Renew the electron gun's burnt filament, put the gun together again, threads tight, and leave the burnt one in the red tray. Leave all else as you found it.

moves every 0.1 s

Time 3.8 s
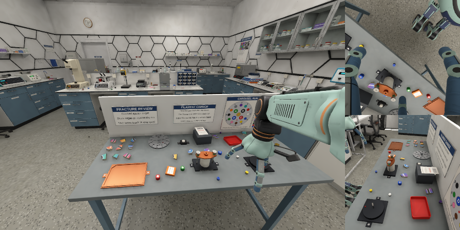C526 R575595329499600501404499472142t500418647i571541647m429541647e545516249

hold
B503498500
B512492500
B524484500
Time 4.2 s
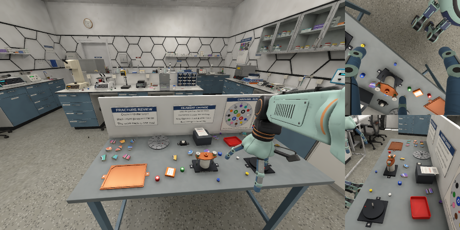C526 R575595330499600501404500472142t500418647i571541647m429541647e546516251

B536477500
B543472501
B547469501
B547469501
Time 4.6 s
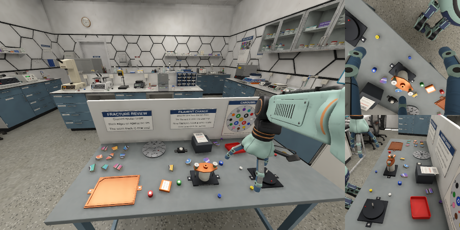C526 R575595329499600501404500472142t500418647i571541647m429541647e544516246

B544471500
B537475500
B528481500
B517489500
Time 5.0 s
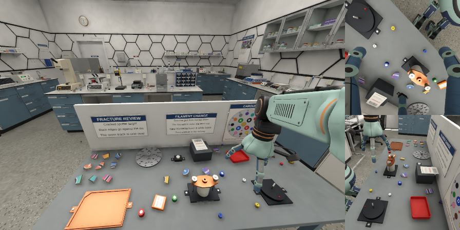C526 R575595329499600500404499472142t500418647i571541647m429541647e545516248

hold
hold
hold
hold
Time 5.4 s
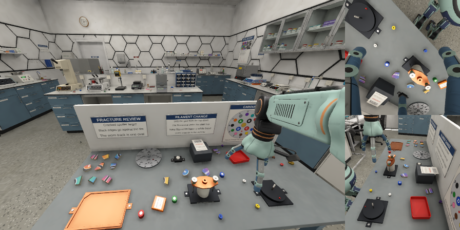C526 R575595329499600501404500472142t500418647i571541647m429541647e546516250

hold
hold
hold
R493499501500505500500t500508500i493496500m507496500
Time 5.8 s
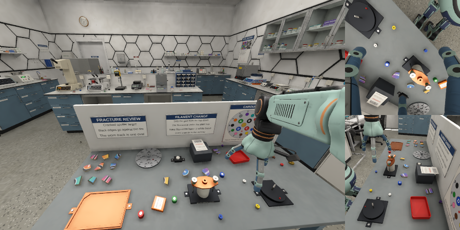C526 R575595329499600501404499473142t500418647i571541647m429541647e545516250

R484499503500511499500t500512500i490494500m510494500
R474498504500520499500t500511500i490494500m510495500
R467498504500529500500t500509499i491495499m509495499
R463500505500538500500t500506500i491495500m509495500
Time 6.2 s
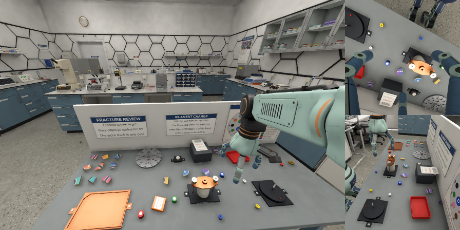C526 R563594331501600500400501509117t500433647i557533647m443533647e546516248

R461501506500545500500t500505500i490495500m509494500
R460502506501548501500t500505500i490494500m510494500
R462503505501549501500t500507500i490494500m510494500
R463505505501549501500t500508500i490494500m510494500
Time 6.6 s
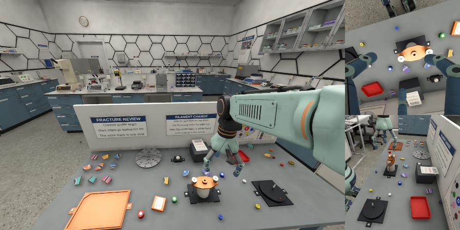C526 R548595333501600500424501565098t500439647i547527647m453527647e547516248

R464508506501548501500t500508500i490494500m510494500
R464512505500548501500t500508500i490494500m510494500
R465517505500547501500t500508500i490494500m510494500
R470523504501541501500t500509500i489494500m511494500
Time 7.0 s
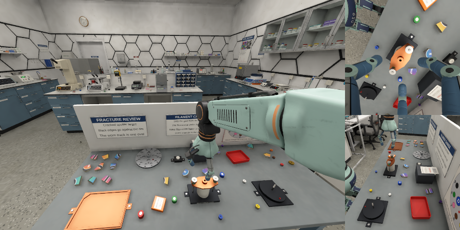C526 R530601335501600500494500600070t500450647i534520647m465520647e548517253

R477526503501533501500t500511500i489494500m511494500
R487523501500523501500t500512500i490494500m511494500
R495516500500514501500t500512500i495497500m505497500
R499509500t500512500i496498500m504498500
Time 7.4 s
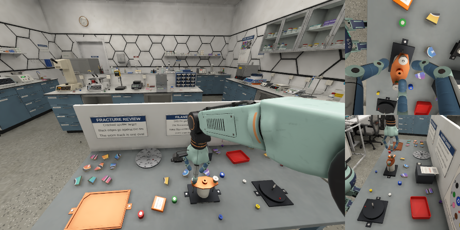C526 R525610336500600500524500597045t500464647i524514647m476514647e547517258

R500503500501502500500t500506499i498499499m502499499
Rt500509497i486492494m514492494
Rt500505500i499499500m501500500
Rt500503501i502501501m498501501
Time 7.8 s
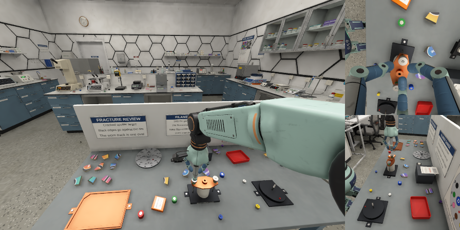C526 R525611336500600500525500597027t500473645i517510644m483510644e547517258

Rt500499501i505503502m495503502
Rt500501500i503502501m497502501
Rt500501500
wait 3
R500499501499500500500
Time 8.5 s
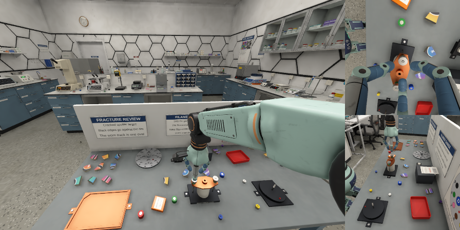C526 R525611336500600500525500597036t500474646i522513647m478513647e547517258

R501500502
R501511501
R500522500
R500526500
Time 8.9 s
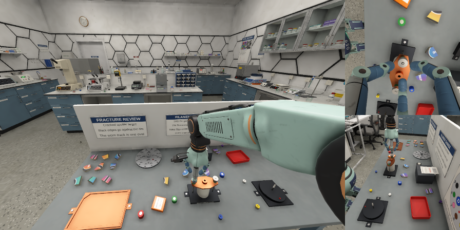C526 R526615336500600500525500597036t500474646i522513647m478513647e546518260

R500524500
R500518500
R500512500
R500505500
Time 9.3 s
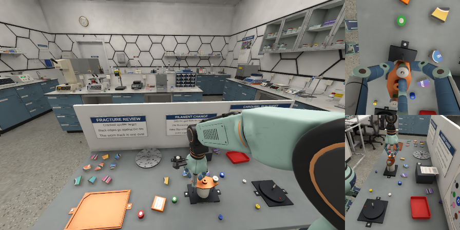C526 R526623337500600499525501597036t500474646i522513647m478513647e545519264

hold
hold
Rt500505500i496498500m504497500
R500500500
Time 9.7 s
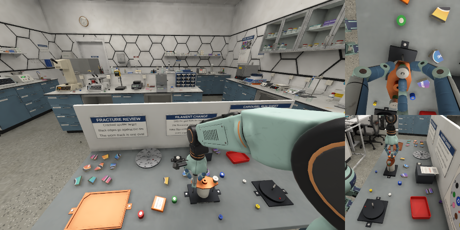C526 R526624337500600500525500597034t500475646i522513647m478513647e545519264

Rt500505500i496497500m504497500
Rt500505500i496497500m505497500
Rt500505500i496497500
Rt500505500i495498500m505498500
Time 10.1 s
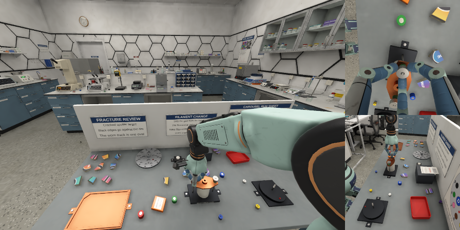C526 R526624336500600500525500597021t500482647i517509647m483510647e545519264

Rt500501500i499500500m501499500
Rt500505497i493496496m508495496
Rt500510495i486492492m514492492
Rt500514493i482490489m519489489
R500500500500495500500
R500500500500485500500
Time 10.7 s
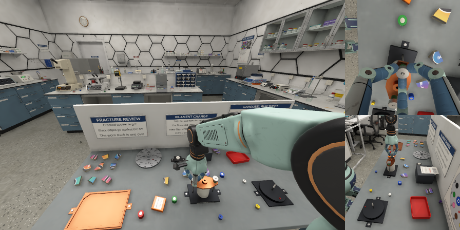C526 R526624337500600500519500598018t500483646i515509646m484508646e545519264

R500499500500471500500i484490491
R500499500500459500500m518491490
R500500500500452501500
R500499500500449501500
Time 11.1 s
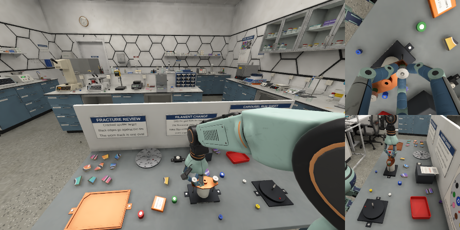C526 R526624337499600500458500591018t500483646i514509646m484507646e545519263

R500499500500449500500
R500500500500449500500
R500500500499449500500i485489491m519492490
R500499500499449500500
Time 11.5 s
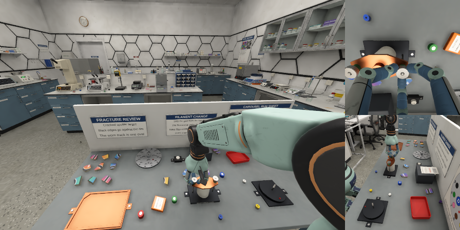C526 R526624336500600500406500535018t500483646i515509646m484508646e545519263

R499499500500455500500
R499499500500466500500
R500500500500478500500
R500500500500490500500
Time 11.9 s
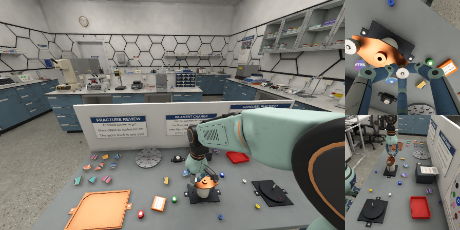C526 R526624337500600500400500491018t500483646i515508646m485508646e545519264

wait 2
Rt500510495i488492494m514494493
Rt500503499i496497498m505498498
Rt500499500i501500500m499500500
Rt500497500i503502500m497502500
Rt500495500i504502500m496503500
Rt500493500i506504500m494504500
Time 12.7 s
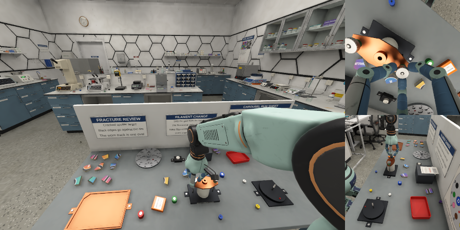C526 R526624337500600500400500491025t500479646i518510646m482510647e545519263

hold
Rt500497500i503502500m497502500
R498500501
R492500505
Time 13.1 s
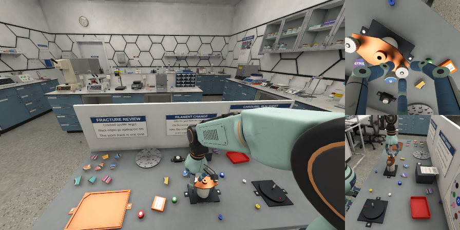C526 R525624337500600500400500491036t500474647i522513646m477513647e545519264

R486501509
R484501511
R484500510
R485500501t500504499
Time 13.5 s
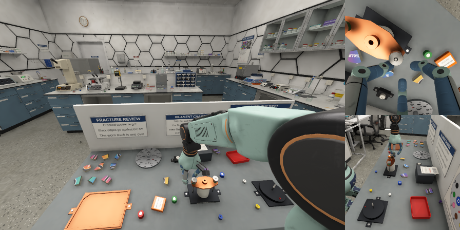C526 R519624341500600500400500491037t500473647i522513646m477513647e543521268

R487500490
R494500481t500501500
R501500475
R510500476t500495501
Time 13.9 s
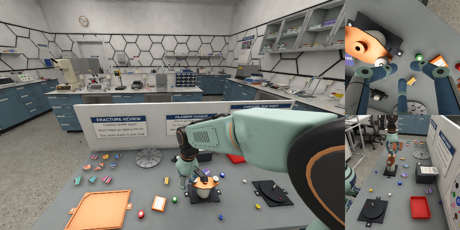C526 R516623333500600500400500491031t500480645i522513646m477513647e544519264

R516501484t500492503
R516501499t500492502
R513500511t500496501
R506500519t500499500
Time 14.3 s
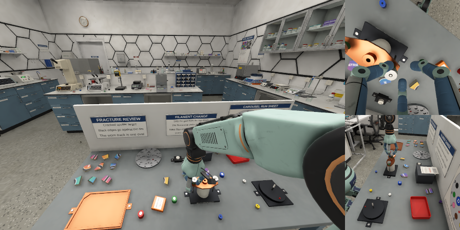C526 R522624334500600499400500491038t500471647i522513646m477513647e545518262

R500500524t500501500
R492501522t500505499
R486500515t500507499
R484499501t500506499
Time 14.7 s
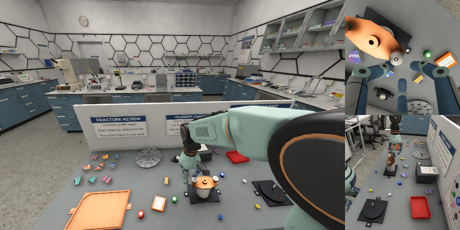C526 R518624341500600499400500491036t500474647i522513646m477513647e543521268

R487500489t500502499
R494500481t500499500
R501500476t500498500
R510500477t500494502
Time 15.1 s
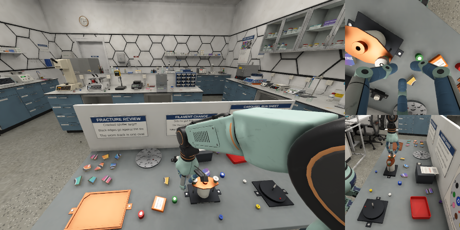C526 R516623333500600500400500491031t500480644i522513646m477513647e544519264

R516501484t500491503
R516501499t500491503
R513501511t500496501
R506500519t500501500
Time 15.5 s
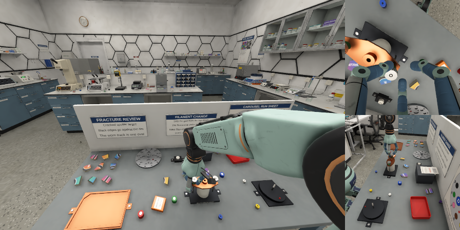C526 R522624333500600499400500491037t500472647i522513646m477513647e545518262

R499500524
R492501522t500505499
R486501515t500506498
R485500501t500505498
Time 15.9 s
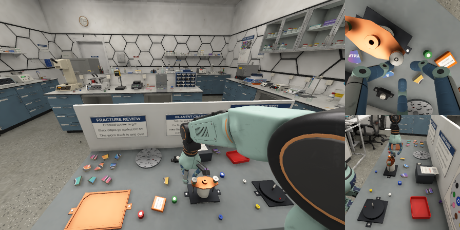C526 R518624341500600499400500491036t500474647i522513646m477513647e543521268

R487499489t500502499
R493499481t500500501
R501500475t500499501
R510500476t500495502
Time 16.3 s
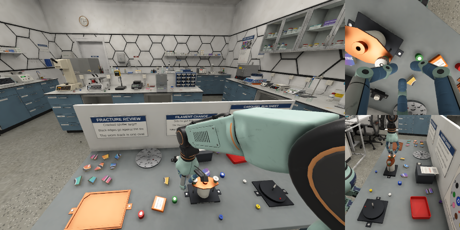C526 R516623334500600500400500491031t500481645i522513646m477513647e544519263

R515501485t500491502
R516501499t500491502
R513501511
R507500519t500499500
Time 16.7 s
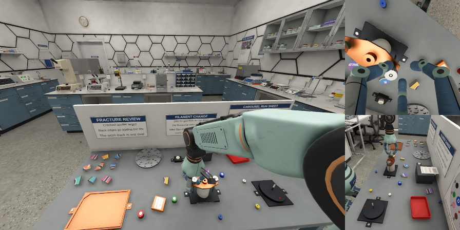C526 R522624333500600500400500491037t500472647i522513646m477513647e545518262

R500500524t500501500
R491501522t500504499
R486500514t500506499
R485499501t500505499
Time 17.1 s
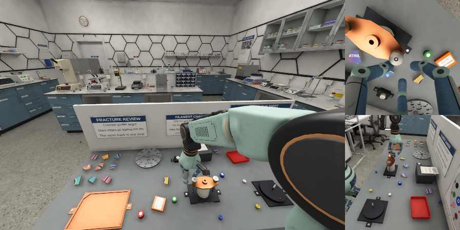C526 R518623341500600499400500491036t500473647i522513646m477513647e543521268

R487500489t500502500
R493500481
R501500475
R510500476t500495501
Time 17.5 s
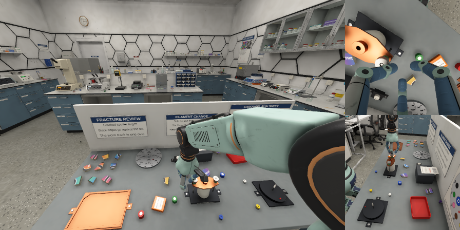C526 R516623333500600500400500491031t500481645i522513646m477513647e544519264

R516501484t500492502
R516501499t500491502
R513500511t500496501
R506501519t500499501
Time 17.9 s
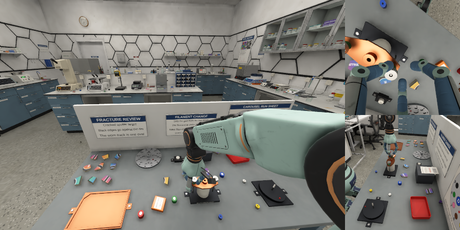C526 R522623333500600500400500491037t500472647i522513646m477513647e545518261

R499500524t500501500
R492500522t500504499
R486500515t500506498
R485500501t500506499
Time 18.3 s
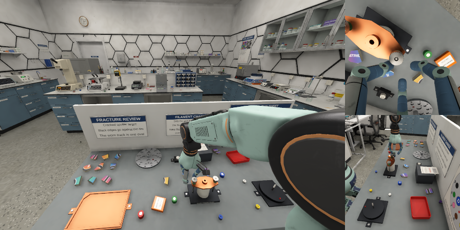C526 R519623341500600499400500491037t500472647i522513646m477513647e543521268

R487500489t500502500
R493500481
R500500475t500499500
R510500476t500495501
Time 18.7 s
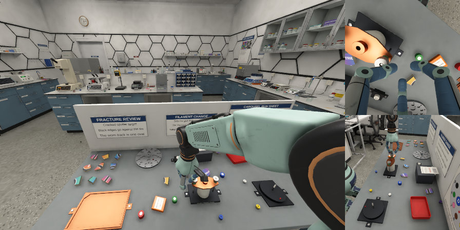C526 R516623333500600500400500491032t500480645i522513646m477513647e544519264

R516501485t500492502
R516501499t500492502
R513500511
R507500519t500499501
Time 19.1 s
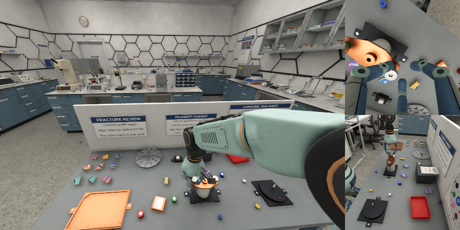C526 R522623334500600499400500491038t500471647i522513646m477513647e545518261

R500500524
R491501522t500504499
R486501515t500506499
R485500501t500505499
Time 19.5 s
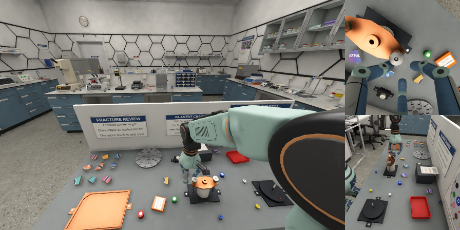C526 R518623341500600499400500491036t500473647i522513646m477513647e543521268

R487499489
R493499481t500500499
R501500475
R510500476t500495501
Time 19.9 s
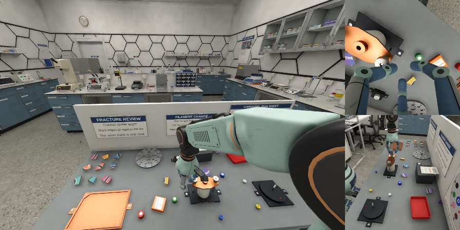C526 R516623333500600500400500491032t500480644i522513646m477513647e544519264

R517501485t500492503
R523501505t500492503
R525500520t500494502
R517499517t500497501
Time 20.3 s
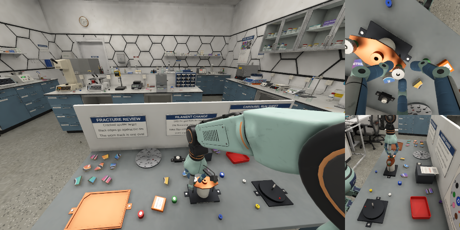C526 R525623336499600500400499491037t500471647i522513646m477513647e545519262

Rt500500501
Rt500502499
R500500500t500503499
R499500502t500502499
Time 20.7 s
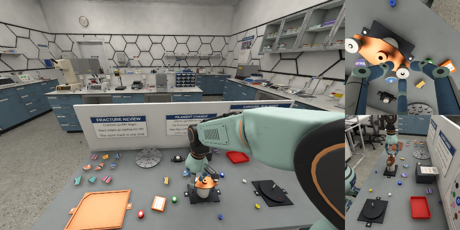C526 R526623337500600500400500491036t500473647i522513646m477513647e545519263

R492501505
R485501509
R483501511
R484500511
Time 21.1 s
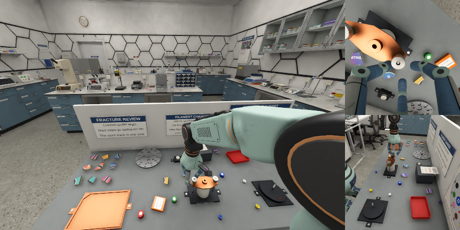C526 R520623340500600500400500491037t500472647i522513646m477513647e543520267

R485500501t500503499
R487500489
R493500481
R501500475500500500500
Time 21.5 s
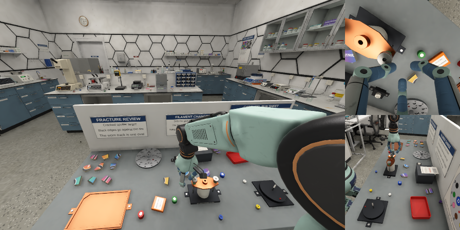C526 R515623336500600500400500490032t500480644i522513646m477513647e543520265

R510500476t500496502
R516501484t500492503
R516501499t500491503
R513500511
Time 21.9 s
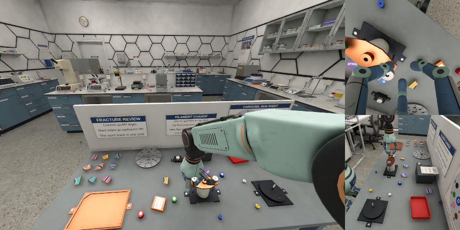C526 R521623332500600500400500491036t500474647i522513646m477513647e545518260

R506500519t500498501
R500500525
R492501522t500504499
R486501514t500506498
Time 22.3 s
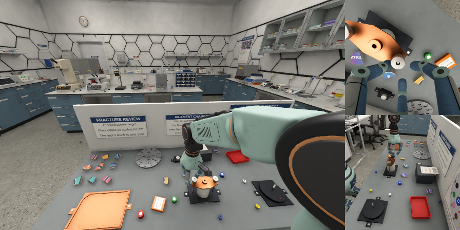C526 R521623340500600500400500491038t500470648i522513646m477513647e543520266

R485500501t500505498
R487500490t500502499
R494499481
R501500475
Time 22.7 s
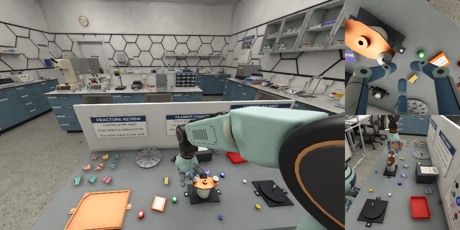C526 R516623336500600500400500491032t500480644i522513646m477513647e544520265

R510500477t500495502
R516501487t500493503
R522501505t500493503
R525500519t500495502
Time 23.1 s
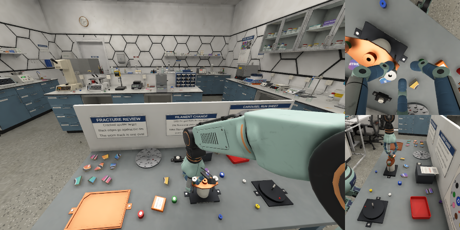C526 R523623334500600500400500491037t500472647i522513646m477513647e545518261

R517499517
Rt500501499
Rt500503499
R500500500
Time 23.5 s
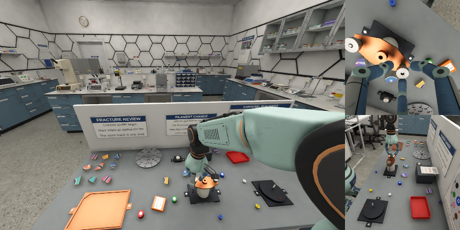C526 R526623337500600500400500491036t500473647i522513646m477513647e545519263

Rt500506499i496498500m505498500
Rt500506500
Rt500506500i496498500m505497500
Rt500505500i496498500m505497500
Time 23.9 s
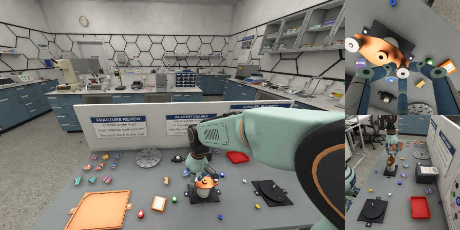C526 R526623337500600500400500491026t500480647i519511646m482511647e545519263

Rt500505500i496498500m504497500
Rt500505500i496498500m505497500
Rt500502499i497499499m503498498
Rt500507496i491495495m509494494
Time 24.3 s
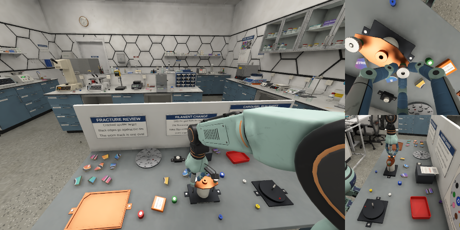C526 R526623337500600500400500491021t500482647i517510647m484510648e545519263

Rt500511494i485491492m515491491
Rt500513494i484491491m517490491
R500500500500498500500m516491491
R500500500500489500500t500512494m515491492
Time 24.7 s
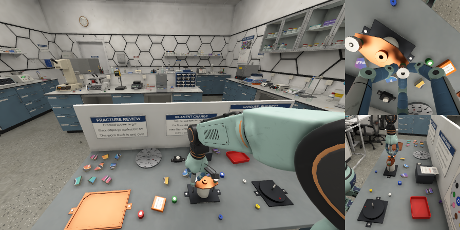C526 R526623337500600500401500487019t500483646i516509646m486509646e545519263

R500500500500477500500
R500499500499463500500
R500499500499452500500
R500500500500447500500
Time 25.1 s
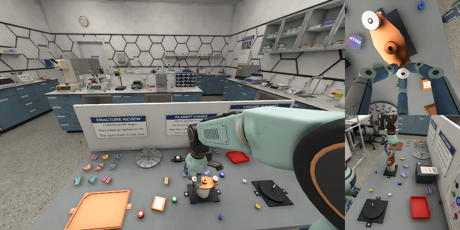C526 R526623337500600500425500434019t500483646i516509646m485509646e545519263

R500500500500447500500
R500500500500457500500
R500499500500469500500
R500498499500484500500
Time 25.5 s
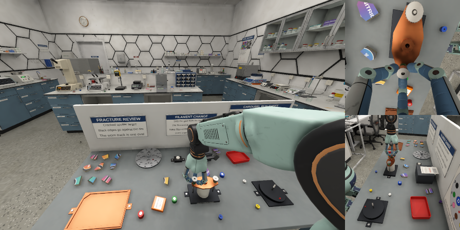C526 R526622337500600500473500404019t500483646i516509646m485509646e545519263

R500495500
R500490500500501500500
R500486499500505500500
R497485495500516500500
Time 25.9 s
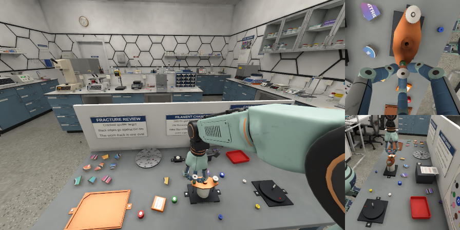C526 R526618336500600500468500405019t500483646i516509646m485509646e546518261

R494487491500529500500
R491495486500541500500
R489503483500549500500
R490508484500552500500
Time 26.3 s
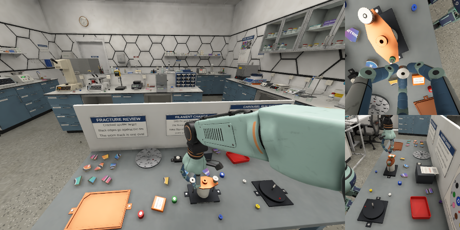C526 R522616331500600500424500435019t500483646i516509646m485509646e547517256

R491511486500553500500
R492512488500552500500
R493513488500552500500
R493513489501553500500
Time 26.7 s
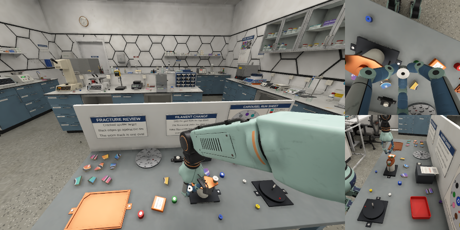C526 R519621325500600500400500509019t500483646i516509646m485509646e547517255

R494513491501553500500
R495514492500553501500
R495516492500553501500
R495517492500553500500
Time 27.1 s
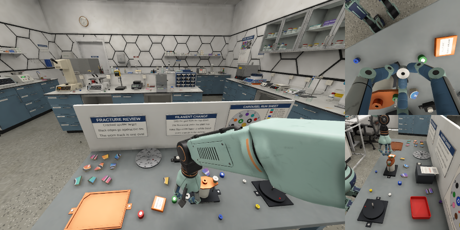C526 R516628321500600500437500578019t500483646i516509646m485509646e547517256

R496517493500553500500i483492491m514490492
R496519494501553500500
R497521495501552500500
R498522496500547501500
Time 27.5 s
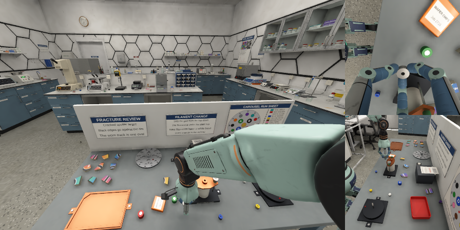C526 R514638319501600500520500598019t500483646i516509646m485508646e545518260

R498522497500540501500
R499521498500525500500
R500520499500511500500
R500514500
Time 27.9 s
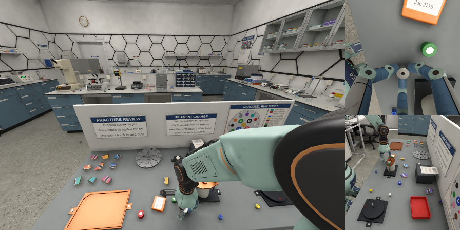C526 R514647318500600499550501587019t500483646i515509646m485508646e542520266

R500507500
R500503500
Ri485491491m516491491
hold
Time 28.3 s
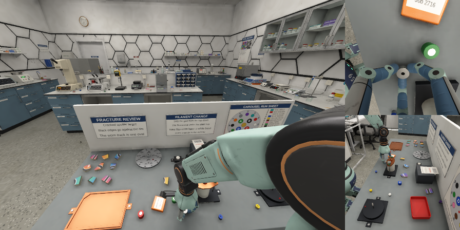C526 R514648318500600500549500587019t500483646i516509646m485509646e541521267

hold
Rt500506497i492496496m508495496
Rt500501500i500501500m500499500
Rt500498500i502501500m498501500
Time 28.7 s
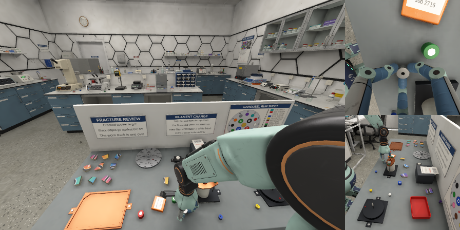C526 R514648318500600500549500587021t500482646i517510646m484509647e541521267

Rt500496500i503502500m496502500
Rt500493500i505503500m494503500
Rt500493500i505503500m494503500
Ri503502500m496502500
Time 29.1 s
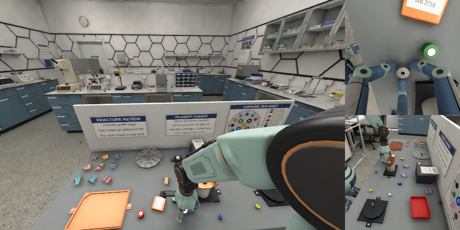C526 R514648318500600500549500587032t500476646i521512646m479512647e541521267

Rt500498500
R500496500
R500488500
R501479500501504500500
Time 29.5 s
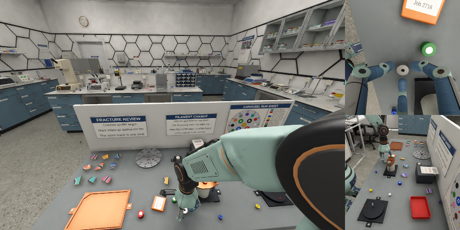C526 R514646318500600500549500587036t500474646i522513646m477513647e542520266

R502473501501511500500
R506468504500521500500
R513465508499533500500
R520465511500542500500
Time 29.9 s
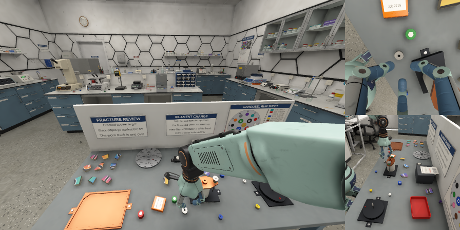C526 R518630320499600500579500561036t500474646i522513646m477513647e546517257

R523469513500547499500
R524474514500548499500
R526479515500549499500
R528482515500549500500
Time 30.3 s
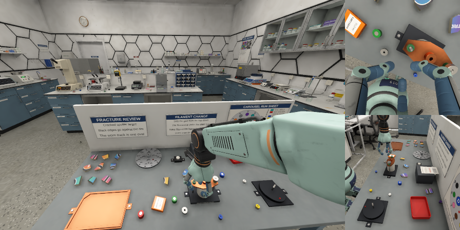C526 R529619326500600500600500492036t500474646i522513646m477513647e548516252

R529483516500549500500
R530486517500548499500
R533491518500548499500
R533498518501543499500
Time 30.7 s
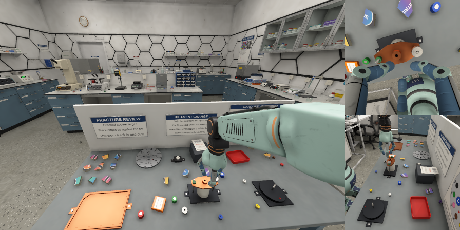C526 R543614334499600500569501428036t500474646i522513646m477513647e547517254

R529507516501535499500
R520514512500526499500
R510520506500515499500
R503520501500507499500
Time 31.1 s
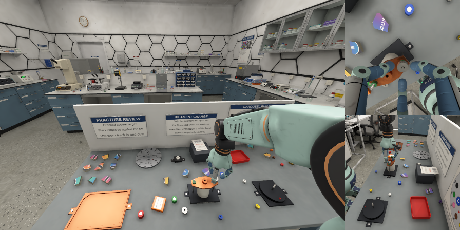C526 R550620338500600500542500409036t500474646i522513646m477513647e547518261

R501515500
R500509500
R500504500500500500500
hold
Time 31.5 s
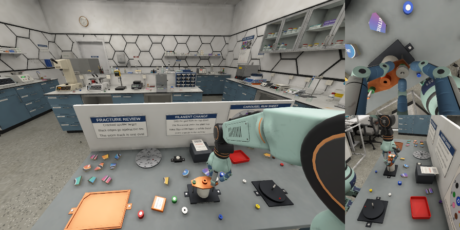C526 R550624338500600499540500409036t500474646i522513646m477513647e548519263

hold
Rt500505500i497498500m504498500
hold
Ri497498500m504498500
Rt500505500i497498500m504498500
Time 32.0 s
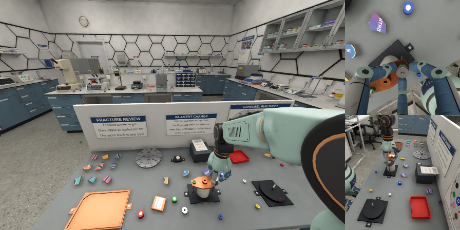C526 R550624338500600500540500408028t500478646i520511646m481511647e548519263

Ri497498500m504498500
Rt500504500i497498500m504498500
Rt500499500i496498500m504497500
Ri496498500m501500500
Rt500506498i495497498m506496497
Rt500512495i488493493m513493492
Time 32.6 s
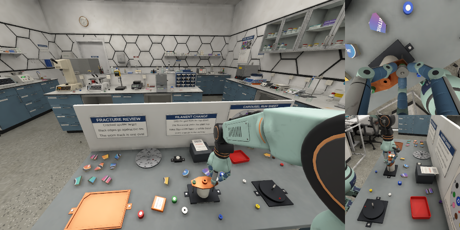C526 R550623338500600500540500409021t500480647i516509647m484509647e548519263

R500501500500498500500t500516493i483490489m518490489
R500500500500489500500
R500500500500478500500
R500500500500465500500i485491491
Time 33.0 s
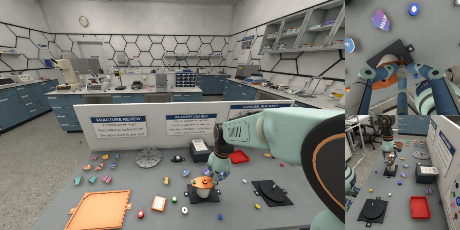C526 R550624338500600500551500414018t500482646i515509646m485508646e547519263

R500499499500455500500
R500500500500451500500
R500500500499449500500
R500499500499449500500
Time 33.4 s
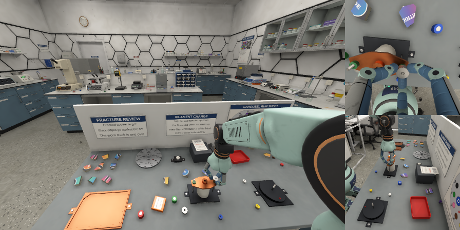C526 R550624338500600500593500464018t500483646i515509646m485508646e547519263

R500500500500449500500
R500500500500449501500
R500499500499451500500
R500500500499460500500
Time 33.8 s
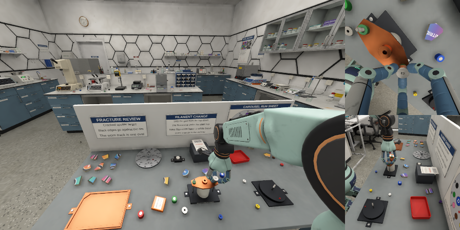C526 R550624338500600500588500547018t500483646i515509646m485508646e547519263

R499500500500471500500
R499500500500484500500m518492490
hold
R500500500
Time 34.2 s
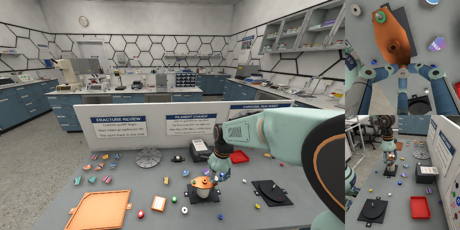C526 R550624338500600500572500569018t500483646i515510646m485509646e547519263

hold
Rt500510495i488492493m513493493
Rt500503499i496497498m504497498
Rt500499500i501501500m499500500
Rt500497500i502502500m497502500
Rt500495500i504502500m496502500
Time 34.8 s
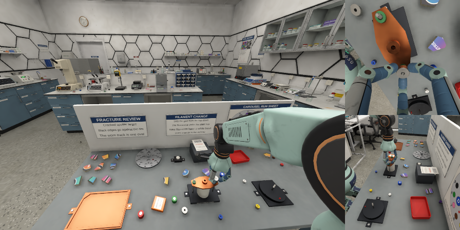C526 R550624338500600500572500569023t500481646i517511646m484510646e547519263

Rt500492500i506503500m494503500
Rt500494500
hold
R501500500
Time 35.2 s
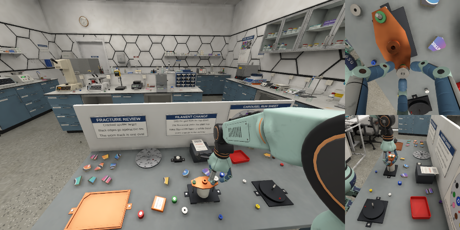C526 R550624338500600500572500569035t500474646i522513646m478513646e547519263

R509500501
R517500502i500499500
R520501502
R519500502t500501500
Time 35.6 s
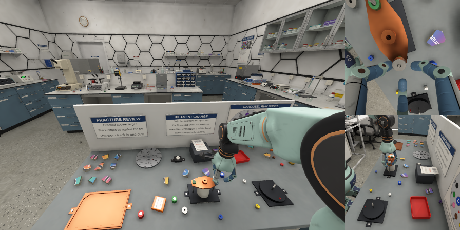C526 R556624339500600500572500569037t500472647i523513646m478513646e548519264

R512500509
R504500516t500502500
R494500519
R484500520
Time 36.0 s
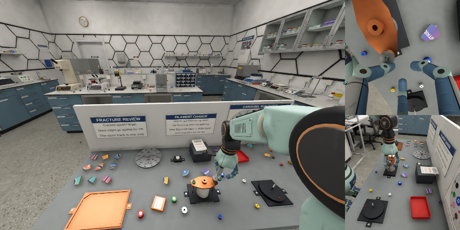C526 R559624344500600500572500570033t500478646i523513646m478513646e548520269

R477501513t500496501
R478502502t500492502
R486501490t500492502
R496500483t500495501
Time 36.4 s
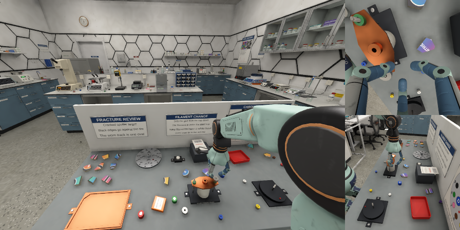C526 R552624346500600500572500569036t500474646i523513646m478513646e548521269

R507499481t500499500
R515500481t500501500
R520500488
R520500498t500506499
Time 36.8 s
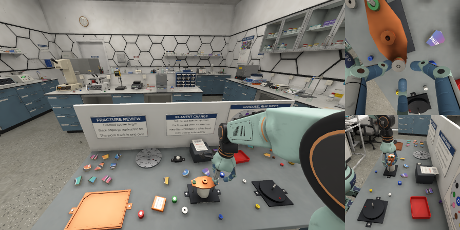C526 R556624339500600500572500569038t500471647i523513646m478513646e548519264

R512500509t500505499
R503500516t500502500
R494500519
R484500520t500499500
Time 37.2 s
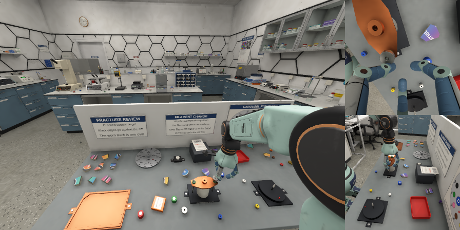C526 R559623344500600500572500570033t500479646i523513646m478513646e548520269

R477501513
R478501502t500491502
R487501490t500491502
R496500483
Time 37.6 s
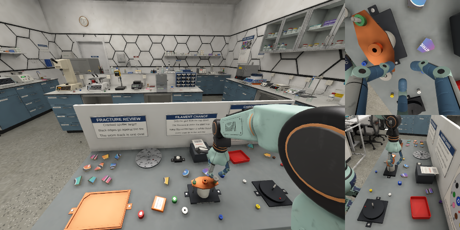C526 R552624346500600500572500569036t500473646i523513646m478513646e548521269

R507499481t500500501
R515500481
R520500488t500505499
R520500498
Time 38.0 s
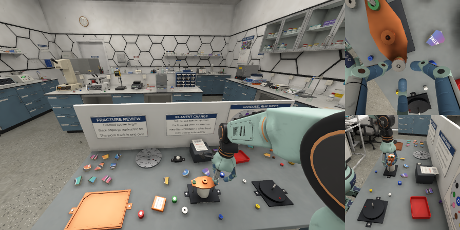C526 R555624339500600500572500569038t500470648i523513646m478513646e548519264

R512500509t500505498
R503500517t500501500
R493500519
R484500519
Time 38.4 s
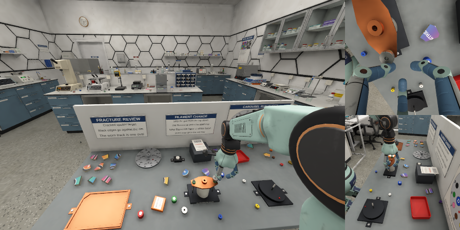C526 R559623344500600500572500570033t500479645i523513646m478513646e548520269

R478501512
R478501502t500491503
R486501491t500490503
R496500484t500495501
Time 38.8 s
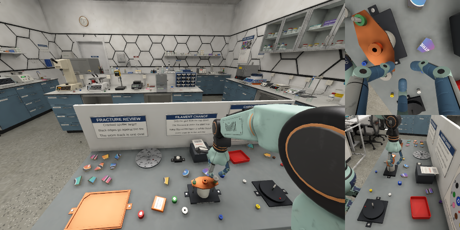C526 R552623346500600500572500569036t500473647i523513646m478513646e548521269

R507500481t500499500
R515500481
R520500488t500505499
R520500497t500506498
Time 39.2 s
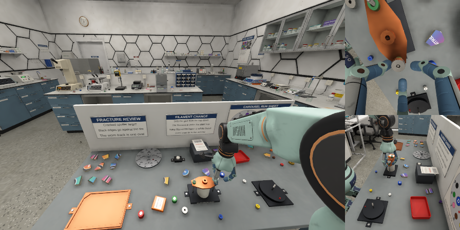C526 R555623339500600500572500569039t500469648i523513646m478513646e548519264

R512500508t500506498
R503500516t500502499
R493500519
R484500520t500499501
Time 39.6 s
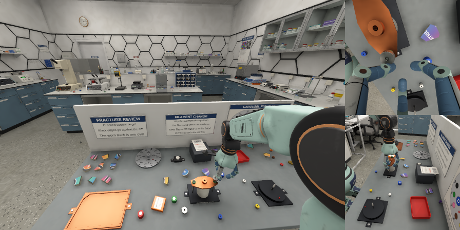C526 R559623344500600500572500570032t500479645i523513646m478513646e548520269

R477501513
R478501502t500491503
R487501490t500491503
R497500484t500496501
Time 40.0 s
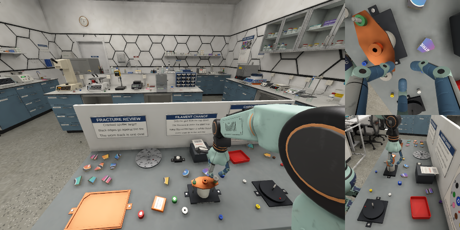C526 R552623346500600500572500569036t500473647i523513646m478513646e548521269

R507500481t500500501
R515500481t500501500
R520499488t500505499
R520500498t500506498
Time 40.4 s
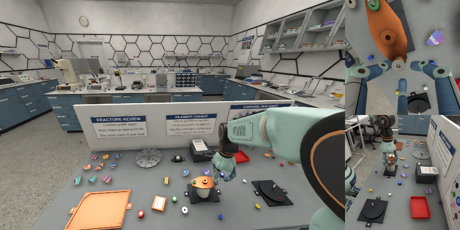C526 R556623339500600500572500569038t500471648i523513646m478513646e548519264

R512500509t500505498
R503500516t500501499
R493500519
R484500520
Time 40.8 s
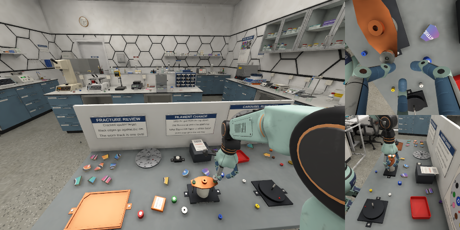C526 R559623343500600500572500570034t500477645i523513646m478513646e549520269

R478501513t500495502
R478502502t500492503
R486501490t500491503
R496500483t500495502
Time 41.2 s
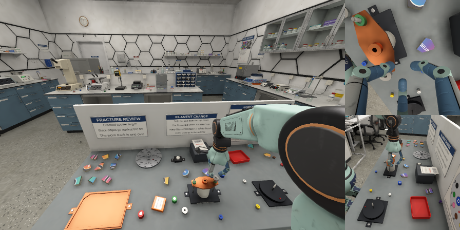C526 R552623346500600500572500569036t500473647i523513646m478513646e548521269

R507499481t500499500
R515500481t500501500
R520500488t500505499
R519500498t500506499
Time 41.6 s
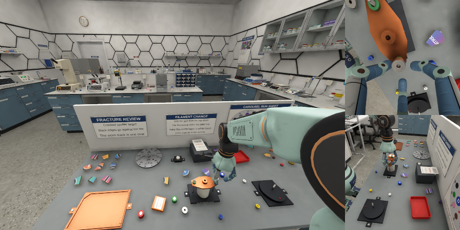C526 R556623339500600500572500569038t500471648i523513646m478513646e548519264

R512500509t500505499
R503500516t500502499
R494500519t500500499
R484500520
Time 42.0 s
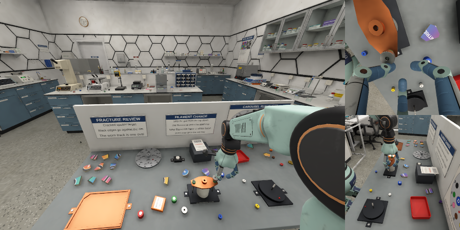C526 R559623344500600500572500570033t500479645i523513646m478513646e548520269

R477501513
R477501501t500492503
R485500482t500491503
R493499469t500494502
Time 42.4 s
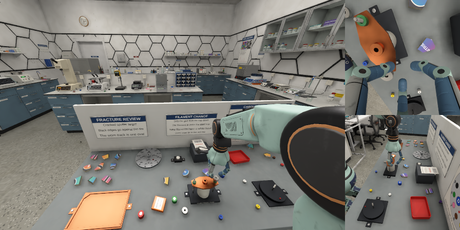C526 R551623344500600500572500569036t500474646i523513646m478513646e548520268

R498499476t500497501
R499500491t500501500
Rt500502500
R500500501
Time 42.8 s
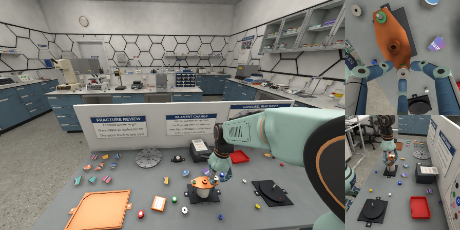C526 R550623338500600500572500569037t500472647i523513646m478513646e547519262

R502499500t500502500
R509500501
R517501502
R520501502
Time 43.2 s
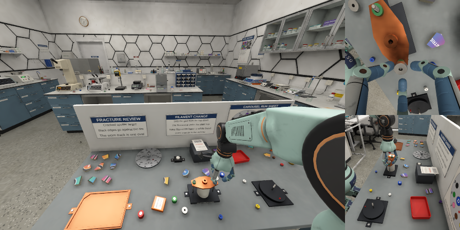C526 R553623339500600500572500569036t500474647i523513646m478513646e548519263

R519500502
R512500509
R503500516t500501499
R493500519
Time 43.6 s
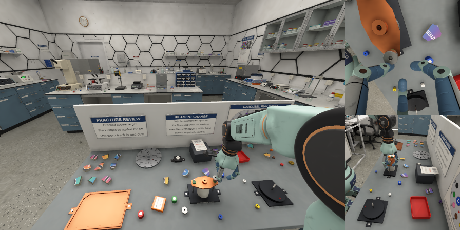C526 R560623342500600500572500569035t500475647i523513646m478513646e549520267

R484500519
R477501513
R478501501t500492503
R485500481t500491503
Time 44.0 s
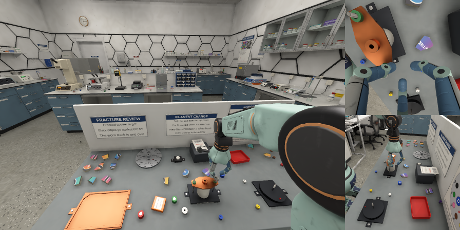C526 R553623347500600500572500569034t500476646i523513646m478513646e548521270

R493499469
R498499476t500498501
R499499491t500501500
Rt500502499
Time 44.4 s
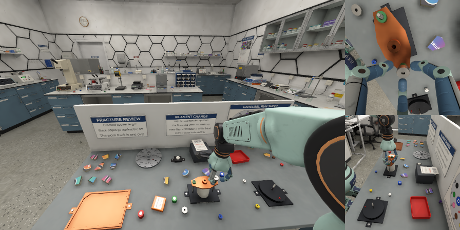C526 R551623338500600500572500569037t500471647i523513646m478513646e547519263

Rt500502499
Rt500506499i497498500m504497500
Rt500505500
Rt500505500i497498500
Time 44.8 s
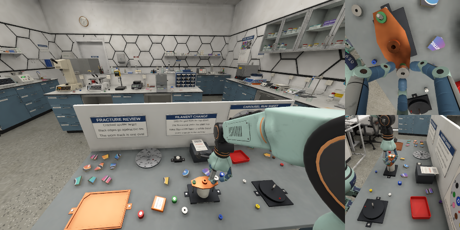C526 R550623338500600500572500569032t500476646i522512646m479512647e548519262

Rt500504500i496498500m504498500
Rt500505500m504498500
Rt500505500i496498500m504498500
Rt500505500i496498500m505497500
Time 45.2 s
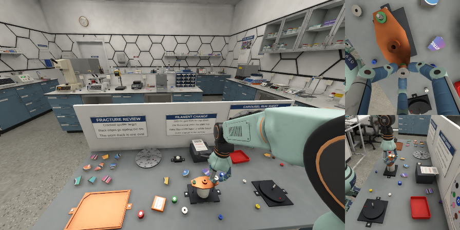C526 R550623338500600500572500569023t500481647i518510646m483510647e548519262

Rt500502499i497499499m504498498
Rt500507496i491495495m510494494
Rt500511494i485492492m515491491
R500501500500498500500t500513494i484491492m516490491
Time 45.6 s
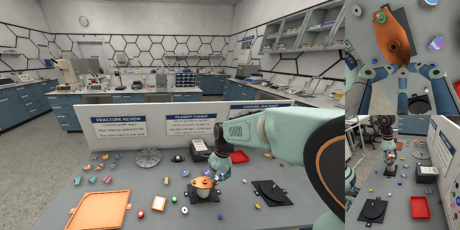C526 R550623338500600500572500569020t500482646i517509646m485509646e547519262

R500500500500489500500t500512494i485492492
R500500500500477500500
R500499500500462501500
R500499500500452501500
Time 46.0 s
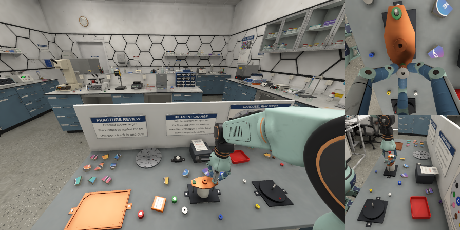C526 R550623338500600500545500589019t500483646i516509646m485509646e548519262

R500500500500448500500
R500500500499448500500
R500500501499457500500
R500499500500469500500
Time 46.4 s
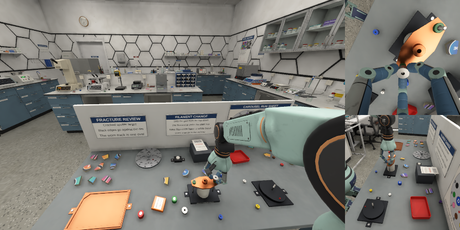C526 R551623338500600500480500598019t500483646i516509646m485509646e548519263

R499498500500484500500
R499496500500495500500
R500490500
R502484500
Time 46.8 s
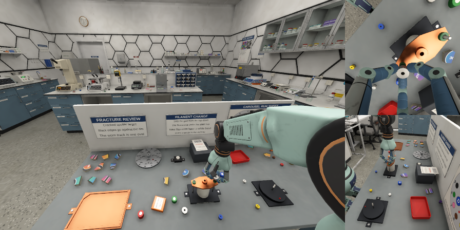C526 R550620338500600500460500591019t500483646i516509646m485509646e547518261

R511484501500502500500
R522488502500503500500
R534499504500505500500
R543509505500507500500
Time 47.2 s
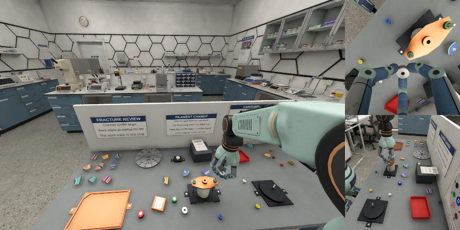C526 R560616339499600500464500593019t500483646i516509646m485509646e548518261

R545519505500508499500
R544526504500509499500
R539532503500509499500
R534537503500508499500
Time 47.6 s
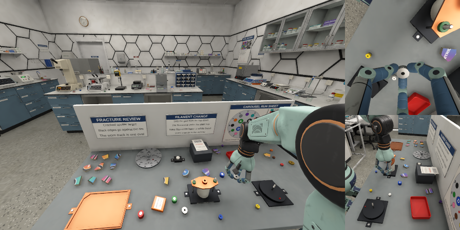C526 R578626341499600500476500597019t500483646i516509646m485509646e553521271

R525541503500507500500
R517541502500506500500
R508535500
R502525500
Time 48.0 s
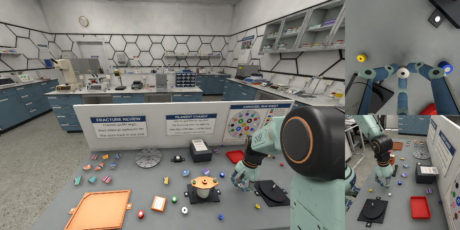C526 R586642342499600499484500599019t500483646i516509646m485509646e558526282

R500515500m514490492
R499508500
hold
hold
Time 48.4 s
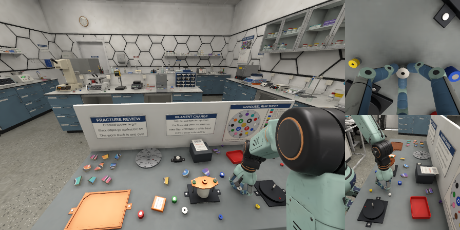C526 R586648342500600500484500599019t500483646i516509646m485509646e559528284

R500500500
hold
Rt500506497i492496496m507495496
Rt500501500i499500500m500500501
Rt500498500i502501500m498501500
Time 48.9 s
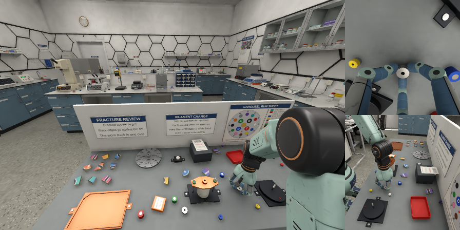C526 R586648342500600500484500599021t500482646i517509646m485509647e559528284

Rt500496500i503502500m496502500
Rt500493500i505503500m493504500
Ri505503500m493504500
Ri503502500m494504500
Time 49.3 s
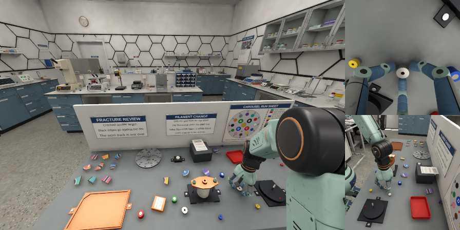C526 R586648342500600500484500599032t500476646i521512646m480512646e559528284

Rm495503500
R500496500m498501500
R500488500m500500501
R498478500m502499500
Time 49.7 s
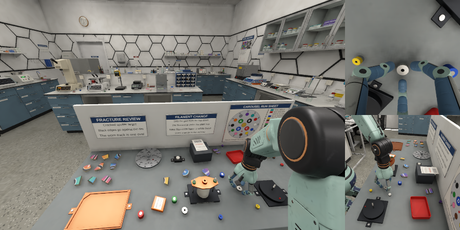C526 R586646342500600500484500599037t500475647i522513646m476514646e558527282

R493468499m502499500
R483463498500498500500
R472464497500497500500
R464467497500496500500
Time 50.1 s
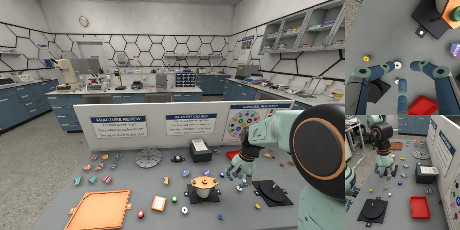C526 R577629341500600500481500598035t500475647i522513646m477513646e553522273

R459471497500495500500
R456475496500495500500
R455478496499495500500
R454482496499495501500
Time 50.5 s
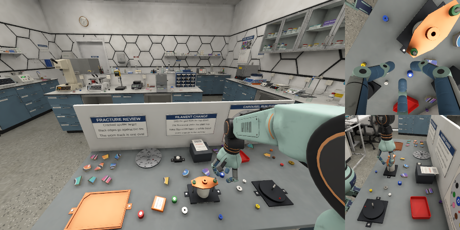C526 R558618339501600500474500596035t500475647i522513646m477513646e548519263

R452487496500495501500
R455495496500496501500
R463504497500497501500
R475514498
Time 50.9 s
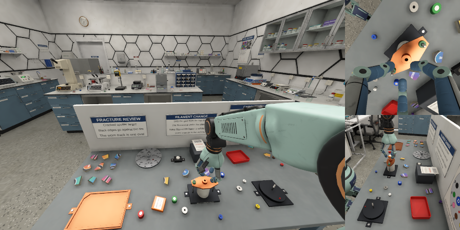C526 R540617338501600500468500595035t500475647i522513646m477513646e547518259

R487522499
R496522500
R499516500500499501500
R500509500
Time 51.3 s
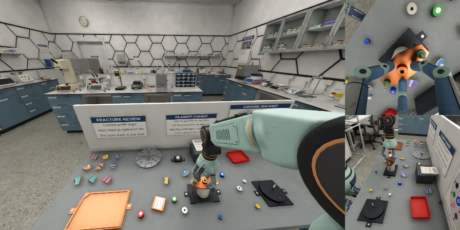C526 R538625337500600500468500595035t500475647i522513646m477513646e546519263

R500504500500500500500
hold
hold
Rt500505500i497498500m504498500
hold
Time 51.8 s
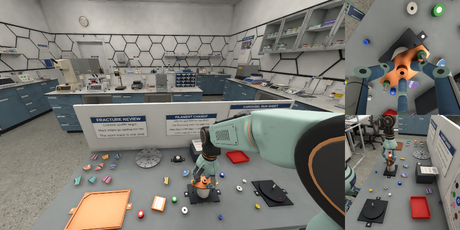C526 R538626337500600500468500595034t500475647i522512646m478513646e546519264

Rt500505500i497498500m504498500
Rt500505500i496498500m504497500
Rt500505500m504497500
Rt500505500i496498500m504497500
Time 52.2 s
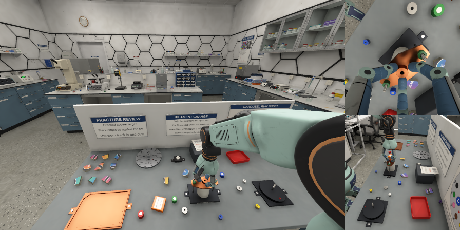C526 R538626337500600500468500595023t500482647i518510646m483510647e546519264

R500500500t500499500i496498500m504498500
Rm500500499
Rt500502499i500501500m502499499
Rt500508497i494497497m508496496
Rt500512495i489494494m514492494
Ri489493494
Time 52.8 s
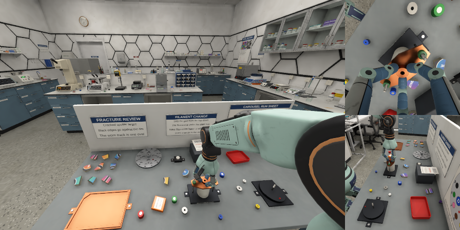C526 R538626337500600500468500595019t500483647i515509646m484509646e546519264

Rt500510496
R500498500
R500495500
R500488500i489494494m513492493
R500481500t500512495i487493493m515491492
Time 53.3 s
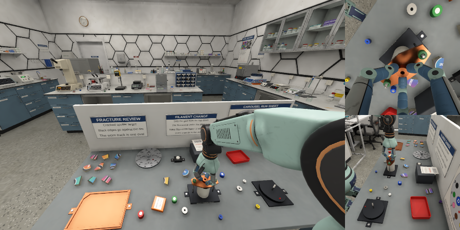C526 R538622337500600500468500595018t500483647i515508646m485509647e546519262

R500475500t500513494i485492492m516490490
R502472499500499500500m517490490
R511476496500497500500
R522485491500496500500
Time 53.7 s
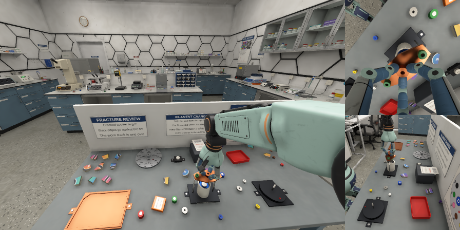C526 R541612336500600500465500594018t500484647i515509646m485509647e547517257

R534497486500493500500
R542507483499490500500
R543518482499488499500
R541527483500487499500
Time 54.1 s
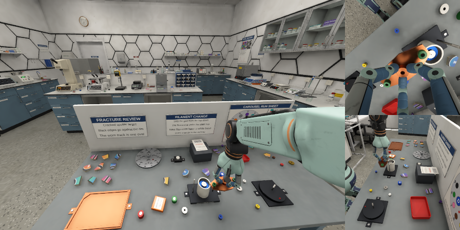C526 R559618329499600500451500587018t500484647i515509646m485509647e547516252

R536535485500487499500
R530540487500487500500
R522544490500489500500
R513543494500491499500
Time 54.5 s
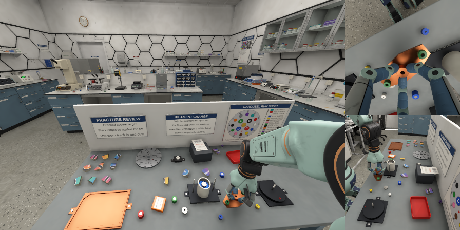C526 R570636324499600500437499577018t500484647i515509646m485509647e549518259

R506536497500494499500
R502525499
R500515499500499499500
R500507500
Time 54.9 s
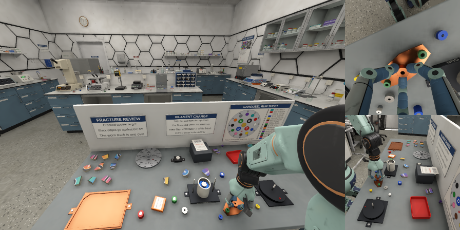C526 R572646324500600500433500574018t500484647i515509646m485509647e551520268

R500502500500500500500
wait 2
R500500500t500507497i492496496m509495495
Rt500501500i499500500m501500500
Rt500498500i502501500m498501500
Rt500496500i503502500m496502500
Rt500491499i507504499m493503499
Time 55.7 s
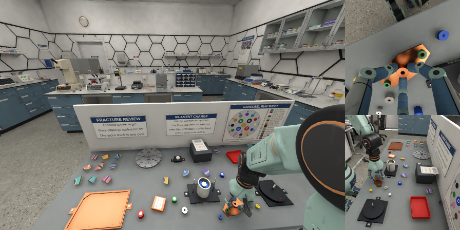C526 R572646324500600500433500575022t500481647i517510646m483511647e551520268

Ri507504500m493503500
Ri504502501m496502500
hold
R500498500
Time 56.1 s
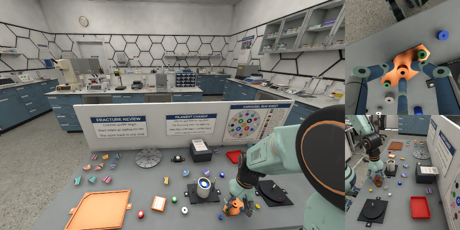C526 R572646324500600500433500575036t500474646i523513647m478513647e551520268

R500493500
R500490500
R500490500
R500492500
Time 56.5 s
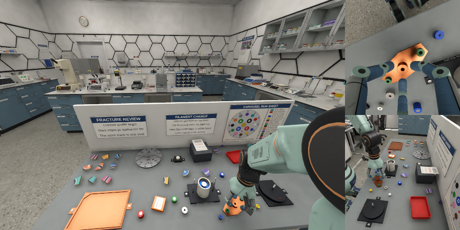C526 R572643324500600500433500575036t500474646i522513647m478513647e550519266

hold
hold
hold
R497493501500502500500t500488500i511506500m489506500
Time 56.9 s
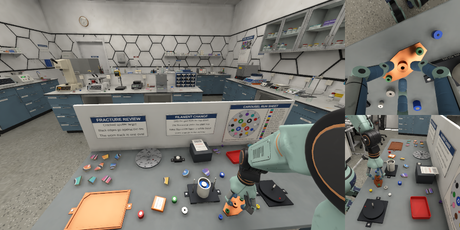C526 R572642324500600500433500575036t500474646i522513647m478513647e550519265

R493485503500504500500t500483500i515509500m485508500
R485477507500509500500t500486500
R478471510500513500500
R471468513500517500500
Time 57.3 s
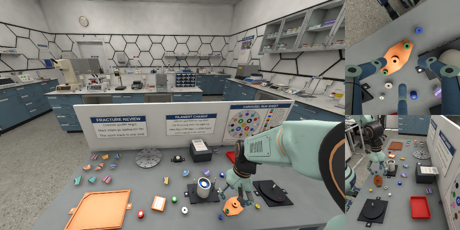C526 R567634326500600500441500581066t500458646i535521647m465520647e548518259

R467469514500520500500
R463472516500522500500
R462476517500522501500
R463485516500520501500
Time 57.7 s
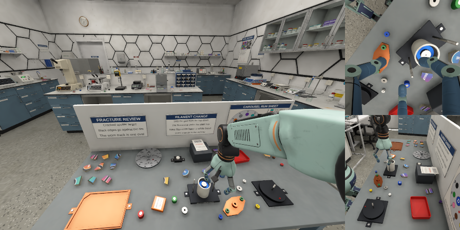C526 R550620333500600500472500596070t500457646i537522647m463521647e547517256

R467496514500516501500
R476510510500512501500
R485521506501509501500
R493526503501505500500
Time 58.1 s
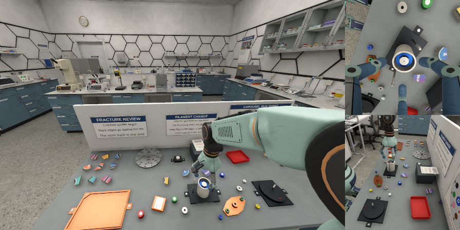C526 R539623337500600500491500600070t500457646i537522647m463521647e547519262

R498526500500502500500
R500520500
R500512500
R500505500
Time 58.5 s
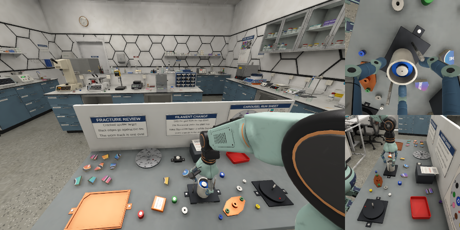C526 R538631338500600499493501600070t500457646i537522647m463521647e546520267

hold
hold
R500500500t500505500i495497500m504498500
hold
Rt500505500m504498500
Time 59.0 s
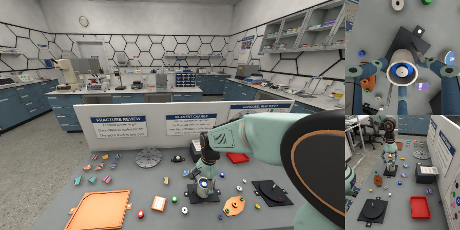C526 R538632338500600500493500600066t500460646i535521647m464521647e546520267

Rt500505500i495497500m504497500
Rt500505500i495497500m504497500
Rt500501500i495497500m504497500
Rt500499500i499499499m505498500
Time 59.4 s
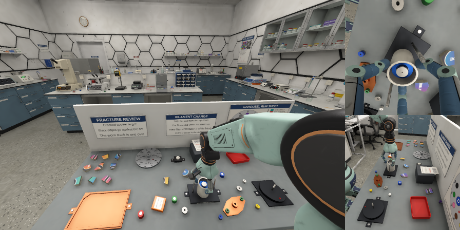C526 R538632338500600500493500600055t500463647i531518647m469517647e546520267

Rt500503499i495497498m504498499
Rt500510498i489494496m510495497
Rt500515496i483490494m515492494
Rt500515496i482489494m516491494
R500498500m516490494
R500495500
R500486500i483489493
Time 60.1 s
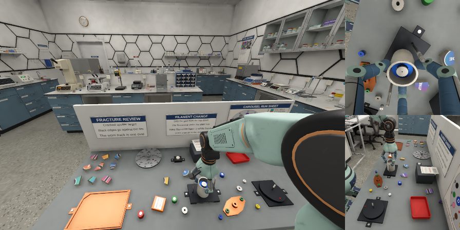C526 R538631338500600500493500600052t500466646i529517647m470517646e546520267

R500477500
R500466500
R499458501
R494455502
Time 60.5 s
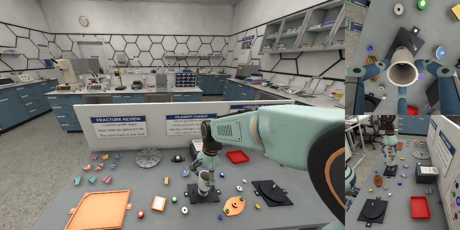C526 R538617338500600500493500600052t500466646i529517647m470517646e547518260

R486456504
R472466507
R460481510
R454500511
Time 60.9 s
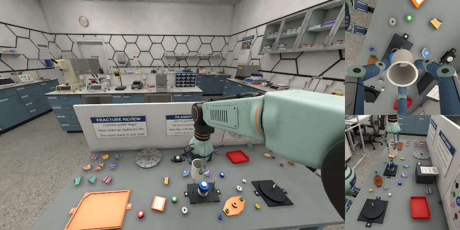C526 R526603341500600500493500600052t500466646i529517647m470517646e546518260

R453516511
R459531510
R468542507
R479548504501500501500
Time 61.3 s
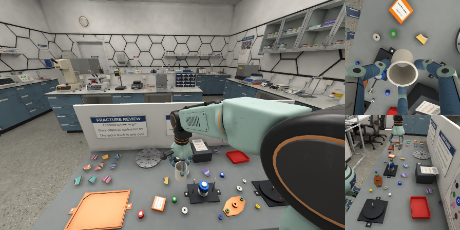C526 R509615345501600499493501600052t500466646i529517647m470517646e541522271

R490549502
R497541501
R500530500
R500518499
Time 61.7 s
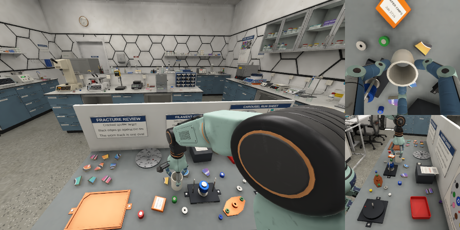C526 R506632345500600500493500600052t500466646i529517647m470517646e537526278

R500509500
hold
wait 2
R500501499t500510497i488491496m512493496
Rt500504499i496497499m504497499
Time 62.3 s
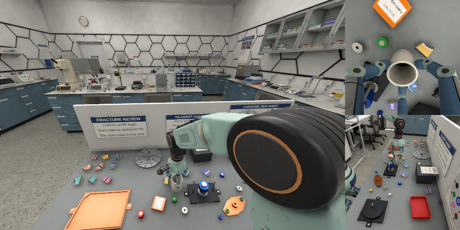C526 R506635345500600500493500600052t500466646i529517647m470517646e536526279

Rt500499500i501501500m499500500
Rt500497500i503502500m497501500
Rt500495500i504502500m496502500
Rt500491500i508504500m493504500
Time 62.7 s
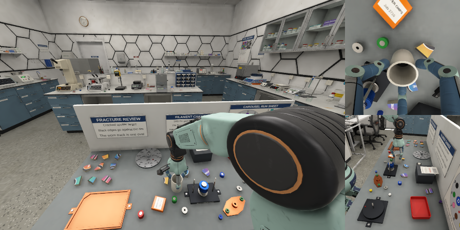C526 R506635345500600500493500600058t500463646i532519647m468518647e536526279

Rt500494500i506503500m495504500
Rt500497500i504502500
R500498501m499501500
R500491501
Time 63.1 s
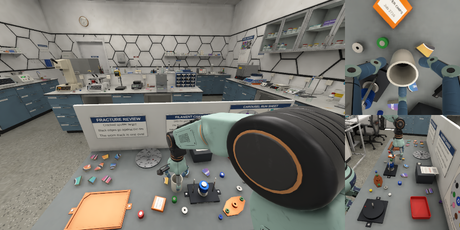C526 R506635345500600500493500600070t500457646i537522647m463521647e536526279

R502483500
R507477498500502500500
R514475496500504500500
R528480493500506500500
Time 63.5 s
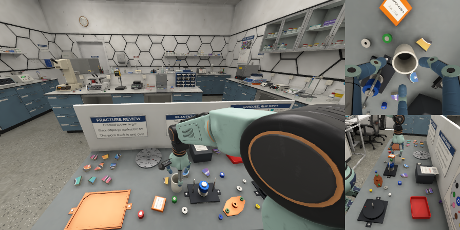C526 R509626345500600500496500600070t500457646i537522647m463521647e539523274

R542488490499508500500
R549497489499510500500
R549504488500510500500
R542510489500508499500
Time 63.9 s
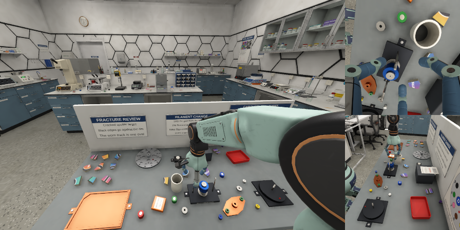C526 R526623341499600500508500600070t500457646i537522647m463521647e545520265

R533515492500506499500
R519521496500504499500
R507523498
R501519499
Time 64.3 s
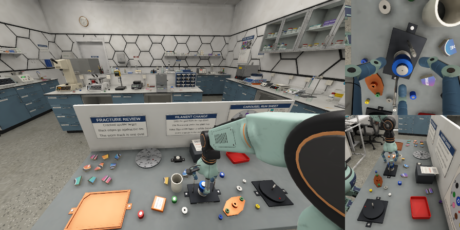C526 R538632338500600500516500599070t500457646i537522647m463521647e546520267

R499512500
R499506500
R500502500
hold
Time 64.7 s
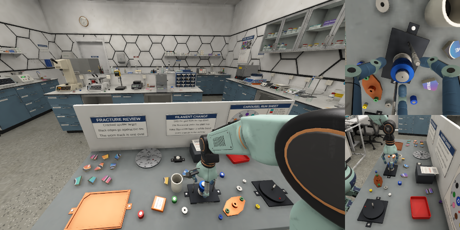C526 R538635338500600500516500599070t500457646i537522647m463521647e546521269

hold
Rt500505500i496497500m504498500
hold
Rt500505500i496497500m504498500
Rt500505500i495497500m504497500
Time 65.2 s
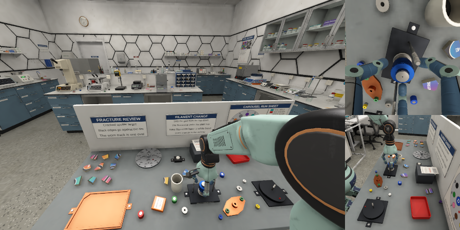C526 R538635338500600500516500599062t500461647i534519647m466520647e546521269

Rt500505500i495498500m504497500
Rt500505500i495497500m504497500
Rt500505500i495497500m504498500
Rt500505500i495497500m504498500
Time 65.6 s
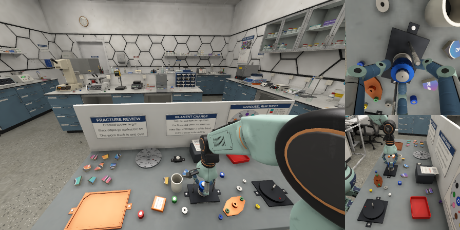C526 R538635338500600500516500599050t500468647i528516647m471517647e546521269

Rt500505500i495497500m504498500
Rt500505500i495497500m504498500
Rt500505500i498499500m504498500
Rt500499500i500500499m504498500
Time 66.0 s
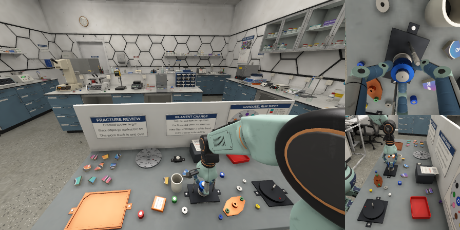C526 R538635338500600500516500599042t500472647i525514647m474515647e546521269

Rt500502500i497498499m501499500
Rt500508497i489493496m508495497
Rt500514495i483490493m514492494
Rm514492494
R500500500500499500500i484491493m514492494
R500500500500494500500
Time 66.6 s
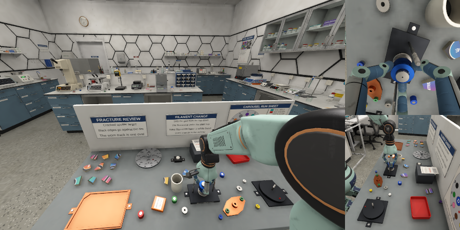C526 R538635338500600500516500599038t500473647i524514647m476513646e546521269

R500500500500487500500
R500500500499479500500
R500500501499474500500
R500500501500477500500
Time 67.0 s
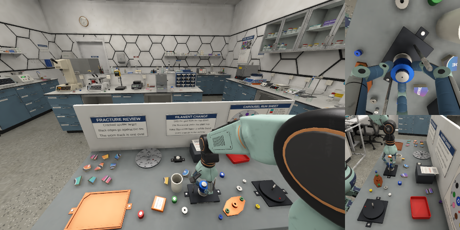C526 R538635338500600500482500598038t500473647i523514646m476513646e546521269

R500500500500483500500
R500500500500491500500t500514495i484489493m517493493
Rt500512496i486490494m515494494
hold
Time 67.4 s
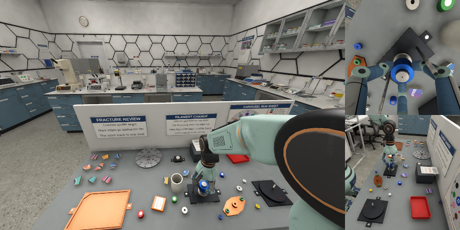C526 R538635338500600500471500596038t500473647i524513646m476513646e546521269

hold
Rt500506498i492495497m507497497
Rt500501500i499500500m500499500
Rt500498500i502501500m498501500
Rt500496500i503502500m497502500
Rt500493500i506503500m494504500
Ri506503500
Ri504502500m497502500
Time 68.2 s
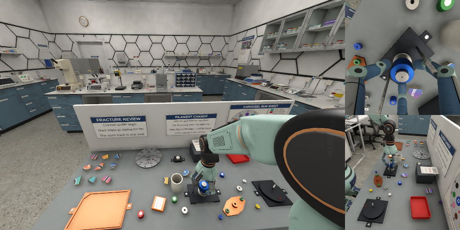C526 R538635338500600500471500596052t500466647i529517647m470517647e546521269

Ri501501500
R500500500500506500500
R500500500500519500500
R505500504500521500500
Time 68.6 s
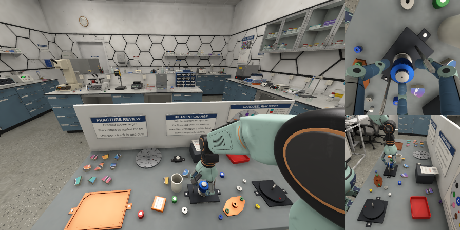C526 R538635338500600500484500599054t500465647i530518647m469517646e546521269

R512500511500511500500
R516500518
R517500523
R509500526t500503499
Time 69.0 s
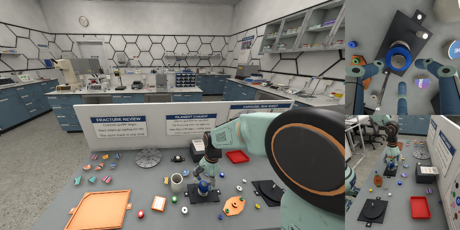C526 R544635345500600500493500600056t500462647i530518647m469517646e546523274

R493500526
R478500519
R467500507
R465500493
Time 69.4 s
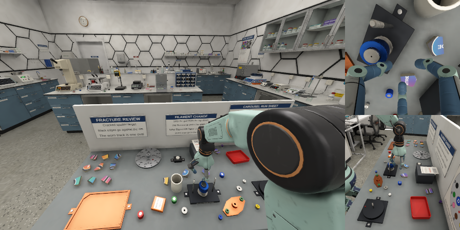C526 R537635353500600499493501600050t500471645i530518647m469517646e544526280

R473501479t500494502
R489500473t500493502
R507500473t500493501
R522500480t500497500
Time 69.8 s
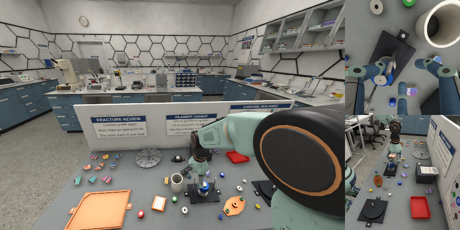C526 R531635345500600500493500600054t500466647i530518647m469517646e544523274

R533500491t500498500
R535500506
R527500519t500505500
R511500526t500505499
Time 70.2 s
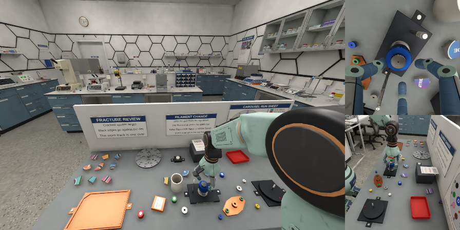C526 R544635345500600500493500600056t500462647i530518647m469517646e546523274

R493500526t500505499
R478500519t500502500
R467500507t500501500
R465500493
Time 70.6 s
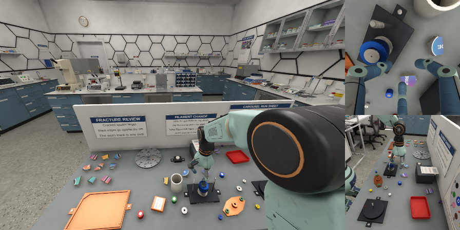C526 R539635353500600500493500600051t500470646i530518647m469517646e544526280

R473500479t500494501
R490500473t500493501
R507500473t500494501
R522500481t500497501
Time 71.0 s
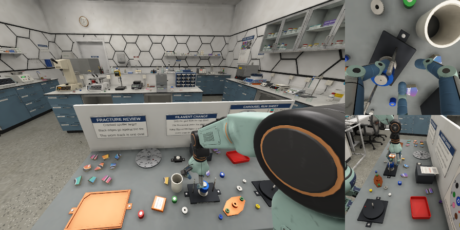C526 R531635345500600500493500600054t500466646i530518647m469517646e544523274

R533500492
R534500506
R527500519t500505499
R511500526t500505499
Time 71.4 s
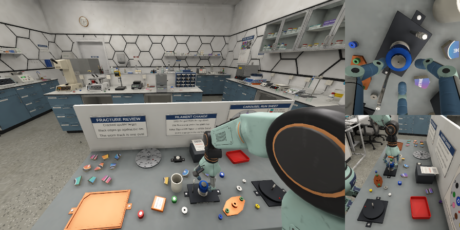C526 R544635345500600500493500600056t500462647i530518647m469517646e546523274

R494501526t500505499
R478500519t500502500
R467500508
R465500493
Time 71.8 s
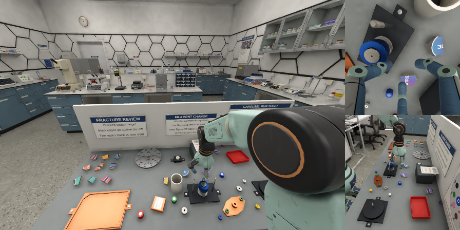C526 R539635353500600500493500600051t500470646i530518647m469517646e544526280

R473500479t500494501
R490500473t500492501
R507500473
R521500480
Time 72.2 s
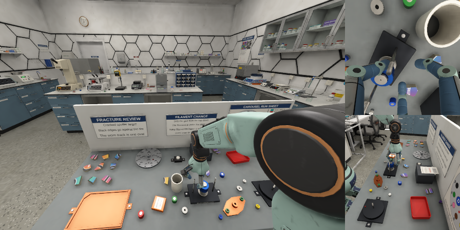C526 R532635343500600500493500600054t500465646i530518647m469517646e544523273

R533500492
R535500506
R527500519t500504500
R511500526t500505500
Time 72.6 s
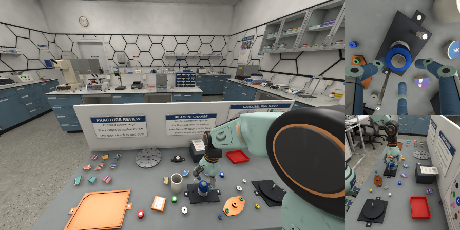C526 R543635343500600500494500600057t500461647i530518647m469517646e546523274

R493500526t500504500
R479500519
R467500507
R465500493
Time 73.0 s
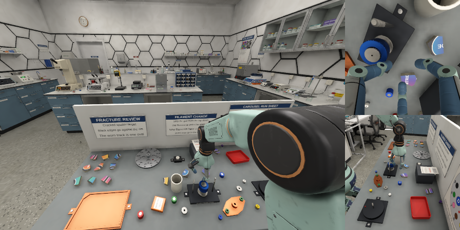C526 R539635353500600500493500600051t500469646i530518647m469517646e544526280

R472500479t500494501
R489500473t500492501
R507500473t500493501
R522500480t500497500
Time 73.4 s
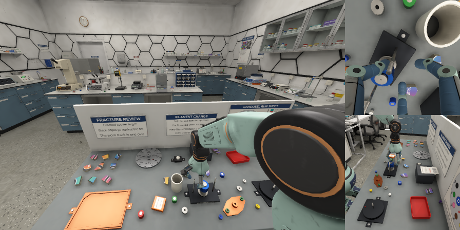C526 R531635345500600500493500600054t500465646i530518647m469517646e544523273

R533500492
R535500506
R526500519t500505500
R511500526t500505500
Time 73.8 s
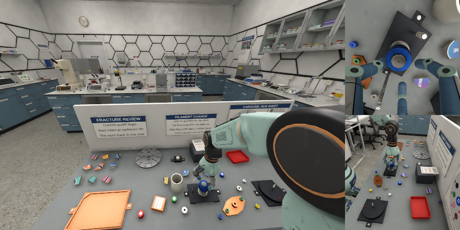C526 R543635343500600500494500600057t500461647i530518647m469517646e546522274

R494500526t500505500
R479500519
R467500508t500502499
R465500493
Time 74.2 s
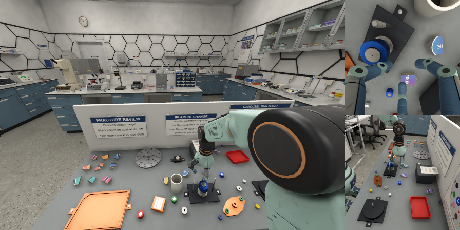C526 R537634353500600499493501600050t500471646i530518647m469517646e544526280

R473500480t500494501
R489500473t500492502
R507500473t500493501
R522500481
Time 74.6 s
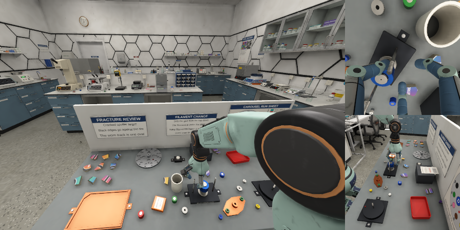C526 R532634343500600500493500600054t500465647i530518647m469517646e544522273

R533500492
R535500506t500502500
R526500519t500505500
R510500525t500505500
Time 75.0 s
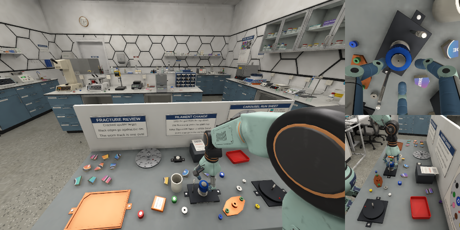C526 R543634343500600500494500600057t500461647i530518647m469517646e546522274

R493500526t500504500
R479500519
R467500508t500502499
R465501493
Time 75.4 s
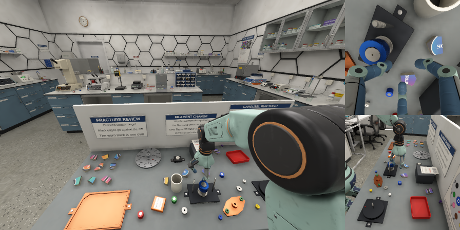C526 R537634353500600499493501600050t500470646i530518647m469517646e544526280

R473501479t500495501
R494500470t500494501
R520499465
R528500471t500497501
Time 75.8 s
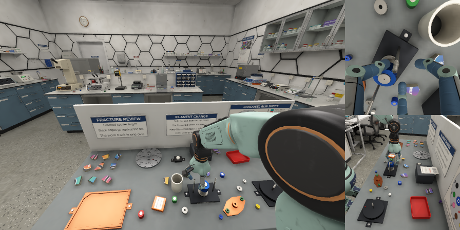C526 R534634341500600500494500600056t500463647i530518647m469517646e545522272

R517500486
R504500497t500501500
Rt500502500
R500500500500500500500
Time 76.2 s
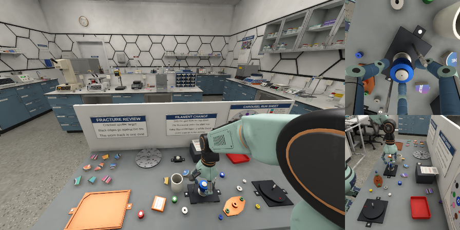C526 R538634338500600500493500600055t500464647i530518647m469517646e546520268

R505500503
R512500510
R516500518
R517500524
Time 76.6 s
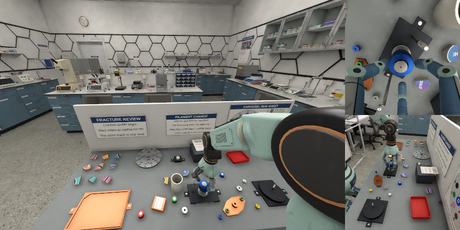C526 R542634342500600500493500600055t500464647i530518647m469517646e546522271

R509501526
R494501526t500502499
R478500518
R467500507
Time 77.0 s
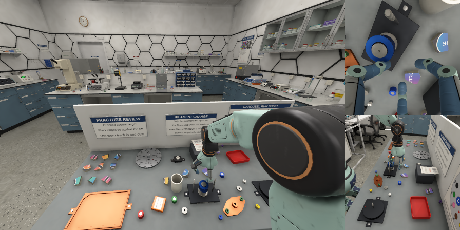C526 R542634351500600500493500600053t500467646i530518647m469517646e545525279

R466501493t500496501
R473501480t500493502
R494500470t500493502
R520500464
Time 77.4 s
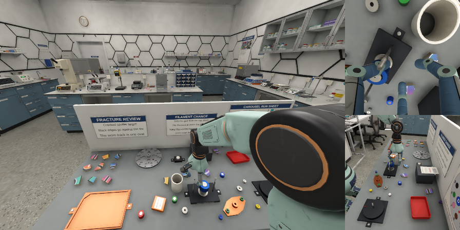C526 R531634345500600500493500600054t500465647i530518647m469517646e544523275

R528500470t500498500
R517500486t500502499
Rt500502499
Rt500502500
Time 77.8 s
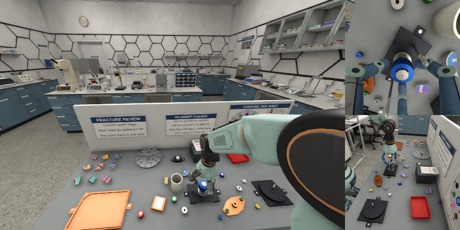C526 R538634338500600500494500600055t500463647i530518647m469517646e545520268

hold
R501500499t500505500i495497500m504498500
Rt500505500
R500500500t500505500i495497500m504498500
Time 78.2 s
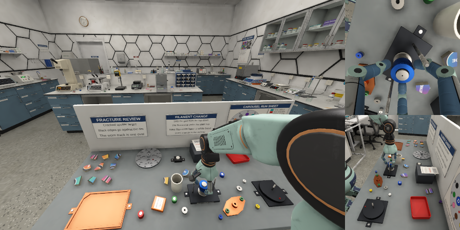C526 R538634338500600500493500600048t500468647i527516647m472516646e546520268

Rt500505500i495497500m504498500
Rt500505500i495497500m504498500
Rt500505500i498499500m504498500
Rt500502499i498499499m501500500
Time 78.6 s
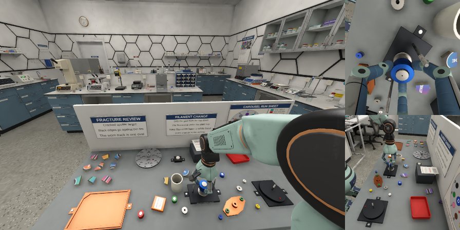C526 R538634338500600500493500600041t500472647i524514647m475515647e546520268

Rt500507497i491494496m508496497
Rt500512495i484490493m514492494
Rt500511496i486491494m513492494
R500500500500497500500
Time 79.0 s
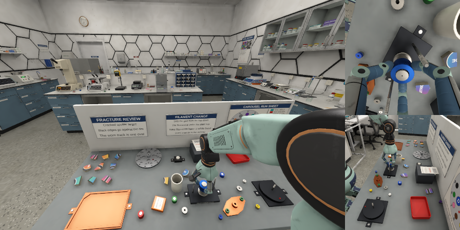C526 R538634338500600500493500600038t500473646i523513647m476514646e546520268

R500499500500491500500i487492494m512493495
R500499500500486500500
R500500500500485500500
R500499500500489500500
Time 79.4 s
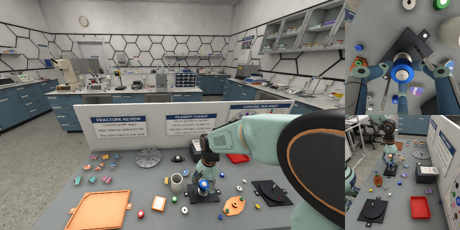C526 R538634338500600500474500597038t500473646i523513646m476514646e546520268

R500497500500495500500
R500492500
R500485500
R501476500500498500500
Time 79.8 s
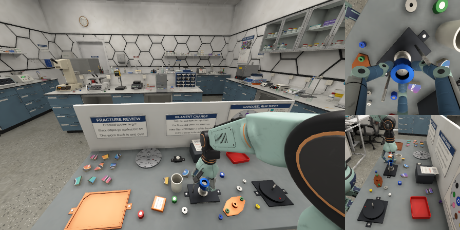C526 R538631338500600500471500596038t500473646i523513646m476514646e546520266

R502467501500494500500
R507464502500487500500
R517466504499479500500t500512496i485492494m513491495
R529476507499470500500t500513495i483491492m515490493
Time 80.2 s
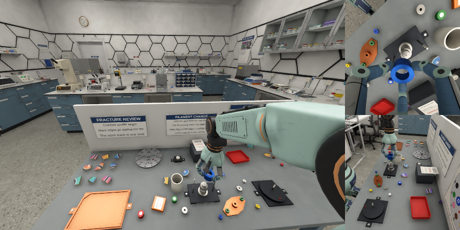C526 R542616338500600500453500588038t500473646i523513646m476514646e547518260

R539491509499461500500t500514494i482490491m517489492
R543506510500456500500
R542520510500452500500i483489492
R537532508500451499500t500514495
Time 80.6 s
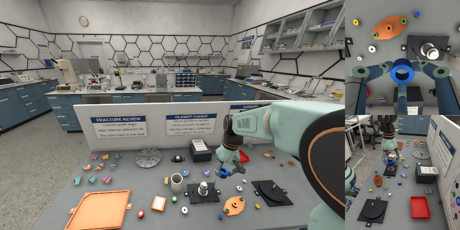C526 R561619343499600500406499534038t500473646i522513646m476513646e549519265

R530540507500452499500
R522543505500458499500
R513545503500466500500
R506539501501477500500
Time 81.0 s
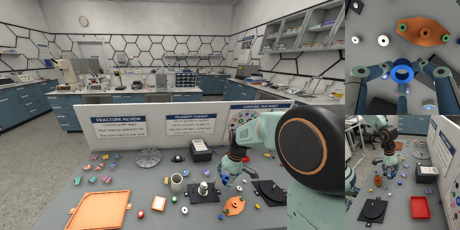C526 R570637345499600499403499478038t500473646i522513646m476513646e552523276

R502530500501488499500
R500520499
R499511500
R500506500500500500500
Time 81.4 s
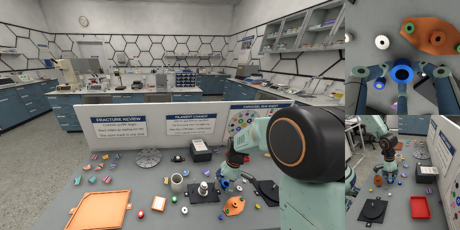C526 R570645345500600500404500471038t500473646i522513646m476513646e553526281

hold
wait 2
Rt500511496i487492494m513492494
Rt500504499i495497499m505497499
Rt500499500i501500500m499500500
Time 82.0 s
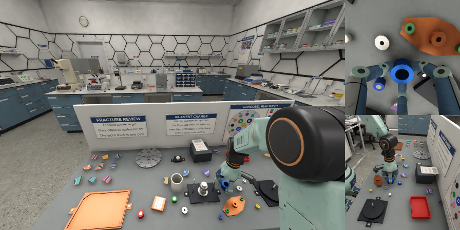C526 R570645345500600500404500471039t500472646i523513646m476514646e553526282

Rt500497500i503501500m497502500
Rt500495500i504502500m496502500
Rt500494500i506504500m494504500
Ri505503500m496502500
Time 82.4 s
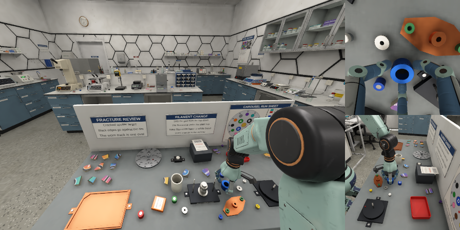C526 R570645345500600500404500471048t500467647i527516647m472516646e553526282

Rt500498500
R500499500
R500491500
R500482500
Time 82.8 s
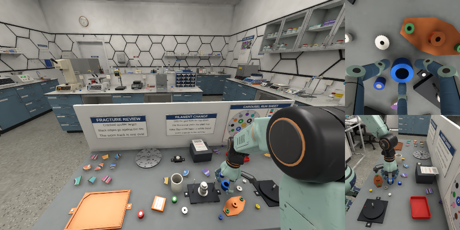C526 R570644345500600500404500471054t500465647i530518647m469517646e553526281

R500473500500503500500
R499467500500509500500
R495462499500521500500
R490461498500534500500
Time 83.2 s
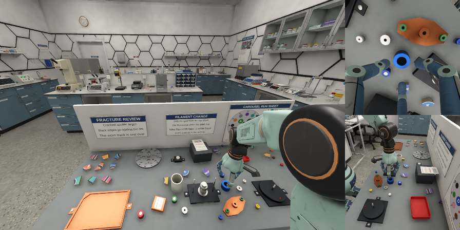C526 R569630345500600500401500487054t500465647i530518647m469517646e551522273

R481465496500543500500
R473472494500548500500
R468481493500551500500
R465491492500551500500
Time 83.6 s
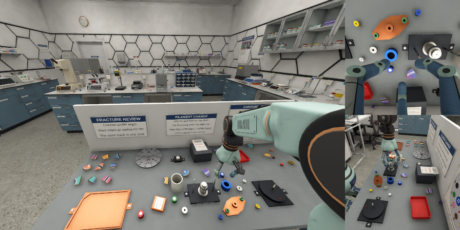C526 R558617342500600500416500554054t500465647i530518647m469517646e548519264

R462501492500550500500
R461509492500550501500
R467518492500543501500
R473524493500535501500
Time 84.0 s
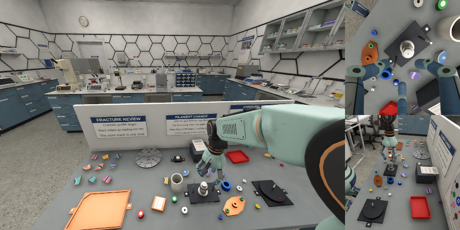C526 R542621339500600500472500596054t500465647i530518647m469517646e547518262

R484525496500522501500
R494524499500511500500
R499518500501504500500
R500513499
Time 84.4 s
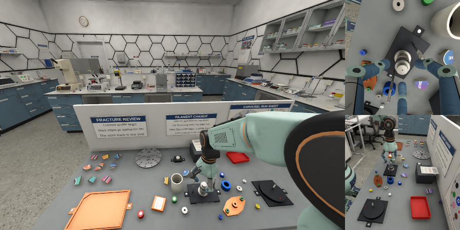C526 R538630338501600500493501600054t500465647i530518647m469517646e546520266

R500506500500500501500
hold
R500500500
hold
hold
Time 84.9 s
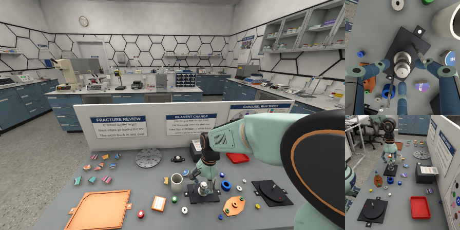C526 R538632338500600500493500600054t500465647i530518647m469517646e546520267

hold
Rt500505500i496498500m504498500
hold
Rt500505500i496498500
Rt500505500i496497500m504498500
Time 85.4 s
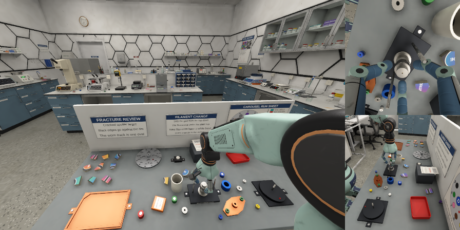C526 R538632338500600500493500600045t500470647i527516647m473515646e546520267

Rt500505500i496497500m504498500
Rt500505500i496497500
Rt500505500i496498500m504498500
Rt500505500i496498500m504498500
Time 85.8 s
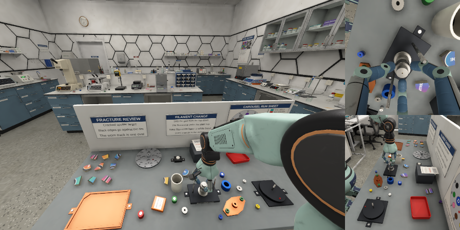C526 R538632338500600500493500600034t500477647i522512647m477513646e546520267

Rt500505500i496498500
Rt500505500i496498500m504498500
Rt500505500i496498500m504498500
Rt500505500i496498500
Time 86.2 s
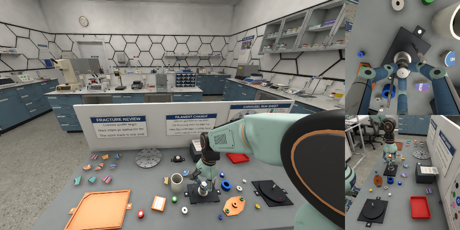C526 R538632338500600500493500600023t500482647i518510647m481511646e546520267

Rt500505500i496498500m504498500
Rt500500499i495497500m504498500
Rt500499499i499500499m501499500
Rt500505498i495497497m503498498
Rt500510497i492496496m507496496
Rt500512496i489494495m511495495
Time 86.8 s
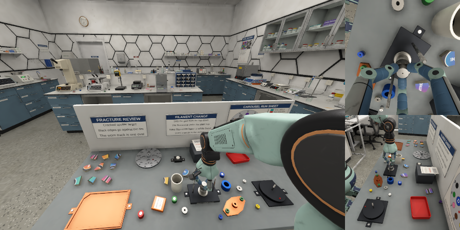C526 R538632338500600500493500600020t500483647i516509647m483509646e546520267

R500499500m511494495
R500498501t500509496i489492494
R500494501i488492493m511492494
R500488500
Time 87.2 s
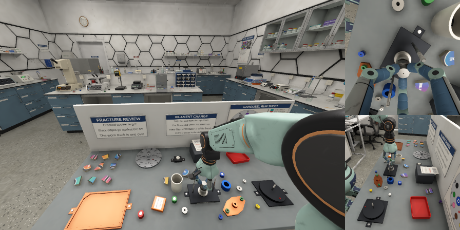C526 R538631338500600500493500600019t500485647i516510647m483510647e546520266

R500483497
R500482492
R499487482
R498498471
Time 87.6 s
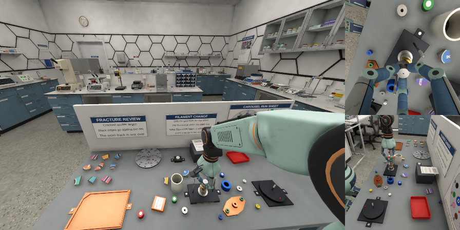C526 R538625335500600500493500600019t500485647i516510647m483510647e547518259

R498510464
R499521461
R499528465
R498533473
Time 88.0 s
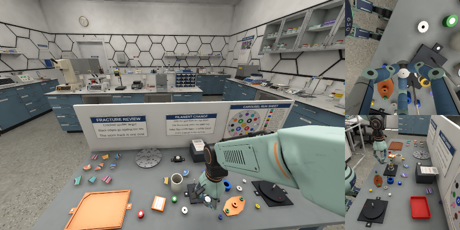C526 R537633318500600500493500600019t500485647i516510647m483510647e548516251

R499531484
R500525493
R500517498
R500509500
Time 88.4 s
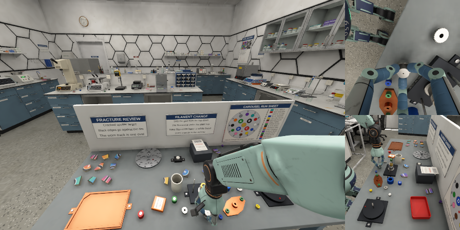C526 R537644313500600500494500600019t500485647i516510647m483510647e547517256

R500504501
hold
hold
Rt500506498i491495496m509495496
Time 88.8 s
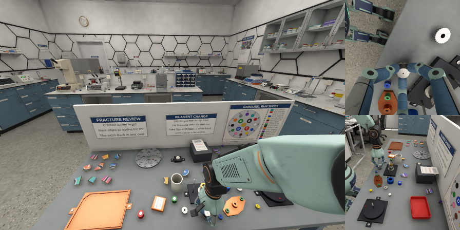C526 R537645314500600500494500600019t500485647i516510647m483510647e547517257

Rt500502499i497498499m503498499
Rt500499500i501501500m499501500
Rt500497500i503502500m497502500
Rt500495500i505503500m495503500
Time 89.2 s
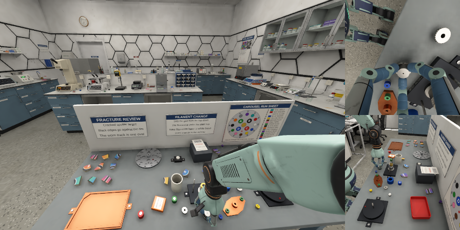C526 R537645314500600500494500600021t500484647i517510647m482510647e547517257

Rt500487500i509505500m491505500
Rt500490500i506503500m495503500
Rm497501500
hold
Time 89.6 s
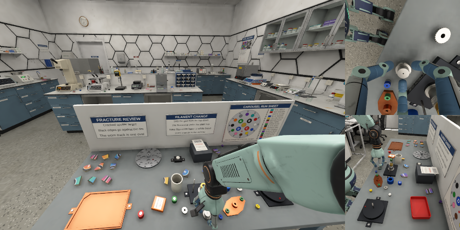C526 R537645314500600500494500600040t500472647i524514647m475514647e547517257

hold
R500499500
R500492500
R500482501
R500471507
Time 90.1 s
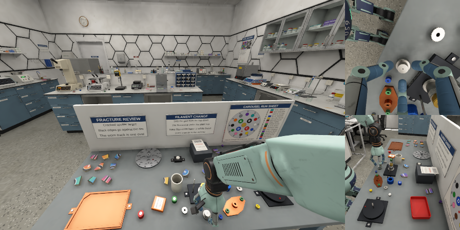C526 R537639314500600500494500600040t500472647i524514647m475514647e548517254

R501464515
R501462526
R501466533
R502475537
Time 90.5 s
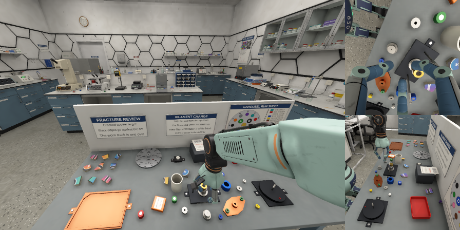C526 R537624326499600500493500600040t500472647i524514647m475514647e548516251

R502487536
R501505529
R501520520
R500527511
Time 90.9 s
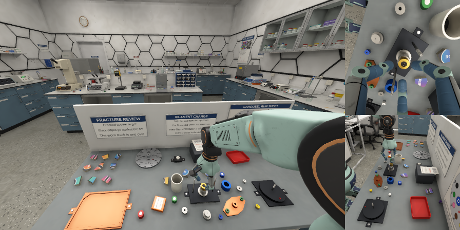C526 R538626336500600499493501600040t500472647i524514647m475514647e546519263

R500528504
R500522500
R500513500
R500506499
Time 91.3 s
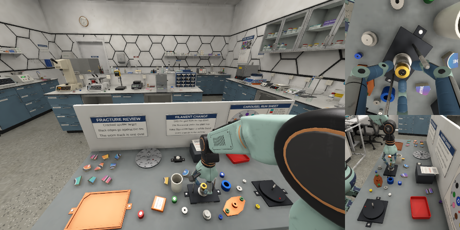C526 R538636338500600500493500600040t500472647i524514647m475514647e546521269

hold
hold
hold
Rt500506500i495497500m505498500
hold
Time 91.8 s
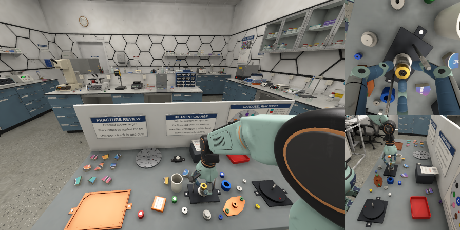C526 R538636337500600500493500600039t500473647i524514647m476514647e546521269

Rt500506500i495497500m505498500
Rt500506500i495497500m505497500
Rt500506500i495497500m504497500
Rt500506500i495497500m505497500
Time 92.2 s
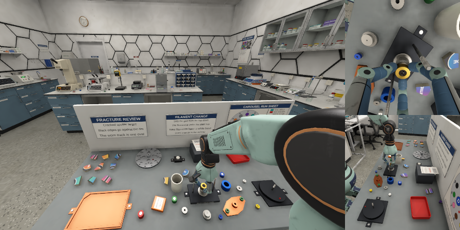C526 R538636337500600500493500600027t500480647i519511647m481511647e546521269

Rt500503498i496497498m504497498
Rt500506496i492495495m508495495
Rt500509495i488493493m512493493
hold
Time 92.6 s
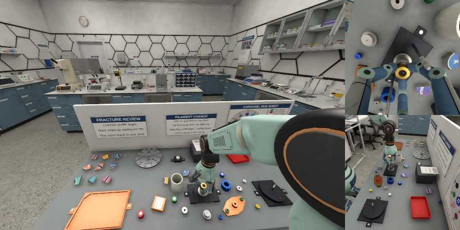C526 R538636337500600500493500600024t500480647i517510647m482511646e546521269

R500499500
R500498500m510493495
R500493500
R500487500
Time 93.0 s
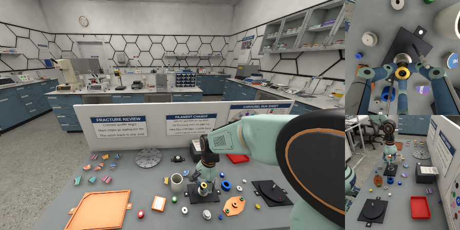C526 R538634337500600500493500600024t500481647i517510646m482510646e546520268

R500484504500504500500
R499484509500511499500
R498490518500520499500
R497501528500529500500
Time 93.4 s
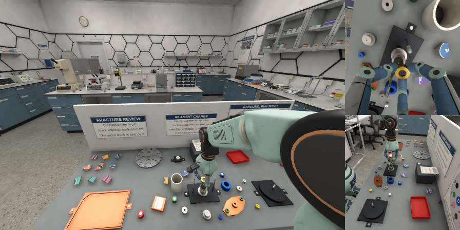C526 R538628342500600500510500600024t500481647i517510646m482510646e546520268

R497513534500537500500
R497522535501544500500
R497527531501544500500
R498530524501538500500
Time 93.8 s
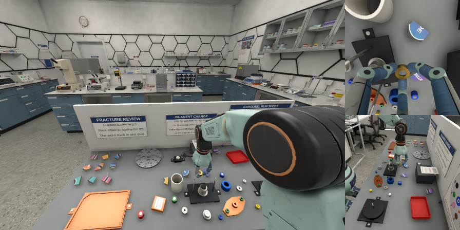C526 R536636356500600499565501576024t500481647i517510646m482510646e544527283

R499529515501527500500
R499524507501514500500
R500517502501506500500
R500510500
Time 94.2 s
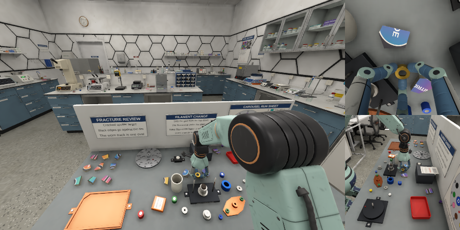C526 R536647360500600499583500555024t500481647i517510646m482510646e543533291

R500505499
hold
hold
R500501500t500505498i495497498m505496498
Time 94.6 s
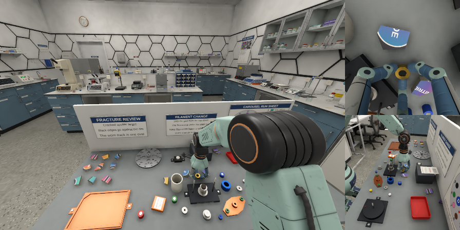C526 R536648360500600500583500555023t500481646i517510646m482511646e543533292

Rt500499500i500499500m501500500
Rt500498500i502501500m498501500
Rt500496500i504502500m497502500
Rt500492500i507504500m494504500
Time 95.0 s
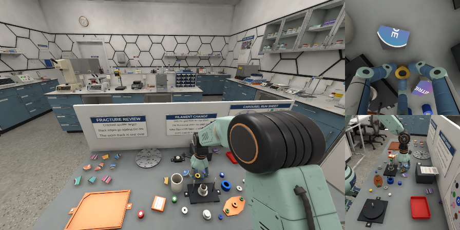C526 R536648360500600500583500555027t500479646i518511646m480512646e543533292

Rt500491500i507504500m493504500
Rt500492500i507504500m493504500
Rt500494500i505503500m494503500
R500497500
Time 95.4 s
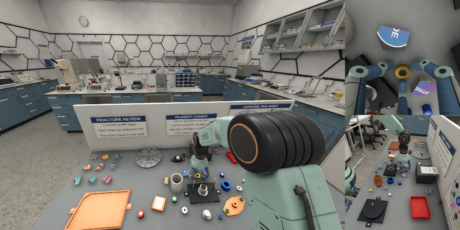C526 R536648360500600500583500555043t500470646i525514646m474515646e543533292

R500489500t500501500i499500500m501499500
R500481497500495500500t500506499i493496498m508495498
R501476492500488500500t500510498i488493497m512493497
R502472485500477500500t500500501i500500501m501500500
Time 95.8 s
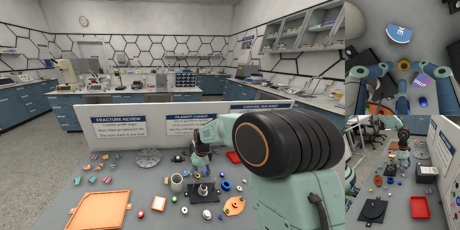C526 R536642359500600500580500560038t500472646i523513645m476514645e544530287

R502469477500465500500t500502500i498499500m502499500
R502470470499458500500t500496501i506503502m495503502
R503475466499456500500
R503485468499462500500t500498501
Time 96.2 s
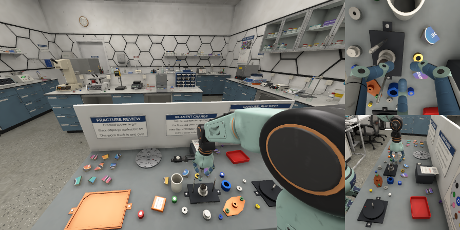C526 R537628346500600501530499595037t500473646i523513646m477513646e545522272

R502497473499471500500
R501508481499479500500
R501518490499486500500
R501521497499492500500
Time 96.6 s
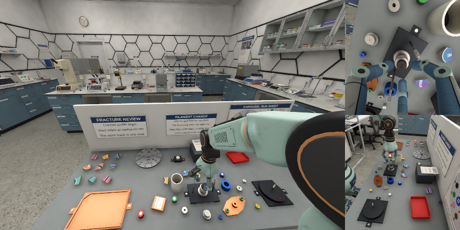C526 R538629338500600500499500600040t500472647i524514646m476514646e546520267

R500516500
R500509499500499500500
R500504499
hold
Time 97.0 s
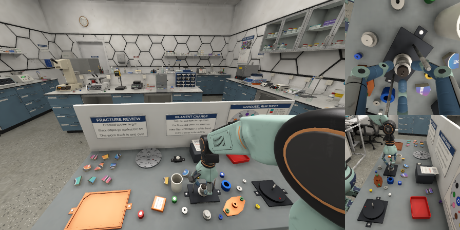C526 R538636337500600500493500600040t500472647i524514646m476514646e546521269

hold
Rt500505500i496498500m504498500
hold
Rt500505500m504498500
Rt500505500i496498500m504498500
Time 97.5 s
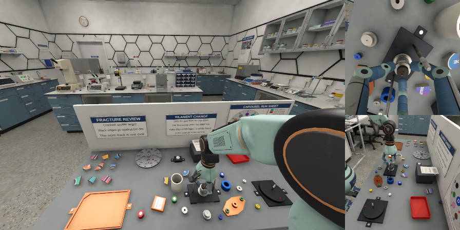C526 R538636337500600500493500600031t500477647i521512646m479512646e546521269

Rt500505500i496498500m504498500
Rt500505500i496498500m504498500
Rt500505500i496498500m504497500
Rt500505500i496498500m504497500
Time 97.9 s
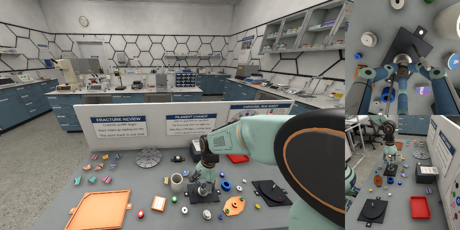C526 R538636337500600500493500600021t500482647i517510647m483510647e546521269

Rt500500499i496498500m500499500
Rt500504498i497498498m503498498
Rt500507497i493496496m508495496
Rt500509496i492495495m510494495
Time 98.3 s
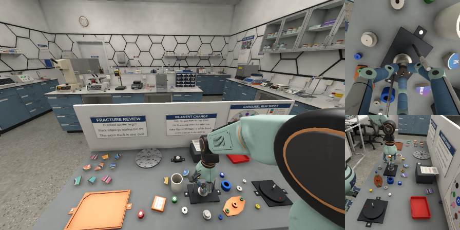C526 R538636337500600500493500600020t500483647i516509646m483510647e546521269

Rt500507497i493496496m508495496
R500498500
R500495501
R500489501
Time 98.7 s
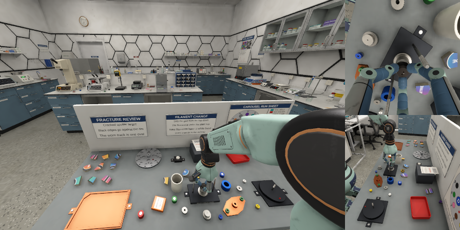C526 R538634338500600500493500600019t500484646i515509646m484510646e546521268

R501482501
R505474504
R511468509
R522470518
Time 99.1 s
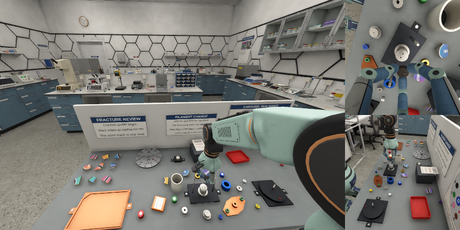C526 R540624340500600500493500600019t500484646i515509646m484510646e547519264

R532476526
R537485531t500507497i492495497m509494496
R539492532t500508497i491494496m511493495
R540497532t500509496i490494495
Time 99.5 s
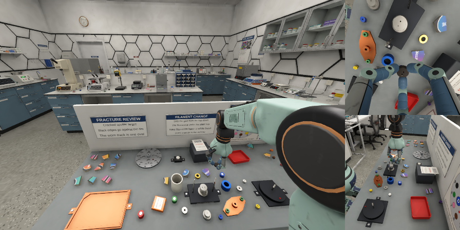C526 R558616354499600500493500600019t500484647i515509646m484510646e549522272

R540500532
R540504532
R540506533
R540509533
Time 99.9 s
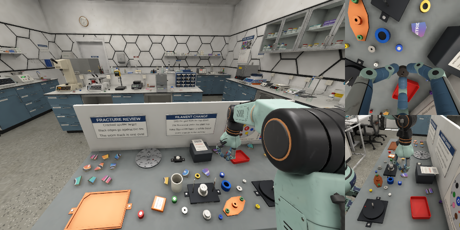C526 R573617366499600500493500600019t500484647i515509646m484510646e555529286

R539511532
R539512531
R539514531
R538517531
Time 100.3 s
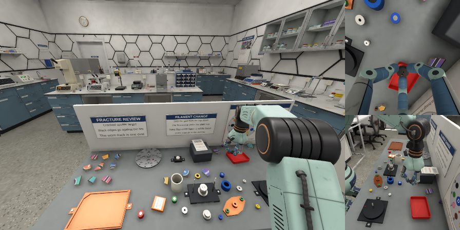C526 R593623382499600500493500600019t500484647i515509646m484510646e564540300

R537520530
R532523527
R528524523
R518521515501501499500
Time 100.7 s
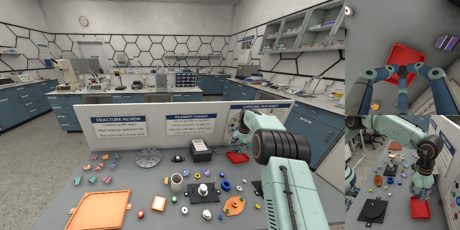C526 R606633393499600500493500600019t500484647i515509646m484510646e574556312

R509517507
R503510503
hold
hold
hold
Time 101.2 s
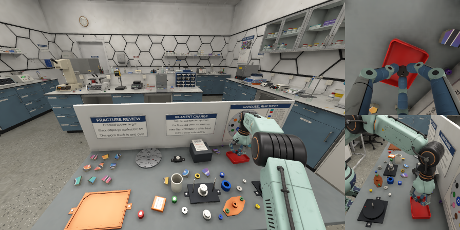C526 R607637394500600500494500600019t500484647i515509646m484510646e575560315

hold
R499506499
R498513499
R498518500
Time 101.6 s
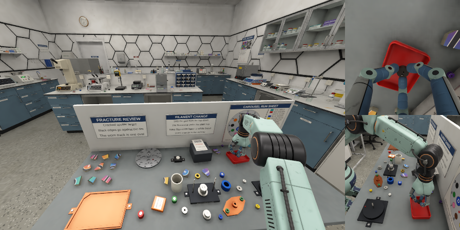C526 R607640394500600500494500600019t500484647i515509646m484510646e575560315

R499518500
R500513500m510492494
R500507500
R500503500
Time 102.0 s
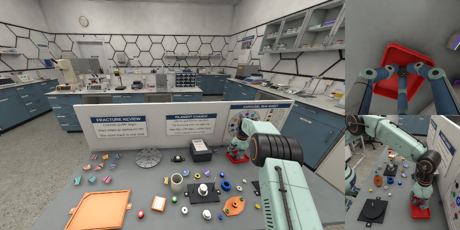C526 R607645394500600500494500600019t500484647i515509646m484509646e575562316

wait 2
Rt500504498i495497498m505496497
Rt500499500i499500500m501500500
Rt500498500i502501500m498501500
Rt500496500i504502500m497502500
Rt500493500i506504500m494503500
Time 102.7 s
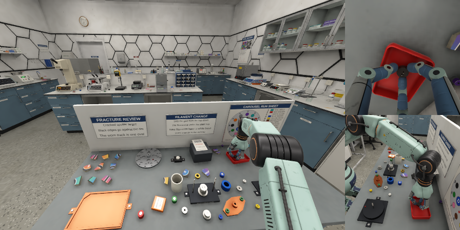C526 R607645394500600500494500600023t500481647i517510646m482510646e575562316

Rt500493500i506503500
Rt500496499i503502500m497501500
Rt500499499
R500495500
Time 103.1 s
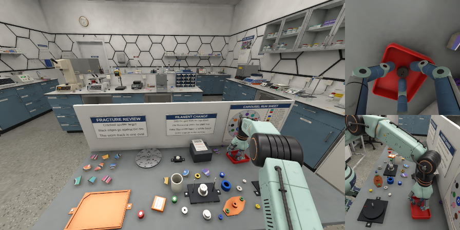C526 R607645394500600500494500600034t500475646i522513646m478512646e575562316

R499486500
R493478500
R482474499t500500501
R468474499
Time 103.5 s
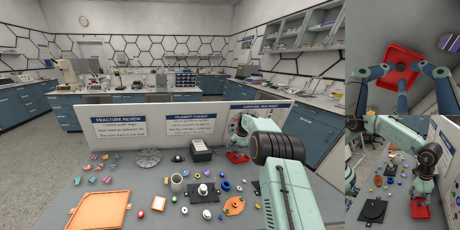C526 R605638394500600501494499600034t500475646i522513646m478512646e573558314

R456476499
R450480499
R447483498
R447487498
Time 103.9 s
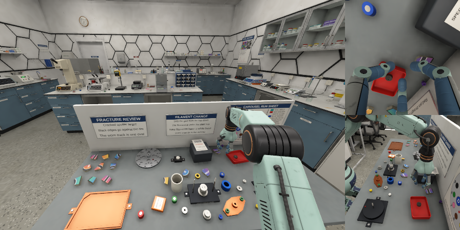C526 R582628393500600500494500600034t500475647i522513646m478512646e562550310

R446489499
R446491499
R445493498
R445496498
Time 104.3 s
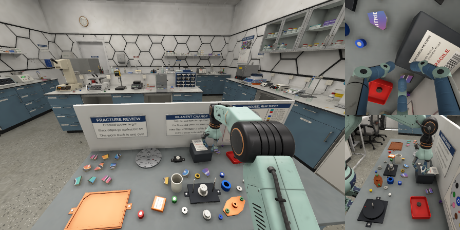C526 R558624392500600500494500600034t500475647i522513646m478512646e552546307

R445498499
R446500499
R445503498
R446507498
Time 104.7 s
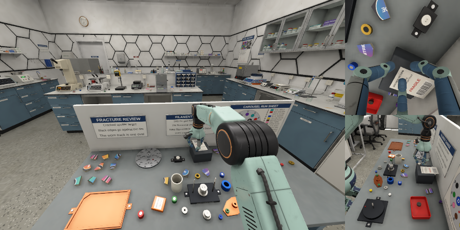C526 R537623392500600500494500600034t500475647i522513646m478512646e543546307

R447512498
R451519499
R459526499
R471529499
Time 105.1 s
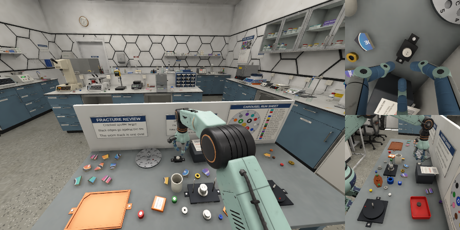C526 R513632391501600500494500600034t500475647i522513646m478512646e534551309

R485525499
R495516500
R499506500
hold
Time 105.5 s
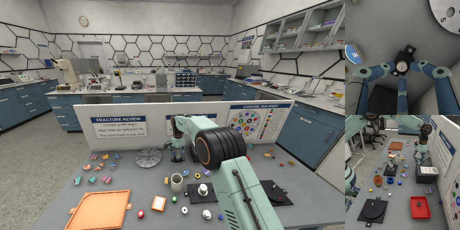C526 R509639391500600500494500600034t500475647i522513646m478512646e531553311

R500500500
hold
R501503500
R501507499
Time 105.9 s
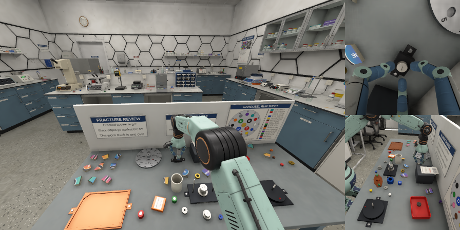C526 R509640391500600500494500600034t500475647i522513646m478512646e532554311

R501510499
R500510500
R500507500
hold
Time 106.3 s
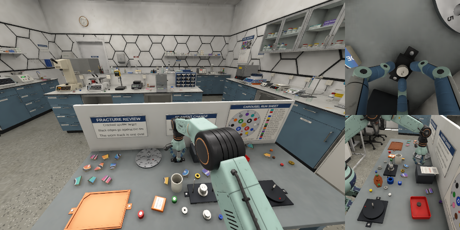C526 R509644391500600500494500600034t500475647i522513646m478512646e531554311

Ri500500501
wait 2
Rt500506500i496498500m504498500
Ri496497500
Rt500506500i496497500
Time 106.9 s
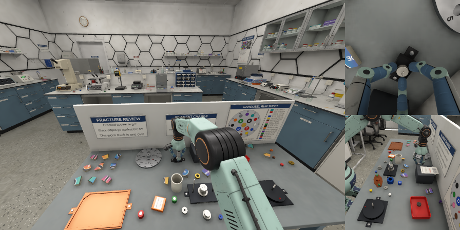C526 R509643391500600500494500600026t500480647i519511647m481511646e532554311

Rt500506500i496497500m504498500
Rt500506500i496497500m504498500
Rt500501500i495497500
Rt500503499i499499500m501500500
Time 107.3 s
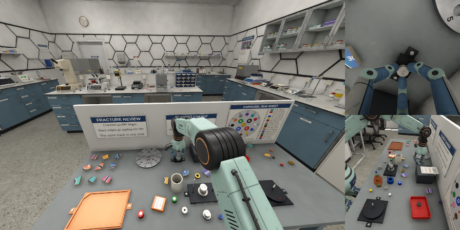C526 R509643391500600500494500600021t500482648i516509647m483510647e531554311

Rt500506497i495497497m505497497
Rt500510496i491495495m509495496
Rt500511495i488494494m511493494
R500500501i489494494
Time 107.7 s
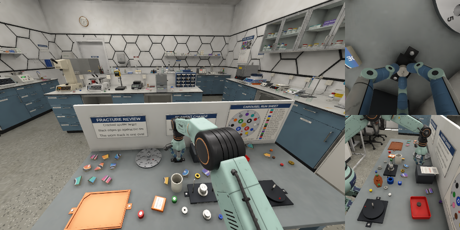C526 R509643391500600500494500600019t500484647i515509646m484509646e531554311

R500498501
R500493501
R500487500
R503482495t500508496i492495496m509495496
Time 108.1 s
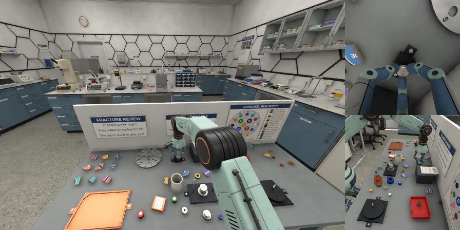C526 R509640391500600500494500600018t500484647i515509646m484509646e532553311

R507479487t500507497i494495497m507495497
R513478477
R518480466500499500500
R522483460i492495496m508494496
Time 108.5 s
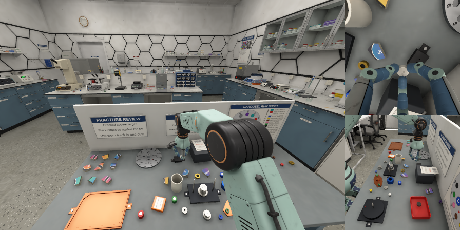C526 R515632381500600500493500600019t500484647i515509646m484510646e535542301

R523487458t500508496i491494495m509494495
R523489457t500509496i490494495m510493495
R524491456i490493495m510493494
R524493456
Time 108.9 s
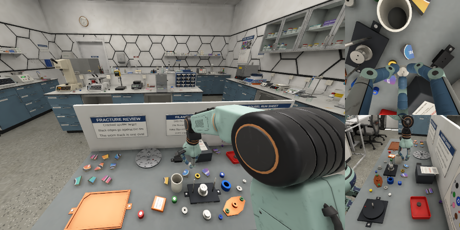C526 R526626360500600501493499600018t500484647i515509646m484509646e541528284

R524495456
R523497457499499500500m510493495
R521500461
R517504469
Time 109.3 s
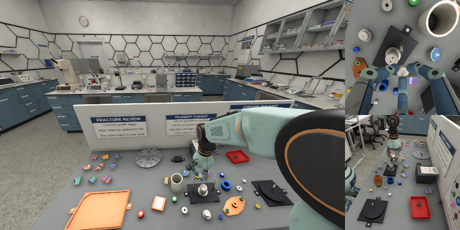C526 R536626342499600501492499600018t500484647i515509646m484509646e545521269

R511507479t500508497i491495496m508494496
R506507489t500507497i493495496m507494496
Rt500506497
hold
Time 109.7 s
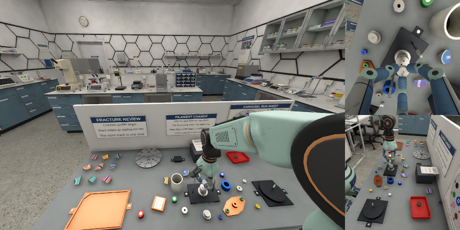C526 R538628337500600500492500600019t500484647i515509646m484509646e546519264

Rt500507497i493496497m507495497
hold
R500504500
R500511499500501500500
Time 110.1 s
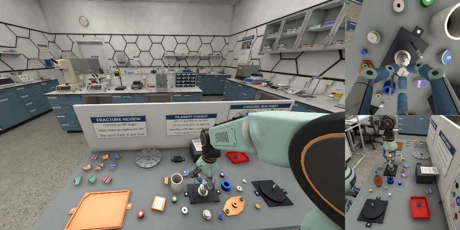C526 R538629338500600500493500600019t500484647i515509646m483509646e546519265

R499514499
R499512500500501500500
R500510500
R500508500
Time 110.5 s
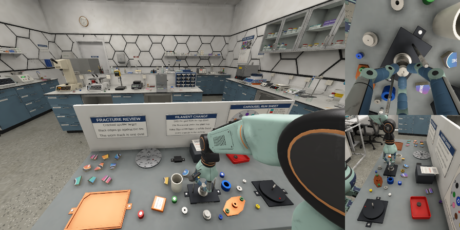C526 R538635337500600500494500600019t500484647i515510646m483509646e546520268

R500506500
R500503500i494494497m508495496
Ri493494496m509494495
Rt500508496i491493495m510494495
Rt500510496i490493495m510493495
Rt500505498i495497498m505497498
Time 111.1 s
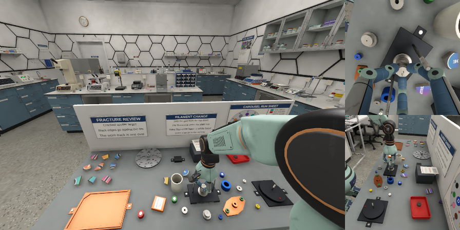C526 R538635338500600500494500600020t500483647i515509646m483509646e546521269

Rt500500501i500501500m500500501
Rt500498500i502501500m498501500
Rt500496500i504502500m496502500
Rt500489499i509505500m491505500
Rt500488499m491506500
Rt500493499i505503500m496503500
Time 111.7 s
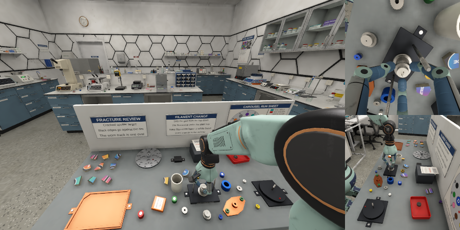C526 R538636337500600500494500600037t500473647i522513646m476513646e546521269

hold
R500496500t500501500
R500488500
R500483503500497500500
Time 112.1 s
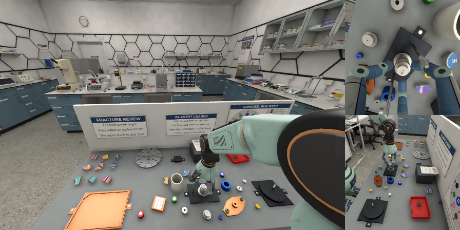C526 R538633337500600500494500600040t500472646i524514646m475514646e546520267

R500482508500490500500
R499487516499482500500
R498497525499473499500
R498509533500464500500
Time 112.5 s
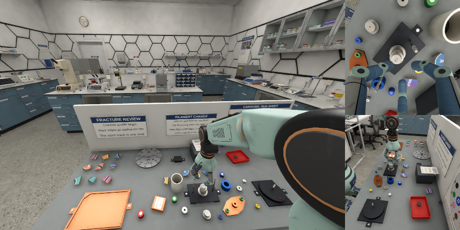C526 R538628344500600499468501595040t500472646i524514646m475514646e545521271

R498518535500457500500
R498523531500457500500
R498526525500463500500
R499525517501472500500
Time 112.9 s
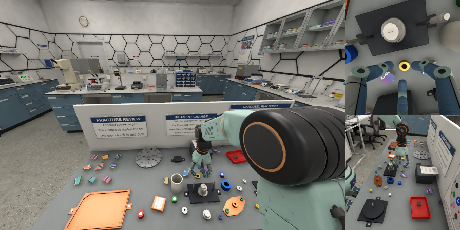C526 R537638358500600499419501559040t500472646i524514646m476514646e544529285

R499519509501483500500
R500512503500491500500
R500505500
R500501500
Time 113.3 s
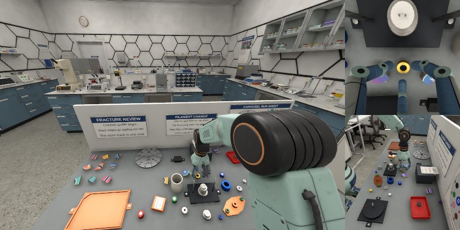C526 R537643360500600499411501545040t500472646i524514646m476514646e543531290

R500500500501500500500
hold
hold
R499505500
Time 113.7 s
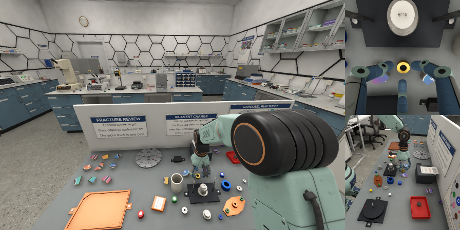C526 R537643360500600500410500545040t500472646i524514646m476514646e543531289

R498511501
R499512501
R500509501
R500505500
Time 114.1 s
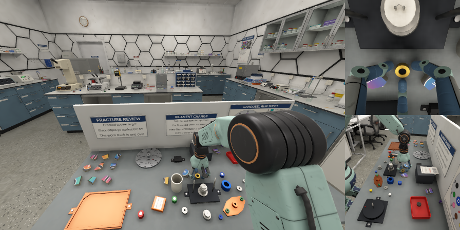C526 R536647360500600500411500545040t500472646i524514646m476514646e543533292

hold
hold
Rt500504500i497498500m503498500
hold
Rt500504500m503498500
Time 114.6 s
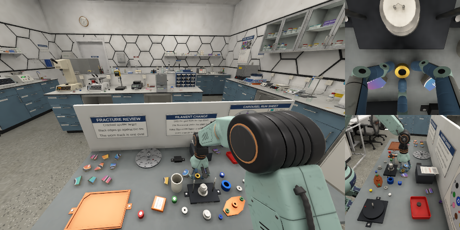C526 R536648361500600500411500545037t500474646i523513646m476513646e543533292

Rt500504500i497498500m503498500
Rt500504500m503498500
Rt500504500i497498500m503498500
Rt500504500m503498500
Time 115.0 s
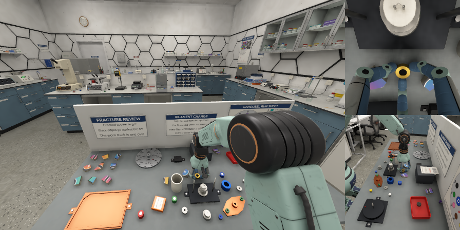C526 R536648361500600500411500545028t500479646i520511646m480511646e543533292

Rt500505500i497498500m503498500
Rt500499500i501501500m504498500
Rt500502499i498499499m502499499
Rt500505497i494496497m506497497
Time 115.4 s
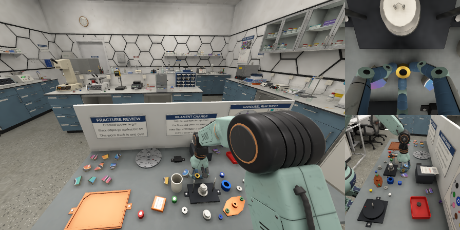C526 R536648361500600500411500545026t500480647i519511646m482510646e543533292

Rt500509496i489494495m509495495
R500500499m510495496
R500498500i490494496m509495496
R500493500500502500500
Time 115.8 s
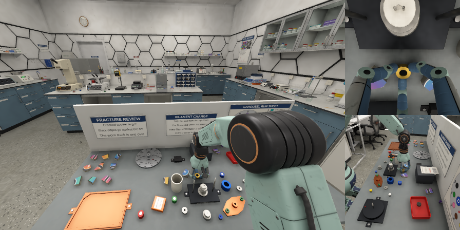C526 R536648360500600500411500545024t500482646i518511645m482510646e543533292

R500485499500505500500
R501476495500513500500m510495496
R501469488500525500500
R502466479500537500500
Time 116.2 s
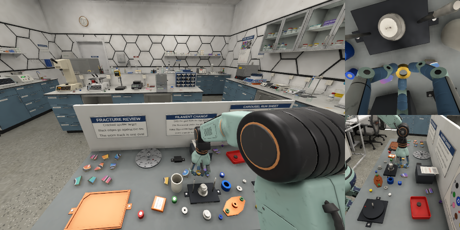C526 R536638358500600500422500563024t500482646i518510646m482510646e544528285

R502467469500545500500
R503473464500546500500
R503482463500540500500
R503494470500530500500
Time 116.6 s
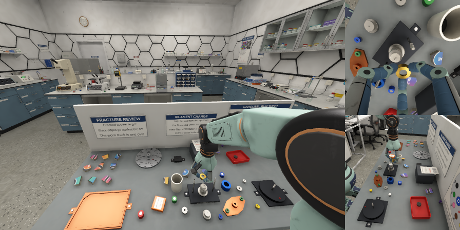C526 R538627343500600501475500597024t500482646i518510646m482510646e546521269

R502504481499519500500
R500506491499509500500
R500504497
hold
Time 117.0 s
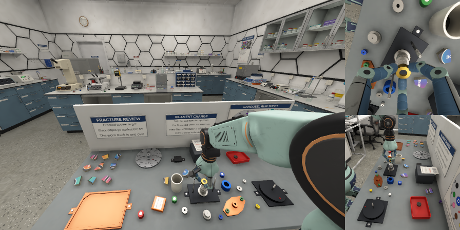C526 R538628338500600500493500600024t500482646i518510646m482510646e546519265

hold
hold
R500507499
R500514498
R499514499
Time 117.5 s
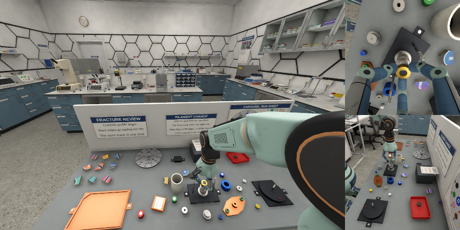C526 R538630337500600500493500600024t500482646i518510646m482510646e546520266

R499510500
R500509500
R501508500
R500505500
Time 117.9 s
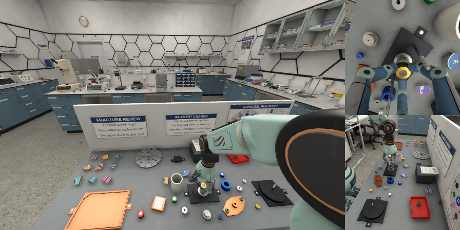C526 R538635337500600500493500600024t500482646i518510646m482510646e546521269

hold
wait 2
Rt500503499i495497498m506498498
Rt500501500i499500500m501500500
Rt500498500i502501500m498501500
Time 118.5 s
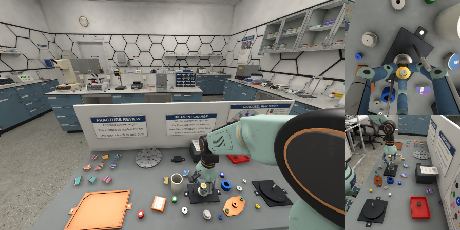C526 R538636337500600500493500600025t500481646i519510646m482510646e546521269

Rt500496500i504502500m496502500
Rt500493500i506503500m495503500
Rt500493500m495503500
Ri502502500m497502500
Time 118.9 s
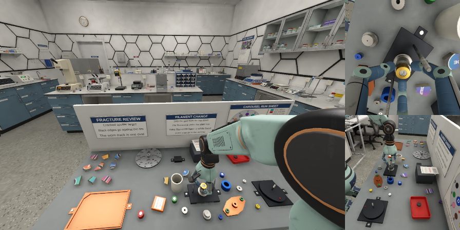C526 R538636337500600500493500600036t500474646i524513646m477513646e546521269

hold
R500496500
R500487500
R500477499
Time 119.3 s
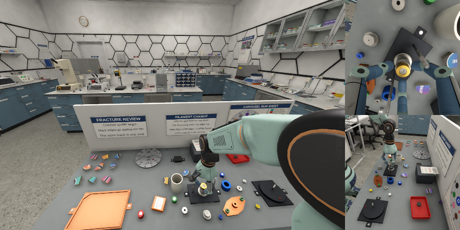C526 R538634337500600500493500600039t500472646i524514646m476514646e546520267

R500470497
R500473492
R500484483
R499501473
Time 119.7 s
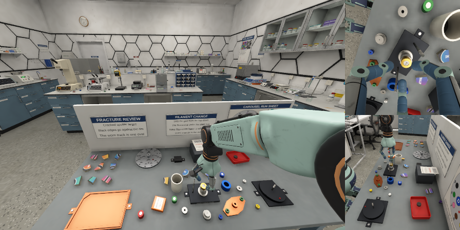C526 R538623333500600500493500600039t500472646i524514646m476514646e547518258

R499516465
R499527463
R499532466
R499530475
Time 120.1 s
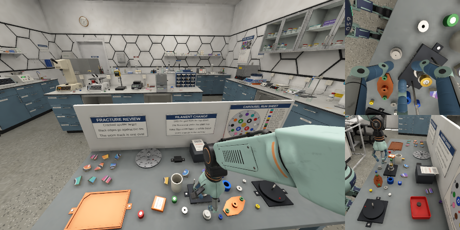C526 R537633318500600500493500600039t500472646i524514646m476514646e548516252

R499523486
R499515493
hold
hold
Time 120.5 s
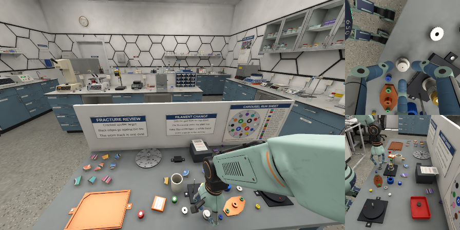C526 R537640314500600500493500600039t500472646i524514646m476514646e548517253

hold
R500506501
R500511501
R500512500500500501500
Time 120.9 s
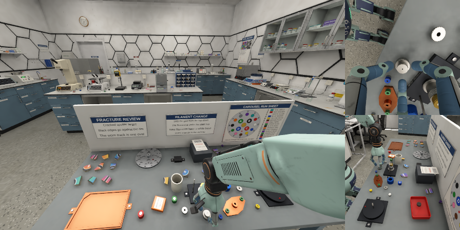C526 R537642314500600500493500600039t500472646i524514646m476514646e547517256

R500509500
R500505500
hold
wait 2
Rt500504500i497498500m504498500
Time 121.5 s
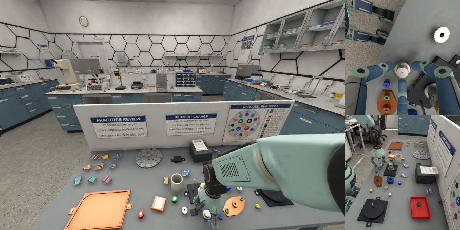C526 R537645314500600500493500600039t500472646i524514646m476514646e547517258

hold
Rm504498500
Rt500504500i497498500m504498500
Rm504498500
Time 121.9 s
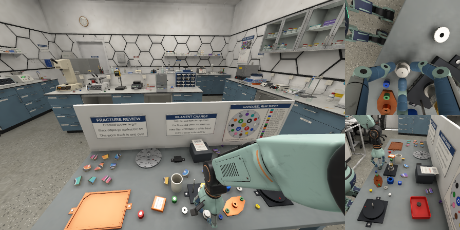C526 R537645314500600500493500600031t500477646i521512646m480512646e547517258

Rt500504500i497498500m504498500
Rt500504500i497498500m504498500
Rm504498500
Rt500504500i497498500m504498500
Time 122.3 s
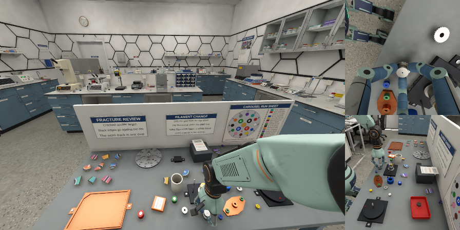C526 R537645314500600500493500600022t500481646i518510646m484510647e547517258

Rt500499501i497498501m499500500
Ri499499500
Rt500503498i497498498m505496497
Rt500507497i493496496m510494496
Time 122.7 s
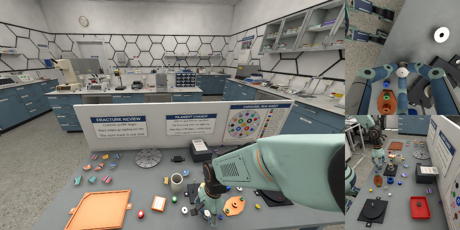C526 R537645314500600500493500600021t500481647i516509646m484509647e547517258

Rt500504498i497498498m507496498
R500499500t500504498i495498497m507496497
R500498500t500505498i494497497m508496496
R500493500i493497497m508495496
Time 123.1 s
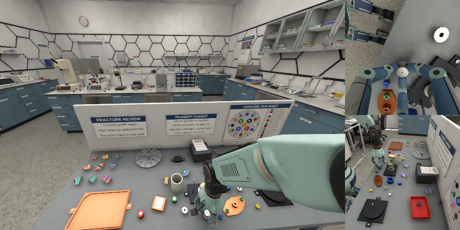C526 R537644314500600500493500600020t500482646i516509645m485509647e547517257

R500487501
R500478505
R501468512
R501465523
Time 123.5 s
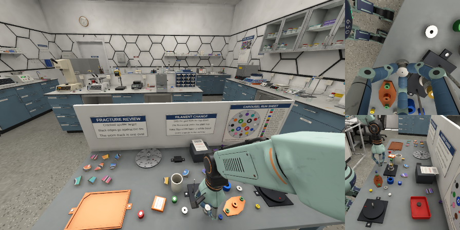C526 R537637316499600500493500600019t500482646i516509645m486509647e548516252

R501466533t500507497i493496497m508495495
R502475538i492495496m510494495
R502484539t500508497i491495496m511493494
R501494531
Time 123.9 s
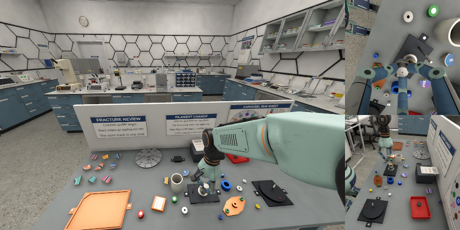C526 R538623332499600500493500600019t500482646i516509645m486509646e547517258

R501504519
R500507509
R500504503
Rt500507497i493496497m509494495
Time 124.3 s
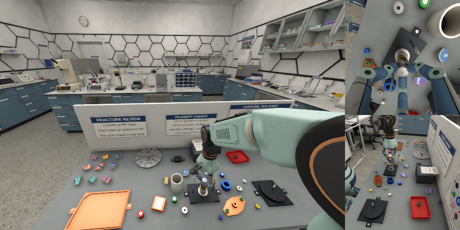C526 R538625338499600500493500600019t500482646i516509645m486509646e546519263

Rt500505498i495497498m507495496
hold
R500503500
R500510501
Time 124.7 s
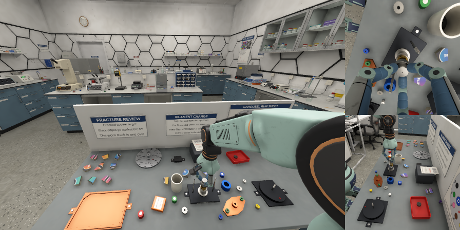C526 R538625338499600500493500600019t500482646i516509646m486509646e546519264

R500514501
R500512501
R500510500
R500508499
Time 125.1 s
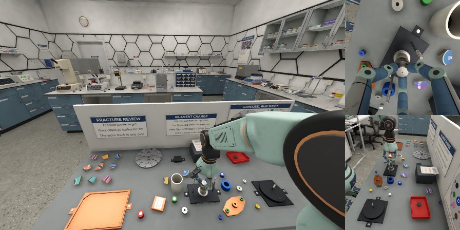C526 R538631338499600500493500600019t500482646i516509646m486509646e546520267

R500506500
hold
R500501500
Rt501508497i493496497m508494496
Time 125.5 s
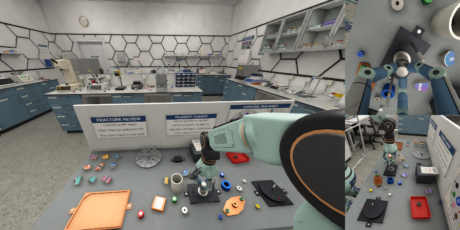C526 R538632338499600500493500600019t500481647i516509646m486508646e546520267

Rt501509496i492495496m509493495
Rt500504498i496497498m505497498
Rt500499500i500500501m499500500
Rt500497500i502501500m498501500
Rt500496500i504502500m496503500
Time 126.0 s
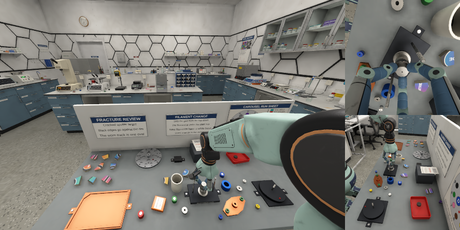C526 R538632338499600500493500600020t500480647i516508646m486508646e546520267

Rt500490500i510506500m489506500
Rt500486500i513508500m485509500
Ri510507501m488507501
hold
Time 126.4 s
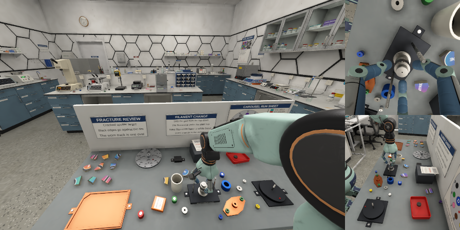C526 R538632338499600500493500600048t500467647i528516646m473516646e546520267

hold
hold
R500496500
R500488500
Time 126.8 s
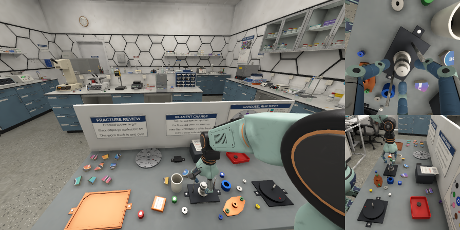C526 R538632338499600500493500600053t500465647i530517647m470517647e546520267

R503480501500495499500
R509476502500486499500
R518476504500474500500
R528477507500462500500
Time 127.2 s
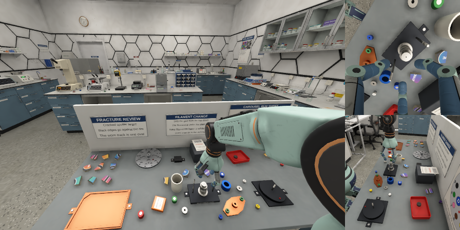C526 R544621339500600500465500594053t500465647i530517647m470517647e547519263

R535482509499454500500
R537489509499451500500
R536498509500450500500
R536507508500449499500
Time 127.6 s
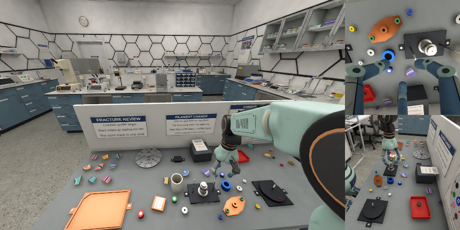C526 R560617343499600500411499546053t500465647i530517647m470518647e548519264

R532518507500450499500
R525529506500451499500
R517535504500457500500
R509536502500468500500
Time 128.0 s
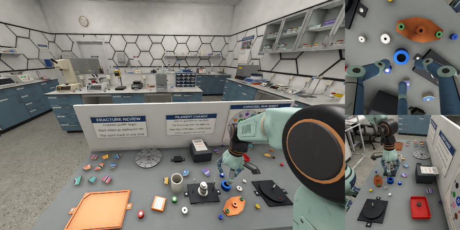C526 R570630345499600500402499480053t500465647i530517647m470518647e551522273

R504531501500480499500
R501523500500491499500
R500515499
R499507499
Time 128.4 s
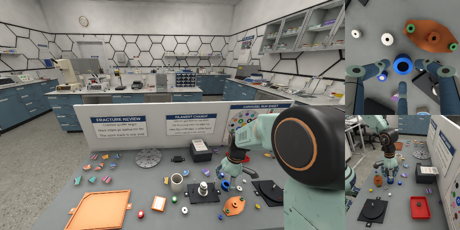C526 R570639345500600500405500467053t500465647i530517647m470518647e553525279

hold
hold
hold
R500506500
R500513499
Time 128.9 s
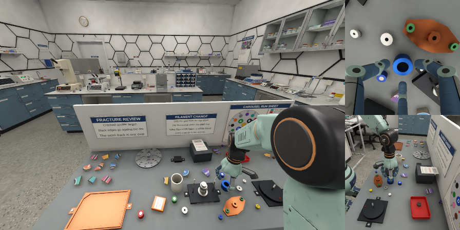C526 R570640346500600500405500468053t500465647i530517647m470518647e553525279

R500514500
R500511500
hold
R500502500
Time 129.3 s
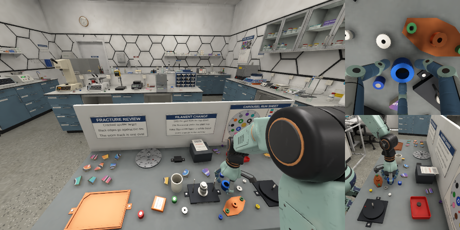C526 R570645345500600500405500468053t500465647i530517647m470518647e553526282

hold
hold
Rt500505500i495497500m505497500
hold
Rt500505500
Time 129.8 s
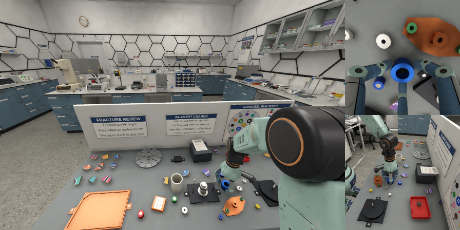C526 R570645345500600500405500468046t500468647i527516647m473516647e553526282

Rt500505500i495497500m505497500
Rt500505500i495497500m505497500
Rt500499500i499500500m502499500
Rt500505498i493496497m507496497
Rt500511496i486492494m513492494
Rt500514495i484490492m515491492
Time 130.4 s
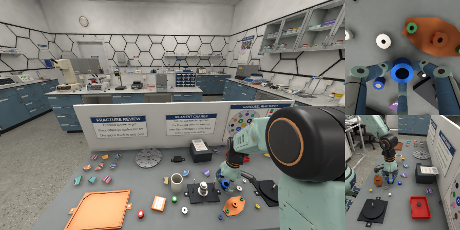C526 R570645345500600500405500468039t500472646i524514647m477513647e553526282

R500498500t500510497i487492495m512493495
R500495500500501500500
R500489500500503500500t500510496
R499481500500506500500
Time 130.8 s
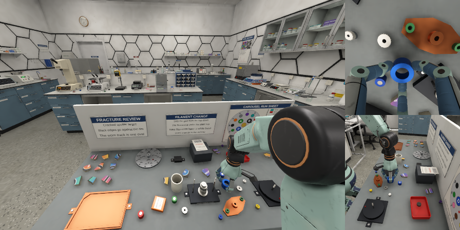C526 R570642345500600500404500471039t500472646i524514647m477513646e553525281

R496470499500516500500
R492461498501526500500t500511496i487492494m512493495
R484457496501536500500t500512496i485491493m514492494
R475457495500544500500t500514495i483490492m516491493
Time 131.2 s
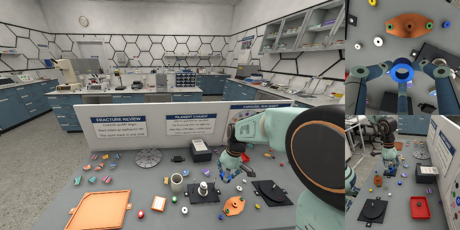C526 R565625344500600501401500515038t500472646i523514646m477513646e550521271

R467463493500548500500i483489492m517490492
R462470491500550500500
R458482490500548501500
R457496491500544501500
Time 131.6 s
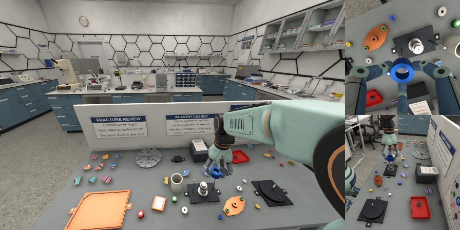C526 R548614340500600501436500577038t500472646i523514646m477513646e547518260

R464512493500537501500
R475524494500528501500
R486524496500519501500
R494519498500512501500
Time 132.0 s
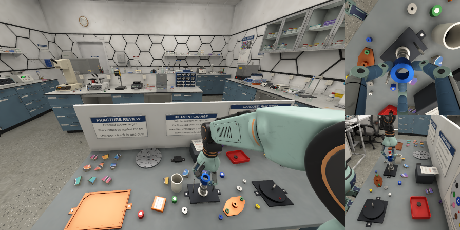C526 R538622338500600500469500595038t500472646i523513646m477513646e547518261

R499511500
hold
R500500500
R500499500500500500500
hold
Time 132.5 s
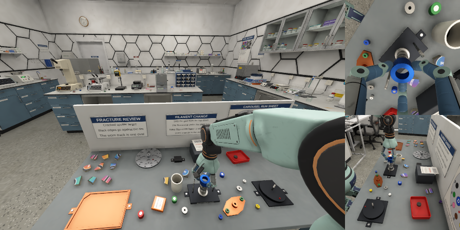C526 R538624338500600500471500596038t500472646i523513646m477513646e546519263

R500501500
R499508499
R499514499
R500518500
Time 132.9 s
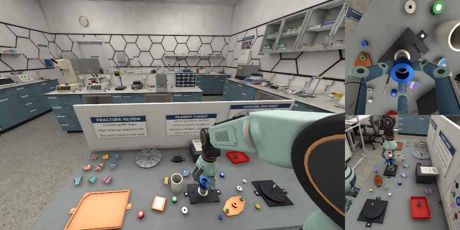C526 R538628338500600500471500596038t500472646i523513646m477513646e546519264

R500519500
R500515500
R500509500500501500500
R500504500500506500500
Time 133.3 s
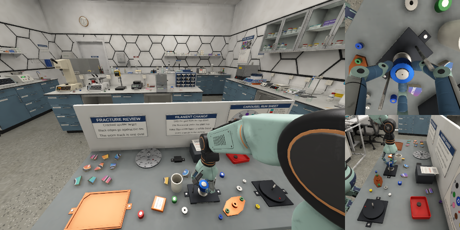C526 R538634338500600500472500596038t500472646i523513646m477513646e546520268

R500502500500513500500
R500500500500521500500
R499499499500526500500
R499500499500523500500
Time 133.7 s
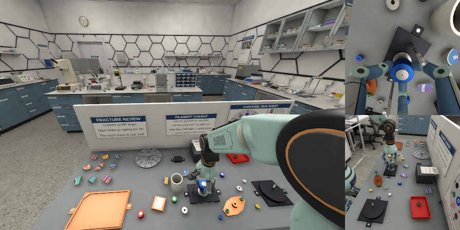C526 R538634338500600500504500600038t500472646i523513646m477514646e546521268

R499500499500517500500
R499499500500510500500
hold
hold
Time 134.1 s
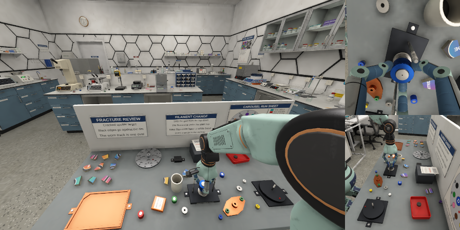C526 R538634338500600500517500599038t500472646i523513646m477514646e546521268

Rt500511496i487491494m513491494
Rt500504499i496497499m504497499
Rt500499500i501501500m499501500
Rt500497500i503502500m498502500
Rt500495500i504502500m496502500
Rt500493500i506503500m494503500
Rt500496500
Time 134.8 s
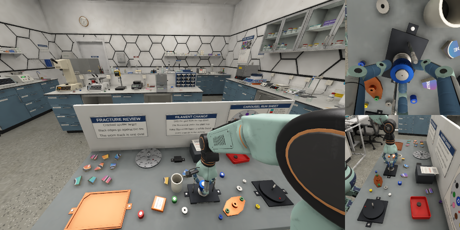C526 R538634338500600500517500599046t500468646i526515647m473516647e546520268

Rm497501500
R500500500500498500500
R500501500500487500500
R499501501500478500500
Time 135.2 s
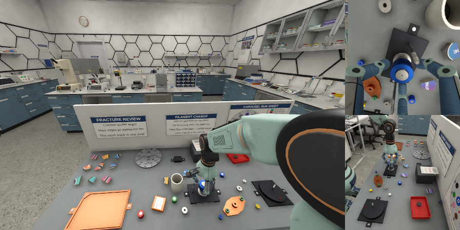C526 R538634338500600500508500600054t500465646i530518647m469518647e546521268

R492500506500484500500
R484500512500494500500
R480500518
R482500523
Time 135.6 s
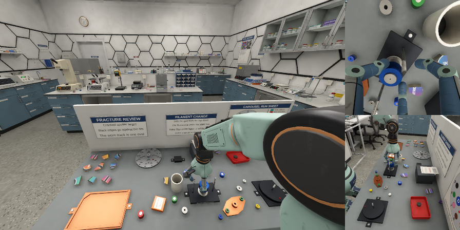C526 R533634341500600500494500600055t500463647i530518647m469518647e544522273

R496500526t500503500
R512501525
R526500516t500501500
R536500505
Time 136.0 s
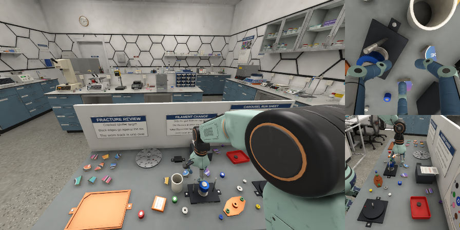C526 R533634352500600500494500600052t500468646i530518647m469518647e545525280

R533500489t500494501
R523501477t500492502
R506501472t500492502
R489500473t500493502
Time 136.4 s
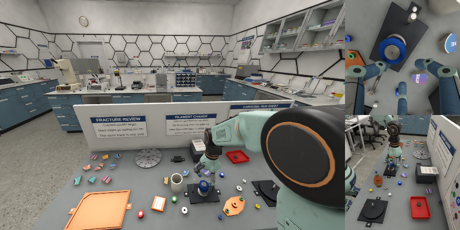C526 R544634346500600500494500600054t500465647i530518647m469518647e546523274

R474500483t500497500
R465500494
R467500509500500500500t500503499
R477500520t500505499
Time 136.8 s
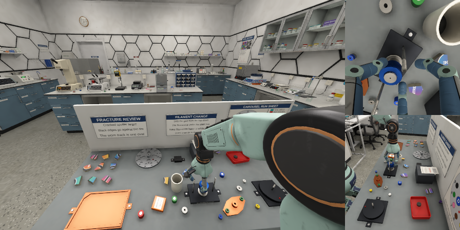C526 R534634342500600500494500600058t500460647i530518647m469518647e544522273

R496501525t500505499
R512501525
R526500516t500502500
R536500505
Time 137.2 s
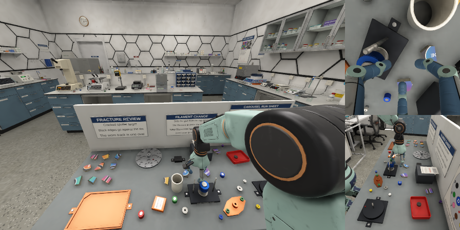C526 R535634352500600500494500600051t500470645i530518647m469518647e545525279

R533500489
R523501478t500493502
R505501472t500492502
R489500473
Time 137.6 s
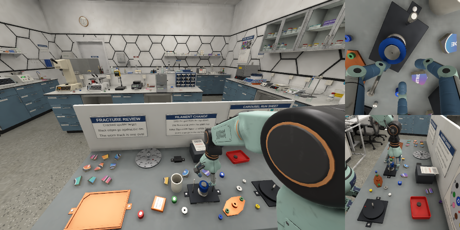C526 R544635345500600500494500600054t500466647i530518647m469518647e546523274

R474499483
R465500494t500501500
R467501509t500504499
R477501521t500506499
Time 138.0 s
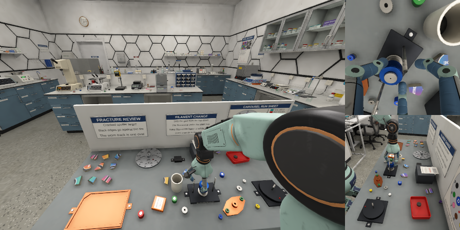C526 R532635343501600500494500600057t500461648i530518647m469518647e544522273

R495500526t500505499
R511500525
R526500516
R536500504t500499500
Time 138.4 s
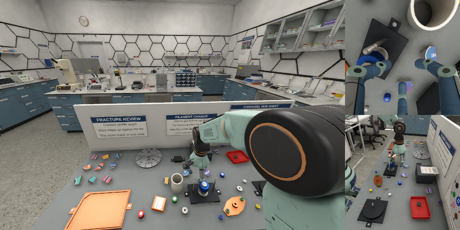C526 R533635352500600500494500600052t500467646i530518647m469518647e544525280

R533500489
R523501478t500493502
R505501473t500492502
R489500473
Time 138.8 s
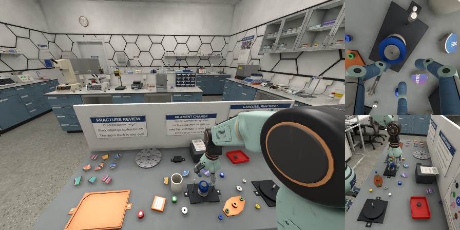C526 R544635346500600500494500600054t500466647i530518647m469518647e546523275

R474500482t500498500
R465500494
R467500509
R477500521t500505499
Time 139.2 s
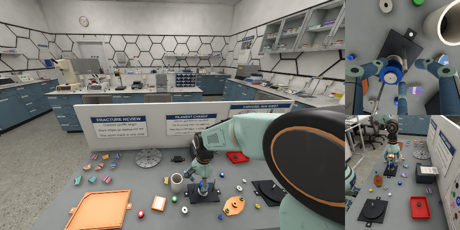C526 R532635343501600500494500600057t500460647i530518647m469517647e544522273

R495501526t500505499
R511501525t500504499
R526500516t500502500
R536500504
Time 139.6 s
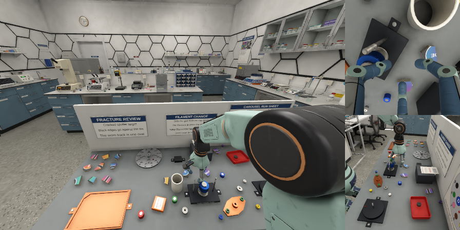C526 R535635352500600500494500600051t500470645i530518647m469517647e544526280

R533500489t500495501
R523500478t500493502
R505500473t500492502
R489500474
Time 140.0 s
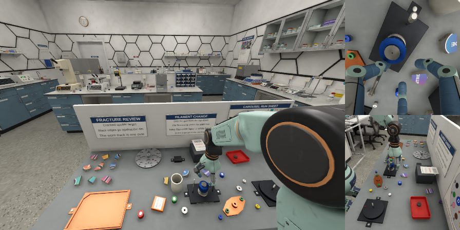C526 R544635346500600500494500600054t500465647i530518647m469517647e546523274

R474500482t500498500
R465500494
R467501509t500504499
R477501521t500506499
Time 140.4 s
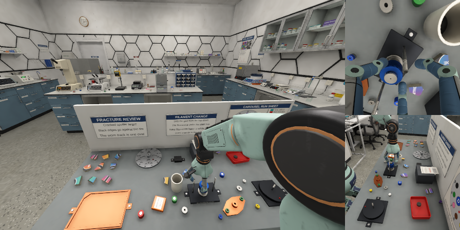C526 R532635343501600500494500600057t500461647i530518647m469517647e544522273

R495500526
R511500525
R526500516
R536500505
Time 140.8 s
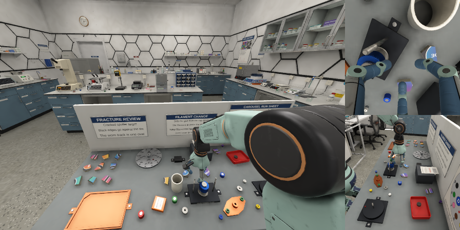C526 R535635352500600500494500600051t500470645i530518647m469517647e544525280

R533501489t500495501
R522501477t500493502
R497500466t500493502
R477500462t500494501
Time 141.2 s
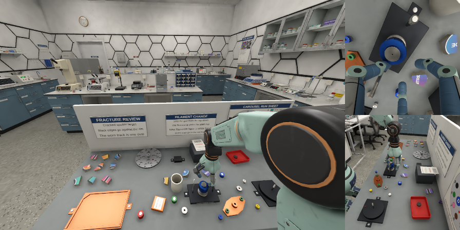C526 R544635345500600501493499600051t500470646i530518647m469517647e546523273

R476500471t500491502
R482499486t500490502
Rt500499500
Rt500503499
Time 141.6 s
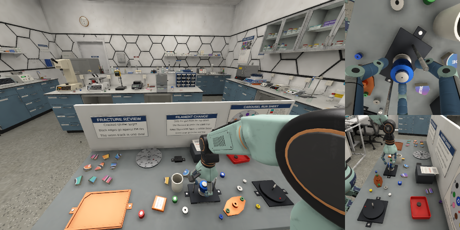C526 R538635338501600500493500600057t500461648i530518647m469517647e546520269

hold
hold
R499500499
Rt500501500
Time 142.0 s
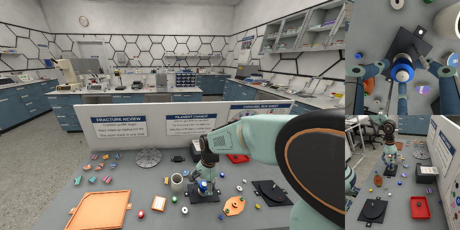C526 R538635338500600500494500600055t500464647i530518647m469517647e546521269

R499500500
hold
hold
hold
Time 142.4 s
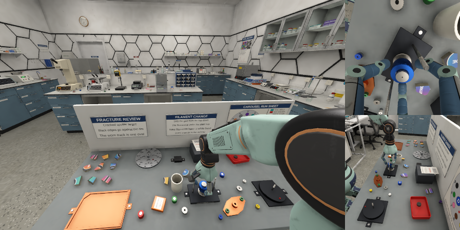C526 R538635337500600500494500600054t500465647i530518647m469517647e546521269

R500500508t500502499i497498499m504498499
R498500514t500507498i491495497m510495497
R491500504t500503499i497498499m504498499
R487500489t500511498i492495498m508495498
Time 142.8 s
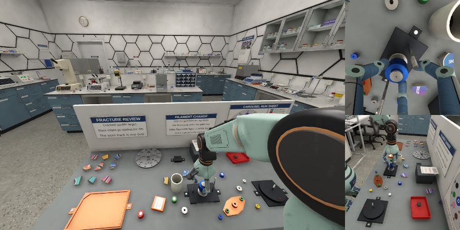C526 R536635340500600500494500600046t500463647i525514645m476514645e545521271

R498500481t500516496i489493496m512493496
R512500481t500513496i487492495m518488493
R519501494t500495502i507504503m502495500
R518501507i507506503m497489500
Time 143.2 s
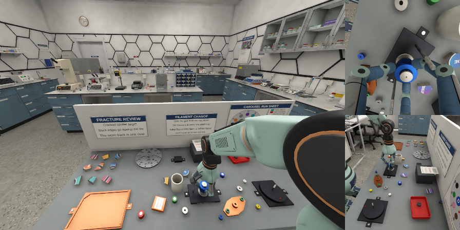C526 R540635336500600500493500600044t500474645i532512646m477519646e546520266

R505501516i502506502m494491500
R490502517i496503500m496497500
R481501503i495501499m498500500
R481500488t500506499i497499499m500502500
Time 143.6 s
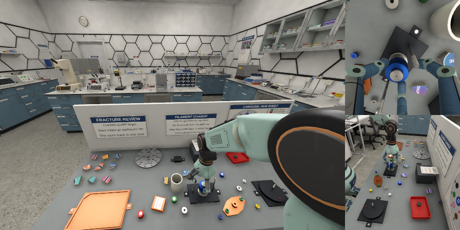C526 R535635339500600500493500600051t500465647i529517647m472515646e545521271

R496500481t500507498
R513500482
R520500495t500501500m505493499
R517500512t500499501m505492499
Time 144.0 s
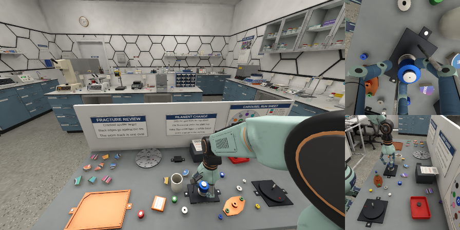C526 R540635336500600500493500600051t500469646i534514647m472517646e546520267

R503501521m502497500
R490501518t500499500i492500499m500499500
R490500502i495500499m499501500
R494500490501500500500t500506499i498500500
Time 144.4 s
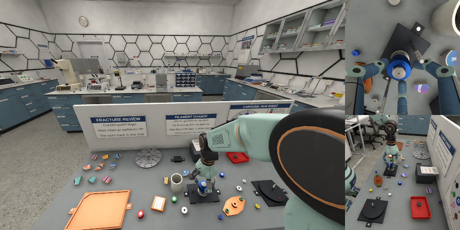C526 R538635339500600500493500600050t500465647i528516646m472515646e545521271

R498500491500494500500t500507498
R500499496500488500500t500503499
R501500499500486500500t500501500
R500500500500486500500t500499500
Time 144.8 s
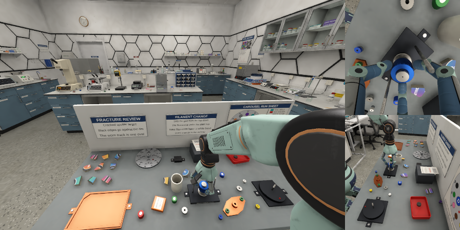C526 R538635337500600500479500598047t500469646i527516647m472516646e546521268

R500500500500491500500
Rt500499500
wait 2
Rt500504500i496497500m504498500
hold
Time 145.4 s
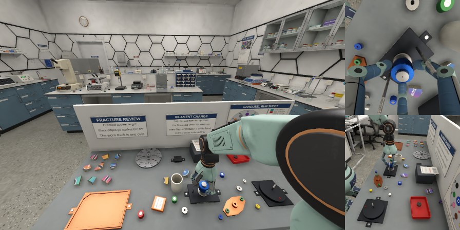C526 R538635337500600500471500596046t500469646i527516647m473516646e546520268

Rt500504500i496497500m504498500
Rt500504500i498499500m500501500
Rt500504499i494497498m506497498
Rt500512496i483491493m517490493
Rt500519491i474485486m526485486
Rt500520490i473485484m527484485
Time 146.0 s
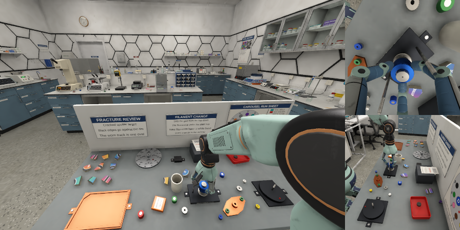C526 R538635337500600500471500596038t500474646i523513646m476514646e546521268

R500500500500503500500t500520491i474486485
R500500500500509500500m526485486
R500499500500517500500
R500499500500525500500i473488485
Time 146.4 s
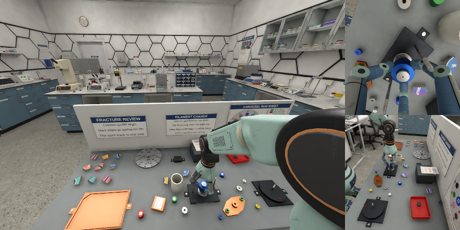C526 R538635337500600500484500599037t500474646i525510646m478516646e546521268

R499500500500526500500i471490485m523482486
R499500500500521500500i470493485m521479486
R500499500500514500500i469495486m519475487
Ri469497486m518473487
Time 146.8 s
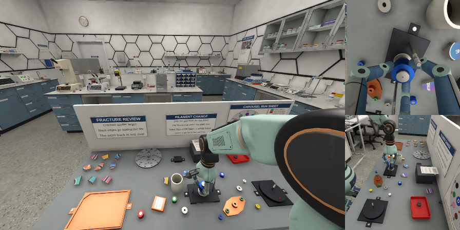C526 R538635337500600500515500599037t500474646i525508646m480519646e546521269

hold
Ri469496486m519474486
hold
Rt500510496i486495494m512489494
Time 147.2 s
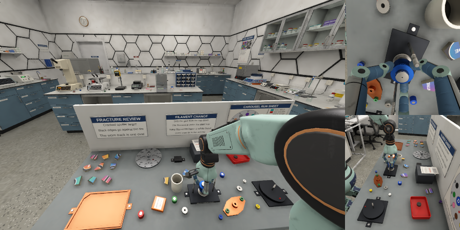C526 R538635337500600500515500599037t500474646i523510646m477517646e546521269

Rt500501500i500499500m501500500
Rt500498500i502501500m499501500
Rt500496500i503502500m497502500
Rt500493500i505505500m494501500
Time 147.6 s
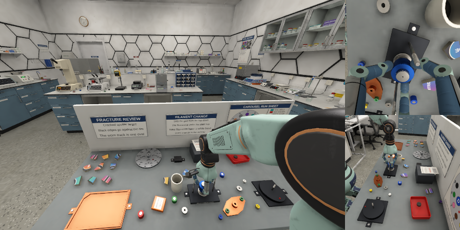C526 R538635337500600500516500599044t500470646i527511646m476520647e546521269

Rt500493500i505507500m493500500
Rt500496500i503506500m495499500
Rm498498500
R500497500
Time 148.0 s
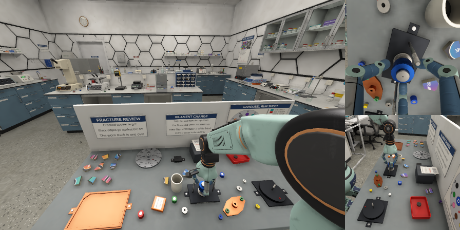C526 R538635337500600500516500599054t500465646i531517646m470518647e546521269

R500492500m500499500
R500488500t500500501
R500487500
R500490500
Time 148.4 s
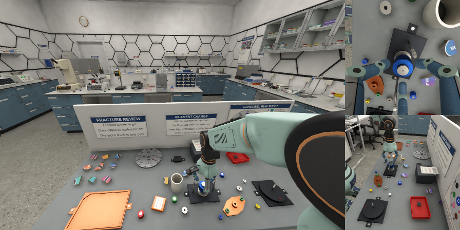C526 R538630337500600500516500599054t500465647i531517646m470518647e546520266

hold
hold
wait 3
R500500501
hold
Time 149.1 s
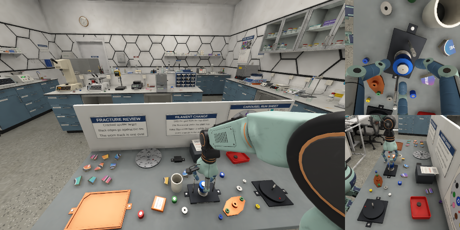C526 R538629337500600500516500599054t500465647i531517646m470518647e546520266

hold
hold
R493498502t500492500i506504501m493504500
R484495504
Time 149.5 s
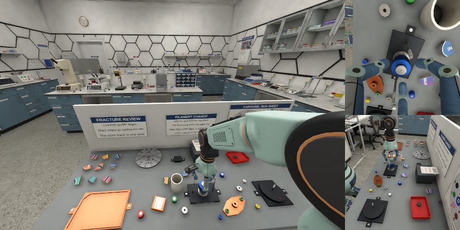C526 R536629338500600500516500599060t500461647i533519647m467519647e546520266

R474492507i506504500
R465491509m497501500
R458491511
R455493511
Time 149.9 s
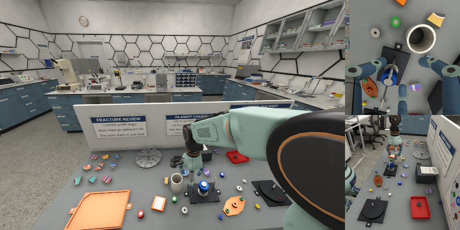C526 R520625342501600500516500599069t500457647i537521646m463521647e543521269

R458499510501500501500
R464505509
R477509506
R488511503
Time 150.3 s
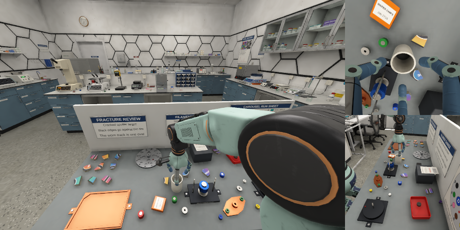C526 R507626345500600500516500599069t500457647i538522646m463521647e538524275

R496508501
hold
hold
hold
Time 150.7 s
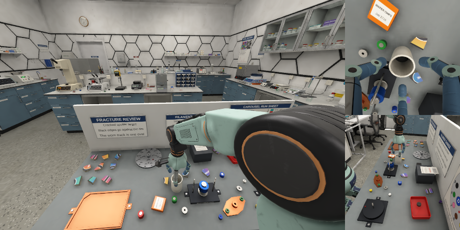C526 R506629346500600500516500599069t500457647i538522646m463521647e538525276

R500507500
R499514499
R499515499
R500512500
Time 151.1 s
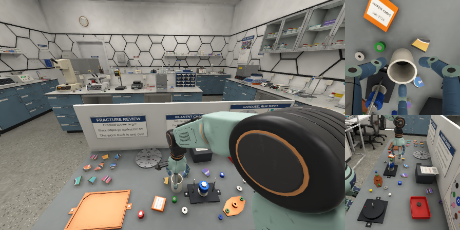C526 R506634345500600500516500599069t500457647i538522646m463521647e537526278

R501507500
hold
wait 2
Rt500505500i496498500m504497500
hold
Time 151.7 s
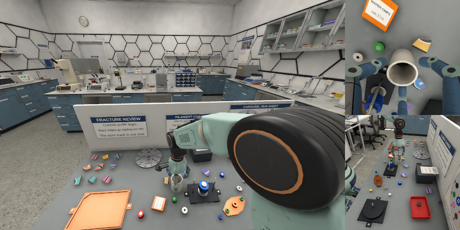C526 R506635345500600500516500599068t500458647i537521646m464521647e537526279

Rt500506500i496498500m504498500
Rt500506500i496498500m505498500
Rt500506500i496498500m505498500
Rt500503500i496498500m505497500
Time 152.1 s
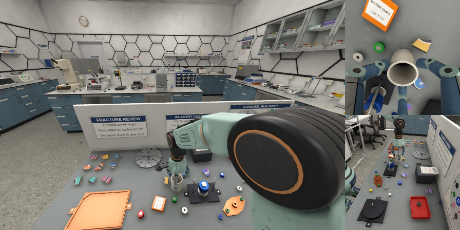C526 R506635345500600500516500599057t500465647i533519647m468518647e537526279

Rt500500499i496498500m500499500
Rt500505499i496498499m504497499
Rt500510497i490494497m511494496
Rt500515496i485491495m517491494
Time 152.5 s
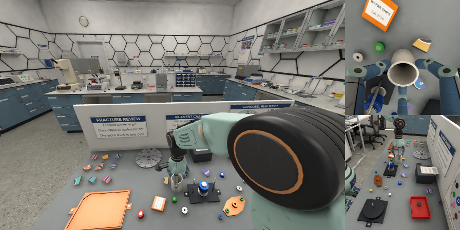C526 R506635345500600500516500599052t500467647i531518646m470517646e537526279

R500499500t500515495i484490494m518490493
R500498500
R500493500
R500486500i483490494
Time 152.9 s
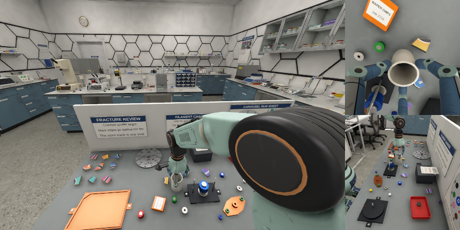C526 R506633345500600500516500599051t500468646i531518646m471518646e537526278

R500478500
R500470500
R504464499
R513461497499498500500
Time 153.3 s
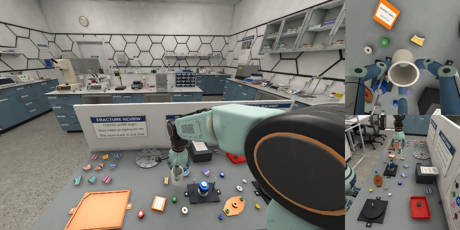C526 R507619345500600500515500599051t500468646i531518646m471518646e539523273

R522463495499495500500
R530465493500494500500
R536469492500493499500
R541475490500493499500
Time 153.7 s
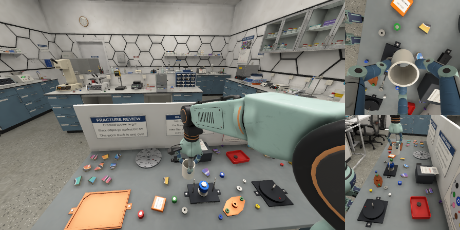C526 R521605342500600500506500600051t500468646i531518646m471518646e545519263

R540485490499493500500
R537497491499494500500
R530512493500495499500
R521525495500495499500
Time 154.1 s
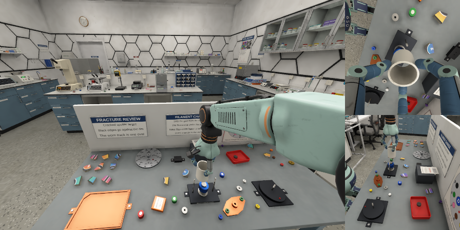C526 R536606338499600500497500600051t500468646i531518646m471518646e547517256

R512528497500496499500
R505522499
R501513499500499500500
R500505499
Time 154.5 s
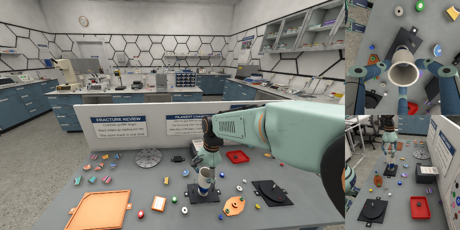C526 R538615338500600500494500600051t500468646i531518646m471518646e547518259

hold
hold
R500509500t500513496i483491494m516489494
R500519499
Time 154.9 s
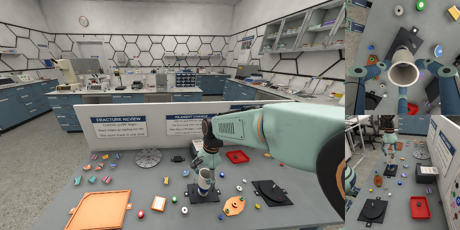C526 R538618338500600500494500600051t500468646i530518646m471517646e547518259

R500528499
R500531499
R500524499
R500515500
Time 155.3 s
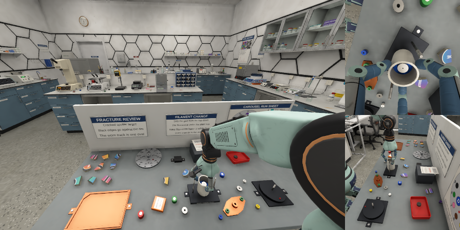C526 R538629337500600500494500600051t500468646i530518646m470517646e546519265

R500510500
R500508500
R500504500
hold
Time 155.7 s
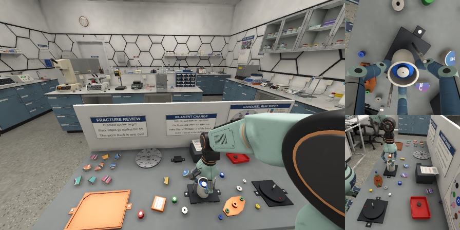C526 R538632337500600500494500600051t500468647i530518646m470517646e546520267

hold
R500500500t500510497i488493496m513493496
Rt500503499i496498499m505498499
Rt500499500i501501500m499500500
Rt500497500i503502500m497501500
Rt500495500i504502500m496502500
Rt500490500i508504500m493505500
Rt500492500i504502500m495503500
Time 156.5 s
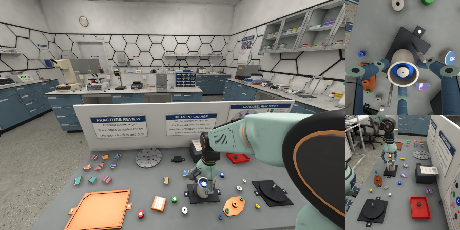C526 R538632337500600500494500600063t500461647i535520646m466519647e546520267

hold
R500499500t500499500
R500494500
R500488500
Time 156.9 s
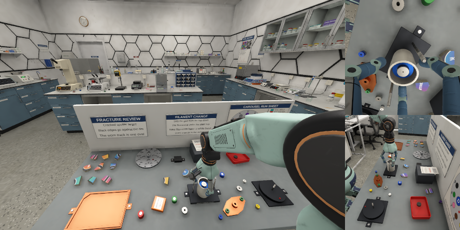C526 R538632337500600500494500600070t500457647i537522646m463521646e546520266

R500486500
R500487500
R500492500
hold
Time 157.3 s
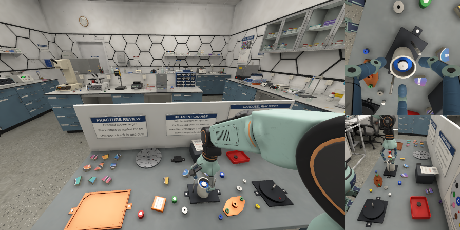C526 R538626337500600500494500600070t500457647i537522646m463521646e546519263

hold
hold
R500492501t500512500i490494500m510494500
R501483500
R507478497500502500500t500512500i490494500m510494500
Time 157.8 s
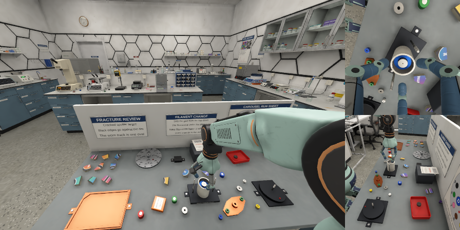C526 R538622337500600500494500600054t500465647i531518646m469518647e547518261

R515478494500504500500t500502500i499499500m502499500
R529485489500506500500t500505498i495497498m506497498
R540495484499509499500t500505500i496498500m504498500
R545506482499511499500i497498500
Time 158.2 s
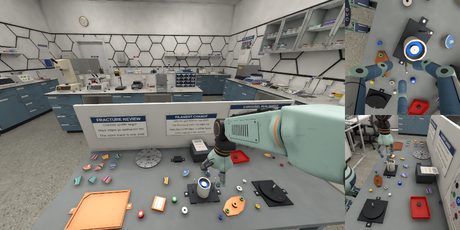C526 R548616334499600500501500600043t500471646i526515646m474515646e547517254

R543516482500512500500t500502501i498499501m502499501
R539527484500512500500t500502499i497498499m503498499
R533535486500512499500t500508497i490494497m510494496
R525540490500510499500t500499500i499499500m501500500
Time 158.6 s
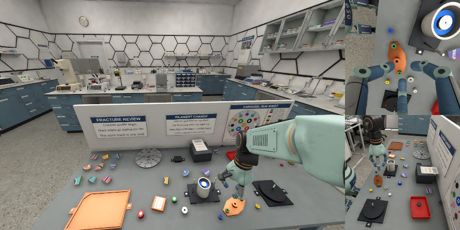C526 R567627326499600500521500598032t500476645i521512645m479512645e548517256

R516540493500508499500t500498501m498501501
R508532496500506499500i504502502
R502521498
R500510499500501500500
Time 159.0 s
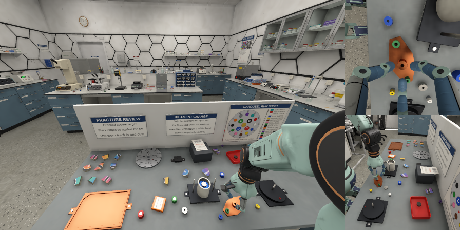C526 R572640324500600500530500596034t500475646i522512646m478512646e550519264

hold
hold
hold
R500506500
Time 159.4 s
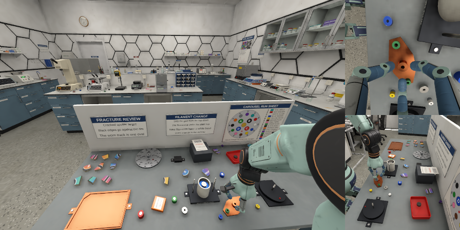C526 R572641324500600500530500595035t500475646i522513646m478513646e550519265

R500511500
R499512501
R499509501
R500505500
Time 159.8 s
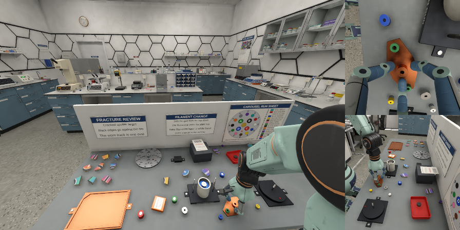C526 R571646324500600500530500595035t500475646i522513646m478513646e551520268

hold
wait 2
Rt500505500i496498500m504498500
hold
Ri496498500
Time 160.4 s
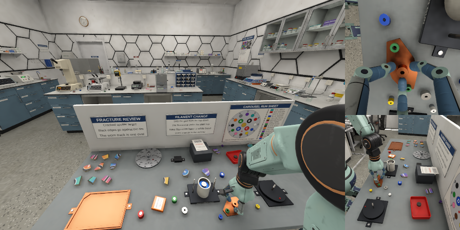C526 R571646324500600500530500595029t500478646i520511647m480511646e551520268

Rt500505500i496498500m504498500
Ri496498500
Rt500504500i496498500m504498500
Rt500499500i496498500m504498500
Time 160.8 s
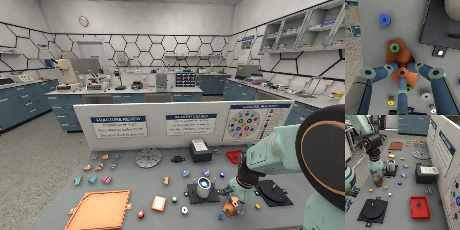C526 R571646324500600500530500595022t500482647i516509647m483510646e551520268

Rt500501500i499499500m501500500
Rt500506497i493496496m506496496
Rt500512495i488493493m512493493
Rt500514493i484491490m516491491
Ri485491491m515491492
R500499500
R500497500
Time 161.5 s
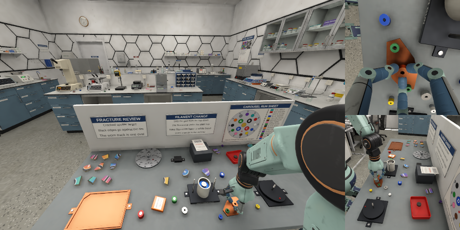C526 R571646324500600500530500595018t500483646i514508646m485509646e551520268

R500493500
R500486500
R498477501500502500500
R495467503500505499500
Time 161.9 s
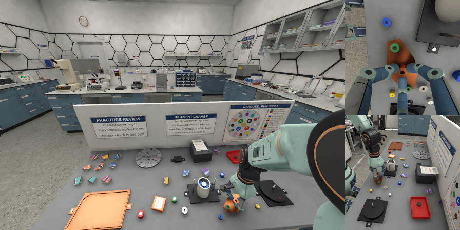C526 R571641324500600500531500595018t500483646i514508646m485509646e550519264

R489460505500508499500
R482457508500511500500
R475458511500513500500
R468463514500513500500
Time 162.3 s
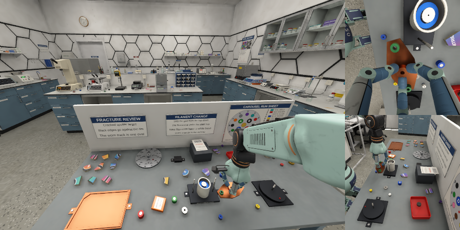C526 R564623327501600500545500589018t500483646i514508646m485509646e547517254

R463471516500513501500
R459478517500513501500
R459487517500512500500
R462497516500509500500
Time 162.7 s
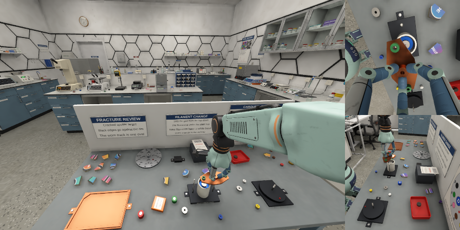C526 R546613334501600500562500579018t500483646i514508646m485509646e547517255

R472506512500506501500
R484510506500504501500
R494509502
hold
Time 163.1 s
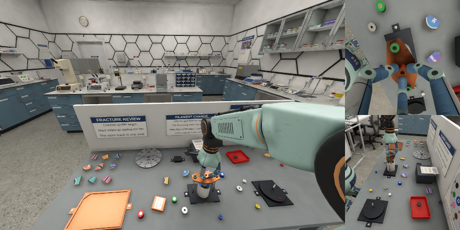C526 R538616338501600500566500575018t500483646i514508646m485509646e547518260

R500501500
hold
R500499500
R500499500
R500501500
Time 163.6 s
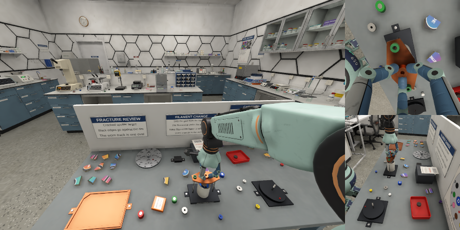C526 R538617338500600500566500575018t500483646i514508646m485509646e547518260

R501503499
R501504499
R500505500
R499506500
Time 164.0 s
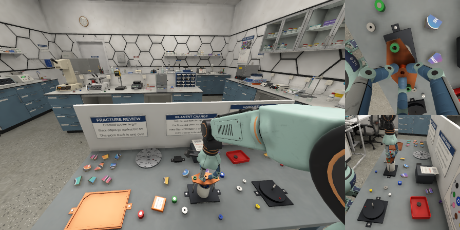C526 R538619338500600500566500575018t500483646i514508646m485509646e547518261

R500507500
R500505500
R500506500
R500508500
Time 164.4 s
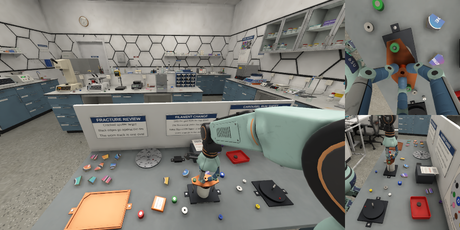C526 R538622338500600500566500575018t500483646i514508646m485509646e546519262

R500508500
R500508500
R500505500
R501502500
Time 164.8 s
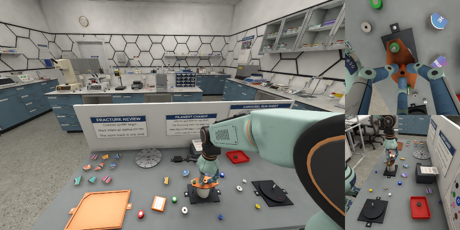C526 R538626338500600500566500575018t500483646i514508646m485509646e546519264

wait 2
R500501500t500509496i489493494m511493494
Rt500503499i496498498m504497498
Rt500499500i501501500m499500500
Rt500497500i503502500m497502500
Rt500495500i504502500m496503500
Rt500492500i507504500m493504500
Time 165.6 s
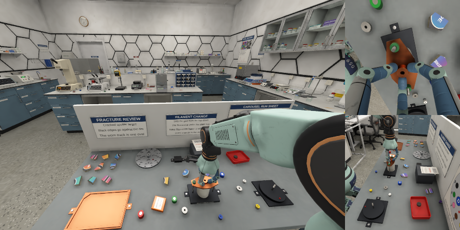C526 R538626338500600500566500575024t500480646i517510646m482510646e546519264

R500500500t500492500i505503500m495503500
Rt500493500i504503500
R500499500t500495500
R500492500t500499500i500500501
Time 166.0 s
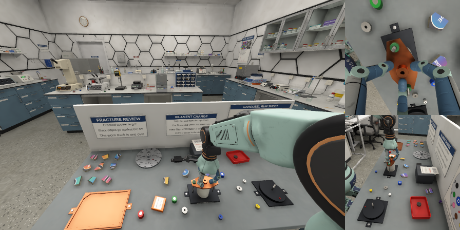C526 R538626338500600500566500575037t500472646i522513646m478513646e546519264

R501484500t500506499i494496498m506497498
R505480500500497500500t500503500i500500501m500500501
R512483501500492500500t500503499i496497498m505497499
R524490503500484500500t500499501i503502501m497501501
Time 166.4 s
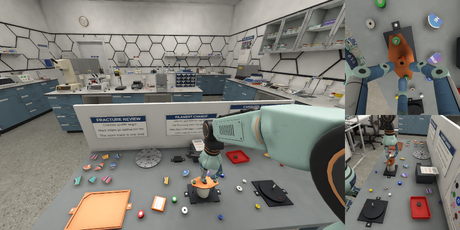C526 R541618338500600500562500578032t500475646i520511646m480512646e547518260

R536499504500475500500
R544507504499466500500
R548513504499459500500
R548518505500454500500
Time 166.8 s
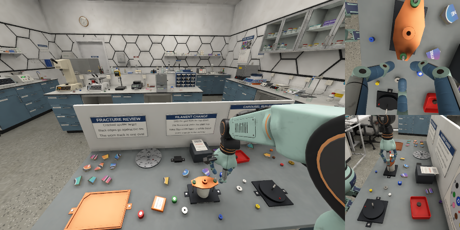C526 R558620340499600500519500598035t500474647i522513646m478512646e548519263

R547522504500452499500
R545525504500453499500
R541527504500456499500
R535530503500462499500
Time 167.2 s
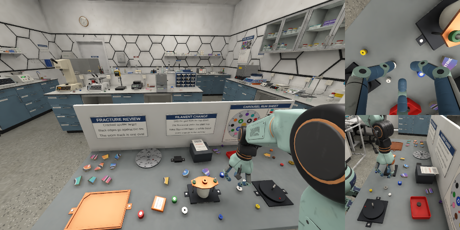C526 R578631342499600500452500588035t500474647i522513646m478513646e553522273

R527531502500470500500
R516525502500480500500
R508518501500489499500
R502510500500495499500
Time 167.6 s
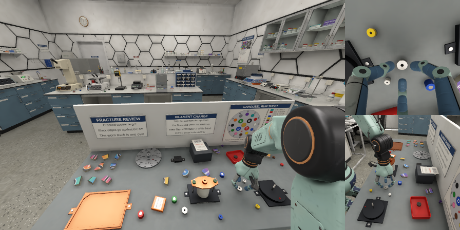C526 R586642342499600500426500568035t500474647i522513646m478513646e558526281

hold
hold
hold
R500506500
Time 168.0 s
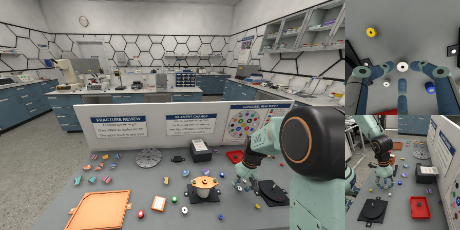C526 R586643343500600500425500567035t500474647i522513646m478513646e558526281

R499512499
R499513499
R500510500
R500506500
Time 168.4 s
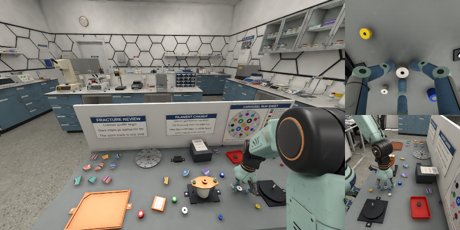C526 R586648342500600500426500567035t500474647i522513646m478513646e559527284

hold
hold
Rt500505500i496498500m504498500
hold
Rt500505500
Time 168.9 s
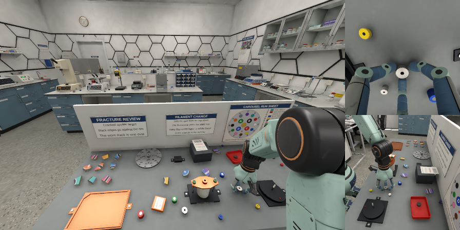C526 R586648342500600500426500567028t500478647i519511646m480511646e559528284

Rt500505500i496498500m504498500
Rt500505500i496498500m504498500
Rt500505500i496498500
Rt500501500i500499500m501500500
Rt500505497i494496497m506497497
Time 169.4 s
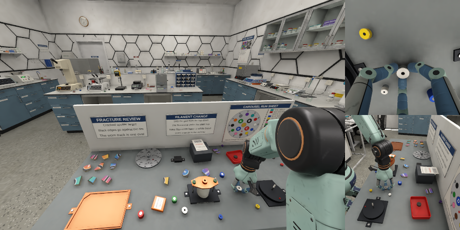C526 R586648342500600500426500567022t500482647i517510647m483510647e559528284

Rt500510495i488493493m512493493
Rt500513494i483490491m516490491
R500499500t500512494i484491491
R500497500m515492492
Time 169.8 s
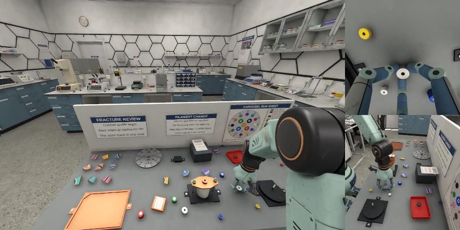C526 R586648342500600500426500567019t500483646i515509646m484508646e559528284

R500491500500499500500
R500483500500497500500m516493492
R498473500500488500500
R494462500500474500500
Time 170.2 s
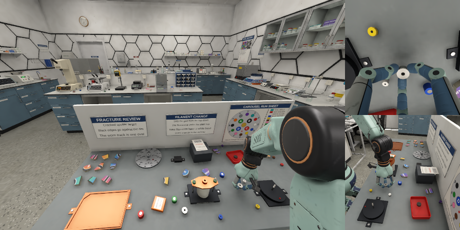C526 R586641342500600500420500560019t500484646i515510646m484509646e557525280

R487457499500462500500
R480458498500453500500
R474461498499447500500
R470466497499446500500
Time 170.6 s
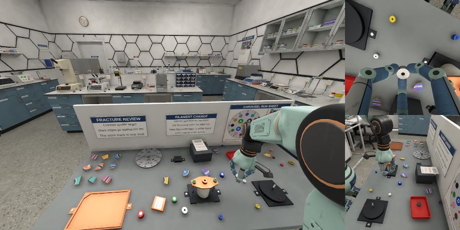C526 R578622341500600500400500497019t500484646i515510646m484509646e552520269

R466472496499446501500
R461476496499446501500
R458483496500450500500
R458492496500457500500
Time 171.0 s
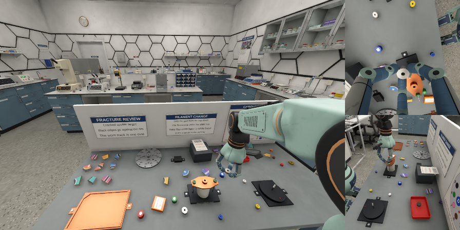C526 R563612340500600500426500432019t500484646i515510646m484509646e548518260

R466501496499468501500
R479509498499480501500
R491510499500490501500
R497505500500496501500
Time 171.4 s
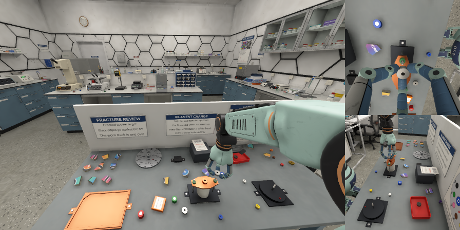C526 R551614338500600500462500408019t500484646i515510646m484509646e547518259

hold
R500500500
hold
R500503500
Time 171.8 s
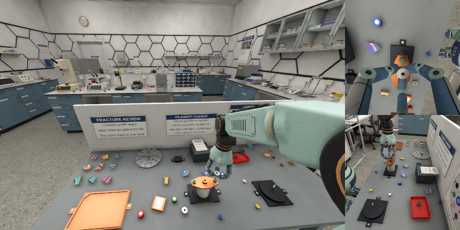C526 R550615338500600500462500407019t500484646i515510646m484509646e547518259

R501509501t500511495i486490492m516494492
R500512501
R500512501
R500510500
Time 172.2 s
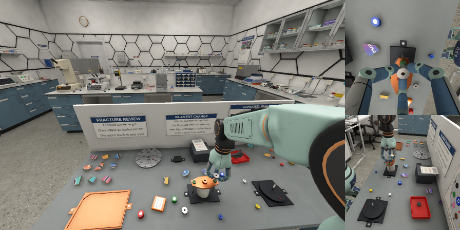C526 R550619339500600500462500407019t500484646i516509646m485510646e548518261

R500508500
R500507500
R500507500
R500505500500506500500
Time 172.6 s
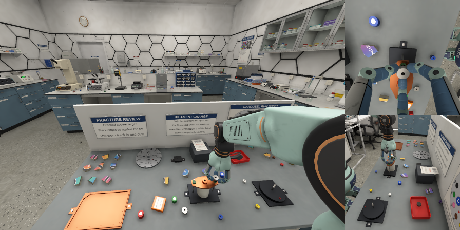C526 R551622339500600500462500407019t500484646i516509646m485510646e548519263

R500502499500516500500i485492492m515492492
R500500499501529500500
R500500499501543500500
R500500499500550500500i483494491
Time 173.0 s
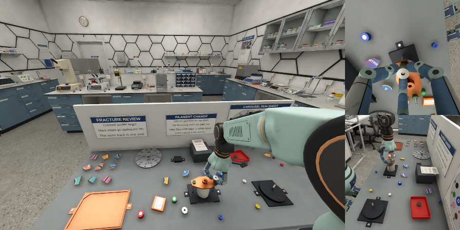C526 R551623339500600501421500438019t500483646i517507646m485510645e548519262

R500500500500552500500
R500500500500553500500
R500500499500553500500i482495491m514490492
R500500499500552500500
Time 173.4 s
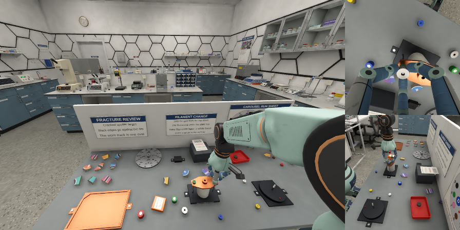C526 R551623338500600500401500513019t500484646i516508646m485510646e548519263

R500500499500552500500
R499500499500553500500
R499500500500553500500
R500500500501552500500
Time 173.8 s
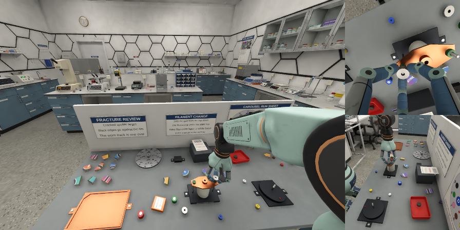C526 R551623338500600500439500579019t500483646i516509646m484509646e547519263

R500500500501553500500
R499500500500553500500
R499500500500553500500
R499500500500552500500
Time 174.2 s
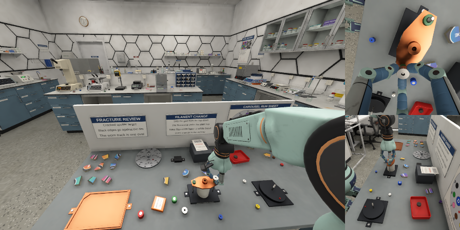C526 R550623338500600500505500600019t500484646i515509646m484509646e547519262

R499500500500552500500
R500500500501553500500
R500500500501553500500
R500500500500552500500
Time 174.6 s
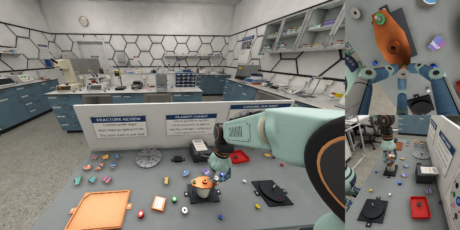C526 R550623338500600500581500559019t500484646i515510646m484509646e548518262

R500500500500552500500
R500500500500547500500i484493492m516493492
R500500500500536500500
R500500500500523500500
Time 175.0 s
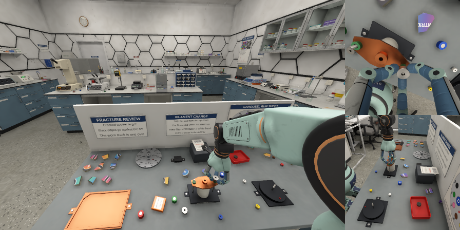C526 R550623338500600500600500501019t500484646i515510646m484509646e548519263

R500500500500510500500
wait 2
Rt500508496i488494494m513494494
Rt500503499i496498498m504498498
Rt500499500i501501500m499501500
Rt500497500i503502500m497502500
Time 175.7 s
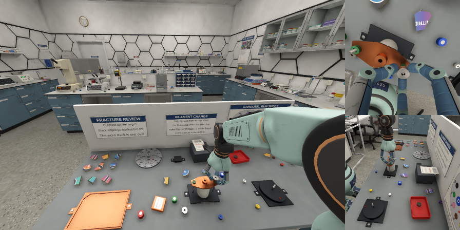C526 R550623338499600500600501496021t500483646i516511646m483509646e548519263

Rt500495500i504502500m496502500
Rt500492500i506503500m494503500
Ri504502500m497502500
hold
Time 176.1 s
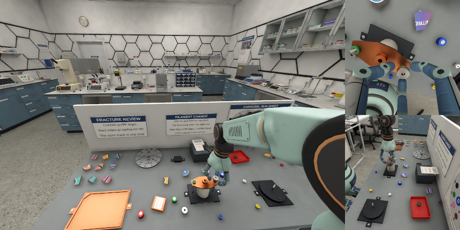C526 R550623338499600500600501496035t500475646i522513646m478512646e548519263

R501500501
R508500505500499499500
R516501510500497499500i500499501m500501501
R517501513500496500500
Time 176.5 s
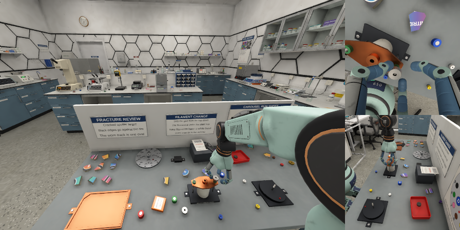C526 R554623341500600500600500498037t500472647i522514646m478513646e548519265

R515501512500496500500t500502500
R515500503500496500500t500504499
R514500492500496500500t500503500
R509500482500496500500
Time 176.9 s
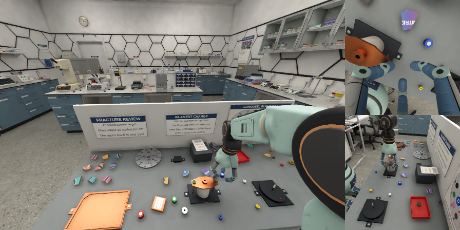C526 R560623343500600500600500504035t500475646i522513647m478513647e549520267

R503501475500496500500
R494501476500495500500t500495502
R487501484500495499500t500493502
R485500497500496499500t500494502
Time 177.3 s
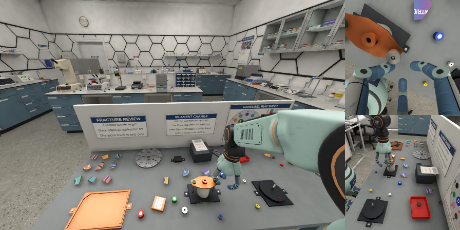C526 R558623334500600501599500511035t500475647i522513647m478513647e548518260

R486500508499496500500t500498500
R490501518499496500500
R495500524500496500500
R502500525501497500500t500504499
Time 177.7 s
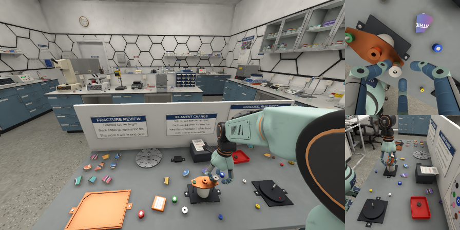C526 R554623341500600500598500517039t500468648i522513647m478513647e548519265

R510501519501497500500t500507498
R515500506500497500500t500507498
R515500494500496500500
R511500485500496500500t500502500
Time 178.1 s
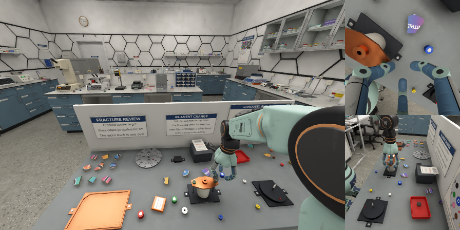C526 R560623343500600500598500522033t500478645i522513647m478513647e549520268

R507500477500496500500
R499500476500496500500t500495502
R491501481500495500500t500492503
R486501495500495500500t500493502
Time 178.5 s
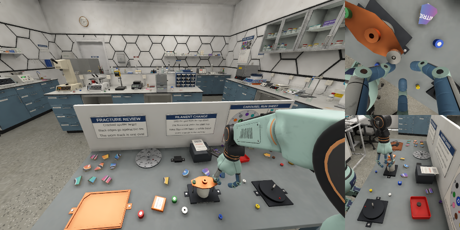C526 R558624335500600500596500528035t500475647i522513647m478513647e548518261

R485500507500496500500t500497501
R487500516499497500500
R491500522500497500500t500501500
R498500525501496500500t500505498
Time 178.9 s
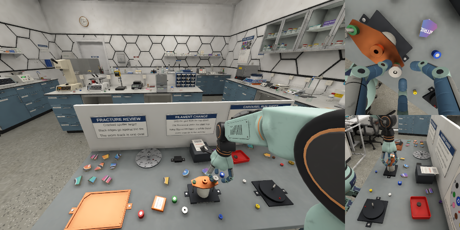C526 R554623342500600500594500534039t500469648i522513647m478513647e548519265

R506500520500496500500
R513500508500497500500t500507498
R517500497500497500500t500504499
R515500487501496500500
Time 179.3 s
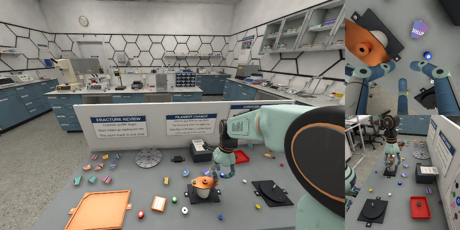C526 R559623345500600500592500538033t500478646i522513647m478513647e549521269

R511501478500496500500
R503500476500496500500t500496501
R494501481500496500500t500493502
R487501493500496500500t500494502
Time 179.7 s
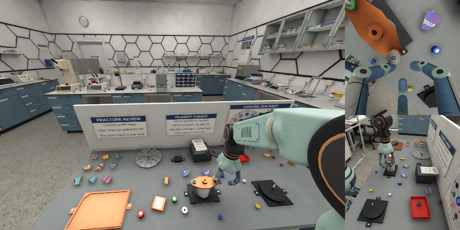C526 R559624337500600501590500543034t500477646i522513647m478513647e548518262

R484500503499496500500t500497501
R485500513499496500500
R487500521500496500500
R494500525501496500500
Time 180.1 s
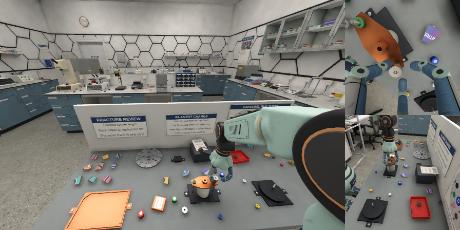C526 R553623342500600500587500550039t500469648i522513647m478513647e548519266

R503501521500496500500t500506499
R511500510500497500500t500506499
R516500500501497500500t500505499
R517500490501496500500
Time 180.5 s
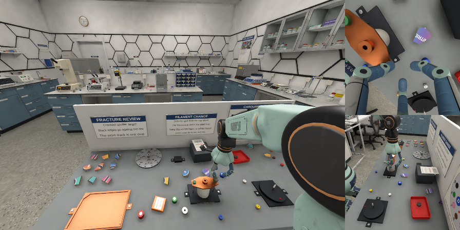C526 R556624346500600501585500553035t500475647i522513647m478513647e549521270

R515500480499495500500t500502499
R507500477499496500500t500496501
R498501480500496500500t500493502
R489501490500496500500t500494502
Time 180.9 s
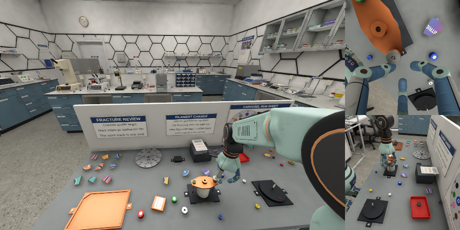C526 R559624338500600500581500559034t500476646i522513647m478513647e549519264

R484500500500496500500
R483500511500496500500
R484500519500496500500
R490500523500496500500t500504499
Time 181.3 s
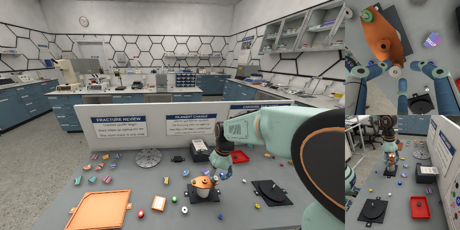C526 R552624343500600500577500564039t500469648i522513647m478513647e548520266

R499501521500497500500t500506498
R509500512501497500500t500507498
R516500503501496500500t500505498
R518500493500496500500t500502500
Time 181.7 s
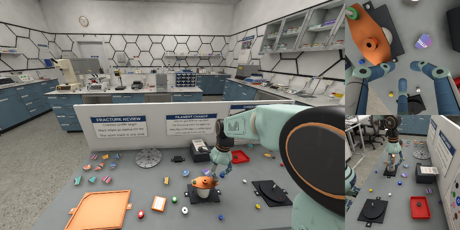C526 R555624347500600501574500567035t500475646i522513647m478513647e549521270

R518501483499496500500t500501500
R511500478500496500500t500495502
R501500480500496500500t500493502
R490500489500496499500t500494502
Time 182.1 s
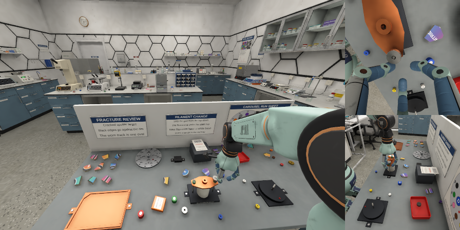C526 R559624340500600500569500572035t500475646i522513647m478513647e549519265

R484501498500496499500
R481501507500496500500t500499500
R481500515500496501500
R486500521500496500500t500504499
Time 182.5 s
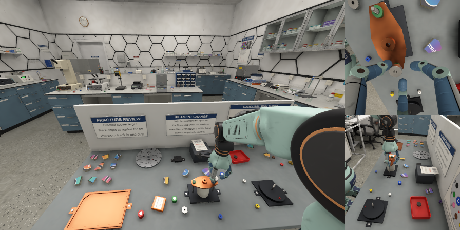C526 R551624343500600500564500576039t500469648i522513647m478513647e548520266

R495500521500497500500t500506499
R507500514500497500500t500507498
R516500506500496501500
R519500496500496500500t500501499
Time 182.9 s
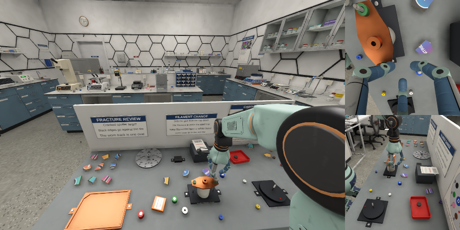C526 R555624348500600500561500580033t500478645i522513647m478513647e549521271

R520501487500496500500
R514501481500496500500t500495502
R503501479500496500500t500493503
R484500483500495500500t500493503
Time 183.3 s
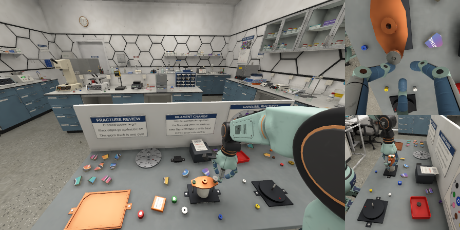C526 R558624341499600500556500583035t500475646i522513647m478513647e549520266

R471499488500494499500t500497501
R479499494500487499500
R492499498500476500500t500501500
R500500500499462501500
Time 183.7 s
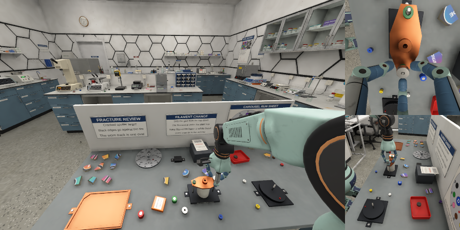C526 R551624338500600501530499595036t500473647i522513647m478513647e548519262

R500500500499453501500t500501500
R500500501499458500500
R500500500500470500500
R500500500500484500500
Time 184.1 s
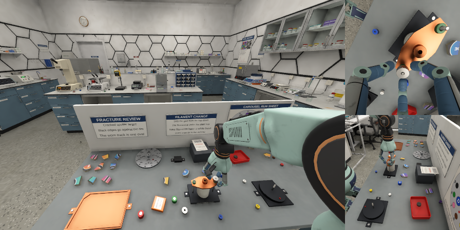C526 R551624338500600500479500598036t500474647i522513647m478513647e548519263

R500500500
R500500500500499500500
hold
R500500500
Rt500507500i495497500m505497500
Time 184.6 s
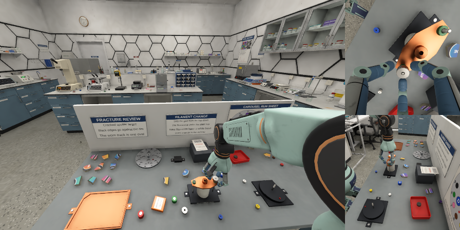C526 R551624338500600500474500597036t500474647i522513647m478513647e548519263

hold
Rt500507500i495497500m505497500
Rt500507499i495497499m505496499
Rt500507499i495497499m505497499
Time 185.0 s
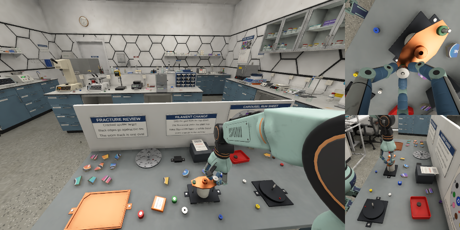C526 R551624338500600500474500597024t500481647i518510647m483511647e548519263

Rt500502499i498499499m501499499
Rt500506497i492496496m507496496
Rt500511495i486492493m513492493
R500500500500502500500t500515493i482490490m517490491
R500500500500511500500t500514493
R500500501500523500500
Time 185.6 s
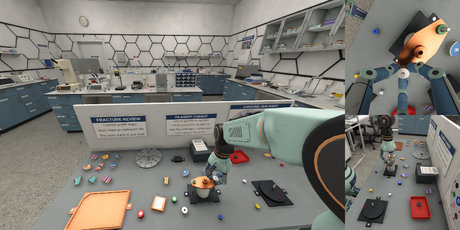C526 R551624338500600500477500597019t500483647i516509647m485509646e548519263

R500500501500537500500
R500500500501547500500m515490492
R500500500501552500500
R500499500500553500500
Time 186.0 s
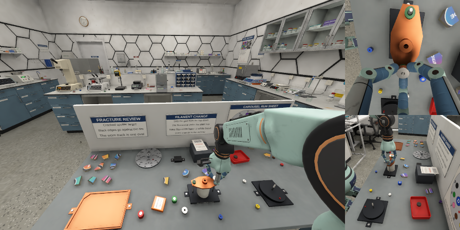C526 R551624338500600500545500589019t500483647i517508646m486510646e548519263

R500500501500552500500
R500500501500551500500i482492491m513489492
R501499500501542500500
R501500500501531500500
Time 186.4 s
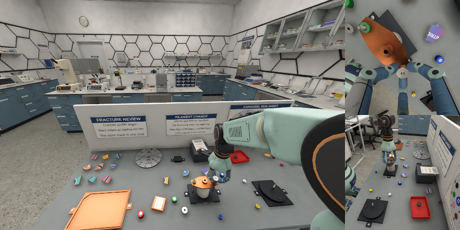C526 R551624338500600500593500537019t500483647i516508646m486509646e548519263

R501500500500516500500
hold
Ri482493491
R501499500500500499500
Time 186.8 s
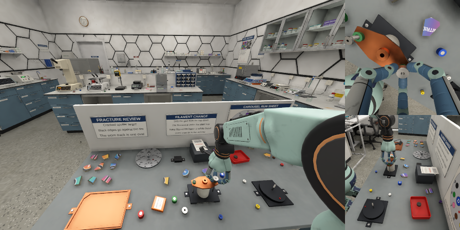C526 R551624338499600500597501524019t500483647i516508646m486509646e548519263

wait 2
R501500500t500511495i486495493m510492494
Rt500504498i495498498m504497498
Rt500499500i501500500m499501500
Rt500497500i503502500m497502500
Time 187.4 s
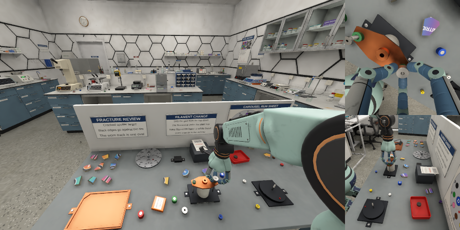C526 R551624338500600500597500523021t500481647i517508647m485510646e548519263

Rt500496500i504503500m496503500
R500500500t500493499i506505500m493503500
Ri504503500m495502500
Ri502502500
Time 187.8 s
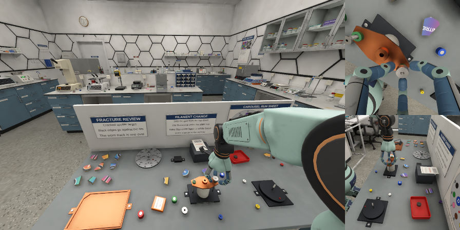C526 R551624338500600500597500523032t500476647i522511647m480512646e548519263

R500499500t500499500
R500492500
R499484500500499500500
R495482497500492500500
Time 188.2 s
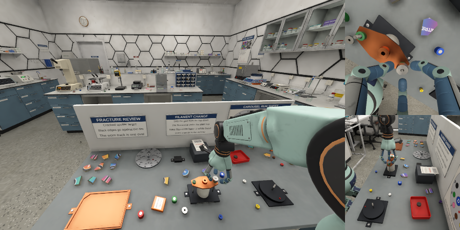C526 R551620338500600500597500524036t500474646i523512647m478513646e547518261

R489484494500482500500
R480490489500469500500
R472497486499458500500
R471504484499452500500
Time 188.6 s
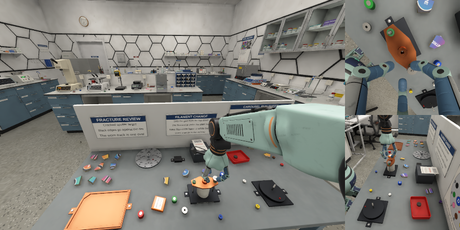C526 R542616334501600500577499564036t500474646i523513647m478513646e547517255

R473507485499449501500
R474509486499448501500
R475510487499449501500
R476512487499448501500
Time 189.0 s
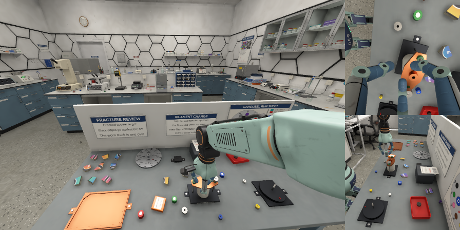C526 R531620327500600500510500599036t500474646i523513647m478513646e548516253

R477513488500448500500
R478515488500448500500
R478517488499449501500
R478522488499449501500
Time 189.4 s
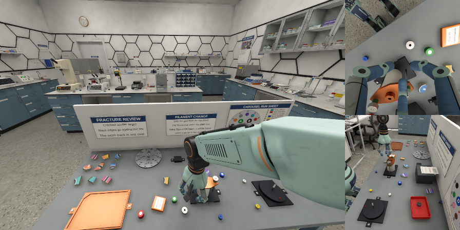C526 R521626322500600500437500578036t500474646i523513647m478513646e547517254

R479526488500452500500
R485526492500463500500
R492525495499475501500
R497522498499488501500
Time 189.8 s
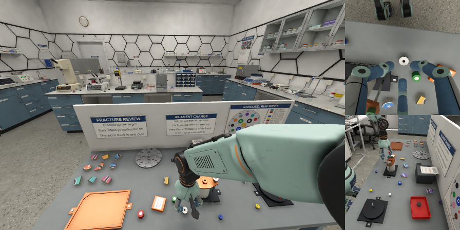C526 R515636319501600500406500535036t500474646i523513647m478513646e545518260

R499519499500496500500
R500511500
hold
hold
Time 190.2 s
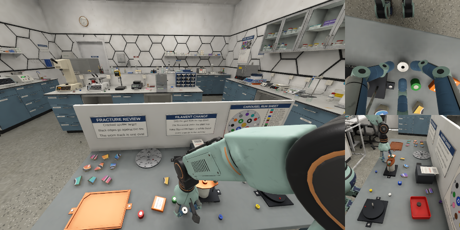C526 R514643318500600500404500528036t500474646i523513647m478513646e543519264

hold
R500506500
R499512500
R499513500
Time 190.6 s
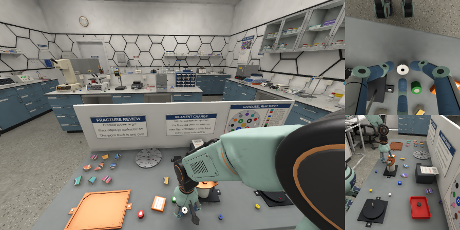C526 R514646318500600500404500528036t500474646i523513647m478513646e542520266

R500510499
R500505500
hold
R500500500
hold
Rt500504500i495498500m504498500
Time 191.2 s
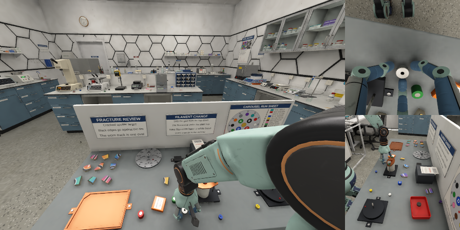C526 R514648318500600500404500528036t500474646i523513647m478513646e541521267

hold
Rt500505500
Rt500504500i496497500m504498500
Rt500504500i496497500m504498500
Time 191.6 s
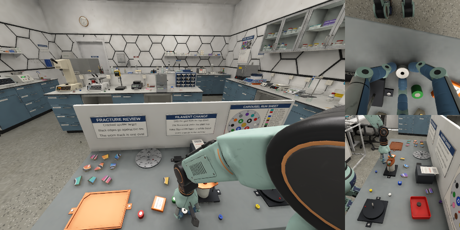C526 R514648318500600500404500528026t500479646i518510647m482511646e541521267

Rt500504500i496497500m504497500
Rt500505500i498499500m501499500
Rt500504498i494497497m505497497
Rt500508495i488493493m512493493
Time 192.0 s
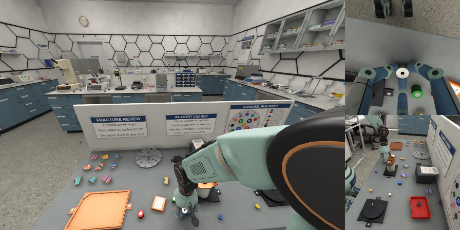C526 R514648318500600500404500528021t500482647i516510647m483510647e541521267

Rt500512493i483490489m517490490
Ri484490491m516491491
R500498500t500511495i485491492
R500495500i486491492m516492492
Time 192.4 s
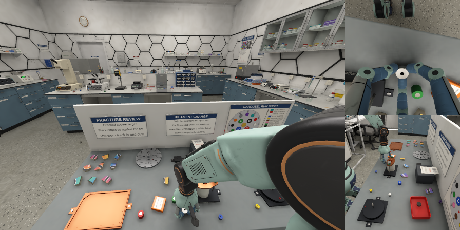C526 R514648318500600500404500528019t500482646i514509646m484509646e541521267

R500489500500499500500
R500482501500495500500
R501472502500484500500
R502465503500472500500
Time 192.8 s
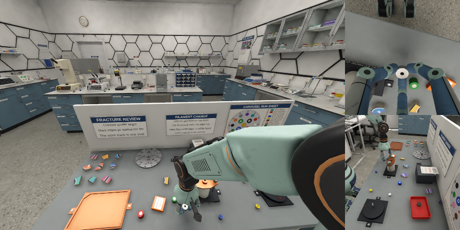C526 R514640318500600500401500517019t500482646i515508646m485509646e544519262

R504461507500461500500
R506460510499453500500
R508463514499450500500
R510467517500449500500
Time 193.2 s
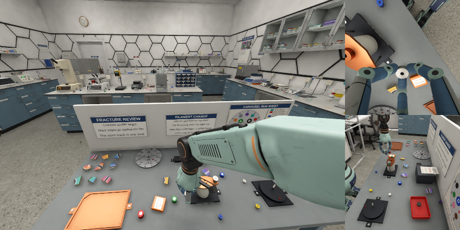C526 R516625322500600500408500461019t500482646i515508646m485509646e548517254

R513470521500449499500
R516474524500451499500
R516484525500459500500
R515494523500469500500
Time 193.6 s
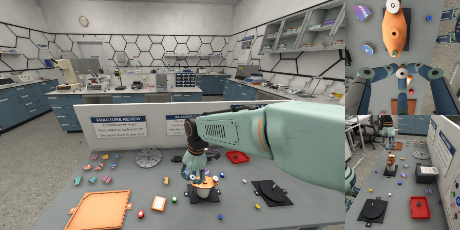C526 R523612332499600500463500407019t500482646i515508646m485509646e547517256

R510504516500479499500
R504511508500487499500
R501508503500493500500
hold
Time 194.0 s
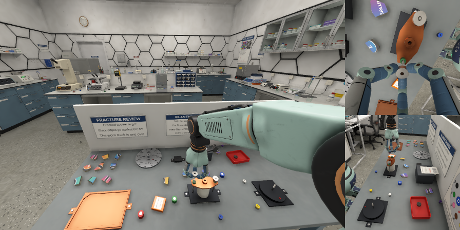C526 R526614337500600500485500401019t500482646i515508646m485509646e546518260

R500500500501500500500
R500500499
hold
R500501500m516493492
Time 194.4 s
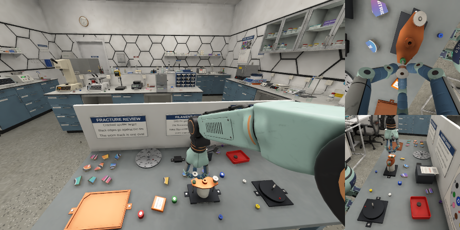C526 R526614337500600500486500401019t500482646i515508646m485509646e546518260

R500506499
R500511498
R500512498
R500511499
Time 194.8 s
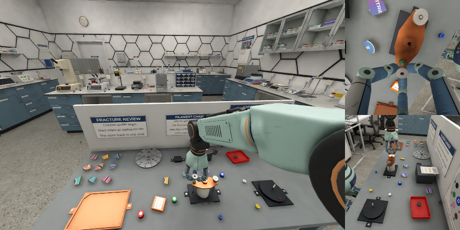C526 R526618336500600500486500401019t500482646i515508646m485509646e546518261

R500509500
R500507500
R500507500
R500506500500502500500
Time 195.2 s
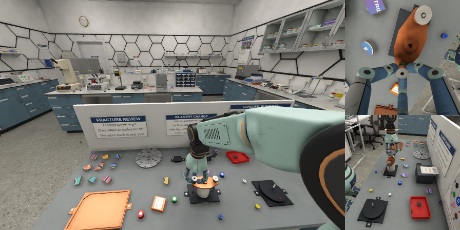C526 R526622336500600500486500401019t500482646i515508646m485509646e545519262

R500504500500511500500
R500501500500522500500
R500500499500536500500
R500500499500546500500
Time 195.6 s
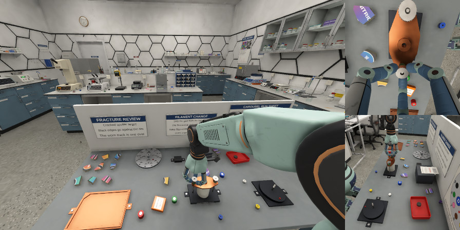C526 R526623336500600500454500411019t500482646i515508646m486509646e545519263

R500500500500550500500
R500500500500552500500
R500500499500552500500
R500500499500552500500
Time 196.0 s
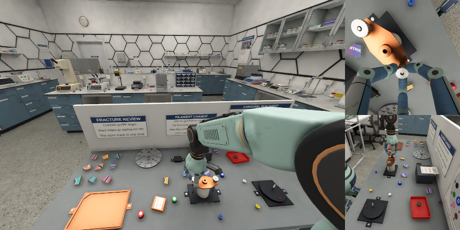C526 R526623336500600500405500468019t500482646i515508646m485509646e545519263

R500500499500552500500
R500500499501551500500m515491492
R500500500501551500500
R500500500500550500500
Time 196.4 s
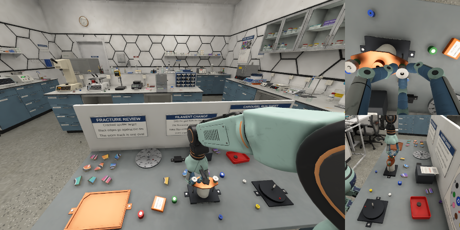C526 R526623337500600501410500543019t500482646i515508646m485509646e545519263

R500500499500541500500
R500500499500530500500
R500500499500516500500
hold
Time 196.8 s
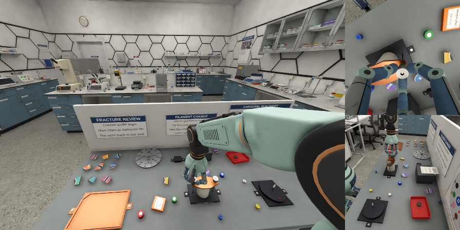C526 R526623336500600500439500579019t500482646i515508646m485509646e545519263

hold
Rt500508497i489494495m512493494
Rt500503499i496498498m504497498
Rt500499500i501500500m499500500
Rt500497500i503501500m497502500
Rt500495500i504502500m496502500
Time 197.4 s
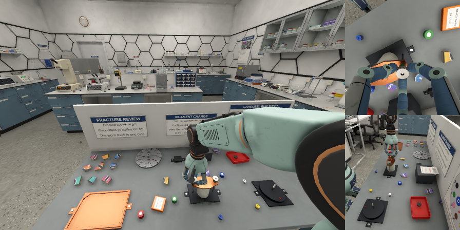C526 R526623336500600500439500579024t500480646i517509646m482511646e545519263

Rt500493500i506504500m494503500
Rt500495500i505503500
Rm497501500
R498500501
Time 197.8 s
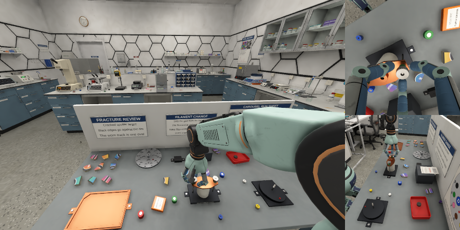C526 R525623336500600500439500579035t500474646i522513646m478513646e545519263

R491501503500497500500
R484501505500494500500
R481501504500493500500
R482500502500493500500t500502500
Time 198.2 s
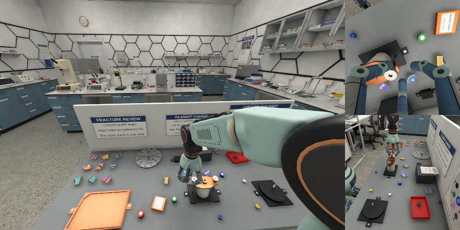C526 R519623338501600500432500574038t500471647i522513646m478513646e544520265

R487500508500493501500
R495500515500493501500t500504500
R506501518500493500500t500502500
R515501518500492500500
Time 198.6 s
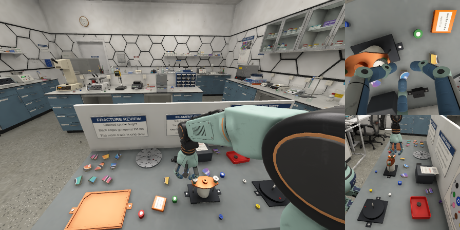C526 R518623344500600500425500566031t500480645i522513646m478513646e543521270

R520501512500492500500
R519501502500493500500t500493502
R512500491501493500500t500494501
R504500484501492500500t500498500
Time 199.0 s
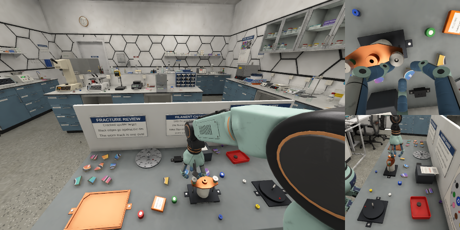C526 R524623344500600500419500559036t500474647i522513646m477513646e543521269

R496500480500493500500
R489500478499493500500t500501500
R482500482499493500500
R480500491500493500500t500506499
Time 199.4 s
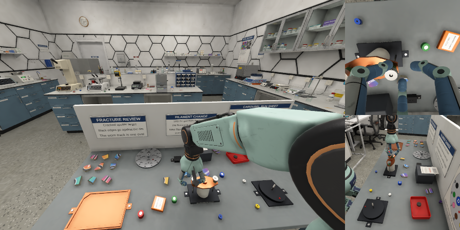C526 R519623335500600500412500548037t500471647i522513646m477513646e544519264

R485500504500493500500t500506498
R491500513500493500500t500503499
R499501518500493500500
R508500522500493500500
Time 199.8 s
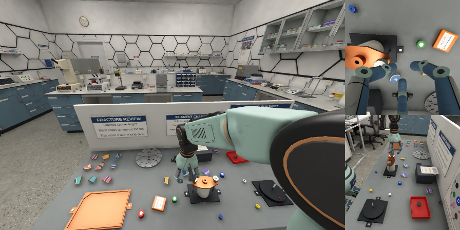C526 R516623341500600500408500539031t500480644i522513646m477513646e543520268

R515501518500493500500t500495502
R517501509500493500500t500492503
R514501496500492500500t500493502
R509500486500492500500t500498500
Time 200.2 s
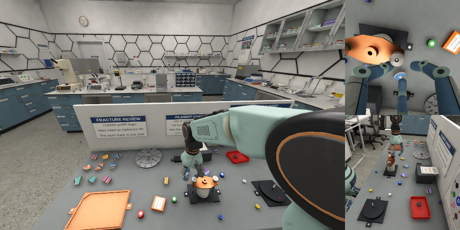C526 R522624342500600500404500528036t500473647i522513646m477513646e543521269

R502500479500493500500
R496500476500493500500
R489499478500493500500t500505499
R485500485500494500500t500507499
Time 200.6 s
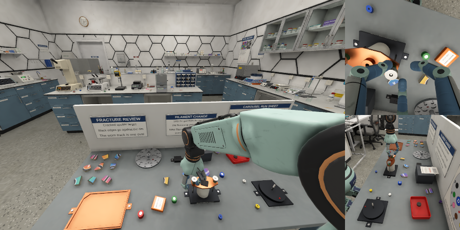C526 R521623334500600501402500519038t500470647i522513646m477513646e545519262

R485500498499494500500
R487500510499493500500
R493501518500493500500t500500499
R500500523501492501500t500498500
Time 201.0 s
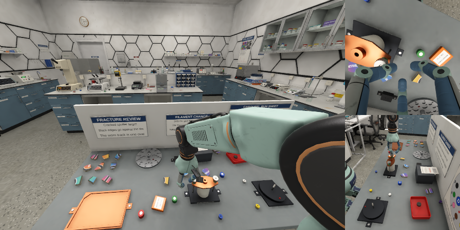C526 R515623338500600500400500508031t500480644i522513646m477513646e543520266

R509501521500492501500t500494502
R514501513500493500500t500492503
R515501500500493500500t500493502
R513500490500493500500t500498500
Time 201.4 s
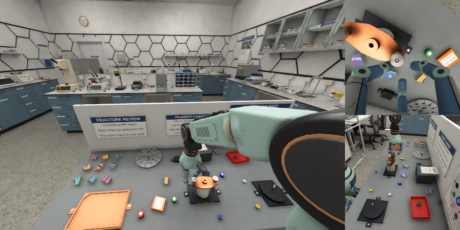C526 R521624341500600500400500497037t500472647i522513646m477513646e543521268

R508500481500493500500t500501500
R504500476500493500500
R497500476500493500500
R490500482500493500500t500506498
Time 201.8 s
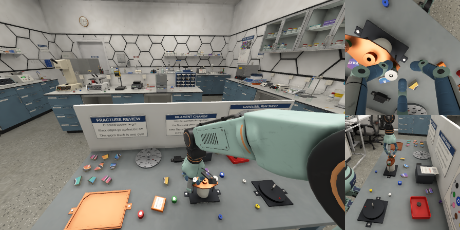C526 R521624332500600501401500486037t500471647i522513646m477513646e545518261

R486500494499493500500t500506498
R485500505499493500500
R488500514500493500500t500501500
R493500522501493500500
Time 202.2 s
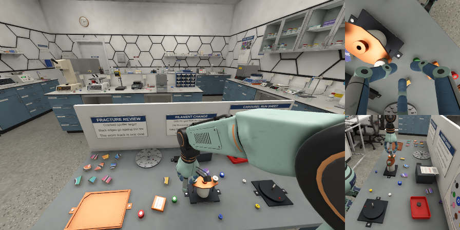C526 R516623333500600500403500477032t500480645i522513646m477513646e544519263

R501501523500493500500t500495502
R509502518499492500500t500492503
R514501505500492500500t500493502
R515500494501493500500
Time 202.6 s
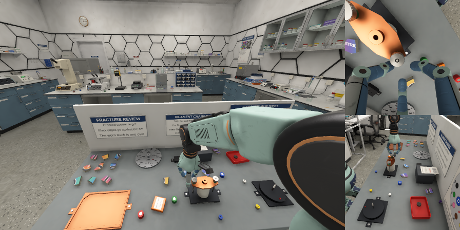C526 R520624339500600500406500465036t500473647i522513646m477513646e543520267

R514499484500493500500t500500499
R511500478500493500500t500501499
R505500476500493500500t500505499
R497500479500493500500t500506499
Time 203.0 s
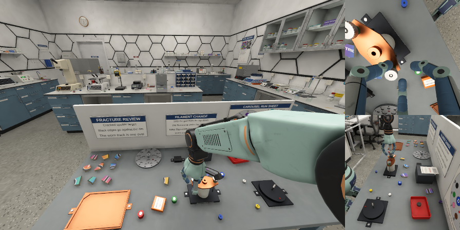C526 R523624330500600501411500455037t500472647i522513646m477513646e546518260

R489500490499493500500t500506499
R484500501499493500500t500502499
R484500510500493500500t500501500
R486500518500493500500t500498501
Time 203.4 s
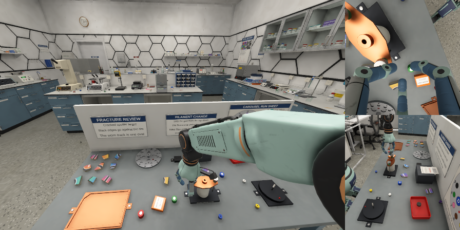C526 R517623331500600500416500446031t500480644i522513646m477513646e545518261

R494501522500493500500t500494502
R503502520500493501500t500492503
R512501510500493501500t500491502
R517500499500493500500t500497501
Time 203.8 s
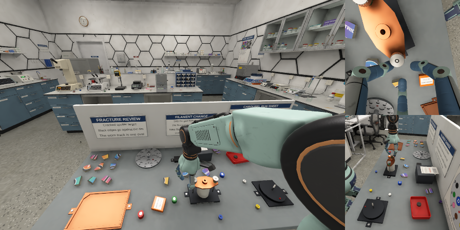C526 R518624337500600500421499438036t500473647i522513646m477513646e544520265

R518499490500493500500t500501500
R517500483500493500500
R511500479500493500500
R503500479500493499500t500506498
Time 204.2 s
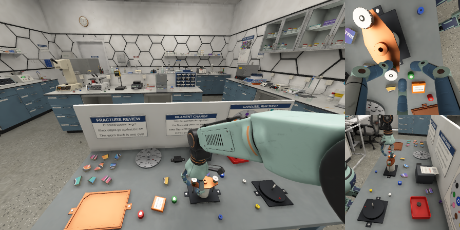C526 R525624330500600500429500429037t500472648i522513646m477513646e546518259

R493500487500493499500t500505498
R485500496500493500500
R482500505499493500500t500501500
R481500513500493500500t500498501
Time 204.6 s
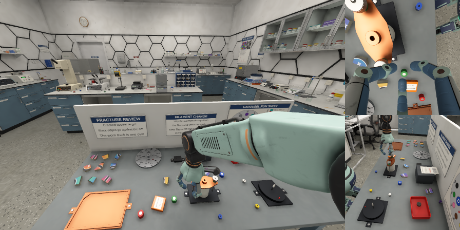C526 R519623329500600500437500422031t500481644i522513646m477513646e546518258

R487501519500493500500t500494502
R498502520500492501500t500492503
R517501516500492501500t500492502
R529499511500493500500t500496501
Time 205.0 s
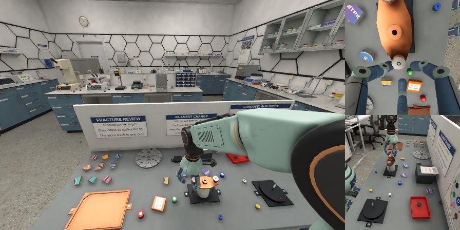C526 R520624335500600500445500416036t500473647i522513646m477513646e545519263

R522499506500490500500t500499500
R508499502500485500500t500502499
R501500501500479500500
R500500500500474500500t500502500
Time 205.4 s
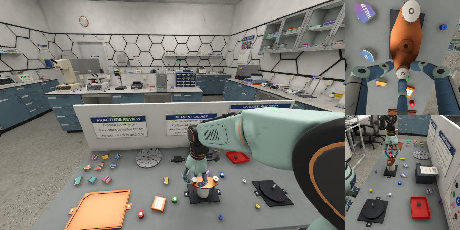C526 R526624337500600500466500406036t500473646i522513646m477513646e545519263

R500500500500477500500
R499500500500483500500
R499500500500491500500
R500500500
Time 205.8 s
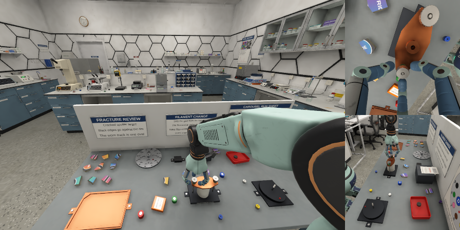C526 R526624337500600500492500400035t500474647i522513646m477513646e545519264

hold
hold
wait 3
R500500500500501500500
hold
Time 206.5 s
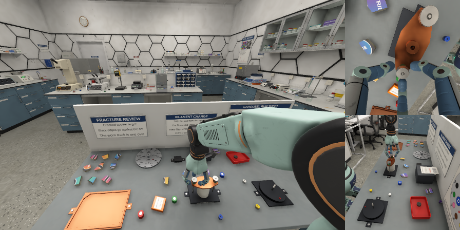C526 R526624337500600500490500400035t500474647i522513646m477513646e545519263

hold
Rt500505500i496498500m504498500
hold
Rt500505500m504498500
Rt500505500i496498500m504498500
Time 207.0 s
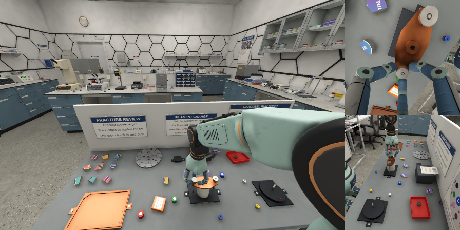C526 R526624337500600500490500400027t500479647i519511646m481511646e545519263

Rt500505500m504498500
Rt500505500i496498500m504498500
Rt500500499i496498500m502499500
Rt500503499i498499499m503498499
Rt500508496i492495496m509494495
Rt500512495i489494494m512493493
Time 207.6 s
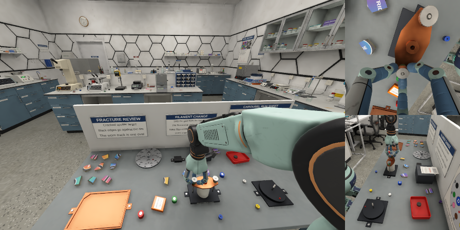C526 R526624337500600500490500400020t500482647i516509646m484510647e545519263

R500500500500502500500
R500500500500511500500t500510496m511493495
R500500500500523500500
R500500500500537500500
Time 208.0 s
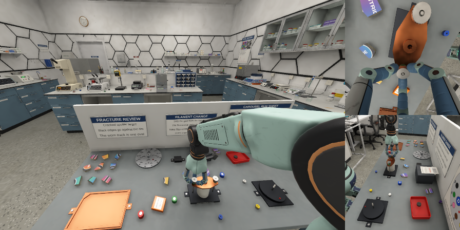C526 R526624337500600500479500402019t500483647i516509646m485510646e545519264

R500500500500548500500
R500500500501553499500t500510495i489494494m511492494
R500500500501553499500t500512495i487493493m513491493
R500500500500553500500t500513494i485492492m514490492
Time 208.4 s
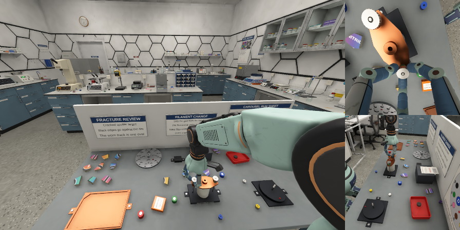C526 R526624337500600500415501448019t500483647i516509646m485509646e545519263

R500500500500554501500m515490491
R500500500500554500500
R500500500500553500500i485491491
R499500500501553500500
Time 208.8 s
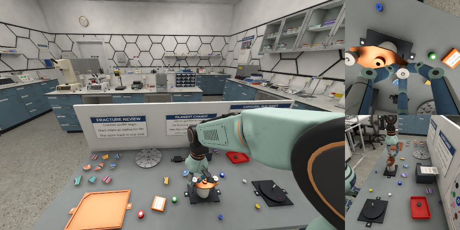C526 R526624337500600500401500516019t500484647i516509646m485509646e545519264

R499499500501553500500
R500500501500553500500
R500500501500554500500
R500499501501553500500i484493492m514490492
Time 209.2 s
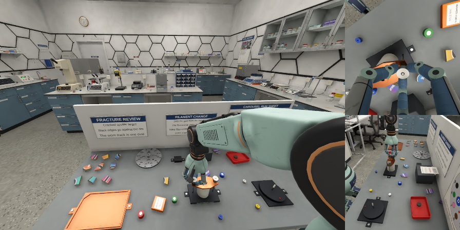C526 R526624337500600500452500588019t500483647i516508646m485509646e545519264

R500500501501553500500
R500500501501554500500
R500499501501553500500
R500500501501553500500
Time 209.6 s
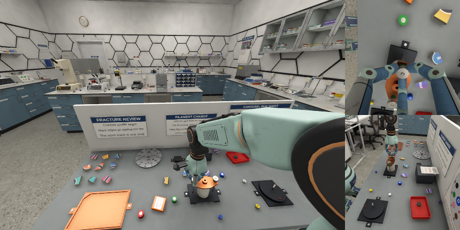C526 R526624337500600500530500596019t500483647i515509646m485509646e545519264

R500500501501554500500
R501500501501553500500
R501500501501553500500
R501500501500553500500
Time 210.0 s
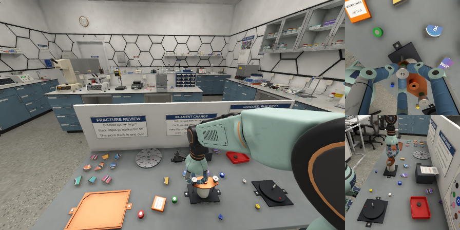C526 R526624337500600500589500545019t500483647i515509646m484509646e545519264

R501500501500554500500
R501500500501554500500
R501500500501553500500
R501500500501553500500
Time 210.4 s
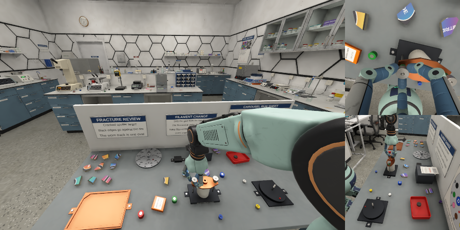C526 R526624337500600500597500476019t500483647i515509646m484509646e545519264

R501500500500552500500t500514493i486492492
R500500500500542500500
R500500500500531499500
R501499500500516499500t500511495i488493494m512491493
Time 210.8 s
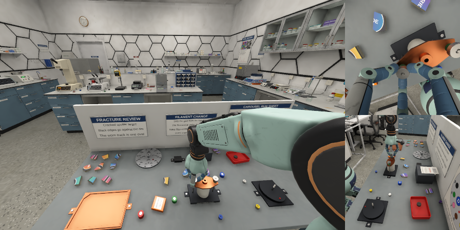C526 R526624337500600500560500420018t500483647i515509646m485509646e545519264

R501500500500505500500t500509495i490495495m510492494
Rt500510495m511492494
Rt500512495i488494494m512491493
Rt500510496i490495495m510493495
Rt500503499i497498499m503497499
Rt500499500i501501500m499501500
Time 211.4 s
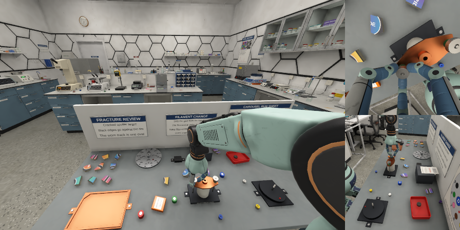C526 R526624337500600500553500415020t500482647i516509646m484509647e545519264

Rt500497500i503502500m497502500
R500500500t500495500i504503500m496502500
Rt500492499i506504500m494503499
Rm496502500
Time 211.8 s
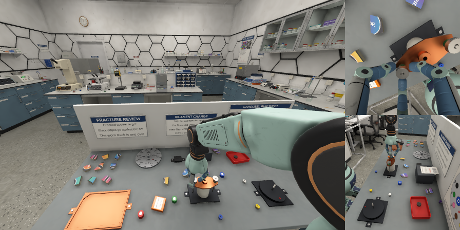C526 R526624337500600500552500415032t500476646i521512646m479512646e545519264

Rt500497500i503502500
R500500500500499500500
R500500500500490500500
R500500500500477500500
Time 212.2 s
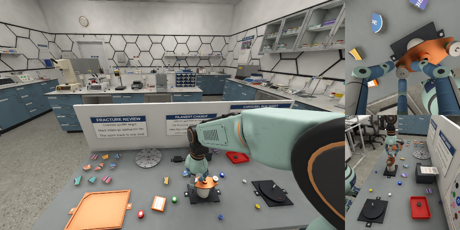C526 R526624337500600500562500421036t500474647i523513646m478513646e545519264

R500500500500463500500
R500500500500454500500
R500500500499450500500
R500500500499448500500
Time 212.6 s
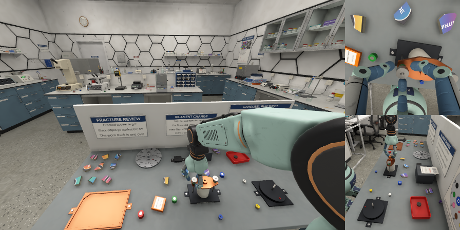C526 R526624337500600500595500470036t500474647i523513646m478513646e545519264

R500500500500448500500
R500500500500447500500
R500500500499448500500
R500500500499450500500
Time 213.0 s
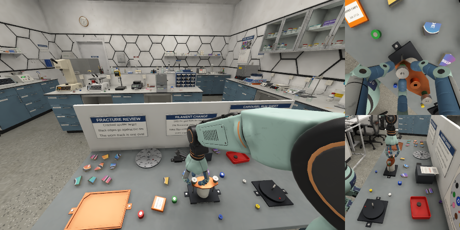C526 R526624337500600500584500554036t500474647i523513646m478513646e545519264

R500500500500459500500
R500500500500470500500
R500500500500484500500
hold
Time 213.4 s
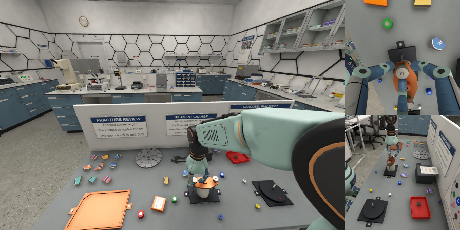C526 R526624337500600500559500581036t500474647i523513646m478513646e545519263

hold
Rt500505500i497498500m504498500
hold
Rt500505500i497498501m504498500
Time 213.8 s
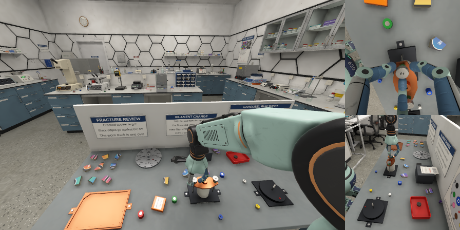C526 R526624337500600500559500581029t500478647i520512646m481511647e545519263

Rt500505500i497498500m504497500
Rt500505500i496498500m504497500
Rt500501500i495498500m504497500
Ri496498500m501500500
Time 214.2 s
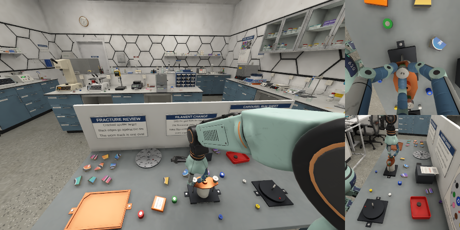C526 R526624337500600500559500581023t500481647i517510647m483510647e545519263

Ri498499500
Rt500508497i495497497m507496496
Rt500512496i490494495m512493494
R500500500500501500500t500512495i489494494m513492493
R500500501500510500500
R500500501500523500500m512492494
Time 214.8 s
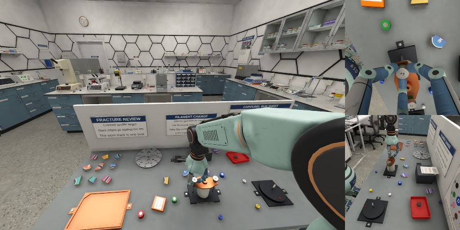C526 R526624337500600500567500574020t500482647i516509646m485510646e545519264

R501499500500536500500
R500499501500547500500t500511495i488494494m513490493
R500500501501551500500t500510496i488496495m509491495
R500500501501552500500t500511495i486496494m511489494
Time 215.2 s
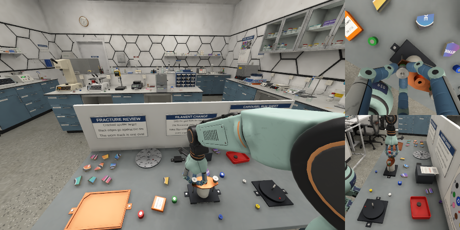C526 R526624337500600500599500514019t500482647i516507646m486510646e545519264

R500499501501553500500t500513494i485496492m512488492
R500500501501552500500t500514494i483495492m514486491
R500500500501552500500i483496492m513486491
R500499500500551500500m513485491
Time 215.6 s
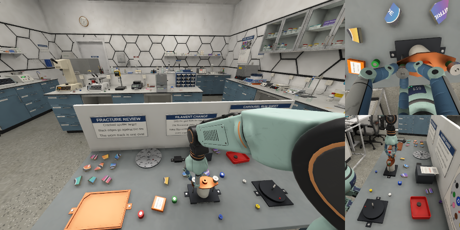C526 R526624337500600500580500440019t500483647i517506646m487512646e545519264

R501499501500542500500i482497492m512483491
R501500501500531500500
R500500500500517500500t500513493i482500492m510480490
Ri482503493m510479490
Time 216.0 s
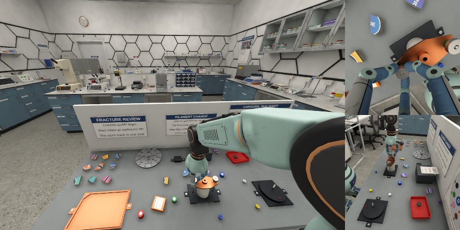C526 R526624337500600500552500415018t500483646i516503645m488514646e545519264

Ri482504493m509477490
hold
Rt500510496i488500495m510485493
Rt500504499i495501499m503495498
Rt500499500i501501500m499501500
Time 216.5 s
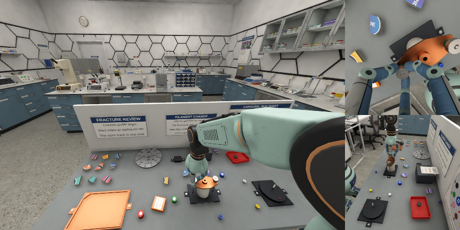C526 R526624337500600500552500415020t500482647i517503646m488515646e545519264

Rt500497500i502502500m497501500
Rt500495500i503503500m495501500
Rt500492500i506507500m491501500
Rt500494500i505509501m492499500
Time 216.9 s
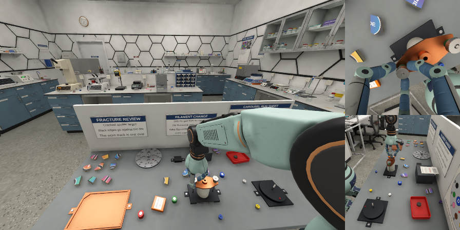C526 R526624337500600500552500415031t500476647i521508646m482516646e545519264

Ri503506501m494498500
hold
Ri500501500
R500498500m500499500
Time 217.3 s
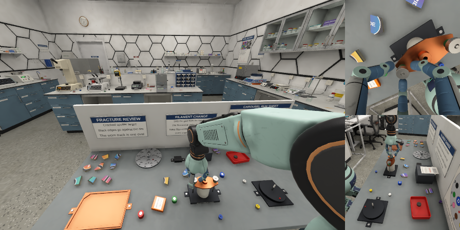C526 R526624337500600500552500415036t500474647i523512647m478514647e545519264

R500492500m500499500
R501485500500499500500
R504483500500493500500
R509483500500484500500
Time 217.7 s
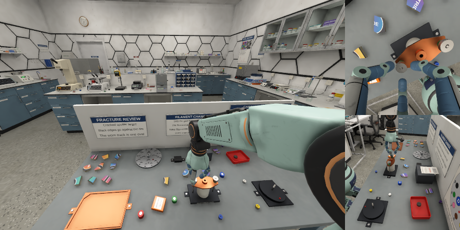C526 R527618337500600500559500419036t500474647i523513646m478513646e546518261

R517486501500471500500
R524489502500460500500
R528493502499455500500
R529496502499451499500
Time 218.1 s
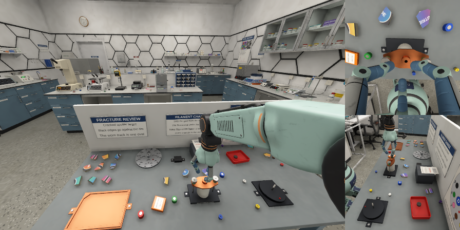C526 R537613338499600500594500466036t500474647i523513646m478513646e547518258

R528499502500450499500
R528503501500451500500
R525508501500459500500
R520513501500469500500
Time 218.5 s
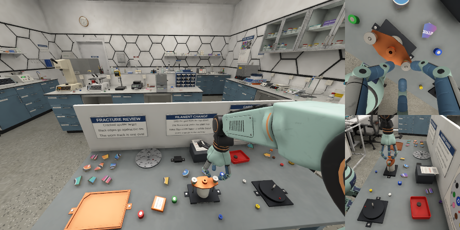C526 R549615338499600500595500531036t500474647i523513646m478513646e547518259

R511517501500481499500
R504519500500492499500
R500516500
R500511500500500500500
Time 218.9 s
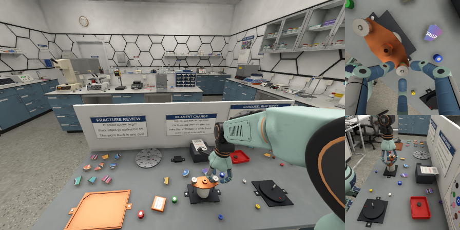C526 R551622338500600500591500543036t500474647i523513646m478513646e548518262

R500506499
R500502500
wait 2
Rt500505500i496498500m504498500
hold
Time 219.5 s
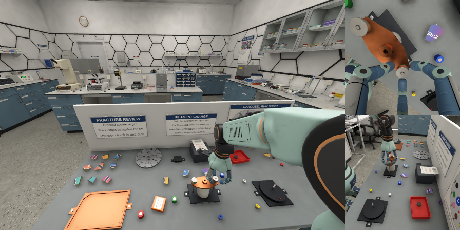C526 R551624338500600500591500542034t500475647i522512646m478513647e548519263

Rt500505500i496498500m504498500
Rt500505500i496498500m504497500
Rt500505500i496498500m504497500
Rt500503500i496498500m504497500
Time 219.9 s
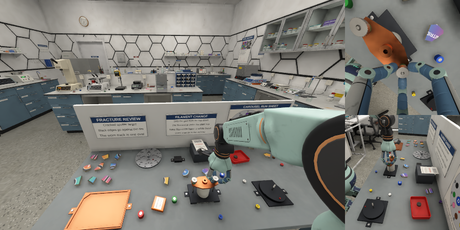C526 R551624338500600500591500542023t500481647i517510647m483509647e548519263

Rt500500499i498499500m504498500
Rt500504498i496498498m504498498
Rt500510496i490494495m510495495
Rt500515494i484491491m515491491
R500500500500501500500i484491491m515491491
R500500500500508500500t500514494
R500500500500518500500i484491491
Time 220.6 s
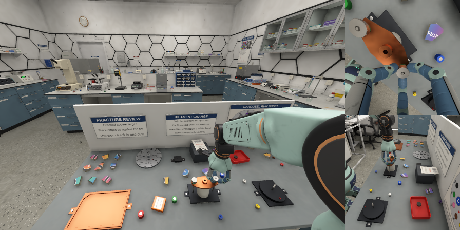C526 R551624338500600500593500538019t500483647i516509646m486509646e548519263

R500500501500530500500
R500500501500538500500m514490492
R501499500500541500500
R501499500501542500500i482496492m512486492
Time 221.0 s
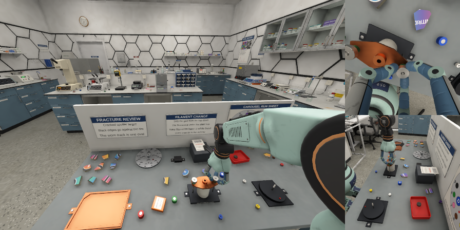C526 R551624338500600500599500487019t500483647i518505646m489512646e548519263

R501500501501543499500i481498492m509484492
R501499501500542499500i480500492m508483492
R501499501500534500500
R501500500500525500500i480501492m508482492
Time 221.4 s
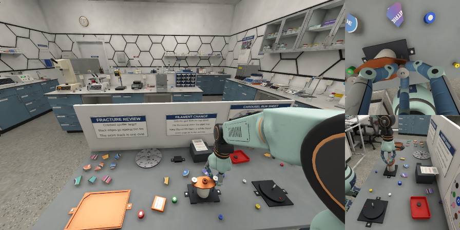C526 R551624338500600500576500435019t500483647i517504646m488513646e548519263

R501499499500514500500i481502492m508480491
R500499499
Ri482504493m508478491
hold
Rt500510495i488500495m509486493
Rt500504498i495501498m503495498
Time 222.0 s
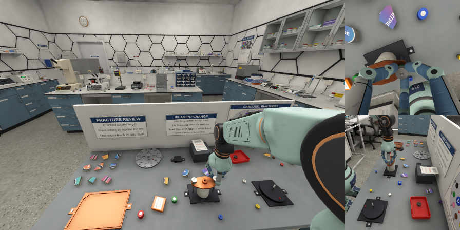C526 R551624338500600500567500426018t500482647i516504645m488513646e548519263

Rt500499500i501500500m499500500
Rt500497500i502502500m497501500
Rt500495500i504503500m495502500
Rt500485499i512512500m484505500
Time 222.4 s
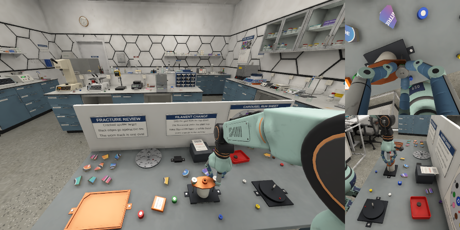C526 R551624338500600500567500426025t500479647i519505645m486515646e548519263

Ri513513500m486503500
Rt500491500i508509501
Rt500498500i502504501m496500500
hold
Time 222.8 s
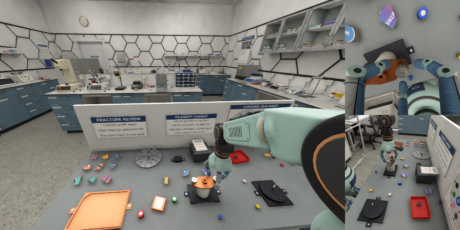C526 R551624338500600500567500426051t500466647i530516646m472517646e548519263

R500499500m499499500
R500491500
R500481500
R500469497
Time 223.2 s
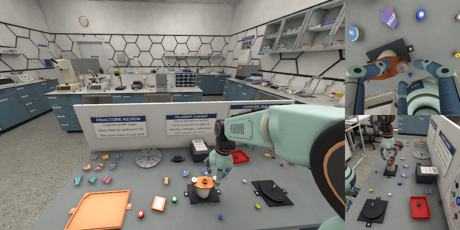C526 R551618338500600500567500426050t500466647i529516646m472516646e548518261

R501459494
R503455486
R504455478
R504460469
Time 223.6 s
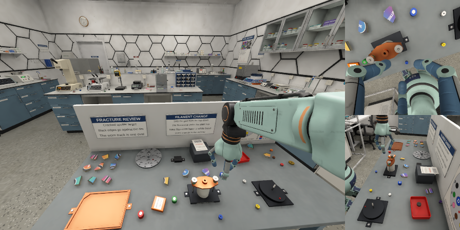C526 R552601332500600500567500426050t500467647i529516646m472516646e547516249

R505466463
R505478462
R505491466
R504503478
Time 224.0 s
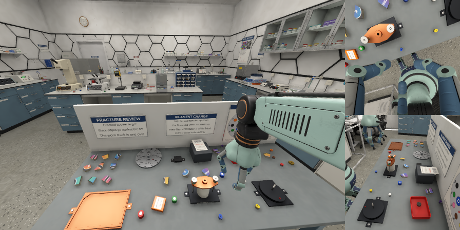C526 R554591316500600501567501426050t500467647i529516647m472516646e545516231

R502510489
R500509496
hold
hold
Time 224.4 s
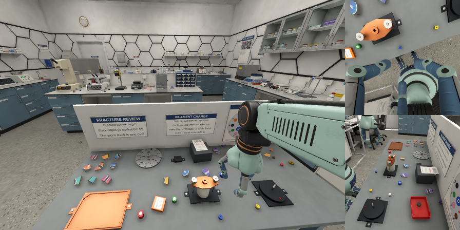C526 R554594313500600500567500426050t500467647i529516646m472516646e545516229

hold
hold
hold
hold
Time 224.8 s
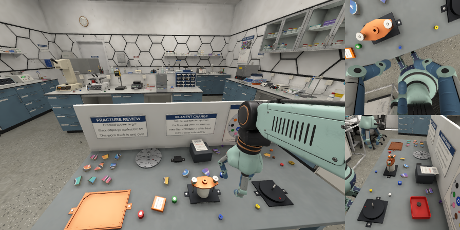C526 R554594314500600500567500426050t500467647i529516646m472516646e545516229

hold
hold
hold
hold
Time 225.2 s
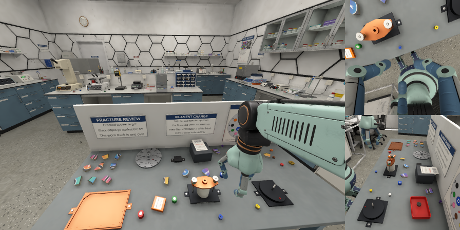C526 R554594314500600500567500426050t500467647i529516646m472516646e545516229

done
